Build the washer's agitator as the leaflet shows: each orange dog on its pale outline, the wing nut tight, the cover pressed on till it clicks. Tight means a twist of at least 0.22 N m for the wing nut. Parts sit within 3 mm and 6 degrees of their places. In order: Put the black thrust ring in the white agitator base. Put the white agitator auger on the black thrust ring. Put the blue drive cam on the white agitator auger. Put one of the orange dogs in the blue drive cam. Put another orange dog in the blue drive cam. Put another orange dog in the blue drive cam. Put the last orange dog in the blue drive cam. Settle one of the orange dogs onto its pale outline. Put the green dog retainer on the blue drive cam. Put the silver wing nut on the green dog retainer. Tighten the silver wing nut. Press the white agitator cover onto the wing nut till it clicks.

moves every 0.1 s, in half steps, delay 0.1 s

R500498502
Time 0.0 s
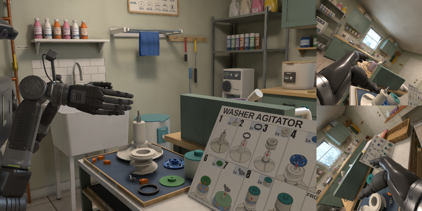C510 R470530465562517576576508436096t515488623i521606624m504606625r487607622l472604602e403591415 L434540590581510442443536426096t515512623i521394624m504394625r487393622l472396602e333606610

B500505500
L500498502 B499517500
B497533500
R493494513 L494500515 B496546500
B496552500
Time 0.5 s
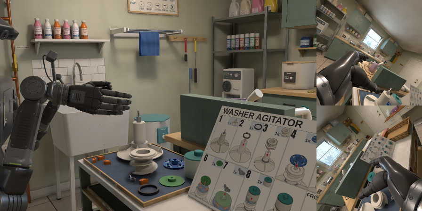C510 R467531472562517576576509436096t515488623i521606624m504606625r487607622l472604602e401591421 L431540598581510443443536426096t515512623i521394624m504394625r487393622l472396602e330606617

B497550500
B497542500
B498529500
hold
hold
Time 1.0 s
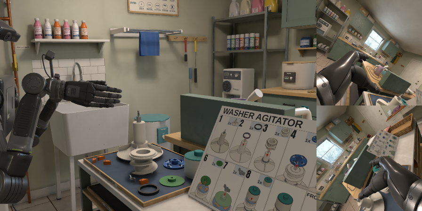C510 R458530495563518576576508436096t515488623i521606624m504606625r487607622l472604602e391591443 L421540620581510442443536426096t515512623i521394624m504394625r487393622l472396602e321606639

hold
hold
hold
hold
hold
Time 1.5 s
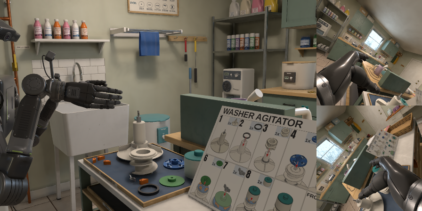C510 R458530493562517576576508436096t515488623i521606624m504606625r487607622l472604602e392591443 L422540618581510443443536426096t515512623i521394624m504394625r487393622l472396602e321606639

hold
hold
Rm500499500
Ri498500500m500485500r500492501l500499501
Ri496500500m500453485r500462496l502480507
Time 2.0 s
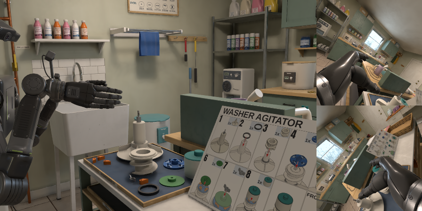C510 R458530493562517576576508436096t515488623i521606624m504605625r487606622l472604602e392591443 L422540618581510443443536426096t515512623i521394624m504394625r487393622l472396602e321606639

Ri495500500m501446465r502438471l505448498
Rm502460454r502448450l507438471
Ri498500500m502484466r503476452l505461452
Rl502488465
Rm501499495l500501484
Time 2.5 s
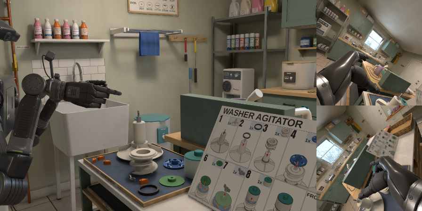C510 R458530493562517576576508436071t515488623i516605624m506544577r490540571l479537569e392591443 L422540618581510443443536426096t515512623i521394624m504394625r487393622l472396602e321606639

hold
R500498502m500500499l500501497
R501498508502498500500
R500494516504494502500e504496498
R499492528508488501500e504492496
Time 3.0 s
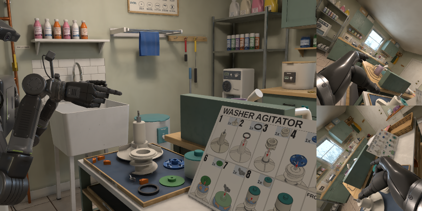C510 R458530494562517577577509436072t515488623i515606624m506544574r490540567l478539560e392591443 L422540618581510443443536426096t515512623i521394624m504394625r487393622l472396602e321606639

R498488538514482502500e505490493
R497488549519476504500e510490495
R496484557523472506500e511486493
R491482565527468509500e513482491
R486478572532464515500e515478490
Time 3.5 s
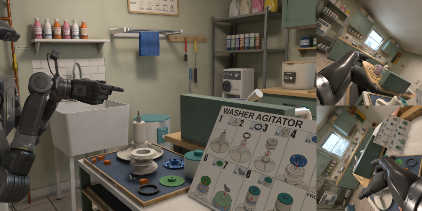C510 R457527506546507588586520453072t515488623i515606624m506544574r490540567l478539560e394589442 L422540618581510443443536426096t515512623i521394624m504394625r487393622l472396602e321606639

R482476574536460518500e515476490
R478474575541458526500e515474488
R475472571546456533500e515472486
R473468567550456539500e514468484
R474464561553456549500e514466482
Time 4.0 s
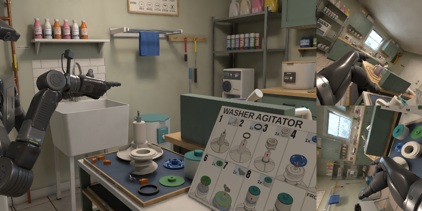C510 R451520524515481597588548496072t515488623i515606624m506544574r490540567l478539560e398582440 L422540619581510443443536426096t515512623i521394624m504394625r487393622l472396602e321606639

R477460551556456556500e514464482
R484456540559458566500e512462483
R495454529560462574500e510460481
R508448517563464584500e510456481
R523446504566468590500e510456483
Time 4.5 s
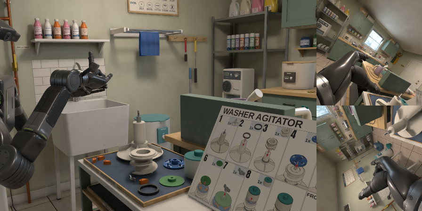C510 R447508534506440580545573551072t515488623i515606624m506544574r490540567l478539560e401573436 L422540619581510443443536426096t515512623i521394624m504394625r487393622l472396602e321606639

R539444490568470595500e508456483
R554446478571474599500e506456483
R567448467575478605500e504456483
R578454458578480606500e504458485
R585462447580482606500
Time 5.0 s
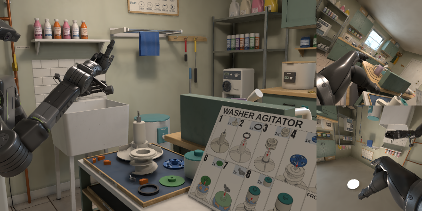C510 R461495528553426542477535591072t515488623i515606624m506544574r490540567l478539560e403562431 L422540618581510443443536426096t515512623i521394624m504394625r487393622l472396602e321606639

R590476438581486604500
R593490430587490603500
R591504426589494603500
R584520423591498597500e495462487
R578534417593504595500e493462487
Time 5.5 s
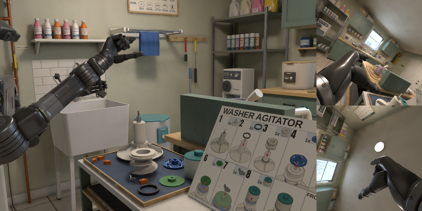C510 R486494510597479512478443579072t515488623i515606624m506544574r490540567l478539560e403552428 L422540618581510443443536426096t515512623i521394624m504394625r487393622l472396602e321606639

R568548416590510589500e491466487
R555560416589514585500e489468487
R542568419585520579500e489472487
R528574423582526574500e489474489
R516576426578530568500e487476487
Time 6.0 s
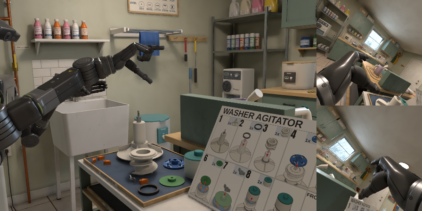C510 R500511489589544512542411515072t515488623i515606624m506544574r490540567l478539560e401543425 L422540618581510443443536426096t515512623i521394624m504394625r487393622l472396602e321606639

R505576429573534563500e487476489
R493576436564534558500e487482489
R484570443558536554500e487484489
R477566450551536549500e489486493
R473558459545534544500e489488491
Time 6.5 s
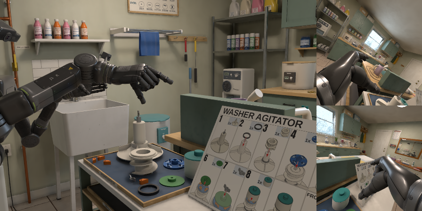C510 R499531473564573525574451455072t515488623i515606624m506544574r490540567l478539560e397538422 L422540618581510443443536426096t515512623i521394624m504394625r487393622l472396602e321607639

R470552465540530538500e489490493
R471544469534528533500e491494495
R473532475527524527500e494494497
R476528482521520524500e496492496
R481522488514516519500
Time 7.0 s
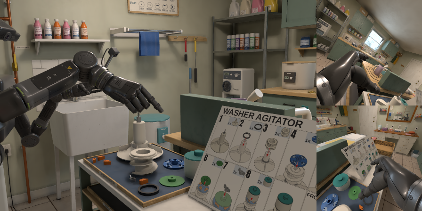C510 R492543465548580535568490428072t515488623i515606624m506544574r490540567l478539560e394536420 L422540618581510443443536426096t515512623i521394624m504394625r487393622l472396602e321606639

R485512494509510513500
R492506497505506508500
hold
hold
hold
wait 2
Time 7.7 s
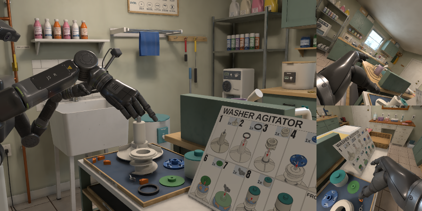C510 R490546464544582537564500423072t515488623i515606624m506544574r490540567l478539560e394535420 L422540618581510443443536426096t515512623i521394624m504394625r487393622l472396602e321606639

R498496504
hold
hold
R498496502
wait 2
R498506502
R500520502500498500500t500501500i500499500
R502546500500488500500t500506502i500494502
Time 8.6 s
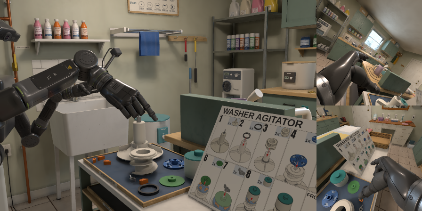C510 R489546464544582537564500423072t515488623i515606624m506544574r490540567l478539560e394535420 L422540618581510443443536426096t515512623i521394624m504394625r487393622l472396602e321606639

R504570498500476500500t500509501i500491501
R504586498500466500500t500508501i500492501
R504590498500464500500i500495500
R504594498500462500500
R504592498500462500500t500512501i500487501m500500498r500500498l501500498
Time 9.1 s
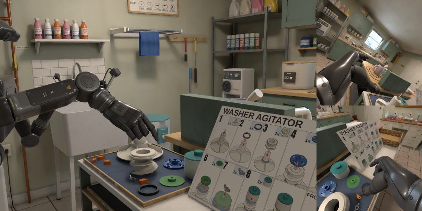C510 R490563464536582545578500437057t515497625i515595625m506544574r490540567l478539560e387537416 L422540618581510443443536426096t515512623i521394624m504394625r487393622l472396602e321606639

R504592500500460500500t500502500i500499500m500499500r500500499l501500500
R504592500500460500500m500500501
R506588499500464498500m500500501r500500501
R506584499500466498500
R504570500500474498500
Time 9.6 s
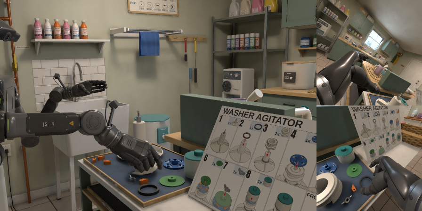C510 R491589463518582555595500469053t515500625i515593626m506544574r490540566l479539560e387540416 L422540618581510443443536426096t515512623i521394624m504394625r487393622l472396602e321606639

R502552500500486498500
R500530500
R498514500498498500500
hold
R498498502
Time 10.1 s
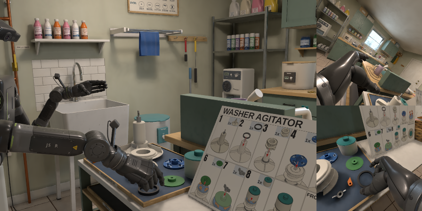C510 R491598463513582556598500478053t515500625i515594625m506544574r490540566l479539560e389542417 L422540618581510443443536426096t515512623i521394624m504394625r487393622l472396602e321606639

hold
R498498502
R500504502
R500512502t500503500i500497500
R500520502t500504500i500496500m500500499r500500499l500500499
R500522502t500499500i499500500m499500500r499500500
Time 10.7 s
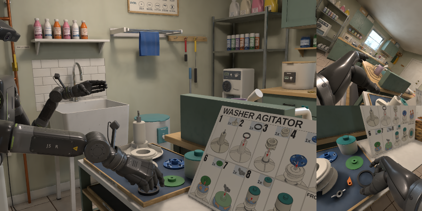C510 R491600463513582556598500478052t515500625i515593625m506544574r490540566l479539560e389542417 L422540618581510443443536426096t515512623i521394624m504394625r487393622l472396602e321606639

R500518502t499500500i499500500m499500500
R500512502m500500501
Rt500501500i500499500
Rt500501500
Rt500502500
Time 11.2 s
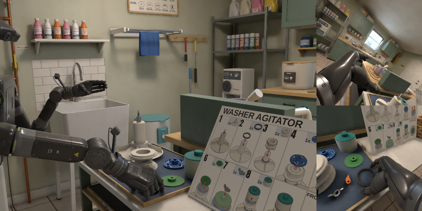C510 R491604463513582556598500478051t515501625i514591625m506544575r490540566l479539559e390544418 L422540618581510443443536426096t515512623i521394624m504394625r487393622l472396602e321606639

Rt500503500i501497500
Rt500505500i501496500r501500500
Ri500495500
R500500502i500495500l500500501
Rt499505500i500495500
Rt499505500i500495500
Rt499505500i500495500
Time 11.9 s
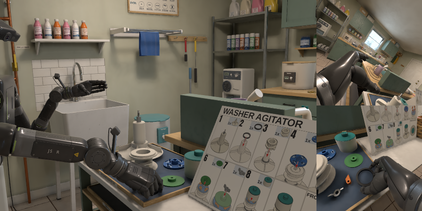C510 R491604463513582556598500478045t516504624i515585625m506544575r491540566l479539560e390544418 L422540618581510443443536426096t515512623i521394624m504394625r487393622l472396602e321606639

Rt499505500i500499500
Rt499504500i500496500m500500499l500500499
Rt499509500i500492500m500500497r500501498l500500498
Rt500512500i501488499r500500497l501500497
Rm500500497
Rt500513500i501488499m500500497r499500497l501501497
Rm500500497r499500497
R498500502500500500500m500500497r500500497l500500498
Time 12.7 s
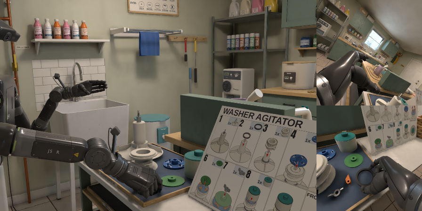C510 R491604463513582556598500478041t516507624i516582625m506544570r490540562l479540556e390544418 L422540618581510443443536426096t515512623i521394624m504394625r487393622l472396602e321606639

Rt499513499m500500497r500500497l500500498
hold
Ri500488499m500500497r500501497l500501498
R499484508
R498462516500498500500m500500497l500501498
R498432536500492500500
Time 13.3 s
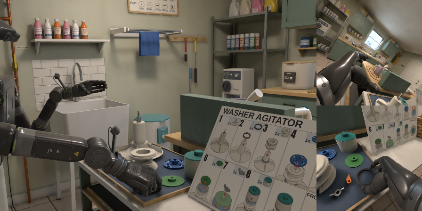C510 R491603464512582556598500478041t515507624i515582625m506544565r490541557l478541552e390543418 L422540618581510443443536426096t515512623i521394624m504394625r487393622l472396602e321606639

R494414557500484500500t501513500m500501498r500501499
R492406575500478500500e515486506
R493406585500476500500
R493408589502476500500r499502499
R491416587500476500500
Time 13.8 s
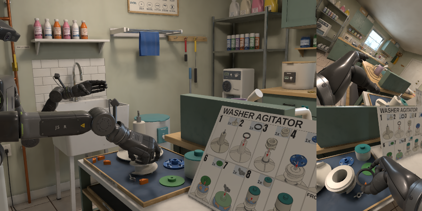C510 R490582480504582557600500493041t515507624i515582625m506545562r490542556l478541551e392541419 L422540618581510443443536426096t515512623i521394624m504394625r487393622l472396602e321606639

R490418592500476500500
R490420596500476500500
R490424600502476500500
R490428600502476500500
R489434604502478500500e555484548
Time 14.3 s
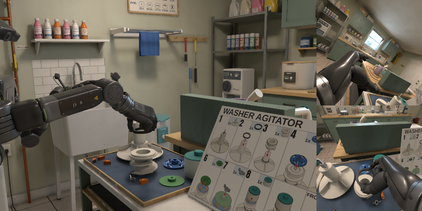C510 R487563502492582557599500513041t516507624i515582625m506545562r490543556l478541551e402540425 L422540618581510443443536426096t515512623i521394624m504394625r487393622l472396602e321606639

R487440608500478500500e558480556
R488448612500476500500e559482562
R488458614500476500500e558490568
R488472616500478500500e554490571
R488482614500480500500e548492571
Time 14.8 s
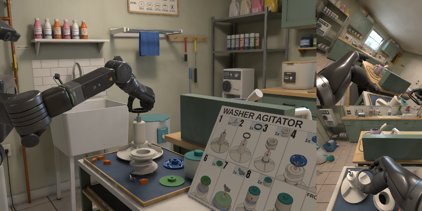C510 R484551529481582555594500533041t516507624i515582625m506545562r490543556l478541551e416536439 L422540618581510443443536426096t515512623i521394624m504394625r487393622l472396602e321606639

R488498594500484500500e536496558
R489508570502490500500
R494530535502496500500
R495554513
R496564500
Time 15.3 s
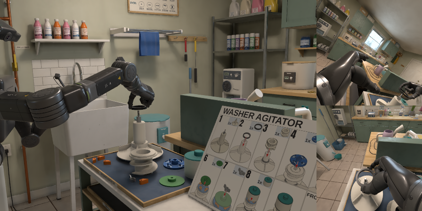C510 R482554547475581553591501542041t516507624i515582625m506545562r490543556l478541551e424536452 L422540619581510443443536426096t515512623i521394624m504394625r487393622l472396602e321606639

R498558498
R500536500
R498514500
hold
hold
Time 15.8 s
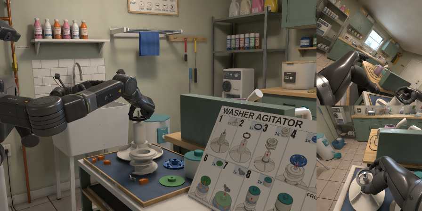C510 R482564547475581553591500542041t516507624i515582625m506545562r490543556l478541551e423542451 L422540619581510443443536426096t515512623i521394624m504394625r487393622l472396602e321606639

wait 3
R498496498
hold
hold
R498498498
hold
hold
R496498500
R496500500
R496504500
R496512500
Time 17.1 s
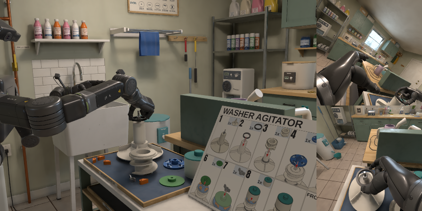C510 R482564546475581553591500542041t516507624i515582625m506545562r490543556l478541551e423542450 L422540619581510443443536426096t515512623i521394624m504394625r487393622l472396602e321606639

R496528500
R498546500
R498566500e496520496
R498580500
R498580500500500500500
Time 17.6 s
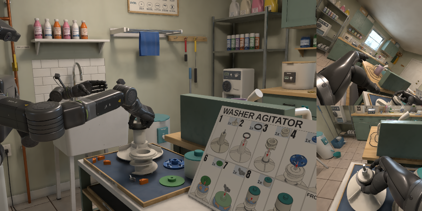C510 R482575547475581553591501542041t516507624i515582625m506545562r490543556l478541551e422545450 L422540619581510443443536426096t515512623i521394624m504394625r487393622l472396602e321606639

R498574500
R498546500
R498524498
R498506500
hold
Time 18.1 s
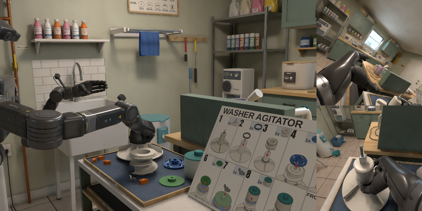C510 R482588546475581553591501542041t516507624i515582625m506545562r490543556l478541551e421551450 L422540619581510443443536426096t515512623i521394624m504394625r487393622l472396602e321606639

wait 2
Rt499510500i501491500
R498496500t500503500i501497500
Rt500499500i500501500
R500494496t500499500
R501486486t500498500i499501500
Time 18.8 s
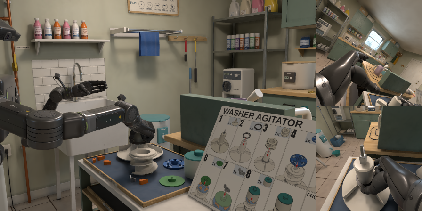C510 R481588547475581553591501542043t516505624i515584625m506545562r490543556l478541551e421551450 L422540619581510443443536426096t515512623i521394624m504394625r487393622l472396602e321606639

R501476468498498500500t500498500i500502500
R503472437496494498500t500495500i500507500m500500502r500499501l500499501
R506474407494492497500t500495500i501509500m500499506r500499502l500499504
R508482387493490495500t499497500m500498507r500498506l500499503
R508484383493488495500t500499500m500499507r500499504l501499505e467486451
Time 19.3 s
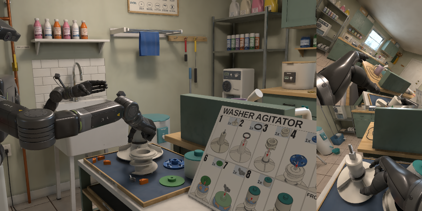C510 R483584532474583549589501545052t515500624i515592625m506544567r490542558l478540554e418549444 L422540619581510442443536426096t515512623i521394624m504394625r487393622l472396602e321606639

R508486387493486495500m500500506r500499507l501499504e471482459
R507488399493488495500l501499504e477488468
R504496423494492497500r500499503
R503504449r500500501
R500504478r500500501
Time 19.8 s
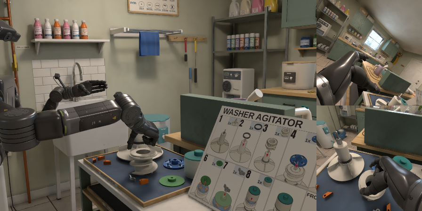C510 R485582508474587543585500553053t515500624i515593625m506543574r490540565l479539559e411547434 L422540618581510443443536426096t515512623i521394624m504394625r487393622l472396602e321606639

R499500492
R498498500
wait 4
R498498504
hold
hold
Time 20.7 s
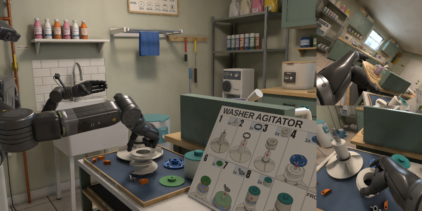C510 R485583506473587542585500553053t515500625i515593625m506543574r490540566l479539559e410547434 L422540618581510443443536426096t515512623i521394624m504394625r487393622l472396602e321606639

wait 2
Rt500496499i500506498m500501505r500500501
Rt499484496i502518493m499510522r499502515l500499505
Rt498473491i504526489m497544540r497525542l499506529
Rt499471484i505528484m498577529r495565544l495540545
Rt499480487i504519488m499574508r498586518l488578524
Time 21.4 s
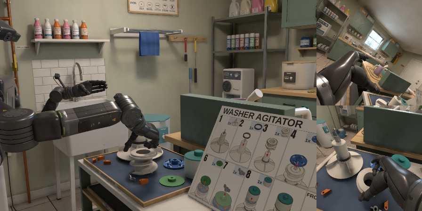C510 R485583506473587542585500553096t514479619i518616617m505570610r488552599l479540580e410547434 L422540618581510443443536426096t515512623i521394624m504394625r487393622l472396602e321606639

Rt500490491r501563495l492578492
Rt501494495r502529489l496541482
Rt501498497r501509495l502511490
R498498500t501503502i500497502m500497502r500499502l503496504
R498506500t500509507i500492508m500491508r500491508
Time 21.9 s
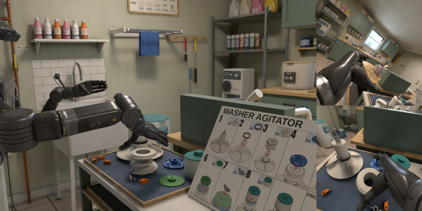C510 R485583506473587542585500553096t515464607i521630607m504630609r488631605l470621588e410547434 L422540618581510443443536426096t515512623i521394624m504394625r487393622l472396602e321606639

R500518500t500512510i500488510m500488510r500488510l502493506
R500534500t500511507i500488509m500488509r500488509l501495504
R500544500t500507504m500494504r500494504l500496504
R500542500t500504502i500494503m500495503r500495503l500497503
R498534500t500503502
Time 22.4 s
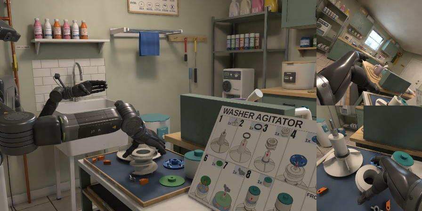C510 R485590506473587542585500553096t515479618i521615619m504616620r488616616l472613596e410549434 L422540618581510443443536426096t515512623i521394624m504394625r487393622l472396602e321606639

R498516502t500498499i500497501
Rt500495497i500500501
R498498502t500501500
Rt500505502m500499501r500495503l500496503
Rt500501500i500496501m500498501r500498501l500493505
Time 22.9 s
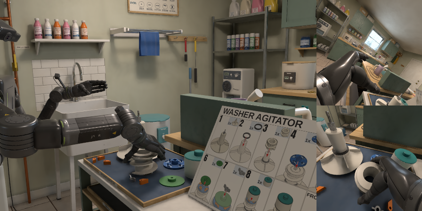C510 R485594506473587542585500553096t515479618i521613620m504613622r488613618l472610598e410551434 L422540618581510443443536426096t515512623i521394624m504394625r487393622l472396602e321606639

Rt500502502i500493504m500495503r500495503l500492505
Rt500502502m500495503r500495502
Ri500501499m500495502r500495502
Rt500502500m500494501r500495501
Rm500495500r500495500
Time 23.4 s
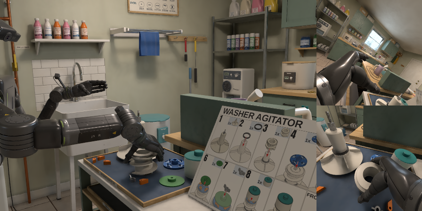C510 R485594506473587542585500553096t515481620i521611621m504605625r488605622l472602604e410551434 L422540618581510443443536426096t515512623i521394624m504394625r487393622l472396602e321606639

Rm500494500r500496500l500504498
Ri500502499m500495500r500496500
Rt500499500m500494500r500495500
Rm500494500
Ri500501500m500495500r500496500
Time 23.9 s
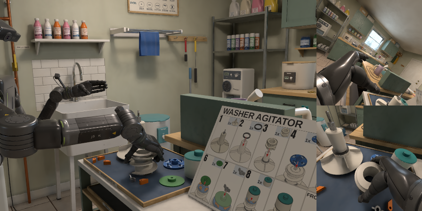C510 R485594506473587542585500553096t515481619i521613620m504597625r488598622l472605602e410551434 L422540618581510443443536426096t515512623i521394624m504394625r487393622l472396602e321606639

Rm500495500r500495500
Rm500495500
Rm500495500r499495500
Rm500495500r499495500
Rt500503501i500497501m500499500r500504500l500499500
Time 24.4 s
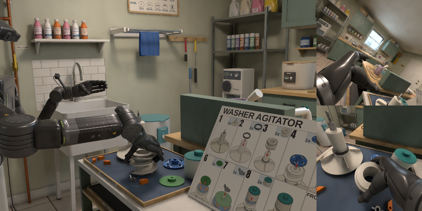C510 R485594506473587542585500553096t515481619i521613620m504589625r487590622l472605602e410551434 L422540618581510443443536426096t515512623i521394624m504394625r487393622l472396602e321606639

Rt500511503i500494502m500499500l500499501
Rt500518505i500490503m500497500
Rt500518504i499491503m500494500l500502499
Ri499492503m500492500l500501500
Ri499492503m500491500l500499500
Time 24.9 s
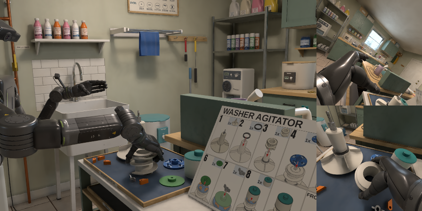C510 R485594506473587542585500553094t516490622i521609622m504590625r488596622l472605602e410551434 L422540618581510443443536426096t515512623i521394624m504394625r487393622l472396602e321606639

Rt498511502i500490503
Rl500501499
hold
Rt496511502l500502499
R498486504
R499464506
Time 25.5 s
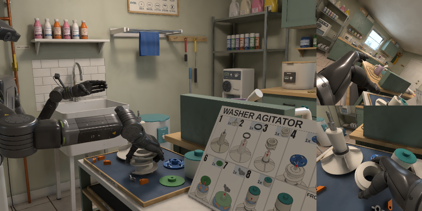C510 R485594506473587542585500553095t516489622i521609622m503590625r488596622l472606601e410551434 L422540618581510443443536426096t515512623i521394624m504394625r487393622l472396602e321606639

R498434516
R495408529500502500500e508466503
R492392541500506500500t497511501i499490503m502491500
R489390549500506498500
R488394556500506500500
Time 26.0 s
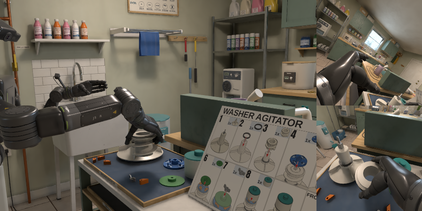C510 R485575512474587543586500551094t515490623i522609622m504591625r488596622l472606601e412545435 L422540618581510443443536426096t515512623i521394624m504394625r487393622l472396602e321606639

R488396560500506500500
R490398561500506500500
R489398564500506500500e528460537
R487404570500506500500e529456541
R486412576500506498500t498507501e529458547
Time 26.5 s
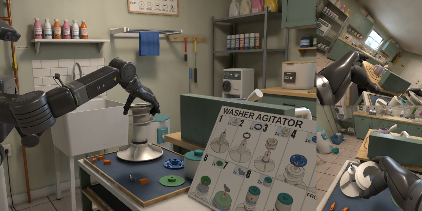C510 R482551527477587544589500546093t514491623i522609621m504592625r488596622l472606601e418537442 L423540619581510443443536426096t515512623i521394624m504394625r487393622l472396602e321606639

R485432586500506500500e530464553
R486454592502506500500e530470557
R487482582500504500500
R488502562i498489503
R492522537
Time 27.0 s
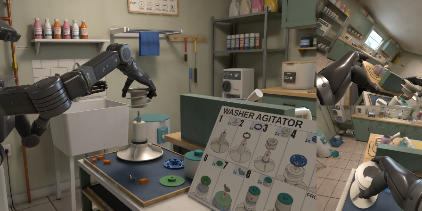C510 R480540547479587545591500542095t515490623i522609621m504592625r488596622l472606601e425529455 L422540619581510443443536426096t515512623i521394624m504394625r487393622l472396602e321607639

R496548515
R496558502
R498556498
R498538498
hold
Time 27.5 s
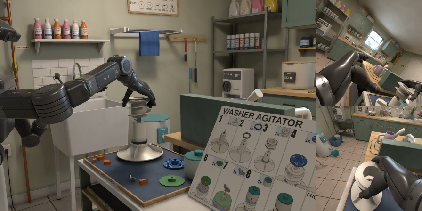C510 R479551550479587545591500542095t515490623i522609621m504592625r488596622l472606601e426534455 L422540619581510443443536426096t515512623i521394624m504394625r487393622l472396602e321607639

R498500500
Rt498508501i498488504
R498496500500502500500
hold
hold
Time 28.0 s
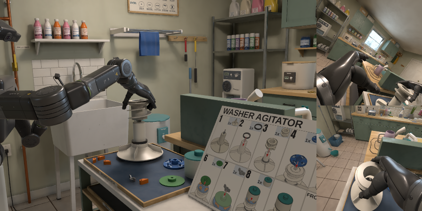C510 R479553551479586546591500542095t515490623i522609622m504592625r488596622l472606601e426535455 L422540619581510443443536426096t515512623i521394624m504394625r487393622l472396602e321607639

R498498498502500500500
R496498498504500502500
R496502498506500503500
R496510498506500503500
R496526498
R498540500502500502500e495514492
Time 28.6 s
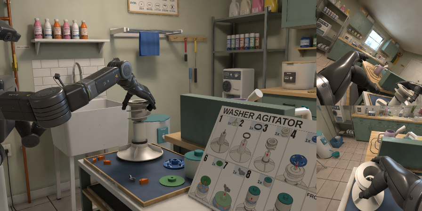C510 R479554550478584549591500541095t515490623i522610622m504592625r488596622l472606601e425536454 L422540619581510443443536426096t515512623i521394624m504394625r487393622l472396602e321607639

R498562500e495522492
R498576498e493528489
R498580498
R498568500
R498542500
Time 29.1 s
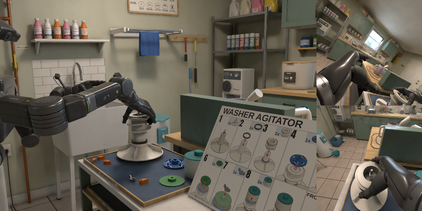C510 R479570550477584549591501542095t515490623i522610622m504592625r488596622l472606601e424542452 L422540619581510443443536426096t515512623i521394624m504394625r487393622l472396602e321606639

R498522498
R498506498
hold
R498500500
hold
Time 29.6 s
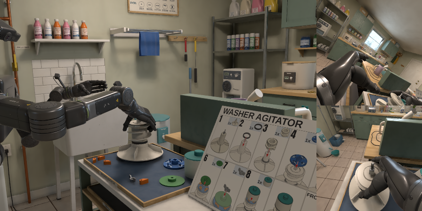C510 R479576550477584549591500541095t515490623i522610622m504592625r488596622l472606601e423545451 L422540619581510443443536426096t515512623i521394624m504394625r487393622l472396602e321606639

hold
Rt499504501i498493503m501495501
R498498500t499500500i500500501m500499500
Rt500499500i500500499m500501500r500501500l500501499
Rt500499500i500499500m500501500r500502500l500502499
Rt500499500i499500499m500501500r500503500l500503498
Rt499499500i499502498m500501500r500504500l500503498
R500492498t499494497i499508493m500512500r500512498l500507494
R501486492t499491494i499515488m501522495r500517495l499511490
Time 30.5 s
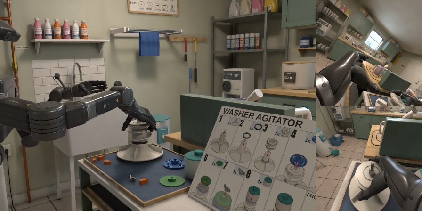C510 R479576550477584549591501541096t515484622i521614619m504596625r488600622l472610598e423545451 L422540619581510443443536426096t515512623i521394624m504394625r487393622l472396602e321606639

R508472481t500492494i500511492m501521493l499509492
R513462468t502497498i500504498m500509496l500503497
R517450456t500501500i500498502m500500499l501499501
R519450452t500502502i500496504l501497503
R516458460t500502501i500496504l500497503
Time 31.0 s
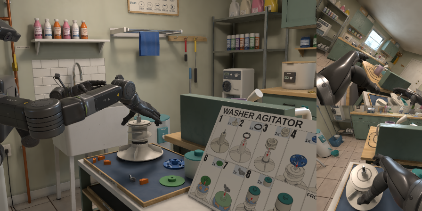C510 R482568543477584549591501541096t516477617i521625611m504616620r488616617l471618591e422543449 L422540619581510442443536426096t515512623i521394624m504394625r487393622l472396602e321606639

R511472471i500496504l500496504
R502484486i500495503l500496504
Ri500495503
Ri500495503
hold
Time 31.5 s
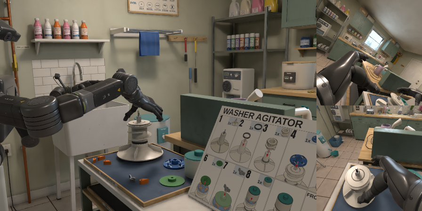C510 R484563538477584549591501541096t516479618i521617617m504616620r488616617l472613596e421541447 L422540619581510443443536426096t515512623i521394624m504394625r487393622l472396602e321606639

hold
Ri500499501m500499501
Rt500501501i498497502m500481502r500493502l500499501
R498498500t499505503i496494503m500452492r500458500l501479510
Rt499507504i495492504m501436466r501434479l505444504
Rt499507504i496494503m502454458r502440453l507431475
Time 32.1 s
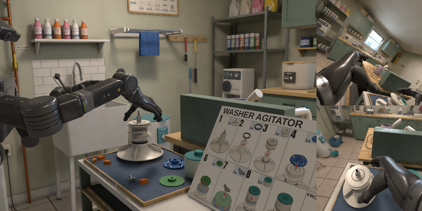C510 R484563538477584549591501541096t516480619i519612621m504591620r488600620l472607601e421541447 L422540619581510443443536426096t515512623i521394624m504394625r487393622l472396602e321606639

Ri498496502m502479465r502469455l505454455
Rr501492476l502484464
Rl500499484
Rr500500498
R506504495500502500500t500505502i500495502r500500495l501501497
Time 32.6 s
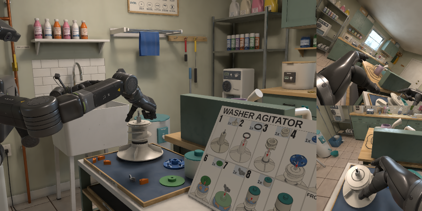C510 R484563538477584549591501541072t515487623i515606624m506544574r490540571l478538563e421541447 L422540619581510443443536426096t515512623i521394624m504394625r487393622l472396602e321606639

R517514488502506500500t500511502i500489502
R530528479502516500500t500511501i500489501
R541542469502526500500t500512500i500488500e493506489
R549550465502534500500t500510500i500489500
R552552462502538500500t500511500i500488500
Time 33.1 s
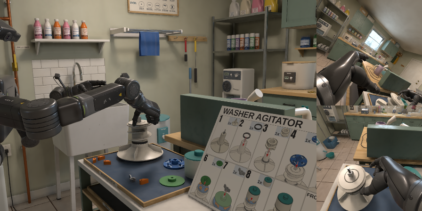C510 R490569535481583552595501533052t515501625i515592625m506543574r490540566l479539559e421543446 L422540619581510443443536426096t515512623i521394624m504394625r487393622l472396602e321606639

R551554464502540500500t500512500i500489500
R551554464504540500500t500510500i500490500
R549554465504538498500t500509500i500495500
R551552464502538498500t500499500
R549552467502538498500t501506499i501491499m500500499r500501498l500500499
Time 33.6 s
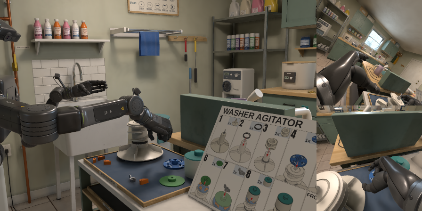C510 R505584525502582558600500497026t515518625i515575626m506543574r490540566l479539559e420547446 L422540619581510443443536426096t515512623i521394624m504394625r487393622l472396602e321606639

R545552469502536500500t500502500i500498500m499500500r500501500l500499500
R537548474502528500500t500507499i500494499r500500499l500499500
R526540481500518498500t499500500i499503500m500500501r500500501l500500501
R515526488500510498500t500499500
hold
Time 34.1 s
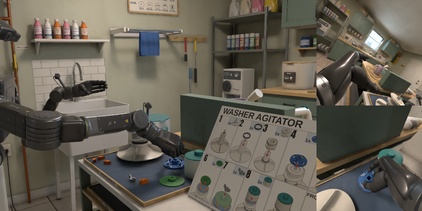C510 R515595519515581557597500475019t515522624i515570625m506543574r490540566l478539559e421552449 L423540619581510443443536426096t515512623i521394624m504394625r487393622l472396602e321606639

R500500500
Ri500501500
hold
R498498500
R496506498
R496514498t500503500i500498500
R496520498t500504500i500497500m500500499r500500499l501500499e500502500
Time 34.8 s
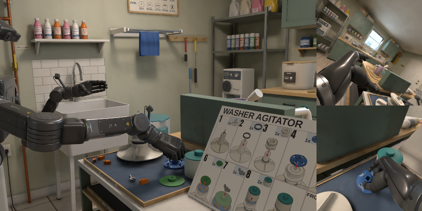C510 R516597518516581557596500473023t515520624i515574625m506543574r490540566l478539560e421553450 L422540619581510443443536426096t515512623i521394624m504394625r487393622l472396602e321606639

R498518498t501508499i501492499m500500498r500500498l501500498
R498510500t500501500i500499500m500501500r501500500l501500500
Rt500498500m500500501r500500501l500500501
Rl500500501
Rt500501500i500498500
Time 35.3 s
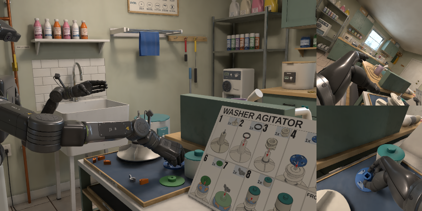C510 R515602518516581557596500473018t515524624i515571625m506544574r490540566l479539559e421554450 L422540619581510443443536426096t515512623i521394624m504394625r487393622l472396602e321607639

Rt500504500i500496500
hold
Rt500504500i500496500
Rt500503500i500496500
Rt500499500i500496500
Rt500502499i500497499
Rt501508498i501492498m500500498r500500498l500500498
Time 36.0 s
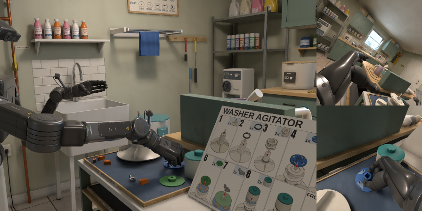C510 R515602518516581557596500473013t515527624i515566626m506543574r490540566l479539560e421554450 L422540619581510443443536426096t515512623i521394624m504394625r487393622l472396602e321607639

Rt501515496i501488496m500500497r500500497l501500497
Rm500500497r500500497
Rt501514497i502488497m500500497r500500497l501501497
Rm500500497r500500497
Rm500500497r500500497l500500498
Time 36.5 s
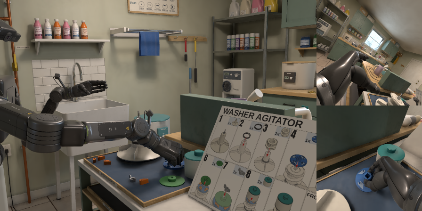C510 R515602518516581557596500473011t515528624i515565625m506543571r490540563l479539556e421554450 L422540619581510443443536426096t515512623i521394624m504394625r487393622l472396602e321607639

Ri501487496m500500497r500500497l500500498
hold
Ri502486496m500500497r500501497l500501498
hold
Rm500500497l500501498
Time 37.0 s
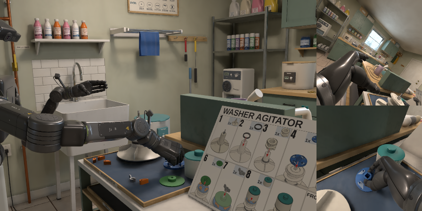C510 R515602518516581557596500473010t515529624i515565625m507544566r490541558l479540553e421554450 L422540619581510443443536426096t515512623i521394624m504394625r487393622l472396602e321607639

R498496498m500501498r500501499
hold
hold
Rm500501499r499501499l500501500
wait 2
R494476503
R490452505500502500500
R483420512500504500500
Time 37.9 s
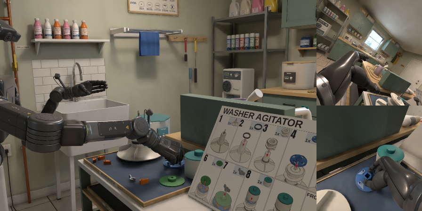C510 R515598518516581557596500473011t515529624i516565625m507545562r489542556l478542551e421552449 L423540619581510443443536426096t515512623i521394624m504394625r487393622l472396602e321607639

R476404519500508500500
R469394525500510500500e501458492
R463396530500512500500
R456398537500512500500
R452402539500512500500
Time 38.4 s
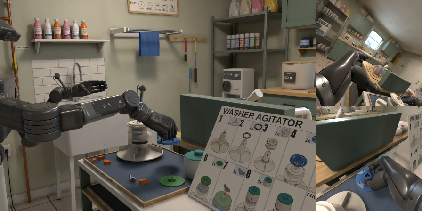C510 R509576523521581555594500465011t515529624i516565625m507545562r489542556l478542551e421545447 L422540619581510443443536426096t515512623i521394624m504394625r487393622l472396602e321606639

R448406544500510500500
R445408546500510500500
R439416551500512502500e515460527
R433422555500512500500
R428436560500510500500
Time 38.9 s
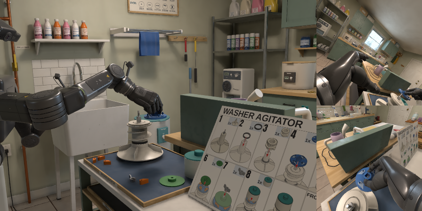C510 R496554534526581553590500456011t515529624i516565625m507545562r489542556l478542551e424537451 L422540619581510443443536426096t515512623i521394624m504394625r487393622l472396602e321606639

R424454562498510500500
R433476555500508502500
R446496544500506502500
R467512526e506496515
R485520512
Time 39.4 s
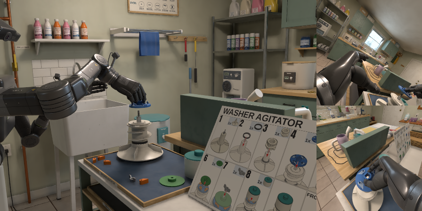C510 R480548547530581551586500449011t515529624i516565625m507545562r489542556l478542551e428532461 L422540619581510443443536426096t515512623i521394624m504394625r487393622l472396602e321606639

R494514503
R498508500
hold
hold
hold
hold
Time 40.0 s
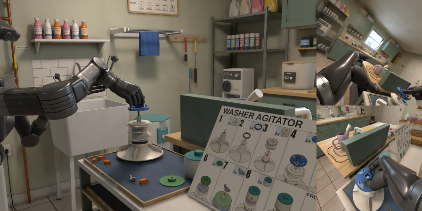C510 R480550548529581551586500449011t515529624i516565625m507545562r489542556l478542551e428532461 L422540619581510443443536426096t515512623i521394624m504394625r487393622l472396602e321606639

R498502498
R498514500
R498526500
R498538500
R498544498
R498546498
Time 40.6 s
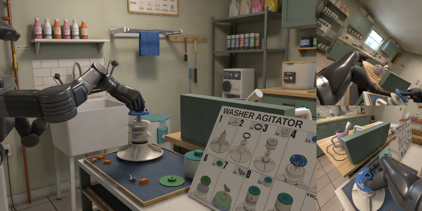C510 R480556548529581551586500450011t515529624i516565625m507545562r489542556l478542551e428535461 L422540619581510443443536426096t515512623i521394624m504394625r487393622l472396602e321606639

R498538498
R498526500
R498514500
R498506498
hold
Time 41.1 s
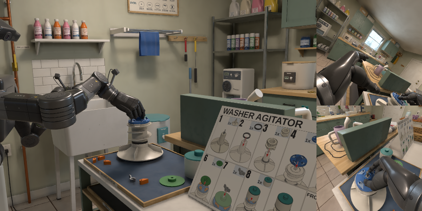C510 R480564548530581551586500450011t515529624i516565625m507545562r489543556l478542551e428539460 L422540619581510443443536426096t515512623i521394624m504394625r487393622l472396602e321606639

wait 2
R498498500t501506498i501493498
Rt499500500i500499500
Rt500499500i500501500
Rt500499500i500502500
R498492500t500498500i500502500
R498486500t500497500i500503500
R498476498t500495500i500504500m500499504r500499502l501498502
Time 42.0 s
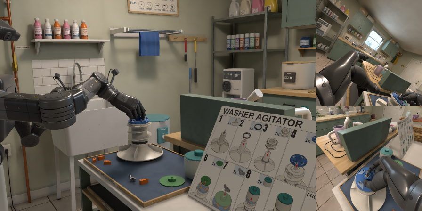C510 R480564548529581551586500450015t515526624i516568625m507545562r489542556l478542551e428539460 L422540619581510443443536426096t515512623i521394624m504394625r487393622l472396602e321606639

R498474498m500498507r500498506l500499503e502482502
R498474498m500498507l501498505
R500480500m500500506l500499504
Rm500500505r500500502
Rr500500502l500500502
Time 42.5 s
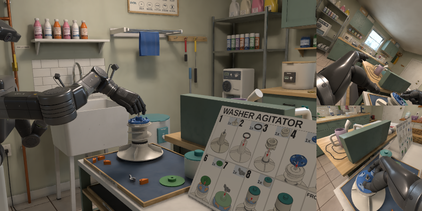C510 R480559548529581551586500449021t515522624i516572625m507543571r490540562l478540556e428536460 L422540619581510443443536426096t515512623i521394624m504394625r487393622l472396602e322607639

hold
Rr500500502l501500502
Rr500500502
R499498488t500505500i500495500
R501496470498502502500
R504504443492504505500i500495500
R507522417485506510500t500504500i500496500
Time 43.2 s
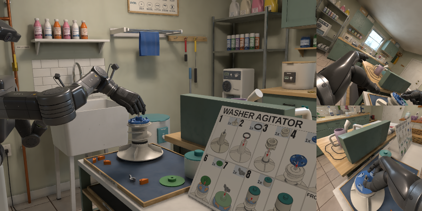C510 R480559546529581550586501449015t515525624i516568626m507543574r490540566l479540559e427536459 L422540619581510443443536426096t515512623i521394624m504394625r487393622l472396602e321607639

R510542400479506512500i500496499e472502445
R509554396477508514500t499500500i499499500e473502451
R510558400477508514500t500502499i500497499e473506455
R510564400477508514500t501507498i501492498m500500499r500500499l500500499e473512457
R512564402477508514500t500502500i500498500m500500501r501500500l500499500e476510464
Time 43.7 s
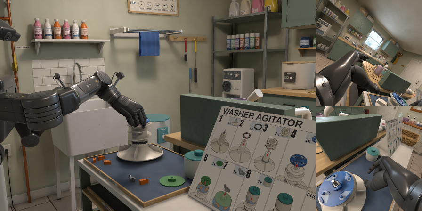C510 R482569523523591535583501444010t515528624i515564625m507543574r490540566l479540559e421537447 L422540619581510443443536426096t515512623i521394624m504394625r487393622l472396602e321606639

R512564402478508516500t500505499i500496499m500500499r500500499l500500499
R512560402478508516500t499496501i499505501m500500501r500500501l501500501
R510562400478508516500
R510560404477508514500
R510560408479508514500
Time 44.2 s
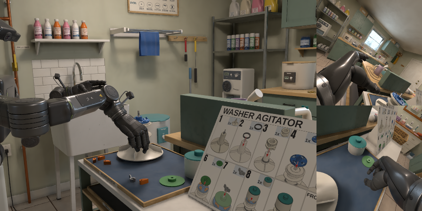C510 R485586497512598516579501439007t515530624i515563625m507543574r490540566l479539559e415540439 L422540619581510443443536426096t515512623i521394624m504394625r487393622l472396602e321606639

R508554423483506512500
R506542445491504507500
R503526468494502503500e493500493
R501512486
R498500498500500500500
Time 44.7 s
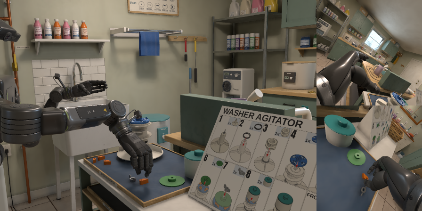C510 R487598480504600504576500435010t515528624i515564625m507543574r490540566l479539560e412543435 L422540618581510443443536426096t515512623i521394624m504394625r487393622l472396602e321606639

hold
hold
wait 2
R498504502
R498512502
R498518502
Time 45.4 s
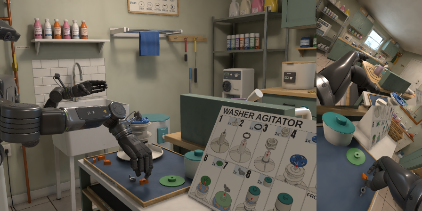C510 R487599480504600504576500435010t515528624i515564625m507543574r490540566l479539560e412542435 L422540618581510443443536426096t515512623i521394624m504394625r487393622l472396602e321606639

R498518500
R496514498
R492506497
R491500495
R492498497
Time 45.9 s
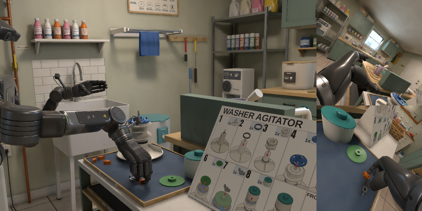C510 R486603479504600504576500435010t515528624i515564625m507543574r490540566l479539560e412544435 L422540618581510443443536426096t515512623i521394624m504394625r487393622l472396602e321606639

hold
hold
hold
Rt500505500i500497500
hold
Ri500496500
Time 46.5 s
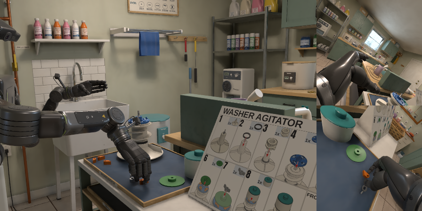C510 R485603479504600504576500435008t515529624i515563625m507543574r490540566l479539560e411544435 L422540618581510443443536426096t515512623i521394624m504394625r487393622l472396602e321606639

Rt500504500i500496500
Ri500496500
Rt500499500i500501500
Rt501503499i501496499m500500499r500500499l500500499
Rt501505498i501495498m500500497r500500497l500500497
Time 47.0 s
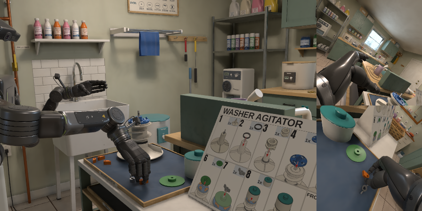C510 R485603479504600504576500435003t515534624i516560626m507543574r490540566l479539560e411544435 L422540618581510443443536426096t515512623i521394624m504394625r487393622l472396602e321606639

hold
Ri500495499m500500497r500500497l500500497
Rm500500497r500500497
Rm500500497l500501498
Rm500500497r500501498
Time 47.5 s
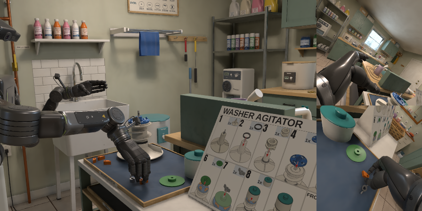C510 R485603479504600504576500435001t515534624i516559625m507543570r490540562l479539556e411544435 L422540618581510443443536426096t515512623i521394624m504394625r487393622l472396602e321606639

R498494502
R497478512
R497458528
R498440555498500498500m500501499r500501499l500500499
R496430577498502498500
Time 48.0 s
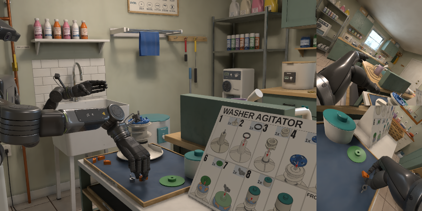C510 R485600481504600504576500435001t515534624i516558625m507543567r490541560l478540554e412543435 L422540618581510443443536426096t515512623i521394624m504394625r487393622l472396602e321606639

R495426589498504498500e547476559
R496428593498504500500e547472565
R496428595498504498500e546472572
R494432595498504498500e542474576
R494430597498504498500e539470582
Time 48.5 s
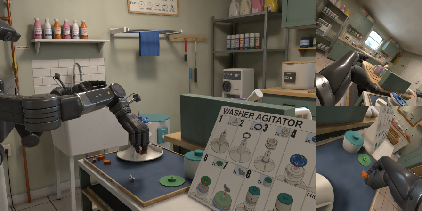C510 R485583502505600503575498433002t515534624i516558625m507544567r490542559l478540554e423538449 L422540619581510443443536426096t515512623i521394624m504394625r487393622l472396602e321607639

R494430597498504500500e536466589
R494428597498504500500e528446590
R494432595498504498500e517424589
R494432591498504498500e508410592
R493438585498504498500e499416589
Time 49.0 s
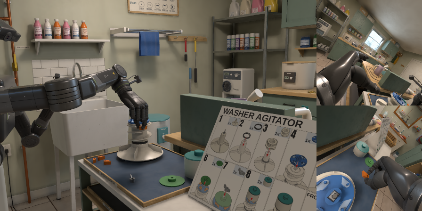C510 R484566525506600501572496431002t515534624i516558625m507544567r490542559l478540554e430526471 L423540619581510443443536426096t515512623i521394624m504394625r487393622l472396602e321606639

R495452569e492434573
R497472549e492454553
R499500524e497482528
R499518508
R498520498
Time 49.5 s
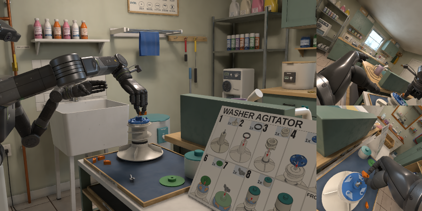C510 R483557541507600499571495430002t515534624i516558625m507544567r490542559l478540554e429512487 L422540619581510443443536426096t515512623i521394624m504394625r487393622l472396602e321606639

hold
hold
hold
R498498498500500498500
R498500498502502496500
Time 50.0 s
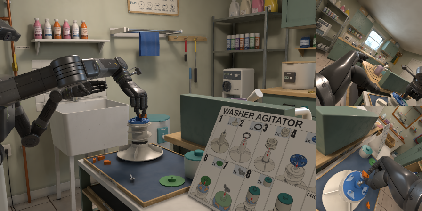C510 R483560541507600500571495430002t515534624i516558625m507544567r490542559l478540554e430513486 L422540619581510443443536426096t515512623i521394624m504394625r487393622l472396602e321606639

R498504498
R498508496502502496500
R498512498
R498514498
R498514498
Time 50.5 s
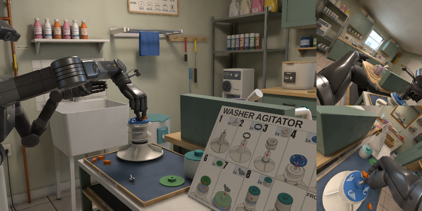C510 R483562541509600500570494429002t515534624i516558625m507544567r490542559l478540554e430514486 L422540619581510443443536426096t515512623i521394624m504394625r487393622l472396602e321606639

R498510498
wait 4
Rt500503500i501496499
Rt500501500i500499500
R498496500t500499500i500501500
Ri500501500
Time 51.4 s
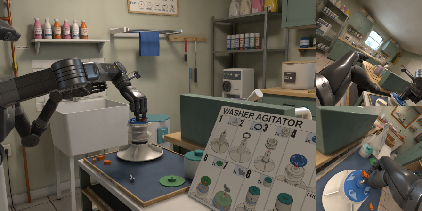C510 R483564541509600500570494429002t514534624i516559626m507544567r490542559l478540554e430515486 L422540619581510442443536426096t515512623i521394624m504394625r487393622l472396602e321606639

R498494498t501498500i500502500
R496490498t501497500i500502500
R486482498t501496500i500502500
R470480497e491474491
R441492496502494498500t500495500i499505499m500500502r500500502l500500502e487466475
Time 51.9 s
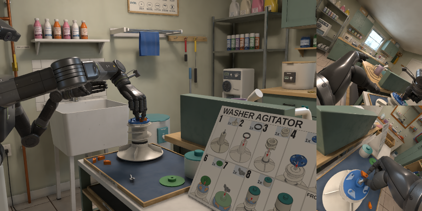C510 R481562541509600500570494429007t515531624i516562626m507544567r490542559l478540554e430515485 L422540619581510443443536426096t515512623i521394624m504394625r487393622l472396602e321606639

R417512495506490497500t500497501i499504500m500501503r500500503l500500503e486468463
R405536492508486499500m499501503r500500503e491490455
R405558492508486499500i500501500m499500502e497510456
R413574493508486499500m500500502r500500502l500500502
R421580494510486499500m500500502
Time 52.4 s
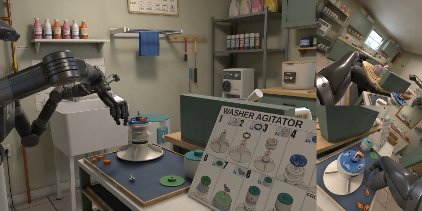C510 R461570540512599506576495436013t515527625i515566625m506545570r490542563l478540557e428510477 L422540619581510443443536426096t515512623i521394624m504394625r487393622l472396602e321606639

R425584496510484499500m500500502
R425586494510484499500r500499501e507540487
R429584495508486499500m500500501
R435578495508488499500m500499501r500499501l501499501
R451562497506490499500r500499501
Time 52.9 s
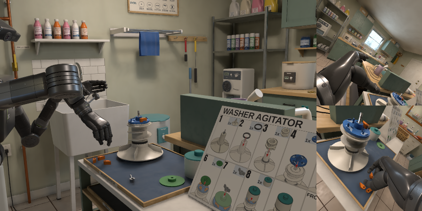C510 R443590539512598515584498445013t515527625i515566625m506545572r490541565l478540558e429520472 L422540619581510442443536426096t515512623i521394624m504394625r487393622l472396602e321606639

R470544497m500499501
R486524498m500500501e504526500
Rm500500501r500500501
hold
hold
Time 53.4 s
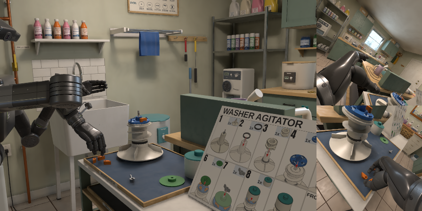C510 R438599539511598518586499448012t515527625i515566625m506544574r490540566l479539559e431527473 L422540619581510443443536426096t515512623i521394624m504394625r487393622l472396602e321606639

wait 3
R500498500
hold
hold
R500498498
hold
R500500498
R498508498
R498516498t500503500i500498500
R498520498500498502500t500504499i500497499r500500499
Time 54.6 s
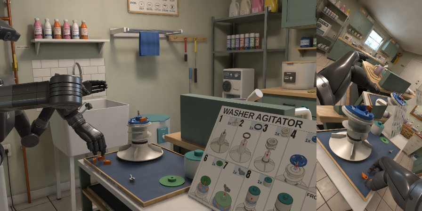C510 R438600539511598518586499448012t515527625i515566625m506544574r490540566l479539559e431528473 L422540619581510443443536426096t515512623i521394624m504394625r487393622l472396602e321606639

R498518498t501507499i501495499m500500497r500500497l500500498
R498512498t500501500i499500500m500500501r499500500l500500501
Rt500504499i500497500m500500499r500500499l501500500
Rt500497501i500501501m500500502r500500502l500500501
Rt500502500i500499500m500500501r500500501
Rt500504499i500497499m500500498r500500498l500500498
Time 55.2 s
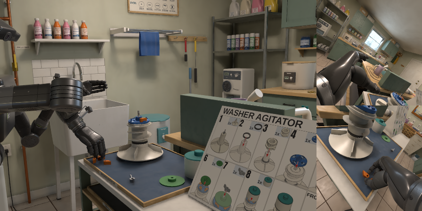C510 R438603539510598518586500449005t515533624i516562625m507544573r490540565l479539559e431530473 L422540619581510443443536426096t515512623i521394624m504394625r487393622l472396602e321606639

Rt500504500i500496500m499500500r500500501l500500501
Rt500503501m500500501r500500501
Rt501500500i500500499r500500501l500500501
Rt500504498i500498498m500500498r500500497l501500498
Rm500500497
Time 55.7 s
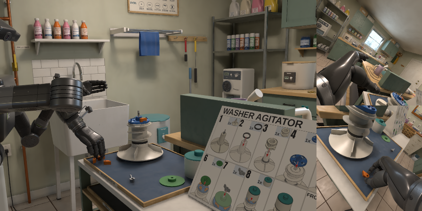C510 R437603539510598518586500449002t515535625i516561625m506543574r490540566l478539560e431530473 L422540619581510443443536426096t515512623i521394624m504394625r487393622l472396602e321606639

Rt500505499i501495500m500500497r500500497l501500497
Rm500500497r500500497
Rm500500497r500500497l500500498
Rt501505499m500500497l500501498
Ri500495498m500500497r500501498
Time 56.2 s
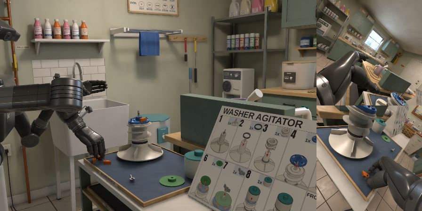C510 R438603539510598518586500449001t515536624i516560625m507544569r490540561l479539556e431530473 L422540619581510443443536426096t515512623i521394624m504394625r487393622l472396602e321606639

R502486500l500501498
R508464501500496498500
R518438502500484498500
R527422505500472500500e481448458
R533414507500462500500e474444448
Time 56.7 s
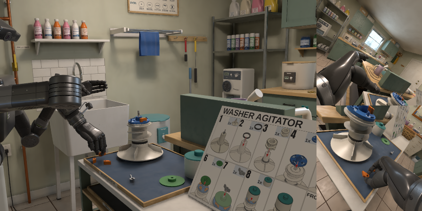C510 R439597539510598518588499452001t515536624i516560625m507544567r490541559l479541553e430527470 L422540619581510442443536426096t515512623i521394624m504394625r487393622l472396602e321606639

R537414508500458500500
R539416508500458500500
R541420508500458500500
R543420509502458498500
R545422511502458498500
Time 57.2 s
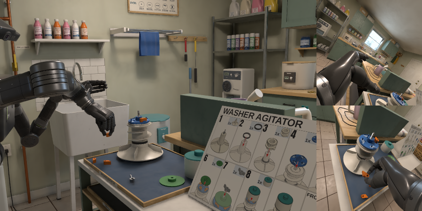C510 R448577541503598520599500484001t515536624i516560625m507544567r490541559l479541553e424516457 L422540619581510442443536426096t515512623i521394624m504394625r487393622l472396602e321606638

R549424511500458498500e481482476
R554426512500458498500e486484485
R558432514500458498500e493490495
R564438515500458498500e500496502
R570446515500458500500e508498515
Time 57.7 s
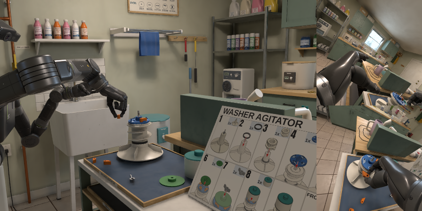C510 R461559544497598520598499520001t515536624i516560625m507544567r490541559l479541553e420513452 L422540619581510443443536426096t515512623i521394624m504394625r487393622l472396602e321606639

R574456516500456500500
R576470518502458498500
R581488520502458498500
R572510518500462498500
R558532516500468498500
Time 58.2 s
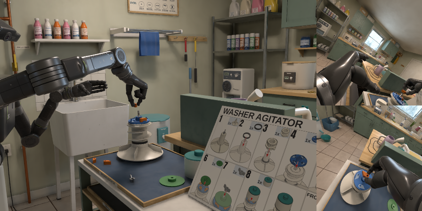C510 R479550549490598518585499553001t515536624i516560625m507544567r490541559l479541553e424515459 L422540619581510443443536426096t515512623i521394624m504394625r487393622l472396602e321606639

R537546508500478498500
R516546502
R504534500e500512496
hold
hold
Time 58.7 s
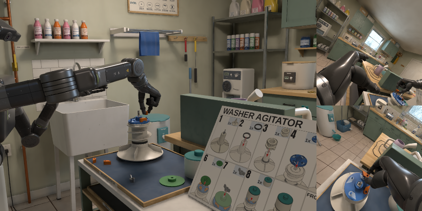C510 R488559551487598516575499567001t515536624i516560625m507544567r490541559l479541553e428522466 L422540619581510443443536426096t515512623i521394624m504394625r487393622l472396602e321606639

R498498500
hold
hold
hold
R498498500500498502500
R498502500501496506500
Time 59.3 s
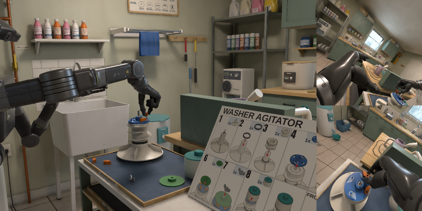C510 R488560551488598516575499566001t515536624i516560625m507544567r490541559l479541553e428522466 L422540619581510443443536426096t515512623i521394624m504394625r487393622l472396602e321606639

R498506500501496506500
R498512500500498504500
R498514498
R498514498
R498510498t501506498r500501499
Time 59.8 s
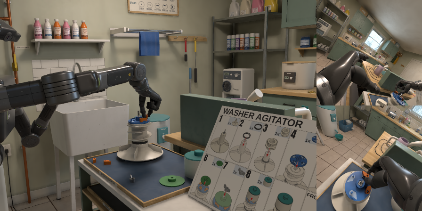C510 R488563551484597516573501568001t515536624i516560625m507544567r490541559l479541553e429524467 L422540619581510443443536426096t515512623i521394624m504394625r487393622l472396602e321606639

hold
R498500500
hold
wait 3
R496500500
hold
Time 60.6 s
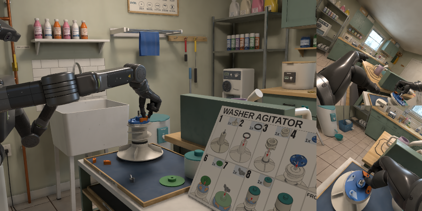C510 R488564551484597516573501568001t515536624i516560625m507544567r490542559l479541553e429524466 L422540619581510443443536426096t515512623i521394624m504394625r487393622l472396602e321606639

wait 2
R498498498t500503500i500498500
Rt500499500i500499500
Ri500501500
R498498500t500498500i500501500
R498494500t500498500i500502500
R496488498t500501500i500499500
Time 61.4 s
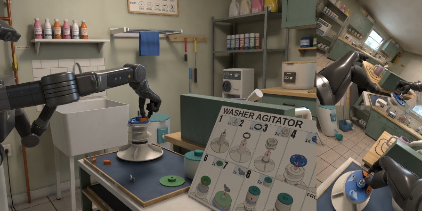C510 R488564551484597516573501568002t515535624i516562625m507544567r490542559l479541553e429524466 L422540619581510443443536426096t515512623i521394624m504394625r487393622l472396602e321606639

R490474485500496498500t501495500i500504500
R485464469498492498500i500502500
R473464455495480494500t501493500
R460474446493470491500
R448492443491464487500i500501500m500500502r500499503l500499502
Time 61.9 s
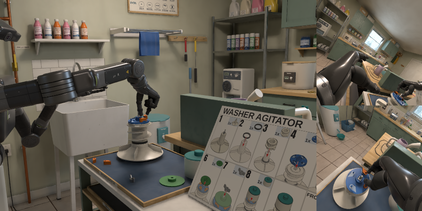C510 R485559546485598514569501572009t516530624i516564625m507544566r490542559l479541553e427523462 L422540619581510442443536426096t515512623i521394624m504394625r487393622l472396602e321606639

R442510450491464487500m500501504r500498503l501498503e474504442
R437528458491462487500r500498504l501498503
R436538469493462487500i499501500m500501503r500499503l501499503
R437548477493462487500t499499501l500500502
R440550482495462487500m500500502r500500502
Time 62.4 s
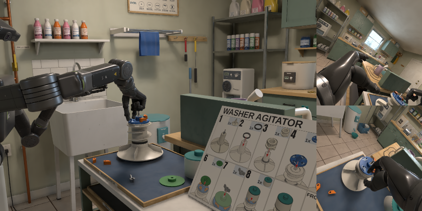C510 R472563534494600503543500590012t516528624i515566625m507545570r491539563l479538557e421525448 L422540619581510442443536426096t515512623i521394624m504394625r487393622l472396602e321606639

R440554486495462487500l500500501
R440556488496462484500m499500502r500500502l500500501
R444560488498464484500r500501501
R446562488498464484500m500500501l500501501
R448564487499464486500m500499501e479520472
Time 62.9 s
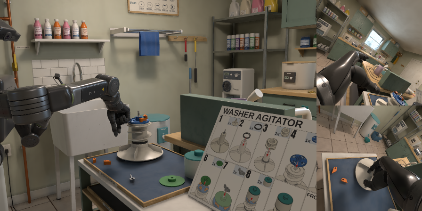C510 R458576530507600499513500599013t515527625i515566625m506544573r491540566l479538559e416532440 L422540619581510442443536426096t515512623i521394624m504394625r487393622l472396602e321606639

R451564489501462486500
R457564491502464486500
R465562490502468486500
R473556491501476490500
R481544494501486494500
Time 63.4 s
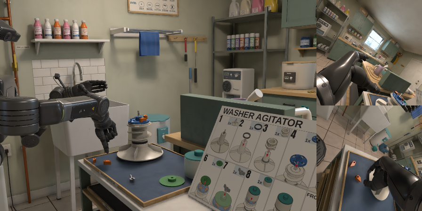C510 R448592528520598504482500598012t515527625i515566625m506543574r491540566l479539559e411538434 L422540619581510442443536426096t515512623i521394624m504394625r487393622l472396602e321606639

R492524497
R498510498500498500500
hold
hold
hold
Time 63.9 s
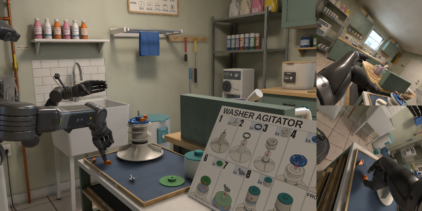C510 R446599527522597506476500597012t515527625i515566625m506543574r491540566l479539559e410541433 L422540619581510443443536426096t515512623i521394624m504394625r487393622l472396602e321606639

hold
hold
R500496502
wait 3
R498508500
R498516500t500503500i500497500
R498522500t501505499i501496499
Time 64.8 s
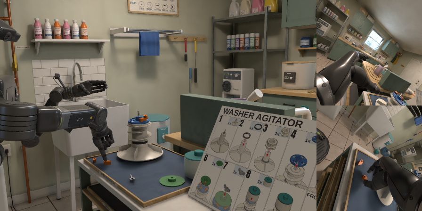C510 R446599527522597506476500597012t515527625i515566625m506543574r491540566l479539559e410541433 L422540619581510443443536426096t515512623i521394624m504394625r487393622l472396602e321606639

R500518502t500502500i500498500
R500512500
hold
hold
Rt500504500i500497500
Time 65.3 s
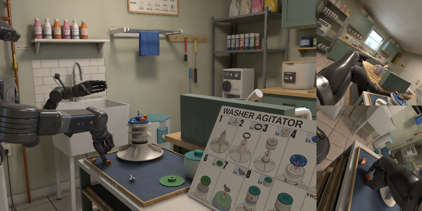C510 R446603527522597505476500597009t515530625i515564626m506543574r491540566l479539559e411542433 L422540619581510443443536426096t515512623i521394624m504394625r487393622l472396602e321606639

Rt500506500i500495500
Rt500506500i501494500
Rt500506500i501494500
Rt500503499i500497499
Rt501507497i501494497m500500498r499500499l500500499
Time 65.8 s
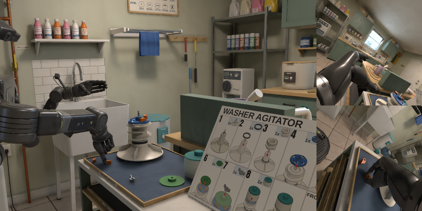C510 R446603527522597505476500597001t515535625i516560626m506543574r491540566l479539559e411542433 L422540619581510443443536426096t515512623i521394624m504394625r487393622l472396602e321606639

Rm500500497r500500497l500500497
Rt501508498i501493499m500500497r500500497
Ri501493499m500500497r500500497l501500497
hold
Rm500500497r500500497l500501498
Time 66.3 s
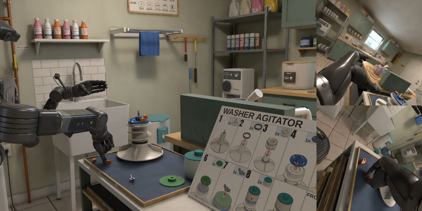C510 R446603527522597505476500597001t515536625i516559626m506544570r490540562l479539556e411542433 L422540619581510443443536426096t515512623i521394624m504394625r487393622l472396602e321606639

hold
R500488502
R502466504500502500500m500500498r500501499l500500499
R507446509500510500500e502478500
R513438513502524500500e502470500
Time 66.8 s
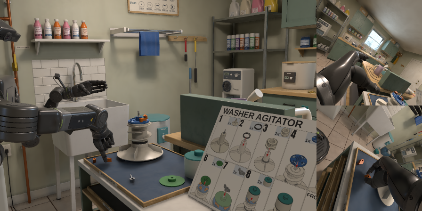C510 R446599527522597505477500597001t515536625i516559626m506544567r490541559l478540554e411542433 L422540619581510443443536426096t515512623i521394624m504394625r487393622l472396602e321606639

R518436516502534500500
R520436518502538500500
R524436522502540500500
R526438521502540500500
R527440523502540498500
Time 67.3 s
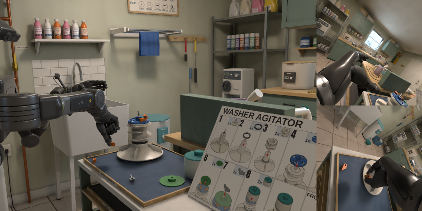C510 R452584531523597500506498600001t515536625i516559626m506544566r490541559l478540554e412535435 L422540619581510443443536426096t515512623i521394624m504394625r487393622l472396602e321607639

R527442523502538498500
R529442525502540498500
R531442525502540500500
R531442527502540498500
R531444525500538498500e522462540
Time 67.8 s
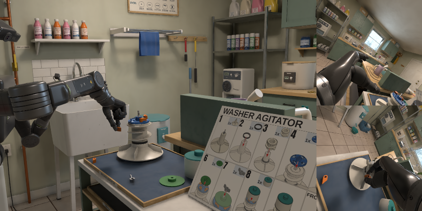C510 R459570537522597494539497592001t515536625i516559626m506544566r490541559l478540554e417529442 L422540619581510443443536426096t515512623i521394624m504394625r487393622l472396602e321607639

R531444527500538498500
R533446527502540498500t502507498
R533452527502536498500
R531460525502532498500
R526474521500524498500
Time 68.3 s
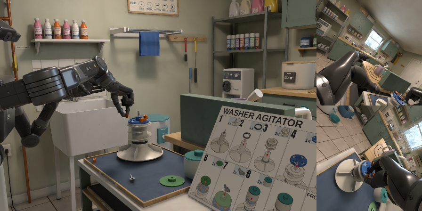C510 R467558543521597488566495575001t515536625i516559626m506544566r490541559l478540554e423521453 L422540619581510443443536426096t515512623i521394624m504394625r487393622l472396602e321606639

R522490518500514498500
R515508512500506500500
R507526505500502500500
R500528500
R498516498
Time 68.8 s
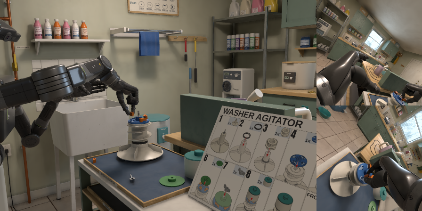C510 R472559547519597486573495568001t515536625i516559626m506544566r490541559l478540554e426520460 L422540619581510443443536426096t515512623i521394624m504394625r487393622l472396602e321606639

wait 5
R498498498
hold
hold
R496498498
R496498496498498498500
R498502496498496498500
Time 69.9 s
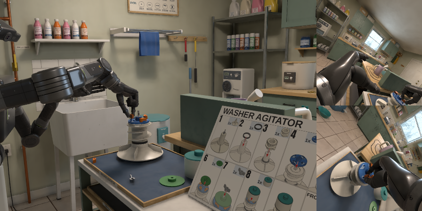C510 R472560546520597486573495568001t515536625i516559626m506544566r490541559l478540554e426521460 L422540619581510443443536426096t515512623i521394624m504394625r487393622l472396602e321606639

R498504496498494498500
R498510498
R498514498
R498514500
R498512498
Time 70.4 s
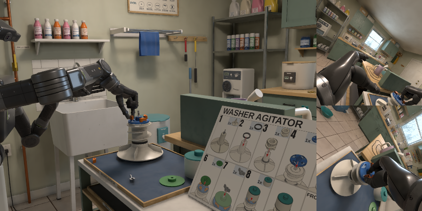C510 R471562546521597485571495571001t516536625i516559626m506544566r490541559l478540554e426522459 L422540619581510443443536426096t515512623i521394624m504394625r487393622l472396602e321606639

hold
R498500498
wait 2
Rt501503499i501496499
R498496500t500501500i500500501
Rt500499500i500501500
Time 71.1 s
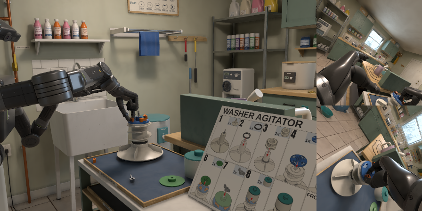C510 R472564546521597485571495571001t515536625i516560626m506544566r490541559l478540554e426523459 L422540619581510443443536426096t515512623i521394624m504394625r487393622l472396602e321606639

Rt500498500i500501499
R498494498t500498500i499502499
R496488498t500497500i499503500
R487482495t500495500i499504500m500500502r500500502l500500502e496486496
R475480493t500498500i500501500m500498504r500499505l500500503e493486491
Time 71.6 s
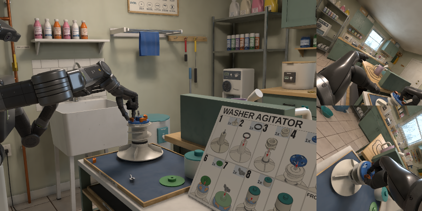C510 R471563546521597485571495571006t515532625i515563626m506544566r490541559l478540554e426522459 L422540619581510443443536426096t515512623i521394624m504394625r487393622l472396602e321606639

R452492487500506500500t500498499i500501499m500498504l500500503e490488483
R430510481500512502500m500499504r500500504
R419536478498516502500t500499500r500500502l500500502
R419558478498518504500i499500500
R426574482498518504500i500499500m500501502r500500501l501499502
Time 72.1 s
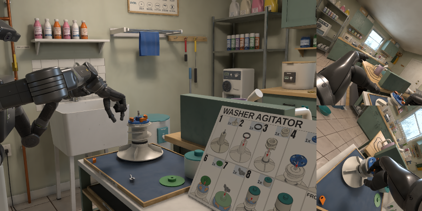C510 R455568541519597483577496563009t515529624i515565625m506542572r490540565l478540558e424522454 L422540619581510442443536426096t515512623i521394624m504394625r487393622l472396602e321606639

R432582483500518504500
R436586485500518504500e509532507
R438588484498518504500m500501501e511532513
R442582486498518504500e512534521
R446576486500516504500e510538517
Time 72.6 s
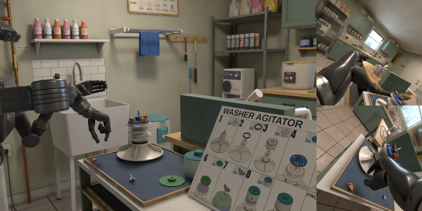C510 R441586538513597481585499552009t515529625i516564625m507543574r490540566l479539559e425528455 L422540619581510442443536426096t515512623i521394624m504394625r487393622l472396602e322607639

R459560490500510502500
R473544493
R490522497500502500500
R496508498
hold
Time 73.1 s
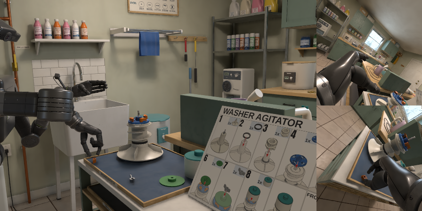C510 R433598536511597481589499546009t515529625i516564625m507543574r490540566l479539559e427536458 L422540619581510443443536426096t515512623i521394624m504394625r487393622l472396602e321606639

hold
hold
R500506500
R502516500t500501500
R502522500
R500520500
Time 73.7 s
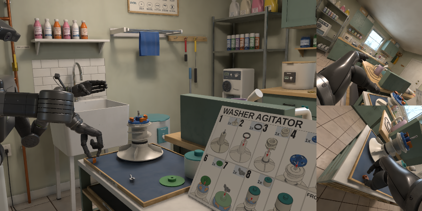C510 R434601536511597480589500546008t515530625i516564625m507543574r490540566l479539559e427537459 L422540619581510443443536426096t515512623i521394624m504394625r487393622l472396602e321606639

hold
hold
R500498500
Rt500503500i500498500
Rt500505500i500496500
Rt500505500i500496500
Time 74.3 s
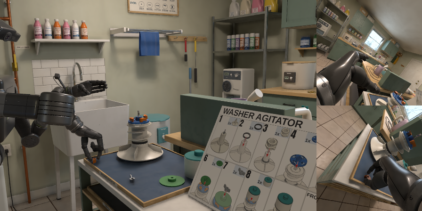C510 R434603536511597480589500546006t515532625i516563625m507543574r490540566l479539559e427539459 L422540619581510443443536426096t515512623i521394624m504394625r487393622l472396602e321606639

Rt500505500i500495500
Rt500505500i501495500
Rt500503499i500497499
Rt500505498i500496498m500500497r500500497l500500498
Rt500508498i501493498
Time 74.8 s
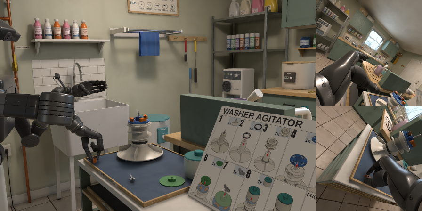C510 R434603536511597480589500546001t515535625i516559626m507544574r490540566l479539559e427538459 L422540619581510443443536426096t515512623i521394624m504394625r487393622l472396602e321606639

Rm500500497r500500497l500500497
Rm500500497r500500497
Rt501507498i501493498m500500497l500501498
Rm500500497r499501498l500501498
R502486500500502500500t501508498r499501498
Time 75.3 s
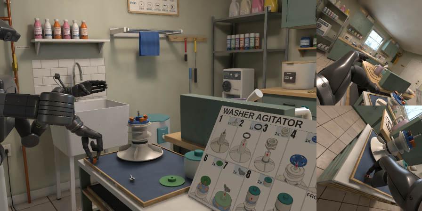C510 R434603536511597480589500546000t515536625i516559626m507544569r491540561l479540555e427539459 L422540619581510443443536426096t515512623i521394624m504394625r487393622l472396602e321606639

R511466505500504500500m500500498
R521446510500514500500
R530434515500526500500e511462531
R538430520500536500500e513458549
R541430522500540500500e513462551
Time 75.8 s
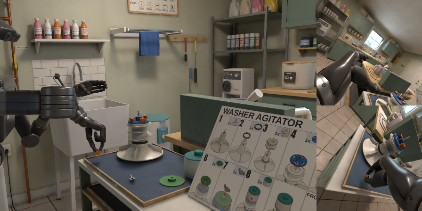C510 R438592538508598480594499535000t515536625i516559626m507544567r490541560l478540554e428534461 L422540619581510443443536426096t515512623i521394624m504394625r487393622l472396602e321606639

R543434522500542500500e512466553
R544436519500542498500
R547436521500542498500e506458558
R547438521498542498500e500438560
R547440523498542498500e494426561
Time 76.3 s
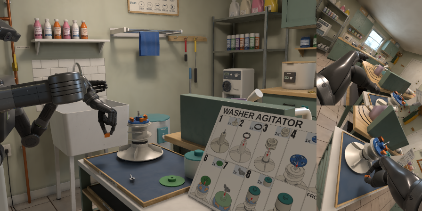C510 R449577544501598478600499500000t515536625i516559626m507544567r490541560l478540554e431525474 L422540619581510443443536426096t515512623i521394624m504394625r487393622l472396602e321606639

R549440525500540498500e488426562 Le496496500
R551442525500540498500e484432562
R553446523500540498500e479434569
R555446524500542498500e476442575
R557448526500542498500e480466579
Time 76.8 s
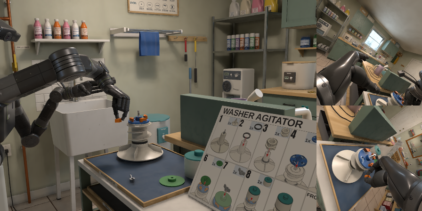C510 R462563550493597478594499465000t515536625i516559626m507544567r490541560l478540554e428508490 L422540619581510443443536426096t515512623i521394624m504394625r487393622l472396602e321606639

R557454526500540498500e486492580
R555464524500536498500e491508583
R548480521500530498500t502507498r500501499l500500499
R538496516500520498500
R525514509500510498500
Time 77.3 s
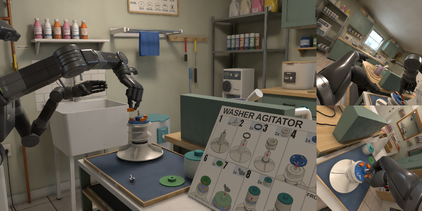C510 R475555557487597481579498438000t515536625i516559626m507544567r490542559l478540554e424505510 L422540619581510443443536426096t515512623i521394624m504394625r487393622l472396602e321606639

R512528503
R504528498
hold
hold
R498498498502500500500
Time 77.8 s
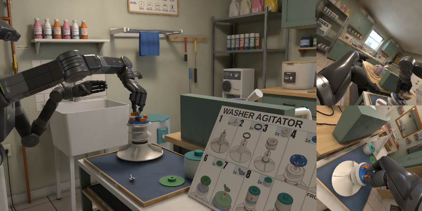C510 R478560558487597481577497437000t516536625i516559626m507544567r490542559l478540553e425509514 L422540619581510442443536426096t515512623i521394624m504394625r487393622l472396602e321606639

hold
hold
R500498498500498500500
R500498498500496502500
R498502498498494502500
R498506496498492502500
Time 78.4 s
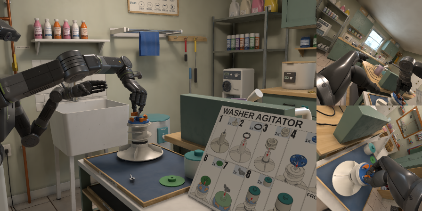C510 R478560558487597481578498438000t516536625i516559626m507544567r490542559l478540553e425509514 L422540619581510443443536426096t515512623i521394624m504394625r487393622l472396602e321606639

R498512496
R498514496
R498514498
R500510498
hold
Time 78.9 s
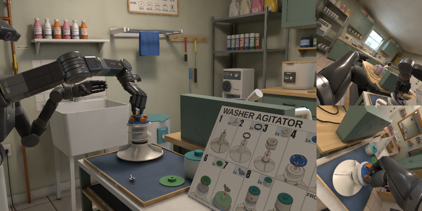C510 R477563558487597480580498440000t516536625i516559626m507544567r490542559l478540553e425511513 L422540619581510442443536426096t515512623i521394624m504394625r487393622l472396602e321606639

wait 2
Rt500504499i500496499
R498496498t500499500i500499500
Ri500501500
Rt500498500i500502500
R498494496t500498500i500502500
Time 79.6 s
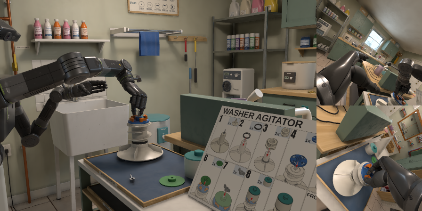C510 R477563558487597480580498440001t515535625i516560626m507544567r490542559l478540553e425511513 L422540619581510442443536426096t515512623i521394624m504394625r487393622l472396602e321606639

R502488496t500501500i500499500
R515480486502502498500t500495500i499504500m500500501r500500501l500500501
R529474475506504497500t500490499i499510499m500499503r500500502l500500502
R553472452513508491500t500486499i500514499m500500505r500501503l500500503
R571474432519512486500i500509500m500500505r500501503l500500503e509488449
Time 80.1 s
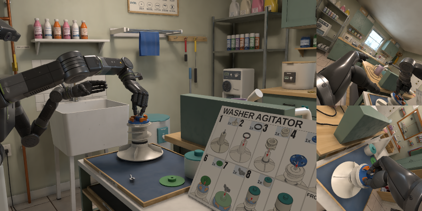C510 R480560556488597481579498439009t515530625i515565626m507544568r490542560l478540554e426510512 L422540619581510443443536426096t515512623i521394624m504394625r487393622l472396602e321606639

R577486415522516482500i500504500m499500504r500500502
R573498410524518479500r500500502l501500502
R562516403524518477500
R552530400522518478500m500500501r500499501
R537544397522518478500r500499501l500499501e503518393
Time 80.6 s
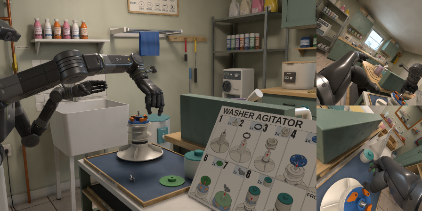C510 R498559537501600500571499429023t515520624i515574625m506543573r490542564l478540558e429510494 L422540619581510442443536426096t515512623i521394624m504394625r487393622l472396602e321606639

R527552399522518476500e497520394
R517560400520518476500r500499501e491526394
R512566402520516476500l501500501e487532401
R508570405518516476500r500499501
R504572405517518474500
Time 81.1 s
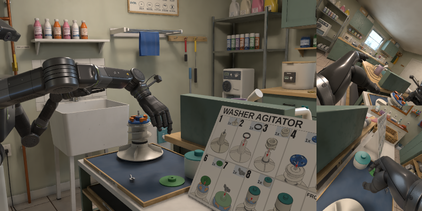C510 R506572513522596515559499419024t515520624i515574625m506543574r490541565l478539559e428516468 L422540619581510442443536426096t515512623i521394624m504394625r487393622l472396602e321606639

R502572407517518474500
R500572407517518472500
R503570411515516474500e476540440
R503564419514516476500e477542450
R506550441508512483500e482548464
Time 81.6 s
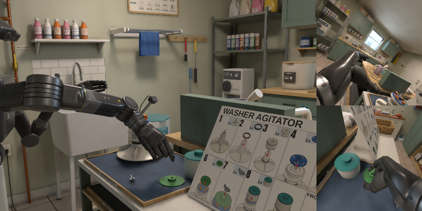C510 R509590491545586524546500411024t515520624i515574625m506543574r490540566l479539560e422527449 L422540619581510442443536426096t515512623i521394624m504394625r487393622l472396602e321606639

R504538461503506490500e490538479
R504520481
R499504494500500498500
R498496500
hold
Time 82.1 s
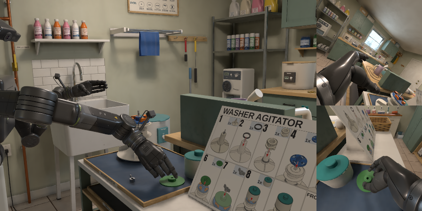C510 R510599482553581524542500409024t515520624i515574625m506543574r490540566l479539560e419533444 L422540618581510443443536426096t515512623i521394624m504394625r487393622l472396602e321606639

hold
hold
hold
R498496502
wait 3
R495480511t500505500i500495500
R491462525500498500500
R481442550500490502500i500495500
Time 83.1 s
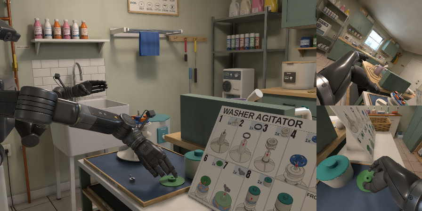C510 R510598482553581524542500409022t515521624i515573625m506543574r490540566l479539560e419533444 L422540618581510443443536426096t515512623i521394624m504394625r487393622l472396602e321606639

R475432569498484502500t500504500i500495500
R470424582498480502500i500495500e503462512
R471424584498478502500t500504500i500495500
R471422586498478502500t500504500i500495500
R469424586498478502500t500504500i500495500
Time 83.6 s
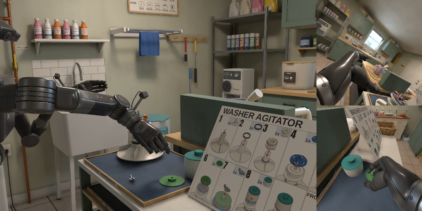C510 R505582499549582530553500415012t515527624i515565626m506543574r490540566l479539560e420526446 L422540619581510443443536426096t515512623i521394624m504394625r487393622l472396602e321606639

R469424588498478502500t499504500i500495500e509464525
R469428588498478502500t499504500i500495500e507462529
R468434592498476502500t500504500i501494500e510462535
R466440596498476502500t500504500i501494500e512468541
R466446600498478502500t500504500i501494500e515472549
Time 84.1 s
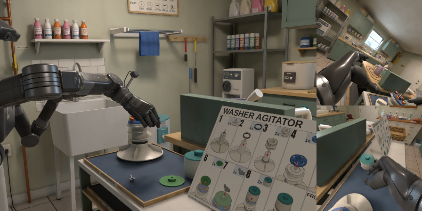C510 R497565520541583537568500427002t515533624i516557626m506543574r490540566l479539560e422518453 L422540619581510443443536426096t515512623i521394624m504394625r487393622l472396602e321606639

R464460600498478502500t500504500i500495499e516474555
R465474602498478502500t500504500e516480557
R466486596498480502500t500505500e514482557
R472500575500486502500t500505500
R479508550t500502499i500498500
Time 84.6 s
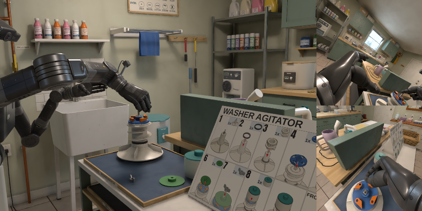C510 R488556545532585543580500441000t515539625i517551625m506543574r490540566l479539560e426512466 L422540619581510443443536426096t515512623i521394624m504394625r487393622l472396602e321606639

R489506525t501505498i501494498m500500498r500500498l500500498
Ri501494498m500500497r500500497l500500497
Rm500500497r500500497
Rm500500497r500501498l500500498
Rt500505499m500500497r500501498l500501498
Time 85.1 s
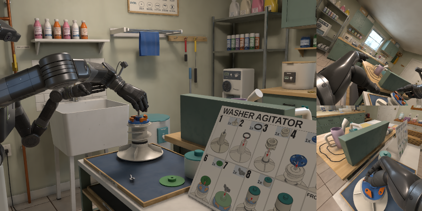C510 R486557552530585544582500443000t515540624i517551625m506543571r490540563l479539557e427512471 L422540619581510443443536426096t515512623i521394624m504394625r487393622l472396602e321606639

hold
Rt500504499
R498498496i501496499
hold
hold
R498498498
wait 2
R498502500
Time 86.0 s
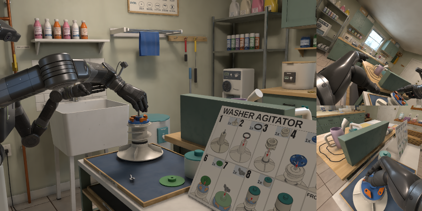C510 R486558552530585544582500443000t515540625i517551626m506543569r490541561l478540555e427512470 L422540619581510443443536426096t515512623i521394624m504394625r487393622l472396602e321606639

R498508500
R498514500
R498516500
R498512502
R500506502
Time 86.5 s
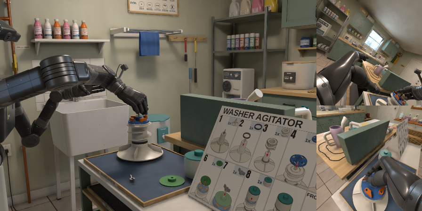C510 R486561552530585544582500443000t515540625i517551626m506543569r490541561l478540555e427513470 L422540619581510443443536426096t515512623i521394624m504394625r487393622l472396602e321606639

R500498502t500504498
R500492502
R500484502i501497499
R498478500t501503499
R498482498
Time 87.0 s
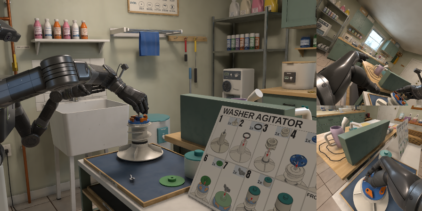C510 R486559553530585544582500443000t515540624i518551626m506543569r490541561l478540555e427513471 L422540619581510443443536426096t515512623i521394624m504394625r487393622l472396602e321606639

Rt500503499
hold
hold
R498502498
R496508498i500497499
R496512496498498498500
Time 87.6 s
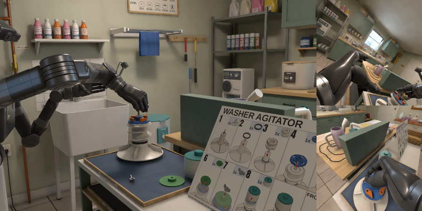C510 R486558553530585544582500443000t515539624i518551626m506543569r490541561l478540555e427513471 L422540619581510443443536426096t515512623i521394624m504394625r487393622l472396602e321606639

R498514498
R500512498500500500500
R500508500
R500500500
R500492502e498492504
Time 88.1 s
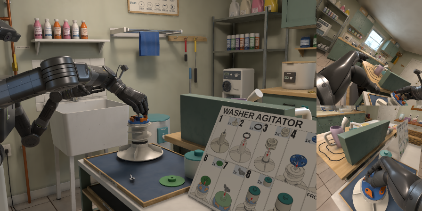C510 R486561552530585544582500443000t515539624i518550625m506543569r490541561l478540555e428514471 L422540619581510443443536426096t515512623i521394624m504394625r487393622l472396602e321606639

R500484502e496486502
R500478500
R498482498
hold
hold
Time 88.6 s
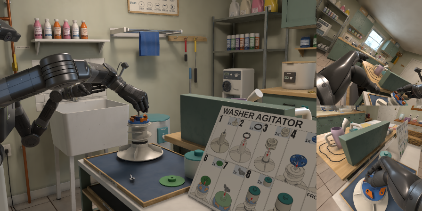C510 R486558553530585544582500443000t515539624i518551625m506543569r490541561l478540555e427512471 L422540619581510443443536426096t515512623i521394624m504394625r487393622l472396602e321606639

hold
R498502498
R496508496
R496512496
R496514496
R498512500
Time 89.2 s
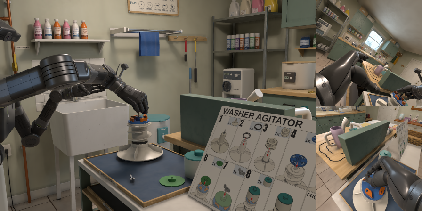C510 R486560552530585543582500443000t515539624i518551625m506543569r490541561l478540555e427513471 L422540619581510443443536426096t515512623i521394624m504394625r487393622l472396602e321606639

R500508502
R500498502
R500492502
R500484502i500498499
R500478500
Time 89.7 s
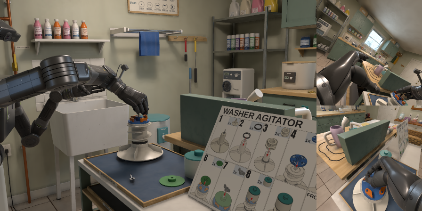C510 R486560553530585544582500443000t515539624i518551625m506543569r490541561l478540555e428513471 L422540619581510443443536426096t515512623i521394624m504394625r487393622l472396602e321606639

hold
hold
R498496498
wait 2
R496502498
R496506498
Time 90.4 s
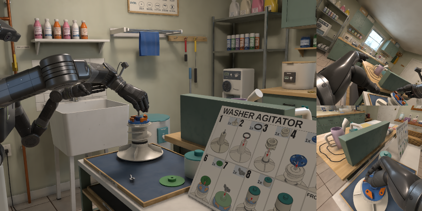C510 R487558553530585544582500443000t515539624i517551625m506543569r490541561l478540555e427512471 L422540619581510443443536426096t515512623i521394624m504394625r487393622l472396602e321606639

R496512498
R496514498
R498512498
R500508500
R500498500
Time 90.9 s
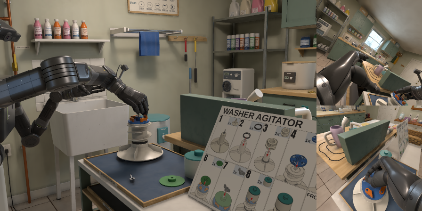C510 R486561553530585544582500443000t515539624i517551625m506543569r490541561l478540555e428514471 L422540619581510443443536426096t515512623i521394624m504394625r487393622l472396602e321606639

R500490502
R500484502e496486502
R500478500
hold
hold
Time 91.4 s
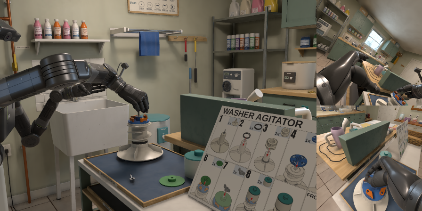C510 R487558553530585544582500443000t515539624i517551625m506543569r490541561l478540555e427512471 L422540619581510443443536426096t515512623i521394624m504394625r487393622l472396602e321606639

hold
hold
R498502498
R496506496
R496512496
R496514496
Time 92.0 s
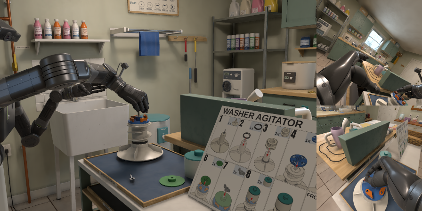C510 R486559553530585544582500443000t515539624i517551625m506543569r490541561l478540555e427512471 L422540619581510443443536426096t515512623i521394624m504394625r487393622l472396602e321606639

R498512500
R500506500
R500498502
R500492502t501505498i501495498m500501499r500500499l500500499
R500484502
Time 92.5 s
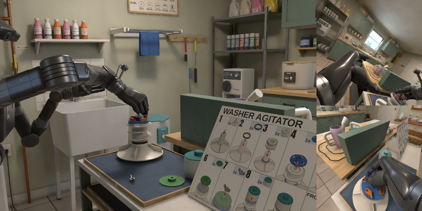C510 R486561552530585544582500443000t515539624i517551625m506543569r490541561l478540555e427513471 L422540619581510443443536426096t515512623i521394624m504394625r487393622l472396602e321606639

R500478500t501506498m500501498r500501498
R498482498l501500499
Ri500495499
hold
Ri500493498
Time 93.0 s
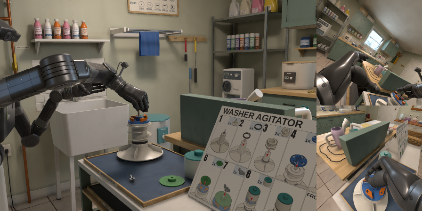C510 R486558553530585544582500443000t515540623i517551626m506545566r490542559l479540554e427512471 L422540619581510443443536426096t515512623i521394624m504394625r487393622l472396602e321606639

Rt501506499
R498498502496500502500t501504499i501496498
R499498506490502505500i501497499m500499501r500500501
R501498514483506512500t501505499i501498499l500500501
R502498520476508519500i500499500m500499502r500499502l500500502
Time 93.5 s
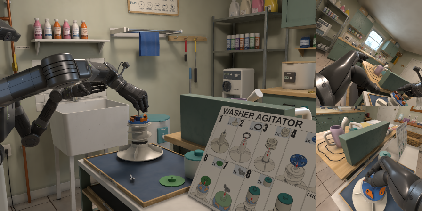C510 R487558553528587540582500442000t515538624i517549625m506544567r490542559l479540554e427512473 L422540619581510443443536426096t515512623i521394624m504394625r487393622l472396602e321606639

R503500526472508523500t501505499i500500499m500500503r500499502l500499502
R503500526470508523500t501504499i500501500m500500503r500499503l500499502e502486594
R502506522472508519500t500504499i500499500e499494585
R502510516479506514500t500503499i500501500m500500502l500500502e499502566
R501518508489504509500t500505498i500499499r500500501e500508538
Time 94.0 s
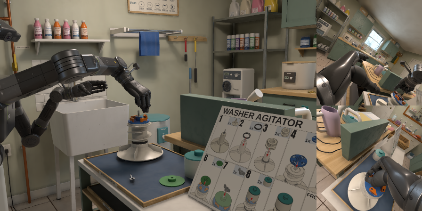C510 R487559558514598517578500437000t514539625i517551625m506543570r490541563l478539557e428509492 L422540619581510443443536426096t515512623i521394624m504394625r487393622l472396602e321606639

R500522502t501505498i501496498m500500499r499500500l501500500
R498518496i501496499r500500498l501500498
R493510495m500500498
R493502493m500500498l500501498
R493498493r500501499
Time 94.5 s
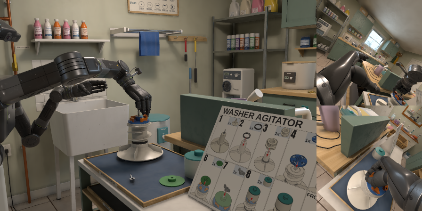C510 R487564559511598514577500436000t515541624i518552626m506543570r490541562l479539556e429511497 L422540619581510442443536426096t515512623i521394624m504394625r487393622l472396602e321606639

R493498495
hold
R500492500
R502480500
R502472502
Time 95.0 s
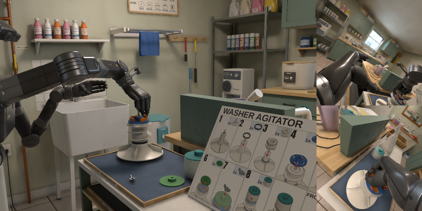C510 R486563558511598514577500436000t515540624i518552626m506543568r490541561l479540555e429511496 L422540619581510443443536426096t515512623i521394624m504394625r487393622l472396602e321606639

R500472500
R500478498
hold
R498494498i500497499
R498498498
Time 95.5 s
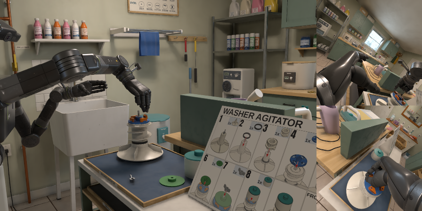C510 R487558559511598514577500436000t515540624i518552626m506543568r490541561l479540555e428509496 L422540619581510443443536426096t515512623i521394624m504394625r487393622l472396602e321606639

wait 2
R499496492500494500500
R501494486500486500500t500503499
R502494486500474498500t500499500i500501500m500500501r500500501l500499501
R503496488500466498500t500492500i499509501m500500504r500500502l500499503
R501496492500462500500t500488500i498514500m500500506l500499504e497496454
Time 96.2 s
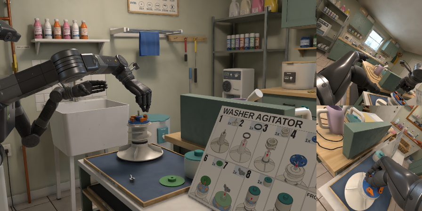C510 R487558557510598514584499446000t514539624i517553626m506543569r490541561l478540556e428509492 L422540619581510442443536426096t515512623i521394624m504394625r487393622l472396602e321606639

R499496492502460500500r499500502
R499496494502460500500r499500502
R501498492502460500500i499502500r500500502
R501496492502460500500t501500500
R501496494502460500500r500499501
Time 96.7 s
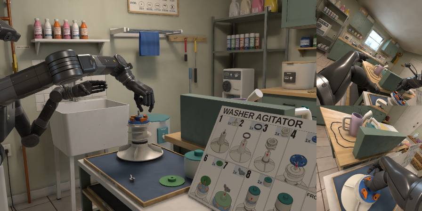C510 R487558556504598518597500476011t514528624i515565626m506544574r490541565l478539559e428509481 L422540619581510442443536426096t515512623i521394624m504394625r487393622l472396602e321606639

R499496494502460500500r500499501
R499498494500460500500
R501496494502460500500t500501501e497512468
R501496494502460500500
R501496494502460500500
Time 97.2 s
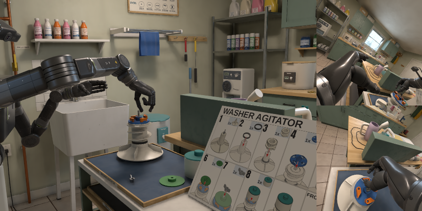C510 R488557555498598519599500511010t515529624i515565626m506544574r490540566l478539559e428513472 L422540619581510442443536426096t515512623i521394624m504394625r487393622l472396602e321606639

R501496494502460500500
R501498494502460500500
R499496494502460500500
R499496494500460500500
R500496496500460500500e502516496
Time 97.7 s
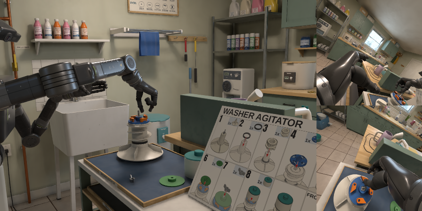C510 R488557553491598518590500544010t515529625i515565626m506544574r490540566l478539559e428518467 L422540619581510443443536426096t515512623i521394624m504394625r487393622l472396602e321607639

R502498496500460500500
R500496496502460500500
R499498494500466500500
R499498494500474500500
R500506496500484500500
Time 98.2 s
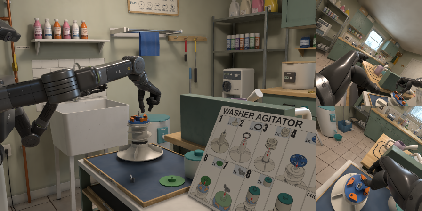C510 R488557552486598515572500570010t515529625i515565626m506544574r490540566l478539559e429522468 L422540619581510443443536426096t515512623i521394624m504394625r487393622l472396602e321606639

R500510496500492500500
R498510496
hold
hold
hold
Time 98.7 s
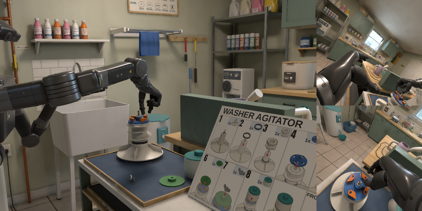C510 R488559551485598514568500573010t515529625i515565626m506544574r490540566l478539559e429524468 L422540619581510443443536426096t515512623i521394624m504394625r487393622l472396602e321606639

R500502500
R500508500
R500514500
R498516500
R498514498
R498508498
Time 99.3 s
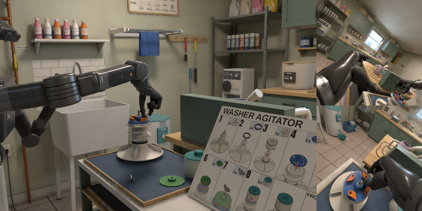C510 R489562552485598514568500573010t515529625i515565626m506544574r490540566l478539559e430526468 L422540619581510443443536426096t515512623i521394624m504394625r487393622l472396602e321606639

hold
R498500500
Rt500504500i500497500
Rt500506500i500495500
Rt500506500
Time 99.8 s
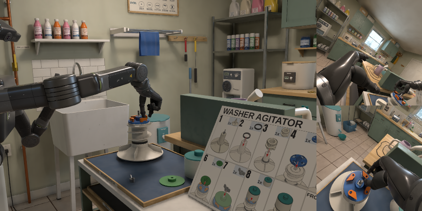C510 R489563551485598514568500573007t515532625i515564626m506543574r490540566l478539559e430526468 L422540619581510443443536426096t515512623i521394624m504394625r487393622l472396602e321606639

Rt500506500i501495500
Rt500501499i501495500
Rt500500499i501495500
Rt500506498i500497498
Rt501511497i501494497m500500497r500500498l501500498
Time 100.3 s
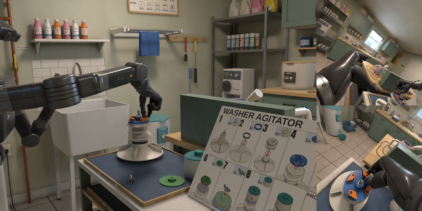C510 R489563552485598514568500573002t515534625i516558626m506543574r490540566l478539559e430526468 L422540619581510443443536426096t515512623i521394624m504394625r487393622l472396602e321606639

Rr500500497
Rm500500497r500500497l501500497
Rt502508498i501493498m500500497r500500497
Rm500500497r500500497l500500498
Rm500500497r500500497l500500498
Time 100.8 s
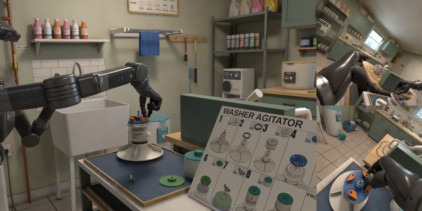C510 R489563551485598514568500573000t515536624i516558625m506544570r490540562l479539556e430526468 L422540619581510443443536426096t515512623i521394624m504394625r487393622l472396602e321606639

hold
Rm500500497r500501498l500501498
hold
R496496502
hold
hold
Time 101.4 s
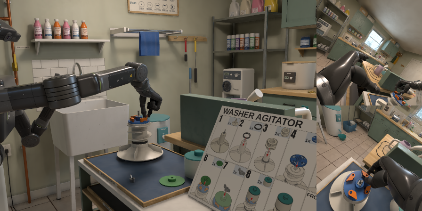C510 R489563551485598514568500573000t515536624i516558625m506544566r490541559l478540553e430526468 L422540619581510443443536426096t515512623i521394624m504394625r487393622l472396602e321606639

hold
R498500500504500504500
R500500500507498505500
R502502498509496509500e502508504
R502504498511494511500
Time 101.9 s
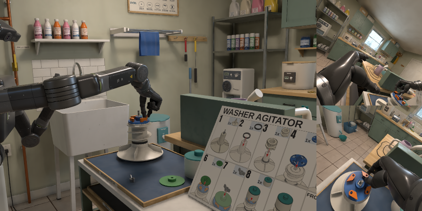C510 R489563552483597516568500573000t514536624i516558625m506544566r490541558l478540553e430527468 L422540619581510443443536426096t515512623i521394624m504394625r487393622l472396602e321606639

R502506498511496511500
R500504498509500509500
R498500498505506506500
R498498496502510504500
R498498496500512500500
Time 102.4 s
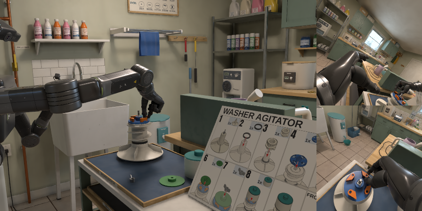C510 R489564551475594523567499574000t515536625i516558625m506544566r490541558l478540553e430530468 L422540619581510442443536426096t515512623i521394624m504394625r487393622l472396602e321606639

R500498496500510500500
hold
hold
hold
hold
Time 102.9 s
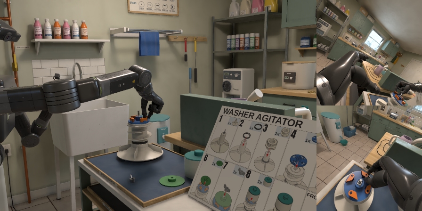C510 R489564551476594525572500570000t515537624i516558625m506544566r490541558l478540553e429529466 L422540619581510443443536426096t515512623i521394624m504394625r487393622l472396602e321606639

R498498498500502500500
R498498498500504500500
R498498496500506500500
R498498496500506500500
R500498496500506500500
R500496496
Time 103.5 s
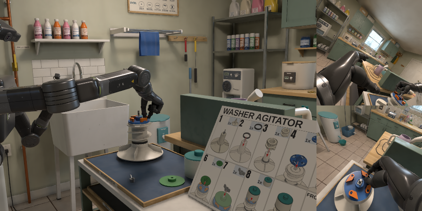C510 R489564550477594525574500567000t515537624i516558625m506544566r490541558l478540553e429529465 L422540619581510443443536426096t515512623i521394624m504394625r487393622l472396602e321606639

R498496498500502498500
hold
hold
hold
R498498500500496500500
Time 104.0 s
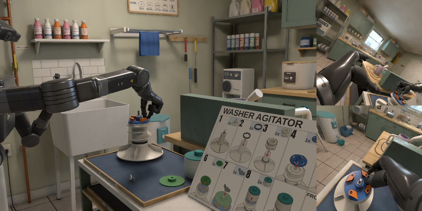C510 R489564550478594526575499566000t515537624i516558625m506544566r490541558l478540553e429529465 L422540619581510443443536426096t515512623i521394624m504394625r487393622l472396602e321606639

R500500500500492500500
R500500500500492500500
Rt501506499i500495499r500501500l500501500
Rt500502500i500498500l500501500
Rt500499500i500501500r500499500l500499500
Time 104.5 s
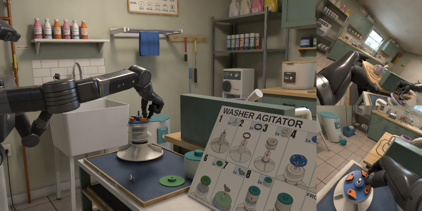C510 R489564550477594525572499569000t516537625i516558626m506544566r490541558l478541553e429529466 L422540619581510443443536426096t515512623i521394624m504394625r487393622l472396602e321606639

Rt500498500r500499500l500499500
Rt500498499i500502499
Rt500497500i500502500
Rt500493500i500505500m500500501r500500501l500500501
Rt499493500i499504500m500500502r500500502l501499503
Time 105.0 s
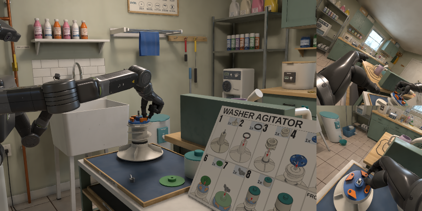C510 R489564550477594525572500569003t516534624i516561625m506544566r490541559l478540553e429529466 L422540619581510443443536426096t515512623i521394624m504394625r487393622l472396602e321606639

Rt499493500m500500502r500498503l501499504
Rm500500502r500498503l501500504
Rt499497500m500500502r500500502
Rm500500502r500500502l500500502
Rm500500502r500500502
Rt499500500m500500502l500500501
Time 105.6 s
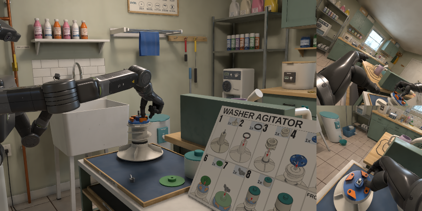C510 R489564550477594525572500569012t515527624i515565625m506544570r491539563l479539559e429529466 L422540619581510443443536426096t515512623i521394624m504394625r487393622l472396602e321606639

Rt499500501m500500502r500501501
Rt499501501m500500502r500501501
Rm500500502
R498496498t499501500m500500502r499501501
R499486494m500500502
R502476486500502500500t499498500i500502500
R510480463502508502500t500492500i500508500
R516498438504516504500t501492500i500509500e483500458
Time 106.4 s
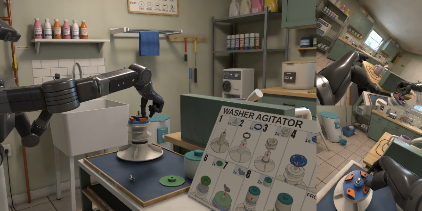C510 R490562549477594525572500569011t514528625i515565625m507543574r490540566l479539559e429529465 L423540619581510442443536426096t515512623i521394624m504394625r487393622l472396602e321606639

R523524413507526505500t500492500e478512440
R527546399509534507500t497490500e473524431
R529556396511536507500t499497500e469528431
R529558398511538507500
R528558401511538505500t500501500
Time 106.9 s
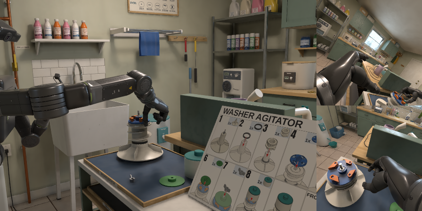C510 R496568530479591535586500551025t515519624i515574625m507543574r490540566l479539559e424532452 L422540618581510442443536426096t515512623i521394624m504394625r487393622l472396602e321606639

R526558401513538505500
R526558403512538503500
R526558403512538503500
R526556401510538503500e468516463
R526554401512538503500e475514471
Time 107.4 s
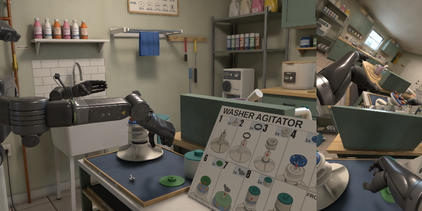C510 R503583506490586550598500521024t515519624i515574625m507543574r490540566l479539559e416539439 L422540618581510442443536426096t515512623i521394624m504394625r487393622l472396602e321606639

R524552405512536501500
R523552413510534499500
R517542434506524499500
R511530457504514500500
R506514481
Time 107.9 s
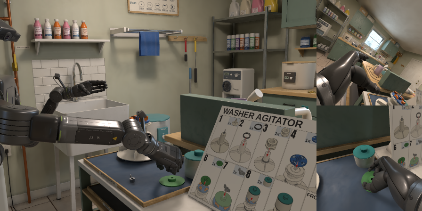C510 R510596484504581558600500493024t515519624i515574625m507543574r490540566l479539559e411544433 L422540618581510443443536426096t515512623i521394624m504394625r487393622l472396602e321606639

R501504494
hold
hold
R491482513498502500500t500505500i500495500
R485464528496504500500i500490500
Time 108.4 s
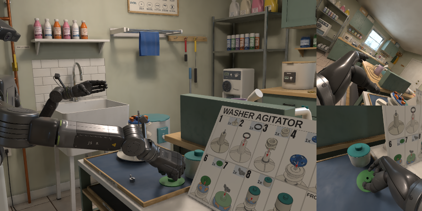C510 R511599481505581559600500491024t515519624i515574625m507543574r490540566l479539559e410545433 L422540618581510443443536426096t515512623i521394624m504394625r487393622l472396602e321606639

R475450549490510501500t500505500i500495500
R468448560484518504500t500504500i500495500
R465444570480524504500t500504500
R462440578478528504500t500504500
R461436585476530505500t500504499i500495499m500500499e532458537
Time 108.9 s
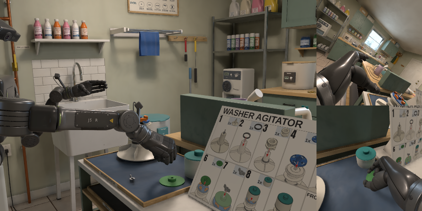C510 R506589492510586550598501480013t515526624i515565626m507543574r490540566l479539559e410537432 L422540618581510443443536426096t515512623i521394624m504394625r487393622l472396602e321606639

R461434585477532507500t500502500i500499500m499500500e542454552
R461434587477532508500e547450565
R459436587477532510500i500502500m500500501
R459436587477530512500
R459436587477532514500
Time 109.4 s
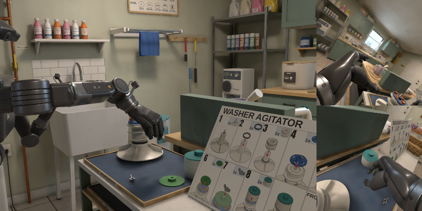C510 R496574511516594530589499455009t515529624i515564625m506543574r490540566l479539559e419526445 L422540619581510443443536426096t515512623i521394624m504394625r487393622l472396602e321606639

R459440587480532516500e543446620 Le502500500
R459440589480530518500e534446629
R459450587482528518500e524454628
R462464578484526516500
R468482562487520511500
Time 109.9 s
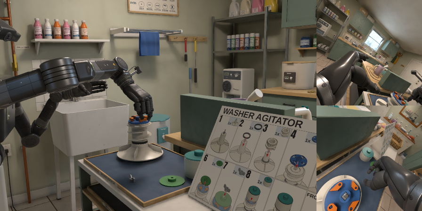C510 R487560532509599510575500434009t515529625i515564625m506543575r490540566l479539559e428514473 L422540619581510443443536426096t515512623i521394624m504394625r487393622l472396602e321606639

R478500543
R488510521
R494508505
hold
R498498498
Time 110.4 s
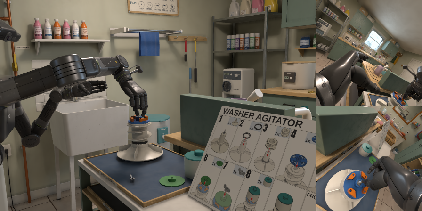C510 R482559541504600503569499427009t515529625i515564625m506543575r490540566l479539559e429513486 L422540619581510443443536426096t515512623i521394624m504394625r487393622l472396602e321606639

hold
hold
R500502498
R500508496500502500500
R500514496
R498518498
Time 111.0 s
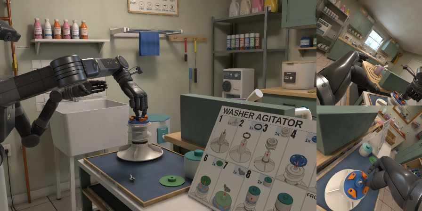C510 R482560541504600503568500427009t515529625i515564625m506543575r490540566l479539559e430513486 L422540619581510443443536426096t515512623i521394624m504394625r487393622l472396602e321606639

R498520498
R500522498t500503500i500499500
R502522496t499503500i500496500
R502522496498500502500
Rt499503500i500496500
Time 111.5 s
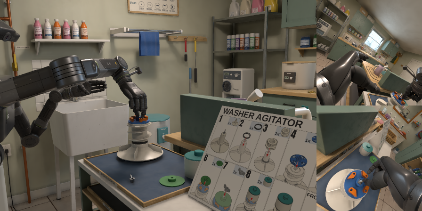C510 R482561541505600505568500427005t516532624i516562625m506543575r490540566l479539559e430514486 L422540619581510443443536426096t515512623i521394624m504394625r487393622l472396602e321606639

Ri500496500
Ri500496500
Rt499503500i500496500
Ri500496500
Rt499504500i500496500
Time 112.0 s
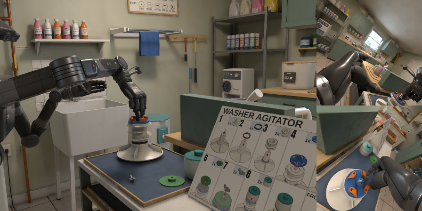C510 R482561542504600505568501427001t516533624i516556625m506543575r490540566l479539559e430514486 L422540619581510443443536426096t515512623i521394624m504394625r487393622l472396602e321607639

Ri500495500
Rt499505500
Rt499505500i500497500
Rt499506500
R505524493496496502500t499507500
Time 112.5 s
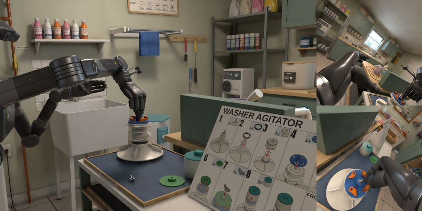C510 R481560542504600505568501427000t516535625i517549625m506543575r490540566l479539559e430514486 L422540619581510443443536426096t515512623i521394624m504394625r487393622l472396602e321607639

R505524493496494502500t499508499
R505526493496494500500t499506498i500499500
R503526494496498500500i500501500m500500499
Rt499503499i499504501
R505524491t499498499i499510501
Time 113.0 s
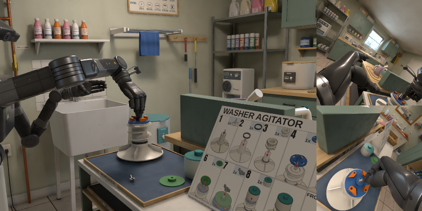C510 R481560542504600505571501430000t516535625i517550625m506543574r490540566l479539559e430514485 L422540619581510443443536426096t515512623i521394624m504394625r487393622l472396602e321607639

Rt499494499i498513500
Rt499494499i499511500m500500501
Rt498495500
R502522496t498496500
Rt498496501
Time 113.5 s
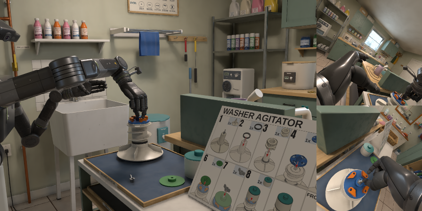C510 R482561541504600505571501429007t516531623i515564626m506543575r490540566l479539559e430514484 L422540619581510442443536426096t515512623i521394624m504394625r487393622l472396602e321607639

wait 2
R501526494496502502500t497495502
R503532494496506502500
R503538494
R503544494t498499501i500496500
Rt499502501i501494500
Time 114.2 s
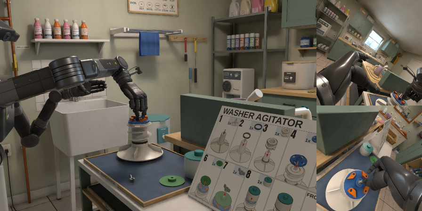C510 R482561541505600505569501427008t516530624i515564626m506543575r490540566l479539559e430514485 L421540619581510443443536426096t515512623i521394624m504394625r487393622l472396602e321606639

Rt499503501i501494500
R505544493i501494500
Rt498503501i500494500
Rt498504500i500494499
Rt498505500i500495499
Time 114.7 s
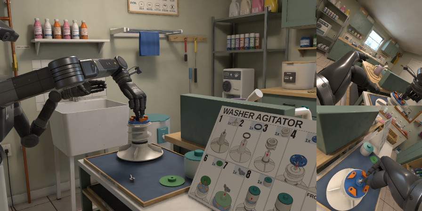C510 R482561541504600506569501428001t516533625i516554626m506543575r490540566l479539559e430515485 L421540619581510443443536426096t515512623i521394624m504394625r487393622l472396602e321607639

Rt499506500
Ri500499500
R507546491492498503500t499507499
R507546491492496503500t499509499
Rt499506498i500498499m500500499
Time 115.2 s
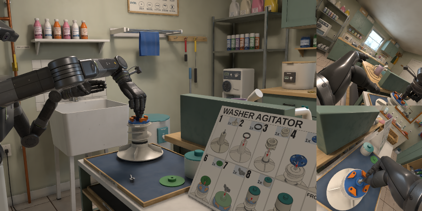C510 R481560542504600506570502429000t516534625i517551625m506543575r490540566l479539559e430515485 L421540619581510443443536426096t515512623i521394624m504394625r487393622l472396602e322607639

Rt499508498i501496499
R507548491492500501500t499504498i500501500
Rt499499499i499509501
R507546489t499495499i498514500
Rt498494500i498515501
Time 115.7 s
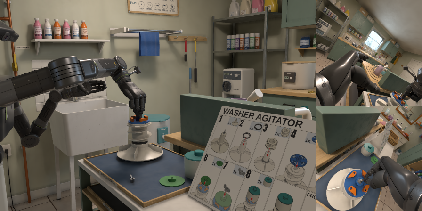C510 R481561542505600506571501430000t517534624i517551626m506543574r490540566l479539559e430515484 L421540619581510442443536426096t515512623i521394624m504394625r487393622l472396602e322607639

hold
Rt497496501i499505500
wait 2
Rt496496502
hold
Rt495495503
hold
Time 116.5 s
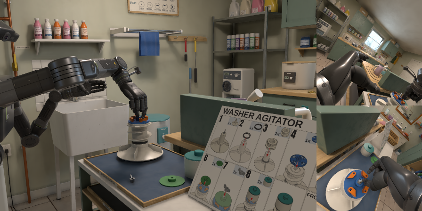C510 R482561541505600506571501430008t517531623i515564626m507544574r490540566l479539559e430515484 L421540619581510443443536426096t515512623i521394624m504394625r487393622l472396602e322606639

Rt495495502
R505548493492502503500
R505552493490504505500t494494502
R505558493488506505500
R505564491t494494501
R508504499500500500500t497498500i500499500
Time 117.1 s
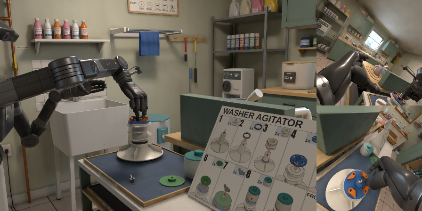C510 R482561541504600505569501428008t516530625i515564626m507544574r490540566l479539559e430515485 L421540619581509443443536426096t515512623i521394624m504394625r487393622l472396602e321606639

hold
hold
Rt501501500
Rt502503500
Rt502504500i500497500
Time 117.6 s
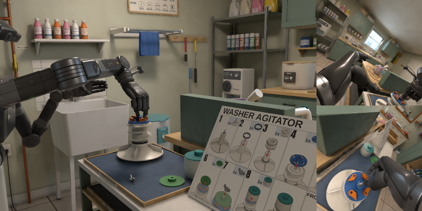C510 R484560541504600506569502428010t513528625i515563626m507543574r490540566l479539559e430515485 L423540619581510442443536426096t515512623i521394624m504394625r487393622l472396602e322607639

R502504496t502507500i501494500
R503502492i501494500
R509502487500498500500t501508499i501494500
R513498487502494498500t500507500i500494500
R519496488503488494500t500505500i501494500
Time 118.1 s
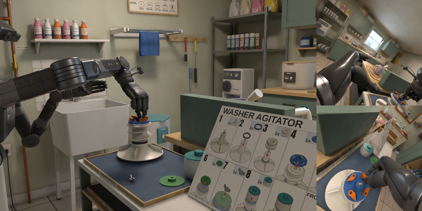C510 R484561540504600505570501428000t515535625i516557626m507543574r490540566l479539559e430515484 L422540619581510443443536426096t515512623i521394624m504394625r487393622l472396602e321606639

R523498490505484491500t500505500
R523504491505484493500t501504498i501494498
R519510494503486494500t501507497i501492497m500500498r500500498l500500498
R510514497t501505498i501494498m500500497r500500497
R502516498502496498500m500500497r500500497l501500497
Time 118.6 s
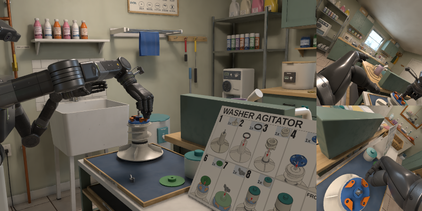C510 R490562538508599509578499438000t515540624i517551625m506544573r490540565l478539558e430517479 L422540619581510443443536426096t515512623i521394624m504394625r487393622l472396602e321606639

R496512500m500500497r500500497
R496504502t500505499m500500497r500501498l500501498
R496500504t500504499
R496498504i500496499r500501499
hold
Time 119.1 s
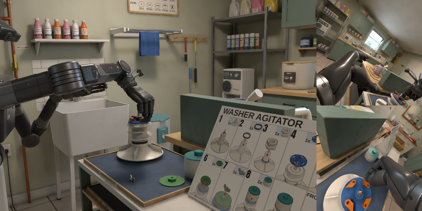C510 R490564539509599510579500438000t515540625i517551625m507544568r490541561l478540555e430518478 L422540619581510443443536426096t515512623i521394624m504394625r487393622l472396602e321606639

hold
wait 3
R498500498
Rt501503498
hold
hold
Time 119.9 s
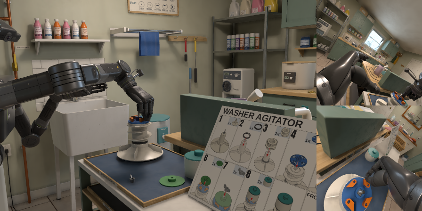C510 R490564539509599510579500438000t515540624i517551626m507544568r490541561l478540555e430518478 L422540619581510443443536426096t515512623i521394624m504394625r487393622l472396602e321606639

Ri501497499
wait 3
R500498496t500503499
R503496492
R508488483i500499499e497488494
R511482475e495488487
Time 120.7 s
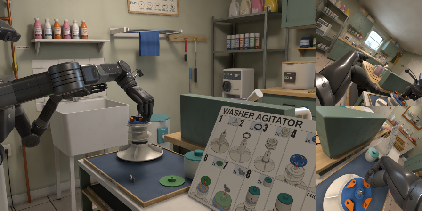C510 R490564538508599510579500438000t515538624i517549625m507544568r490541561l478540555e430518478 L422540619581510443443536426096t515512623i521394624m504394625r487393622l472396602e321606639

R514494462502502498500t500498499i499506501m500500501r500500501l501499501
R515514450506504495500t500487500i498519502m500500504r500500502l500500502
R521538429511506491500t500481500i498528502m500500506r500501503l500500502
R527552411516510484500t500483500i499522499r500500502l500500502
R528560401520512482500t500491500r500500502e476538408
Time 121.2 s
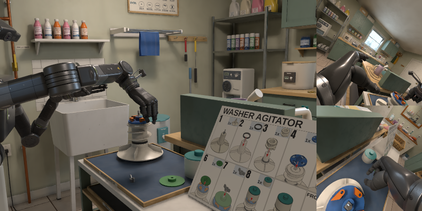C510 R494566529512598513577499436012t515527624i516565627m507543572r490541563l478540557e429519469 L422540619581510442443536426096t515512623i521394624m504394625r487393622l472396602e321606639

R527562399520512482500i499503499l500500501
R528560401520510482500t500500501i499500500r500500502l500500501
R528562401520510482500t500501500i500499500r500499501
R528560403520512480500r500499501
R528560403518512480500i500499500l501499501e461536440
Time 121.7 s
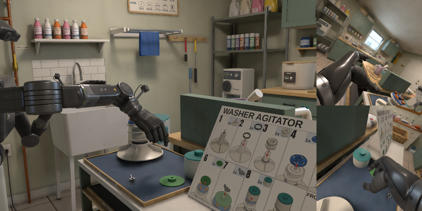C510 R503582502530591529570500429026t515519624i515576626m507543574r490541565l478540559e419532444 L422540619581510442443536426096t515512623i521394624m504394625r487393622l472396602e321606639

R527560409516512480500i500499500e467532453
R523558415514510482500e470530461
R515550436511508487500t500501501i500499500
R510536459505504491500
R504518481t500501500
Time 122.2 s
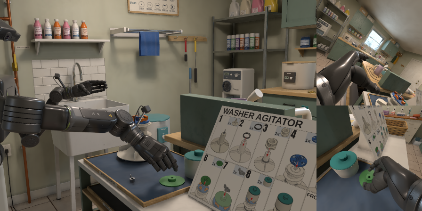C510 R509595484544582536564500423025t515519624i515575626m507543574r490540566l479539560e413538436 L422540618581510443443536426096t515512623i521394624m504394625r487393622l472396602e321606639

hold
hold
R498498502
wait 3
R500496502
hold
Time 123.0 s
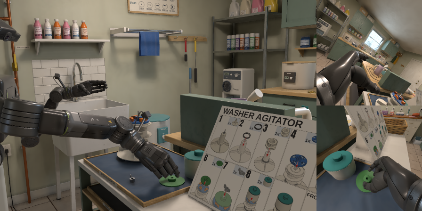C510 R510598481545581536564499423023t515520624i515574626m507543574r490540566l479539560e413539436 L422540618581510443443536426096t515512623i521394624m504394625r487393622l472396602e321606639

hold
R498496502
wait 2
R498506502502500500500
R496516502t500502500i500497500
R496524502t500503499i500496499
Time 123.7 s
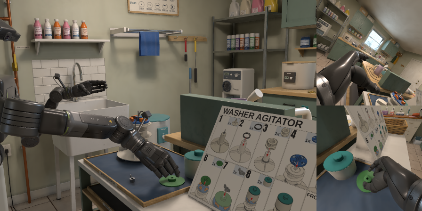C510 R511598482545581537564499423023t515520624i515574626m507543574r490540566l479539560e413539436 L422540618581510443443536426096t515512623i521394624m504394625r487393622l472396602e321606639

R498520502t501508499i501491498m500500497r500500497l500500498
R498512502t500500501i500499500m499500500r500500501l501500500
Rt500502500i500497500m500500499r500500499l500500499
Rt499498501i499503501m500500502r500500501l500500501
Rt499501500i499499500
Rt500504500i500496500r500500501
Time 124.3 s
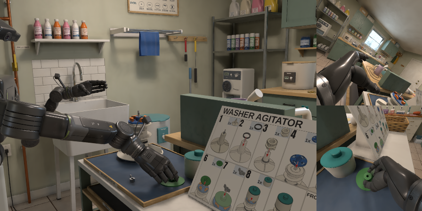C510 R510603482545581537564500423017t515525624i515570625m506543574r490540565l479539559e414541437 L422540618581510443443536426096t515512623i521394624m504394625r487393622l472396602e321606639

Rt500505500
Ri500498500
Rt499501500
Rt500505499i501494499m500500498r500500499l500500499
Rt500507498i501491498m500500497r500500497l501500497
Ri501492498m500500497
Rm500500497r500500497l501500497
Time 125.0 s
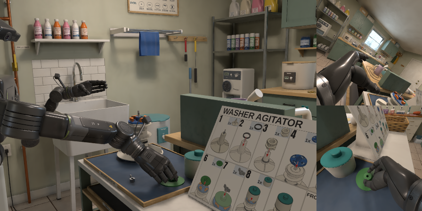C510 R510603482545581537564500423012t516528624i515566625m506543572r490540564l479539558e414541437 L422540618581510443443536426096t515512623i521394624m504394625r487393622l472396602e321606639

Rt500504499i500496499m500500497r500500497
Rm500500497l500501498
Rr500501498
R497488506
R492468517500496500500
R485442534500488500500
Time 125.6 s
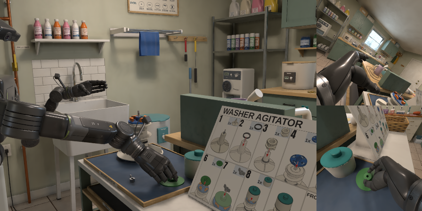C510 R510602482545581537564500423012t516528624i515566625m507543568r490541560l479540555e414541437 L422540618581510443443536426096t515512623i521394624m504394625r487393622l472396602e321606639

R477422551500476500500e491470487
R469414566500464500500e491466489
R466414574500460500500e491468491
R466416576500458500500
R466418580500458500500
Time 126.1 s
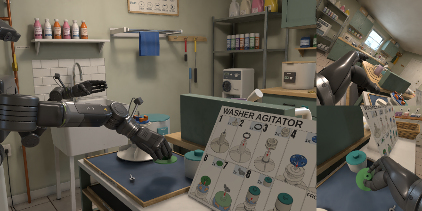C510 R504585495536581546579500438012t516528624i515566625m507543568r490541560l479540554e411535434 L422540618581510443443536426096t515512623i521394624m504394625r487393622l472396602e321606639

R466420582500458500500
R465422584500458500500
R463426584500460500500e509472513
R463426586500460500500e514468521
R463430588500458500500
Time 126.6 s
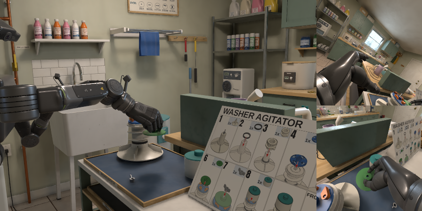C510 R495567515518581555595500469012t516528624i515566625m507543568r490541560l479540554e412529435 L422540618581510443443536426096t515512623i521394624m504394625r487393622l472396602e321606639

R463430588500458500500
R461438591500460500500
R460442593500460500500
R463460584500466500500e524482538
R469478570502474500500e520486534
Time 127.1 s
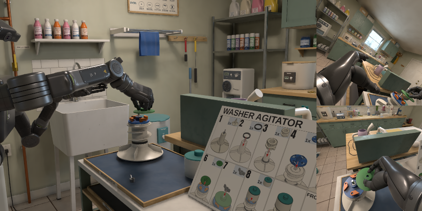C510 R485551538498582558600500503012t516528624i515566625m507543568r490541560l479540554e418523444 L422540619581510443443536426096t515512623i521394624m504394625r487393622l472396602e321606639

R477500549502484500500
R487518526
R495522509500498500500
hold
hold
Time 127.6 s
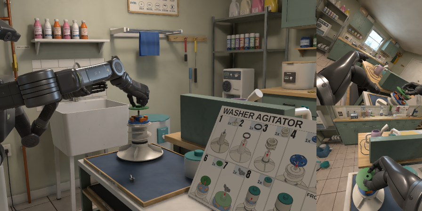C510 R481551548491581558599500516012t516528624i515566625m507543568r490541560l479540554e421522449 L422540619581510443443536426096t515512623i521394624m504394625r487393622l472396602e321606639

hold
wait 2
R496498498
hold
hold
R498496498
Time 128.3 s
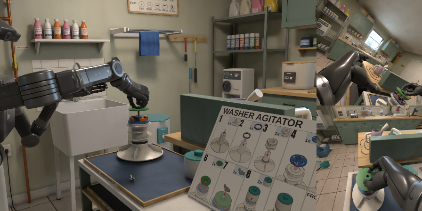C510 R480552548491581558599500516012t516528624i515566625m507543568r490541560l479540554e421522448 L422540619581510443443536426096t515512623i521394624m504394625r487393622l472396602e321606639

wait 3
R498500498
R498502498
R496506498
R496512498
R498520500
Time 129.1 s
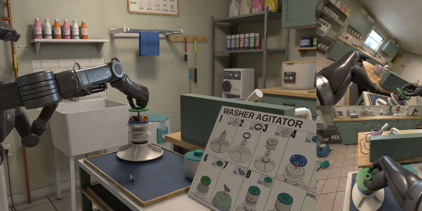C510 R480553548491581558599500516012t516528624i515566625m507543568r490541560l479540554e420523448 L422540619581510443443536426096t515512623i521394624m504394625r487393622l472396602e321606639

R500526500
R498528500
R498522500
R498512500
R498504500
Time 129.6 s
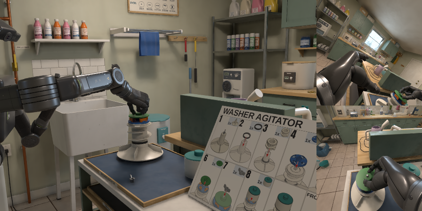C510 R480559548491581558599500516012t516527624i515566625m507543568r490541560l479540554e421525447 L422540619581510443443536426096t515512623i521394624m504394625r487393622l472396602e321606639

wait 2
Rt499502500i500498500
R498496500t499500500i500499500
Rt500499500i500501500
Rt500498500i500502500
R498492500t500498500i500503500
R498484500t500497500i500503500
R498474500t500496500i500503500m500500502r500500502l500500502
R498468500r500500503l500499502
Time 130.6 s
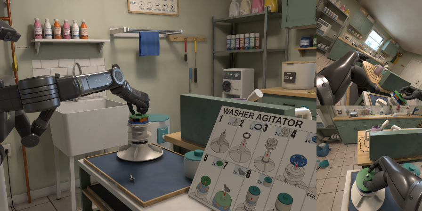C510 R480558548491581558599500516017t515525624i515570625m507543568r490541560l479540554e421525448 L422540619581510443443536426096t515512623i521394624m504394625r487393622l472396602e321606639

R498472500m500500505r499501503l500499503e498482502
R498478500r500500502
R498486500r500500502l500500502
Rm500500502l500500502
Rr500500502
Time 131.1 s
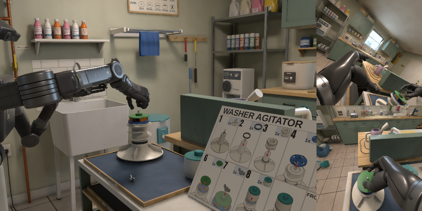C510 R480553548491581557599500516021t515522624i515572625m507543573r490541564l479539558e420522448 L422540619581510443443536426096t515512623i521394624m504394625r487393622l472396602e321606639

Rr500499501
Rr500499501
Rt500499500i500502500
Rt500492501i501510501m499501511
Rt500480501i502521501m498510532
Rt500472499i504525499m497537546
Rt500475498i506521498m500557537
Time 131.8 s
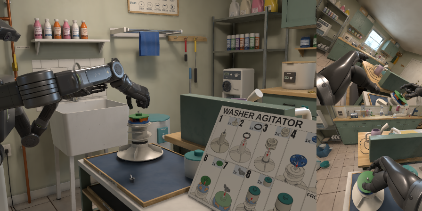C510 R480553548491581558599500516036t515513626i516584627m506544589r490540566l478539559e420522448 L422540619581510443443536426096t515512623i521394624m504394625r487393622l472396602e321606639

Ri507513498m502545518
Rm502528502
Rm501512499
hold
hold
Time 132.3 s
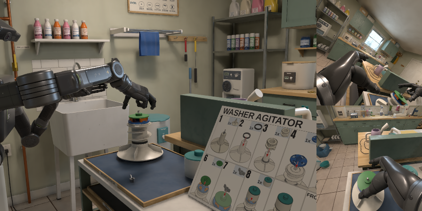C510 R480553548491581558599500516096t515488623i524606624m506604626r490540566l478539559e420522448 L422540619581510443443536426096t515512623i521394624m504394625r487393622l472396602e321606639

hold
R496498480498498500500t500508502i500497501m500497500
R496500460494496499500t500513501i500492501m500491499
R495518432486494498500t500515501i500489501m500488500
R495540414477492494500t500511500i500488500m500488500
R492560406473490495500t500512500i500489500m500488500
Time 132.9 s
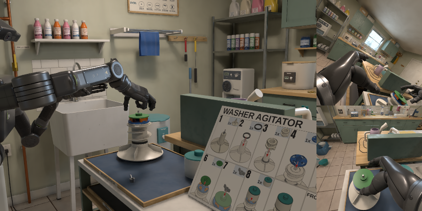C510 R480554541490584554598500519081t515501624i524597626m506598625r490540566l478539559e418523444 L422540619581510442443536426096t515512623i521394624m504394625r487393622l472396602e321606639

R492566406471488495500t500513500i500489500m500488500
R494570408471488493500t500513500i500489500m500488500
R494572410471488493500t500511500i500489500m500488500e470514465
R493572412471488493500t500509500i500488500m500488500
R493570412471488491500t500499500i500499500m500499500
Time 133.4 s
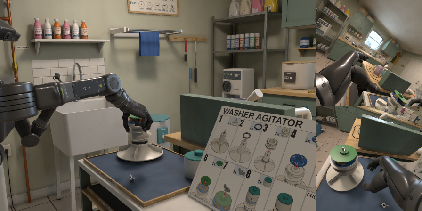C510 R479571517491594532596500528044t515519625i524579626m506579625r490540566l478539559e410529433 L422540618581510442443536426096t515512623i521394624m504394625r487393622l472396602e321606639

R492572410473488491500t500505499i499497499m500497499r500500498l501500499
R492572410473488491500t500503500i500495500m500495500r499500500l501500500
R493570412473488491500t500502500i500496500m500497500
R494564420477490490500i500499500r500500501
R495554438483492492500t500501500i500499500m500499500
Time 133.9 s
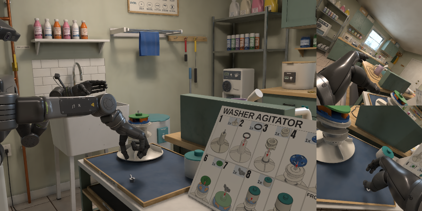C510 R478589494496600508593500538030t515525624i524570626m506570625r490540566l479539559e402533425 L422540618581510442443536426096t515512623i521394624m504394625r487393622l472396602e321606639

R496540460489496495500t500506499i500496499m500496499r500501499l500500499
R496522482t500501500i500499500m500499500r500501500l500500501
R497508494m500499500l500500501
Ri500501500r500500501
hold
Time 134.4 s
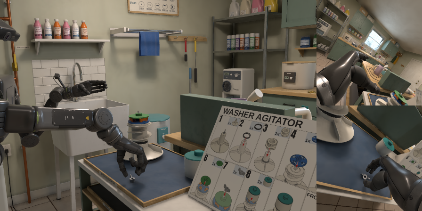C510 R477599484500600500591500541027t515526624i524569625m506569625r490541566l479539560e398536422 L422540618581510443443536426096t515512623i521394624m504394625r487393622l472396602e321606639

Rt500499500
hold
R500496502l500500499
R500496504
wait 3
R500504502
R500510502t500503500i500499500m500498500
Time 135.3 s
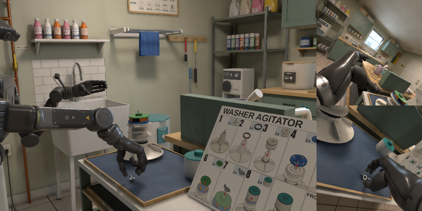C510 R477598484500600500591500541029t515525624i524569625m506568625r490541566l478539559e398536422 L422540618581510443443536426096t515512623i521394624m504394625r487393622l472396602e321606639

R500516502i500500501m500499500
R500520500t501507499i500498500m500498500r500500497l501500498
R500518500t500499500i500499500m500501500r500499500l501500500
R500512500t500503499i500498499m500498499r500500499
R498504502t500498500i500498500m500499500r500500501
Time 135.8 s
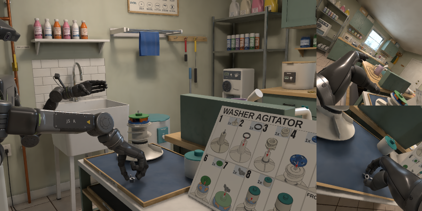C510 R478603484500600500591500541022t515529624i524568625m506567625r490540565l479539558e399537423 L422540618581510443443536426096t515512623i521394624m504394625r487393622l472396602e321606639

R498502502l500500501
hold
Rt500501500i500498500m500498500
Rt500503500i500496500m500496500
Ri500496500m500496500
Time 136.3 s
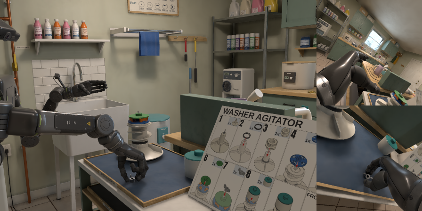C510 R478604484500600500591500541022t515528624i524565625m506565625r490540566l479539560e399537423 L422540618581510443443536426096t515512623i521394624m504394625r487393622l472396602e321606639

Rt500503500i500495500m500496500
Rt500503500i500495500m500496500
Ri500495500m500496500
Rt499498500i500499500m500496500
Rt500501500i500499500m501500500
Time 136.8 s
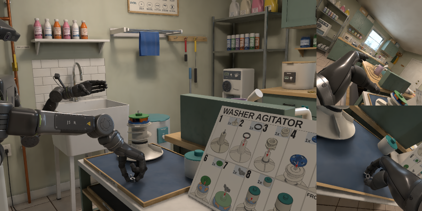C510 R478604484500600500591500541012t516531624i524559626m506559625r490540566l479539560e399537423 L422540618581510443443536426096t515512623i521394624m504394625r487393622l472396602e321606639

Rt500506499i499497499m500499499r500500499l500500499
Rr500500497l500500497
Rm500498499
Ri500497499r500500497l501500497
Rt501505499m500497499r500500497l501501498
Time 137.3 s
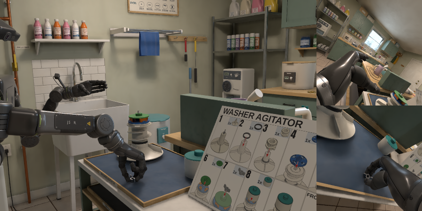C510 R478604484500600500591500541011t515532624i523558626m506559625r490540563l479539557e399537423 L422540618581510443443536426096t515512623i521394624m504394625r487393622l472396602e321606639

hold
Ri499497499r500501498l500501498
hold
R499486506500498500500t501506498
R500466516500496500500r500501499
R502442534500486500500e511480507
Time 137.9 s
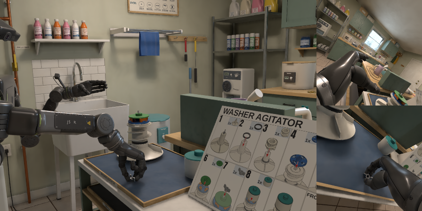C510 R478602485500600500591500541011t515532624i524558625m506559625r490541560l479540554e399537423 L422540618581510443443536426096t515512623i521394624m504394625r487393622l472396602e321606639

R501428550500474500500r499501499l500500499
R502424560500464500500i500496499
R501422566500458500500
R501426568500458500500t501506499m500497499r500500499l500501499
R501426570502458500500
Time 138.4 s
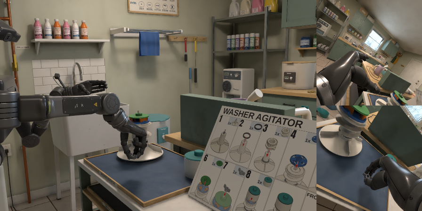C510 R478586498500600500577500563011t515532624i524557626m506559625r490542559l478540553e404532427 L422540618581510443443536426096t515512623i521394624m504394625r487393622l472396602e322607639

R501428570502458500500t501507499
R501432570500460500500t501507498i499497499
R502432572500460500500
R502434574500458500500e540472554
R502434576502458500500
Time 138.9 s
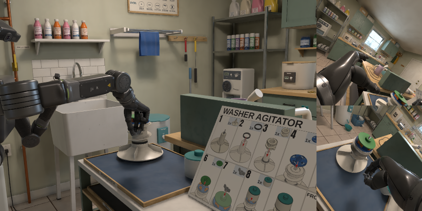C510 R479569515500600500551500586010t515532624i524558626m506559625r490542558l478541552e413527437 L422540618581510443443536426096t515512623i521394624m504394625r487393622l472396602e322607639

R502434576502458500500
R500438576500460500500
R500442578500460500500
R501448580500460500500
R501454580500462500500
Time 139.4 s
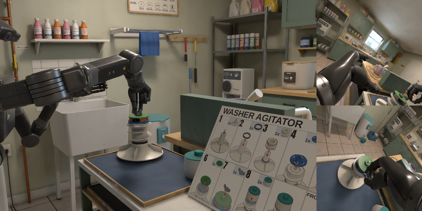C510 R480554534500600501517499598010t515532624i524558626m506559625r490542558l478541552e424522455 L422540619581510443443536426096t515512623i521394624m504394625r487393622l472396602e321606639

R502468572500468500500e523482586
R500486558502478498500
R500506538500488498500
R498522518
R498522504
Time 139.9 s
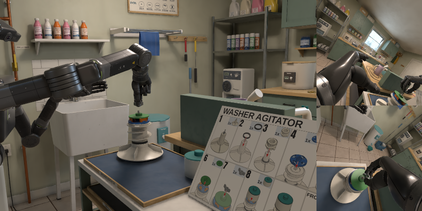C510 R480550549500600501496499600010t515532624i524558626m506559625r490542558l478541552e429519473 L422540619581510443443536426096t515512623i521394624m504394625r487393622l472396602e321606639

R500512498502500500500
hold
hold
hold
hold
Rt502507498m499496498r500501499
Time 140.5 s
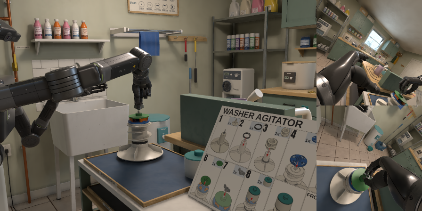C510 R480553549500600501496499600010t515532624i524558626m506559625r490542558l478541552e430521473 L422540619581510443443536426096t515512623i521394624m504394625r487393622l472396602e321606639

R496500496
hold
hold
hold
hold
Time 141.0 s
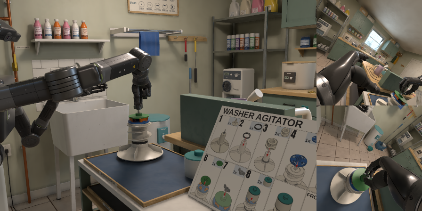C510 R480553549500600501496499600010t516533624i524558626m505558625r490543557l478541552e430521472 L422540619581510443443536426096t515512623i521394624m504394625r487393622l472396602e321606639

R498498498
R498498496502500502500
R500500496504500502500
R500506498
R498512498
R498510500
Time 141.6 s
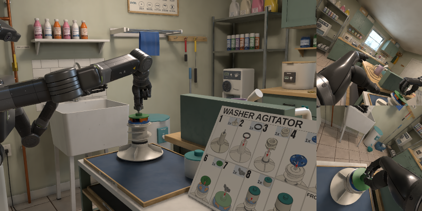C510 R480554549499600503496497600010t516533624i524558626m505558625r490543557l478541552e430522472 L422540619581510443443536426096t515512623i521394624m504394625r487393622l472396602e321606639

R498506498
R498502500
Rt500506498i499495498m501497499
hold
hold
R498500498500538500500
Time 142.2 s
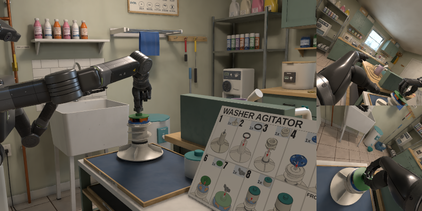C510 R480556549499600503496497600010t517533624i524558625m506558625r490543557l478541552e430523471 L422540619581510443443536426096t515512623i521394624m504394625r487393622l472396602e321606639

R498498498500578500500e478472440
R498498496502596500500e467446439
R498498498502592500500
R498498500502590500500
R498498500500592500500
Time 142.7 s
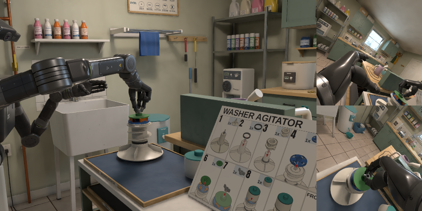C510 R480556549501600503556497583009t515533623i524557625m507559625r490543557l478541552e425515462 L422540619581510443443536426096t515512623i521394624m504394625r487393622l472396602e321606639

R498498500500592500500
R498498500500598500500e491440549
R498498500500606498500
R498498500500612498500e498448595
R500498500500616498500
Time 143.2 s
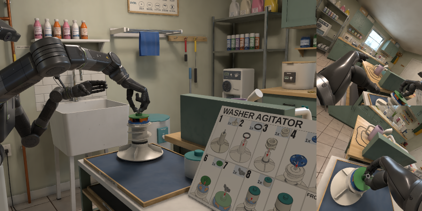C510 R480556549503600501599497515009t515533623i524557625m507559625r490543557l478541552e422501469 L422540619581510443443536426096t515512623i521394624m504394625r487393622l472396602e321606639

R500498500500614500500t503506499i499497499
R500498500500612500500t503506499i499498500e503496618
R498498500500580500500t501503500i500499500m500499500
R498498500500538500500t500501500i500501500m500501500
Rt500499500i500502500m500501500
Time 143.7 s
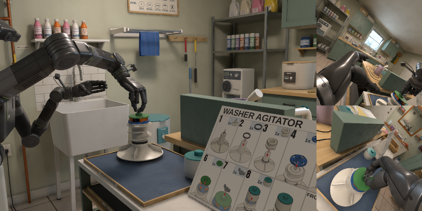C510 R480556549504600498578496437011t514532624i524557625m507559626r490543557l478541552e422497495 L422540619581510443443536426096t515512623i521394624m504394625r487393622l472396602e321607639

Rt500498500i500503500m500502500
Ri500503500m500502500
Rt501496500i500505500m500505500
R498498500t501490500i500512500m500511500r500498504l500499503
Rt501489500i500513500m500512500r500499504
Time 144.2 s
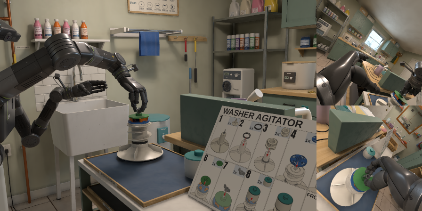C510 R480556549504600498577496436020t515528624i524562625m507564625r490543557l478541552e423497496 L422540619581510443443536426096t515512623i521394624m504394625r487393622l472396602e321606639

Rt500494500r500500504l500500503
Rt500498500r500500503l501499504
Rl501498503
Ri500501500r500500502l501499503
Rr500500502
hold
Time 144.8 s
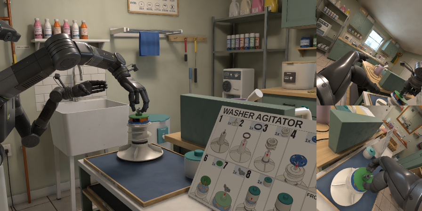C510 R480556549504600498577496436039t515520624i524574625m507574626r490541564l479539559e423497496 L422540619581510443443536426096t515512623i521394624m504394625r487393622l472396602e321606639

Rr500499501
Rr500499501
hold
R506496499500498502500
R526490503503492506500
R543488504503488508500
R548492497502484504500
R541496486502484500500
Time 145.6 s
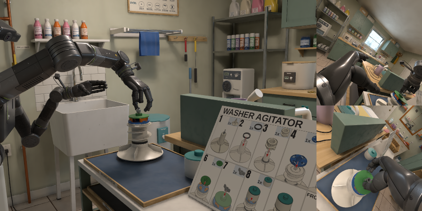C510 R485555550500600499580499440040t515519624i524574625m507574626r490540566l479539559e423499497 L422540619581510443443536426096t515512623i521394624m504394625r487393622l472396602e321606639

R531496471500484500500
R516496462500484500500
R502498460500484498500t501504500e497490450
R486498461500484498500t499505500e492484447
R471498471500484500500t498505499
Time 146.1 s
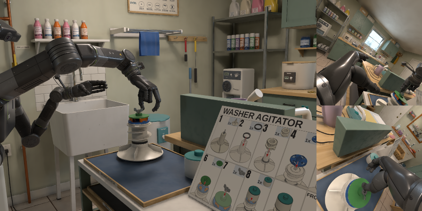C510 R491554544500600500587500451042t517517625i524574625m507574626r490540566l479539559e424500491 L422540619581510442443536426096t515512623i521394624m504394625r487393622l472396602e321606639

R462498484500484500500t496503499
R458500502500484500500t495500500
R462500518500484500500t495497500
R469500533500482502500t496495501
R484498542500482500500t498494501
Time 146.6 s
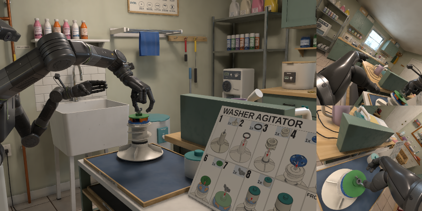C510 R484555542500600500593499463034t515525624i524574625m507574626r490540566l479539559e423497482 L422540619581510442443536426096t515512623i521394624m504394625r487393622l472396602e321606639

R501498546500484500500t500493501
R516498540500484500500t502494500
R529498531502484500500t504495500e507510525
R538498516502484500500t505498500e506510515
R540498498500484500500t506501500
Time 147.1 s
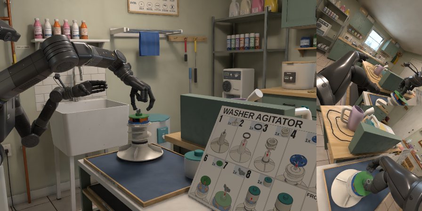C510 R485555552500600500597500478043t511516624i524574625m507574626r490540566l479539559e424499487 L422540619581510443443536426096t515512623i521394624m504394625r487393622l472396602e321606639

R536498480500484500500t505504500
R527498467502484498500t503506500
R512498461502484498500t501507500
R494498458500484500500t499508500
R478498464500484500500t497506500
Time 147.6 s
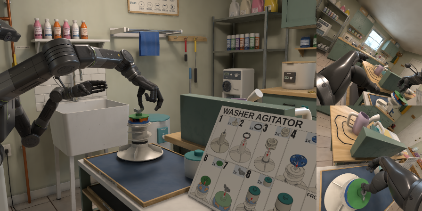C510 R492555549500600500600500491043t519516625i524574625m507574626r490540566l479539559e425501483 L422540619581510443443536426096t515512623i521394624m504394625r487393622l472396602e321606639

R465498474500484500500t495504500
R457498490500484500500t494500500
R455500509500484500500t494497500
R462500524500484500500t496495500e496492498
R474500537500484500500t498493500e499492514
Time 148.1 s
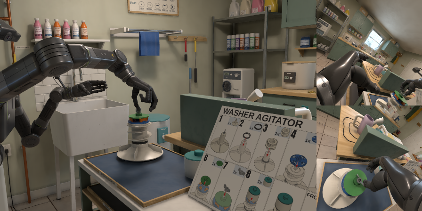C510 R485555544500600500600500505033t515526624i524574625m507574626r490540566l479539559e423501473 L422540619581510442443536426096t515512623i521394624m504394625r487393622l472396602e321606639

R489498545500482500500t500493501
R505498546500482500500t502493501
R520498538500484500500t504495501
R531498525500484500500t505499500
R537498510502484500500t505502500
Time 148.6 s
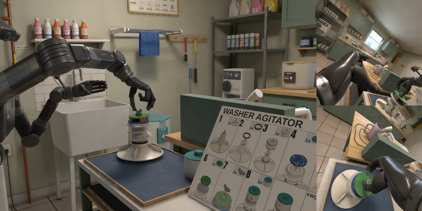C510 R484555554500600499598500519044t511515625i524574625m507574626r490540566l479539559e424501478 L422540619581510442443536426096t515512623i521394624m504394625r487393622l472396602e321606639

R537498492502484500500t505505500
R532498477500486498500t503507500
R518498464500486498500t501508499
R504498459500484500500t498508499
R488498459500484500500t496506499
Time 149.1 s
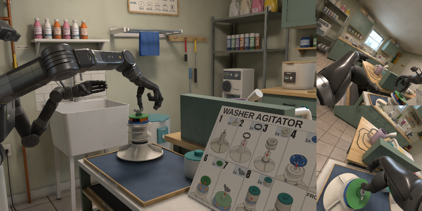C510 R491555553500600500595500532042t520517625i524574625m507574626r490540566l479539559e426506477 L422540619581510443443536426096t515512623i521394624m504394625r487393622l472396602e321606639

R470498467500484500500t494503500e487498451
R459500478500484500500t494499500e485494457
R453500495500482500500t495496500
R455500515500482500500t497493501
R465498530500484500500t499492501
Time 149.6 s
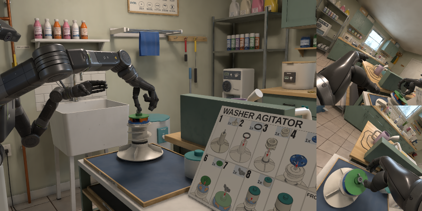C510 R486555547500600500589500545033t514526623i524574625m507574626r490540566l479539559e424506467 L422540619581510442443536426096t515512623i521394624m504394625r487393622l472396602e321607639

R478498541500484500500t501493501
R493498545500484500500t503494501
R511498543500484500500
R524500534500484500500t505500501
R534498518500484500500t505503500
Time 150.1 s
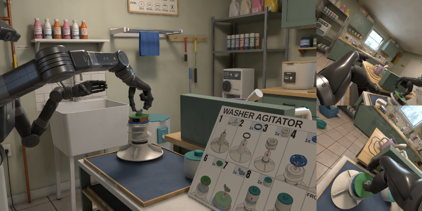C510 R482555556500600500582500557045t511514625i524574625m507574626r490540566l479539559e425507472 L422540619581510442443536426096t515512623i521394624m504394625r487393622l472396602e321606639

R536498502502484500500t504506500
R535498484502484500500t502508499
R525498469500484500500t500509499
R512498461500484500500t498507499e497510474
R495498456500484500500t496504500e492506461
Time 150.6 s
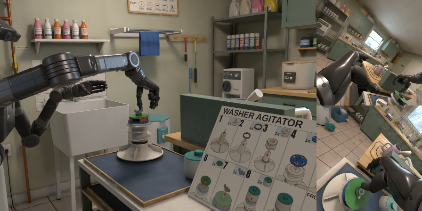C510 R490555556500600500573500568040t520519624i524574625m507574626r490540566l479539559e428512475 L422540619581510443443536426096t515512623i521394624m504394625r487393622l472396602e321606639

R478498460500484498500t494501500e489502455
R465500470500484500500t494498500
R456500485500484500500t495495500
R454500501500484500500t497493501
R460500520500484500500t499492501
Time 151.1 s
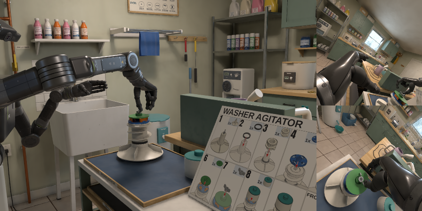C510 R485555549500600500563500577033t513526623i524574625m507574626r490540566l479539559e426513466 L422540619581510442443536426096t515512623i521394624m504394625r487393622l472396602e321606639

R473498529500486500500t502492501
R484498522t504494501
R493498509500496500500t505497501
Rt506500501
Rt507503500
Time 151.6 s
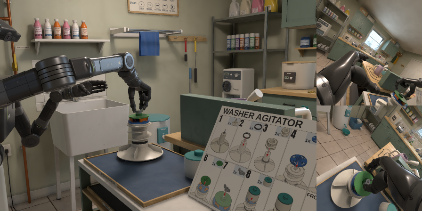C510 R480556553500600500556500583045t511514625i524574625m507574626r490540566l479539559e426513466 L422540619581510442443536426096t515512623i521394624m504394625r487393622l472396602e321606639

Rt506504500
R497502488500490500500t506505500
R497508472500474500500t504502500i500499500m499498500
R499510472500476500500t501501500i500493501m499494500
R500504482t498499500i500490501
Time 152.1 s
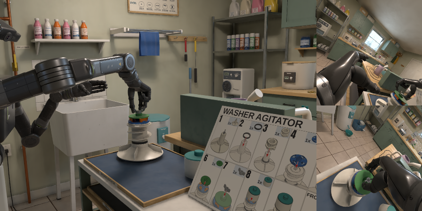C510 R479556551500600500549500587041t517518625i524574625m507574625r490540566l479539559e426515464 L422540619581510443443536426096t515512623i521394624m504394625r487393622l472396602e321606639

R498498496500496500500i500494500m500495500
Rt499502499i499497499
R498498500500500500500t500513498i499494498m500495498r500500499
Rt500502500i500499500m500498500r500500501
Rt500504500m500498500
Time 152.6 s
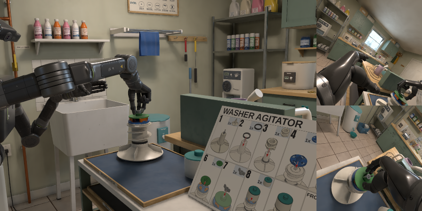C510 R479557549500600500543500590029t515521624i523564625m506566625r490540566l479539559e426517463 L422540619581510443443536426096t515512623i521394624m504394625r487393622l472396602e321606639

Rt499503501r500500501
hold
Rt500505500
Rt502517495i499491497m500492497r500500498l500500499
R498498500500502500500t500502500i500499500m501500500r500500499l500500501
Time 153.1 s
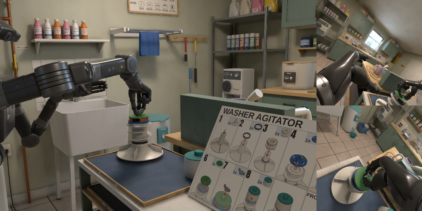C510 R480557549500600500544500590022t515527625i524564625m506564625r490540566l479539559e426517463 L422540619581510443443536426096t515512623i521394624m504394625r487393622l472396602e321606639

R498498500500530500500i500502501m500501501e491478495
R498498502500564500500t499496501r500500501l500500501
R498496502500588500500i500502500
R500496502500596500500e489442529
R502498500500600500500m500499499
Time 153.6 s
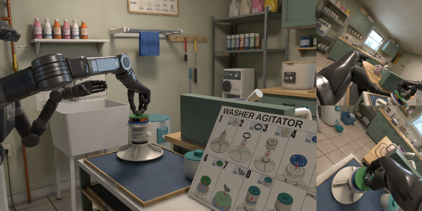C510 R479557549500600500572500569021t515529624i524564626m506566626r490540566l478539560e425511463 L422540619581510443443536426096t515512623i521394624m504394625r487393622l472396602e321606639

R502498500500600500500t501501500m500498499
R502498498500602498500e498458577
R502498498500602498500t502502500
R502498498500604500500m499497499
R502498496500604500500e502492598
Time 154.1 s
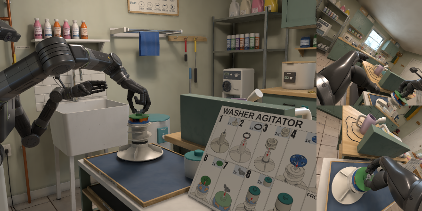C510 R480557550500600500600500492023t513527625i524564625m507566626r490540566l478539560e424500479 L422540619581510443443536426096t515512623i521394624m504394625r487393622l472396602e321607639

R500498496500588500500t505504499m499496498
R500498496498568500500t507505499m498495498
R500498496500550500500t509505499
R500498496500546500500t510506499m498494498e499510550
R500498498500544500500t511506500m498493498
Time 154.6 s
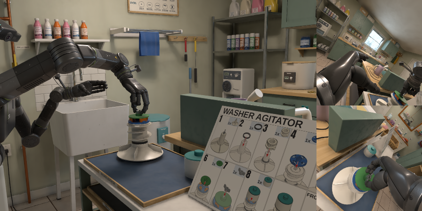C510 R481557550500600500573500432024t509527624i524564625m507567626r490540566l478539560e424500497 L422540619581510443443536426096t515512623i521394624m504394625r487393622l472396602e321606639

R502498498500544500500t509506499m498495498
R502498498500534500500t507510498i500497499m499494498r500500498l501500498
R500498498500520500500t509515497i499494499m499492497r500500497l501500497
Rt510516497i499494499r500500497
Rm498491497r500500497l501500497
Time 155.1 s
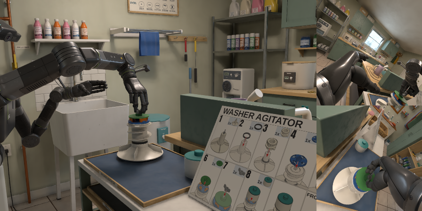C510 R482558550500600500551500414021t505528623i523561624m508568626r490540564l479539558e424503506 L422540619581510443443536426096t515512623i521394624m504394625r487393622l472396602e321607639

Rt510513498i500499500r500500497
R498498496500498500500t510508499i501503500m498493498r500500497l500500498
R498498496500484500500t510507500r500500497l500500498
R495496494500470500500t510505500i500503501m498494499r500501498l500501498
R493498495500462500500t509505500i500502501r500502500l500501499e498482460
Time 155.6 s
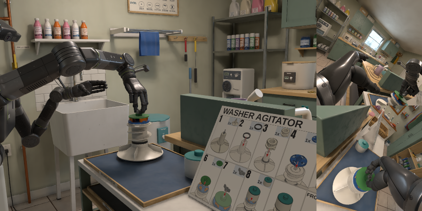C510 R482557550500600500555499416020t506528624i523560624m508568626r490540560l479539555e424503505 L422540619581510443443536426096t515512623i521394624m504394625r487393622l472396602e321606639

R493498495500464500500t507505500i500502501m499495499l500501501
R496498496500476502500t506503499i500502500m499497498r500500502l500500502
Rt504499500i500505500m499500499r500499505l500500503
Rt503497500i500505500m499502499l500500503
Rr499499504l500500502
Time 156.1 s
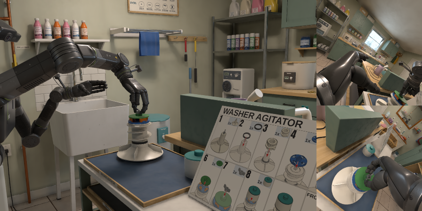C510 R481557549500600500573500432023t513527624i523564625m507567626r491541562l479540556e424500498 L422540619581510442443536426096t515512623i521394624m504394625r487393622l472396602e321607639

Rt503498500l500500502
R498496498t503499500
R498492498r500500501l500499501
R498484498
R498474498t502501500
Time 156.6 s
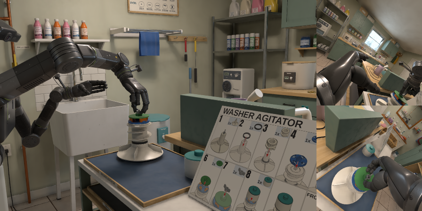C510 R481557549500600500573500432029t515524625i523568625m506570625r490540566l478540559e424500498 L422540619581510442443536426096t515512623i521394624m504394625r487393622l472396602e321607639

R498468498l501500501
R498470498m500498499
R498478498
Rt499501500
Rm500500501
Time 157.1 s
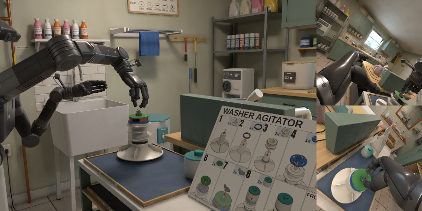C510 R481551549500600500573500432028t516525625i523568625m506568625r490540566l479539560e423498498 L422540619581510443443536426096t515512623i521394624m504394625r487393622l472396602e321607639

R498498498
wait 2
Rt499498500i500503501m500499499
Rt499490502i499513503m499489492
Rt499477502i496526502m499478475
R500498498t500469499i494530498m500479461
Rt501474496i494523495m501489466
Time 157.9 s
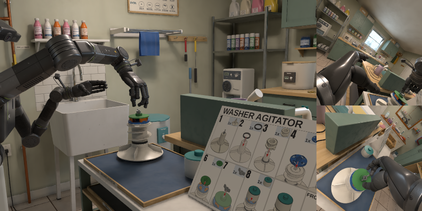C510 R481551549500600500573500432039t514514627i522583628m505555614r490540566l479539560e423498498 L422540619581510443443536426096t515512623i521394624m504394625r487393622l472396602e321607639

Ri496511496m501497479
Rm501498491
Rm500499494
Rt500499500m500501496
hold
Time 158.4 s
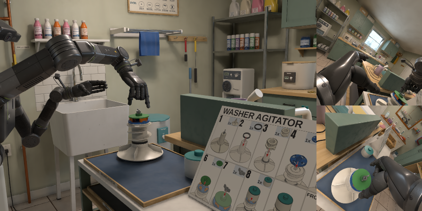C510 R481551549500600500573500432068t515488623i516601625m506542577r490540566l479539560e423498498 L422540619581510443443536426096t515512623i521394624m504394625r487393622l472396602e321607639

hold
hold
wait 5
R516494480504500496500t500507501i499499500
R536492460507502493500t500512501i499494500e502500466
R559494433513504489500t500516501i500490500e504502445
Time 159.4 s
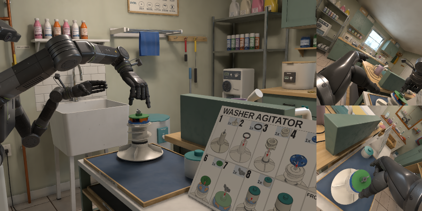C510 R483550548501600501573500431063t515492624i515598626m506544574r490540566l479539560e423498497 L422540619581510442443536426096t515512623i521394624m504394625r487393622l472396602e321607639

R574502418516506484500t500514500i500494499e505508433
R581518411520506480500t500513500i500497498
R579530413520506478500t500513500i500495499
R575544416520506478500t500506500i500489500
R574552420520504478500t500503500i500488500e507542433
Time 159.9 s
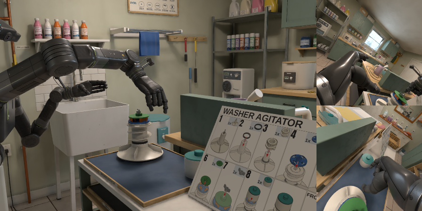C510 R502554529516598515569500428036t515514624i515586625m506544574r490540566l479539560e425501481 L422540619581510442443536426096t515512623i521394624m504394625r487393622l472396602e321606639

R572560422520504478500t500502500i500496500e506544441
R570562422520506478500i500497500e502544447
R570562422520506478500t500502500i500495500r500500499
R572560422520506478500t501514498i502482497m500500498r500501498l500500498
R570554424520506478500t500503500i500496500m500499500r500500499l500499500
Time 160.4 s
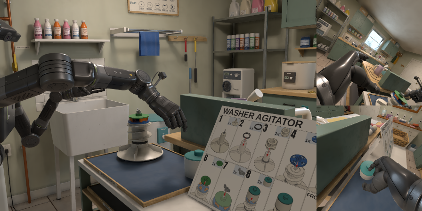C510 R521569510533590530566500425026t515517624i515575626m506544574r490540566l479539560e426513467 L422540619581510443443536426096t515512623i521394624m504394625r487393622l472396602e321606639

R567550429518506478500t499497500i499505500m500500501e505566473
R550540444512504485500t499493501m500500501r500500501l500500501
R534532462507504491500
R518514484
R506504495
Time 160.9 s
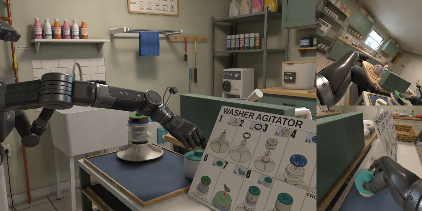C510 R535580496545581538564501423027t515517624i515576625m506544574r490540566l478539560e428526462 L422540618581510443443536426096t515512623i521394624m504394625r487393622l472396602e321606639

R498498500500500498500
hold
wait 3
R498496502
hold
R498496502
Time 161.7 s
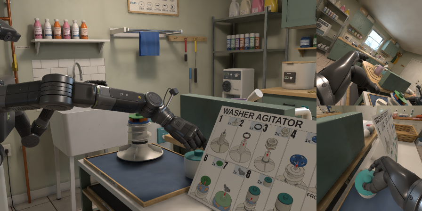C510 R535581496546581538564500423027t515517624i515576625m506544574r490540566l478539560e428527462 L422540619581510443443536426096t515512623i521394624m504394625r487393622l472396602e321606639

R498496502
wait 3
R498502500
R498510500t500503500i500498500
R496518500t501506499i501496500
R496520500t500502500i500499500
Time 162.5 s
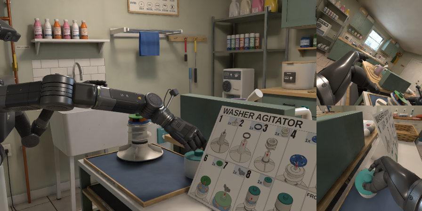C510 R535582497545581538564500423025t515519624i515575625m506543574r490540566l478539560e428527463 L422540619581510443443536426096t515512623i521394624m504394625r487393622l472396602e321606639

R498518500t500505500i500496500
R498514500t500499500i499500500
Rt500499500
Ri500501500
hold
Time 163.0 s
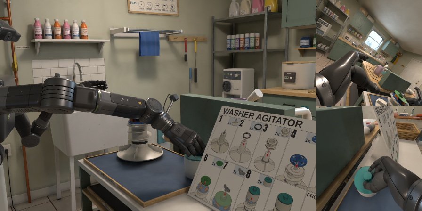C510 R535586497546581538564500423022t515521624i515573625m506543574r490540566l478539560e428530463 L422540619581510443443536426096t515512623i521394624m504394625r487393622l472396602e321606639

Rt500505500i500496500
hold
Ri500496500
Rt500504500i500496500
Rt500499500i500495500
Rt500505499i500495499m500500499r500500499l501500499
Rt501511497i502489497m500500497r500500497l501500497
Rt501518495i502485495m500500497
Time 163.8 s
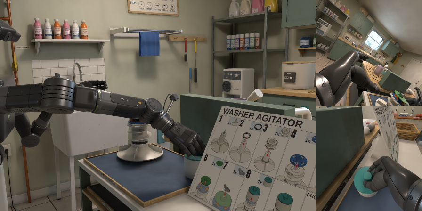C510 R535586497546581538564500423016t515525624i515569626m506543574r490540566l479539560e428529463 L422540619581510443443536426096t515512623i521394624m504394625r487393622l472396602e321606639

Rm500500497r500500497l501500497
Ri502484496m500500497r500500497
Rt502516496m500500497l501500498
Rm500500497r500500497l500500498
hold
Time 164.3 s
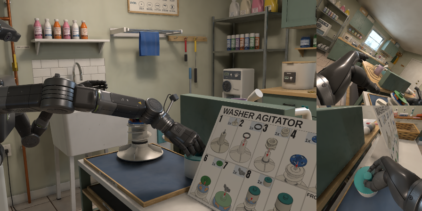C510 R535586497546581538564500423014t515527624i515568625m506544568r490540561l479539555e428530463 L422540619581510443443536426096t515512623i521394624m504394625r487393622l472396602e321606639

R496494502m500500497r500501497l500500498
R491478507500498500500
R482456516500494500500m500500497r500501498l500501498
R467434530500484500500e483462472
R454418539500472500500e478452462
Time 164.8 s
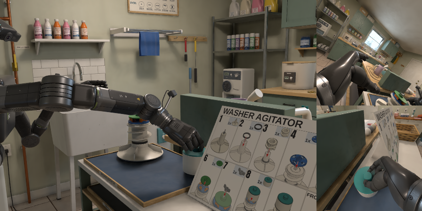C510 R533581499544581539566500425014t515527624i515568625m506544564r490541557l479540552e428528462 L423540619581510442443536426096t515512623i521394624m504394625r487393622l472396602e321606639

R445412548500464500500m500501499r499501499l500501499
R443414550500462500500
R443414552500462500500
R445414552500462500500r500502499l500501500
R443412554500462500500e480470480
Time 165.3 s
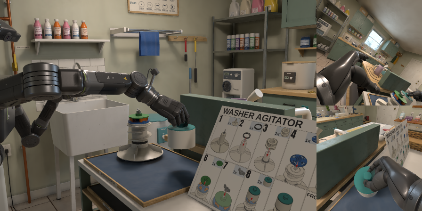C510 R520561511531581550585500447014t515527624i515568625m506545563r490542556l478541551e422518452 L422540619581510442443536426096t515512623i521394624m504394625r487393622l472396602e321607639

R443414552500462500500e482470486
R441414554500460500500e485474490
R440416557500460500500e489478495
R438424559500462502500e492482499
R432432564500462500500e494480503
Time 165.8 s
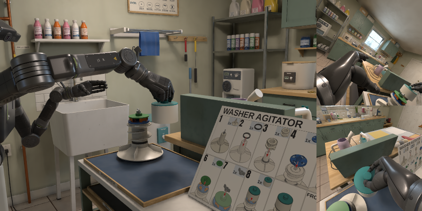C510 R505541524514581557597499477014t515527624i515568625m506545563r490543556l478542551e417511448 L422540619581510442443536426096t515512623i521394624m504394625r487393622l472396602e321607639

R427446568500462500500
R423460573500462500500
R423478573502462502500
R429490568502466502500
R445502552500478500500
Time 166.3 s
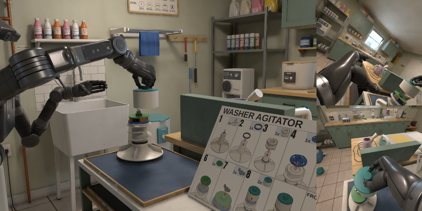C510 R485531543493581559599500511014t515527624i515568625m506545563r490543556l478542551e417509450 L422540619581510443443536426096t515512623i521394624m504394625r487393622l472396602e321606639

R462508536500488500500e501494506
R480508518
hold
hold
hold
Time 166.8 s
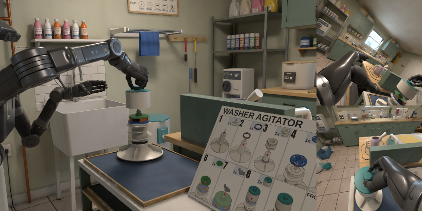C510 R480533548490581558599500516014t515527624i515568625m506545563r490543556l478542551e417508451 L422540619581510443443536426096t515512623i521394624m504394625r487393622l472396602e321607639

R498498498
hold
R498498496
hold
hold
hold
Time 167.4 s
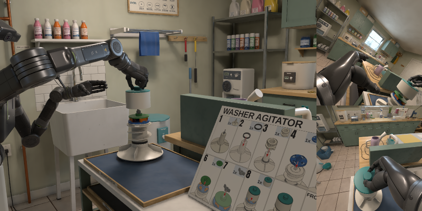C510 R480533548490581558599500516014t515527624i515568625m506545563r490543556l478542551e417508450 L422540619581510443443536426096t515512623i521394624m504394625r487393622l472396602e321607639

hold
R496500502
R496508502502500498500
R498520502
R500534498
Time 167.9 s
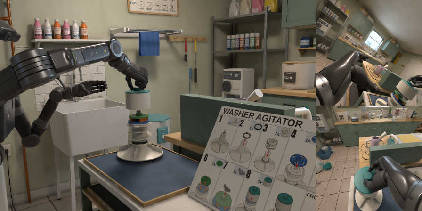C510 R480534548491580559599499516014t515527624i515568625m506545563r490543556l478542551e417509450 L422540619581510443443536426096t515512623i521394624m504394625r487393622l472396602e321607639

R498544500
R498546500
R498542500
R498538498
R496536498
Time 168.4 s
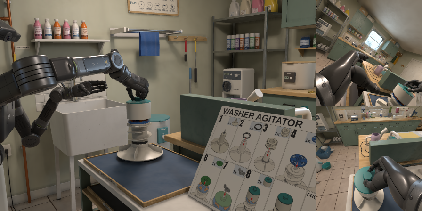C510 R480545548491580559599499516014t515527624i515568625m506545563r490543556l478542551e418513449 L422540619581510443443536426096t515512623i521394624m504394625r487393622l472396602e321607639

R498524500
R498514500
hold
hold
hold
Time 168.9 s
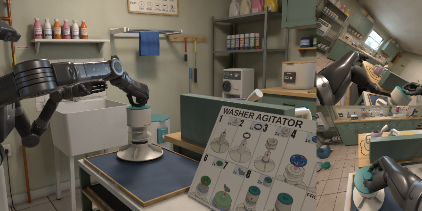C510 R480550548491580559599499516014t515527624i515568625m506545563r490543556l478542551e419515448 L422540619581510443443536426096t515512623i521394624m504394625r487393622l472396602e321607639

R498504500e498494500
R498512500
R496522500
R498532500
R498536500
hold
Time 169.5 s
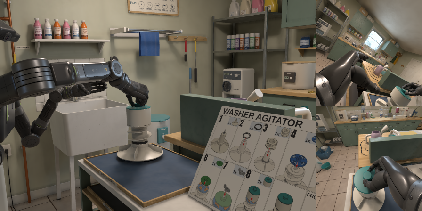C510 R480551548492580560599498516014t517527624i516568625m506545563r490543556l478542551e418515448 L422540618581510442443536426096t515512623i521394624m504394625r487393622l472396602e321607639

R500522502
R500508502
R500496502
R498488502
R498488502
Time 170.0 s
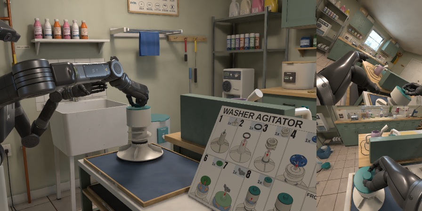C510 R480551548491580559599499516014t517527624i516567625m506545563r490543556l478542551e418515448 L422540619581510443443536426096t515512623i521394624m504394625r487393622l472396602e321607639

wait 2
Rt503517495
hold
Rt502509498i501492498
R498496500t499500500i500500501
R498498500t500499500i500501500
Rt500498500i500501500
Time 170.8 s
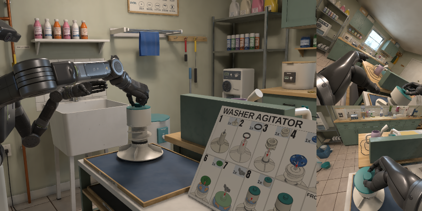C510 R480550548491580559599499516015t515526624i515569626m506545563r490543556l478542551e418515448 L422540619581510443443536426096t515512623i521394624m504394625r487393622l472396602e322607639

R498494498t500501500i500499499
R498484498t501500500i500500499
R489470495t501494500i500506500m500500502r500499501l500499501
R477456490t501487500i500512500m500499506r500499502l500500503
R456452481t500486500i500514500m500498507r500498506l500499504e475478474
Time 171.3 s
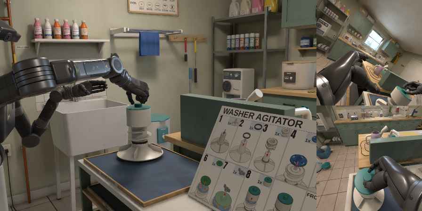C510 R480547548491580559599499516019t515523624i515571625m506545563r490543556l478542551e418514448 L422540619581510443443536426096t515512623i521394624m504394625r487393622l472396602e322607639

R430454469t500491500i500509500m500499507r500499504l501498506
R411460461m500500505r500497504
R405466458r500498504l501500502
R420474464m500501502l501500502
R439480474
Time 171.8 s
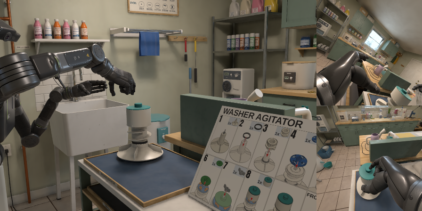C510 R463537540492580559599499516039t515509624i515584625m506543573r490539563l478540558e409512437 L422540619581510442443536426096t515512623i521394624m504394625r487393622l472396602e321606639

R464488486r500501501
R483494494r500501501l500499501
Rr500501501
hold
hold
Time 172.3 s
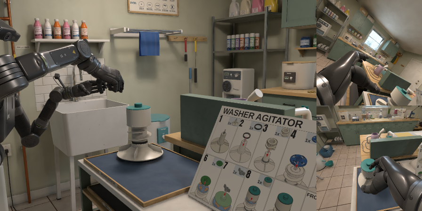C510 R455534536491580559599499516039t515509624i515584625m506544574r490540566l479539560e405513432 L422540619581510443443536426096t515512623i521394624m504394625r487393622l472396602e321606639

hold
hold
R500498502
hold
hold
R498498502
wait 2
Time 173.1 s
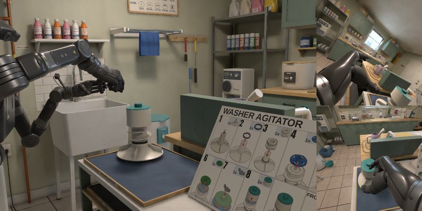C510 R455534537491580559599499516039t515509624i515584625m506544574r490540566l479539560e405513433 L422540619581510443443536426096t515512623i521394624m504394625r487393622l472396602e321606639

hold
hold
hold
hold
hold
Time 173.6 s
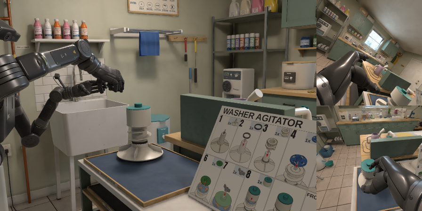C510 R455534537491580559599499516039t515509624i515584625m506544574r490540566l479539560e405513433 L422540619581510443443536426096t515512623i521394624m504394625r487393622l472396602e321606639

done
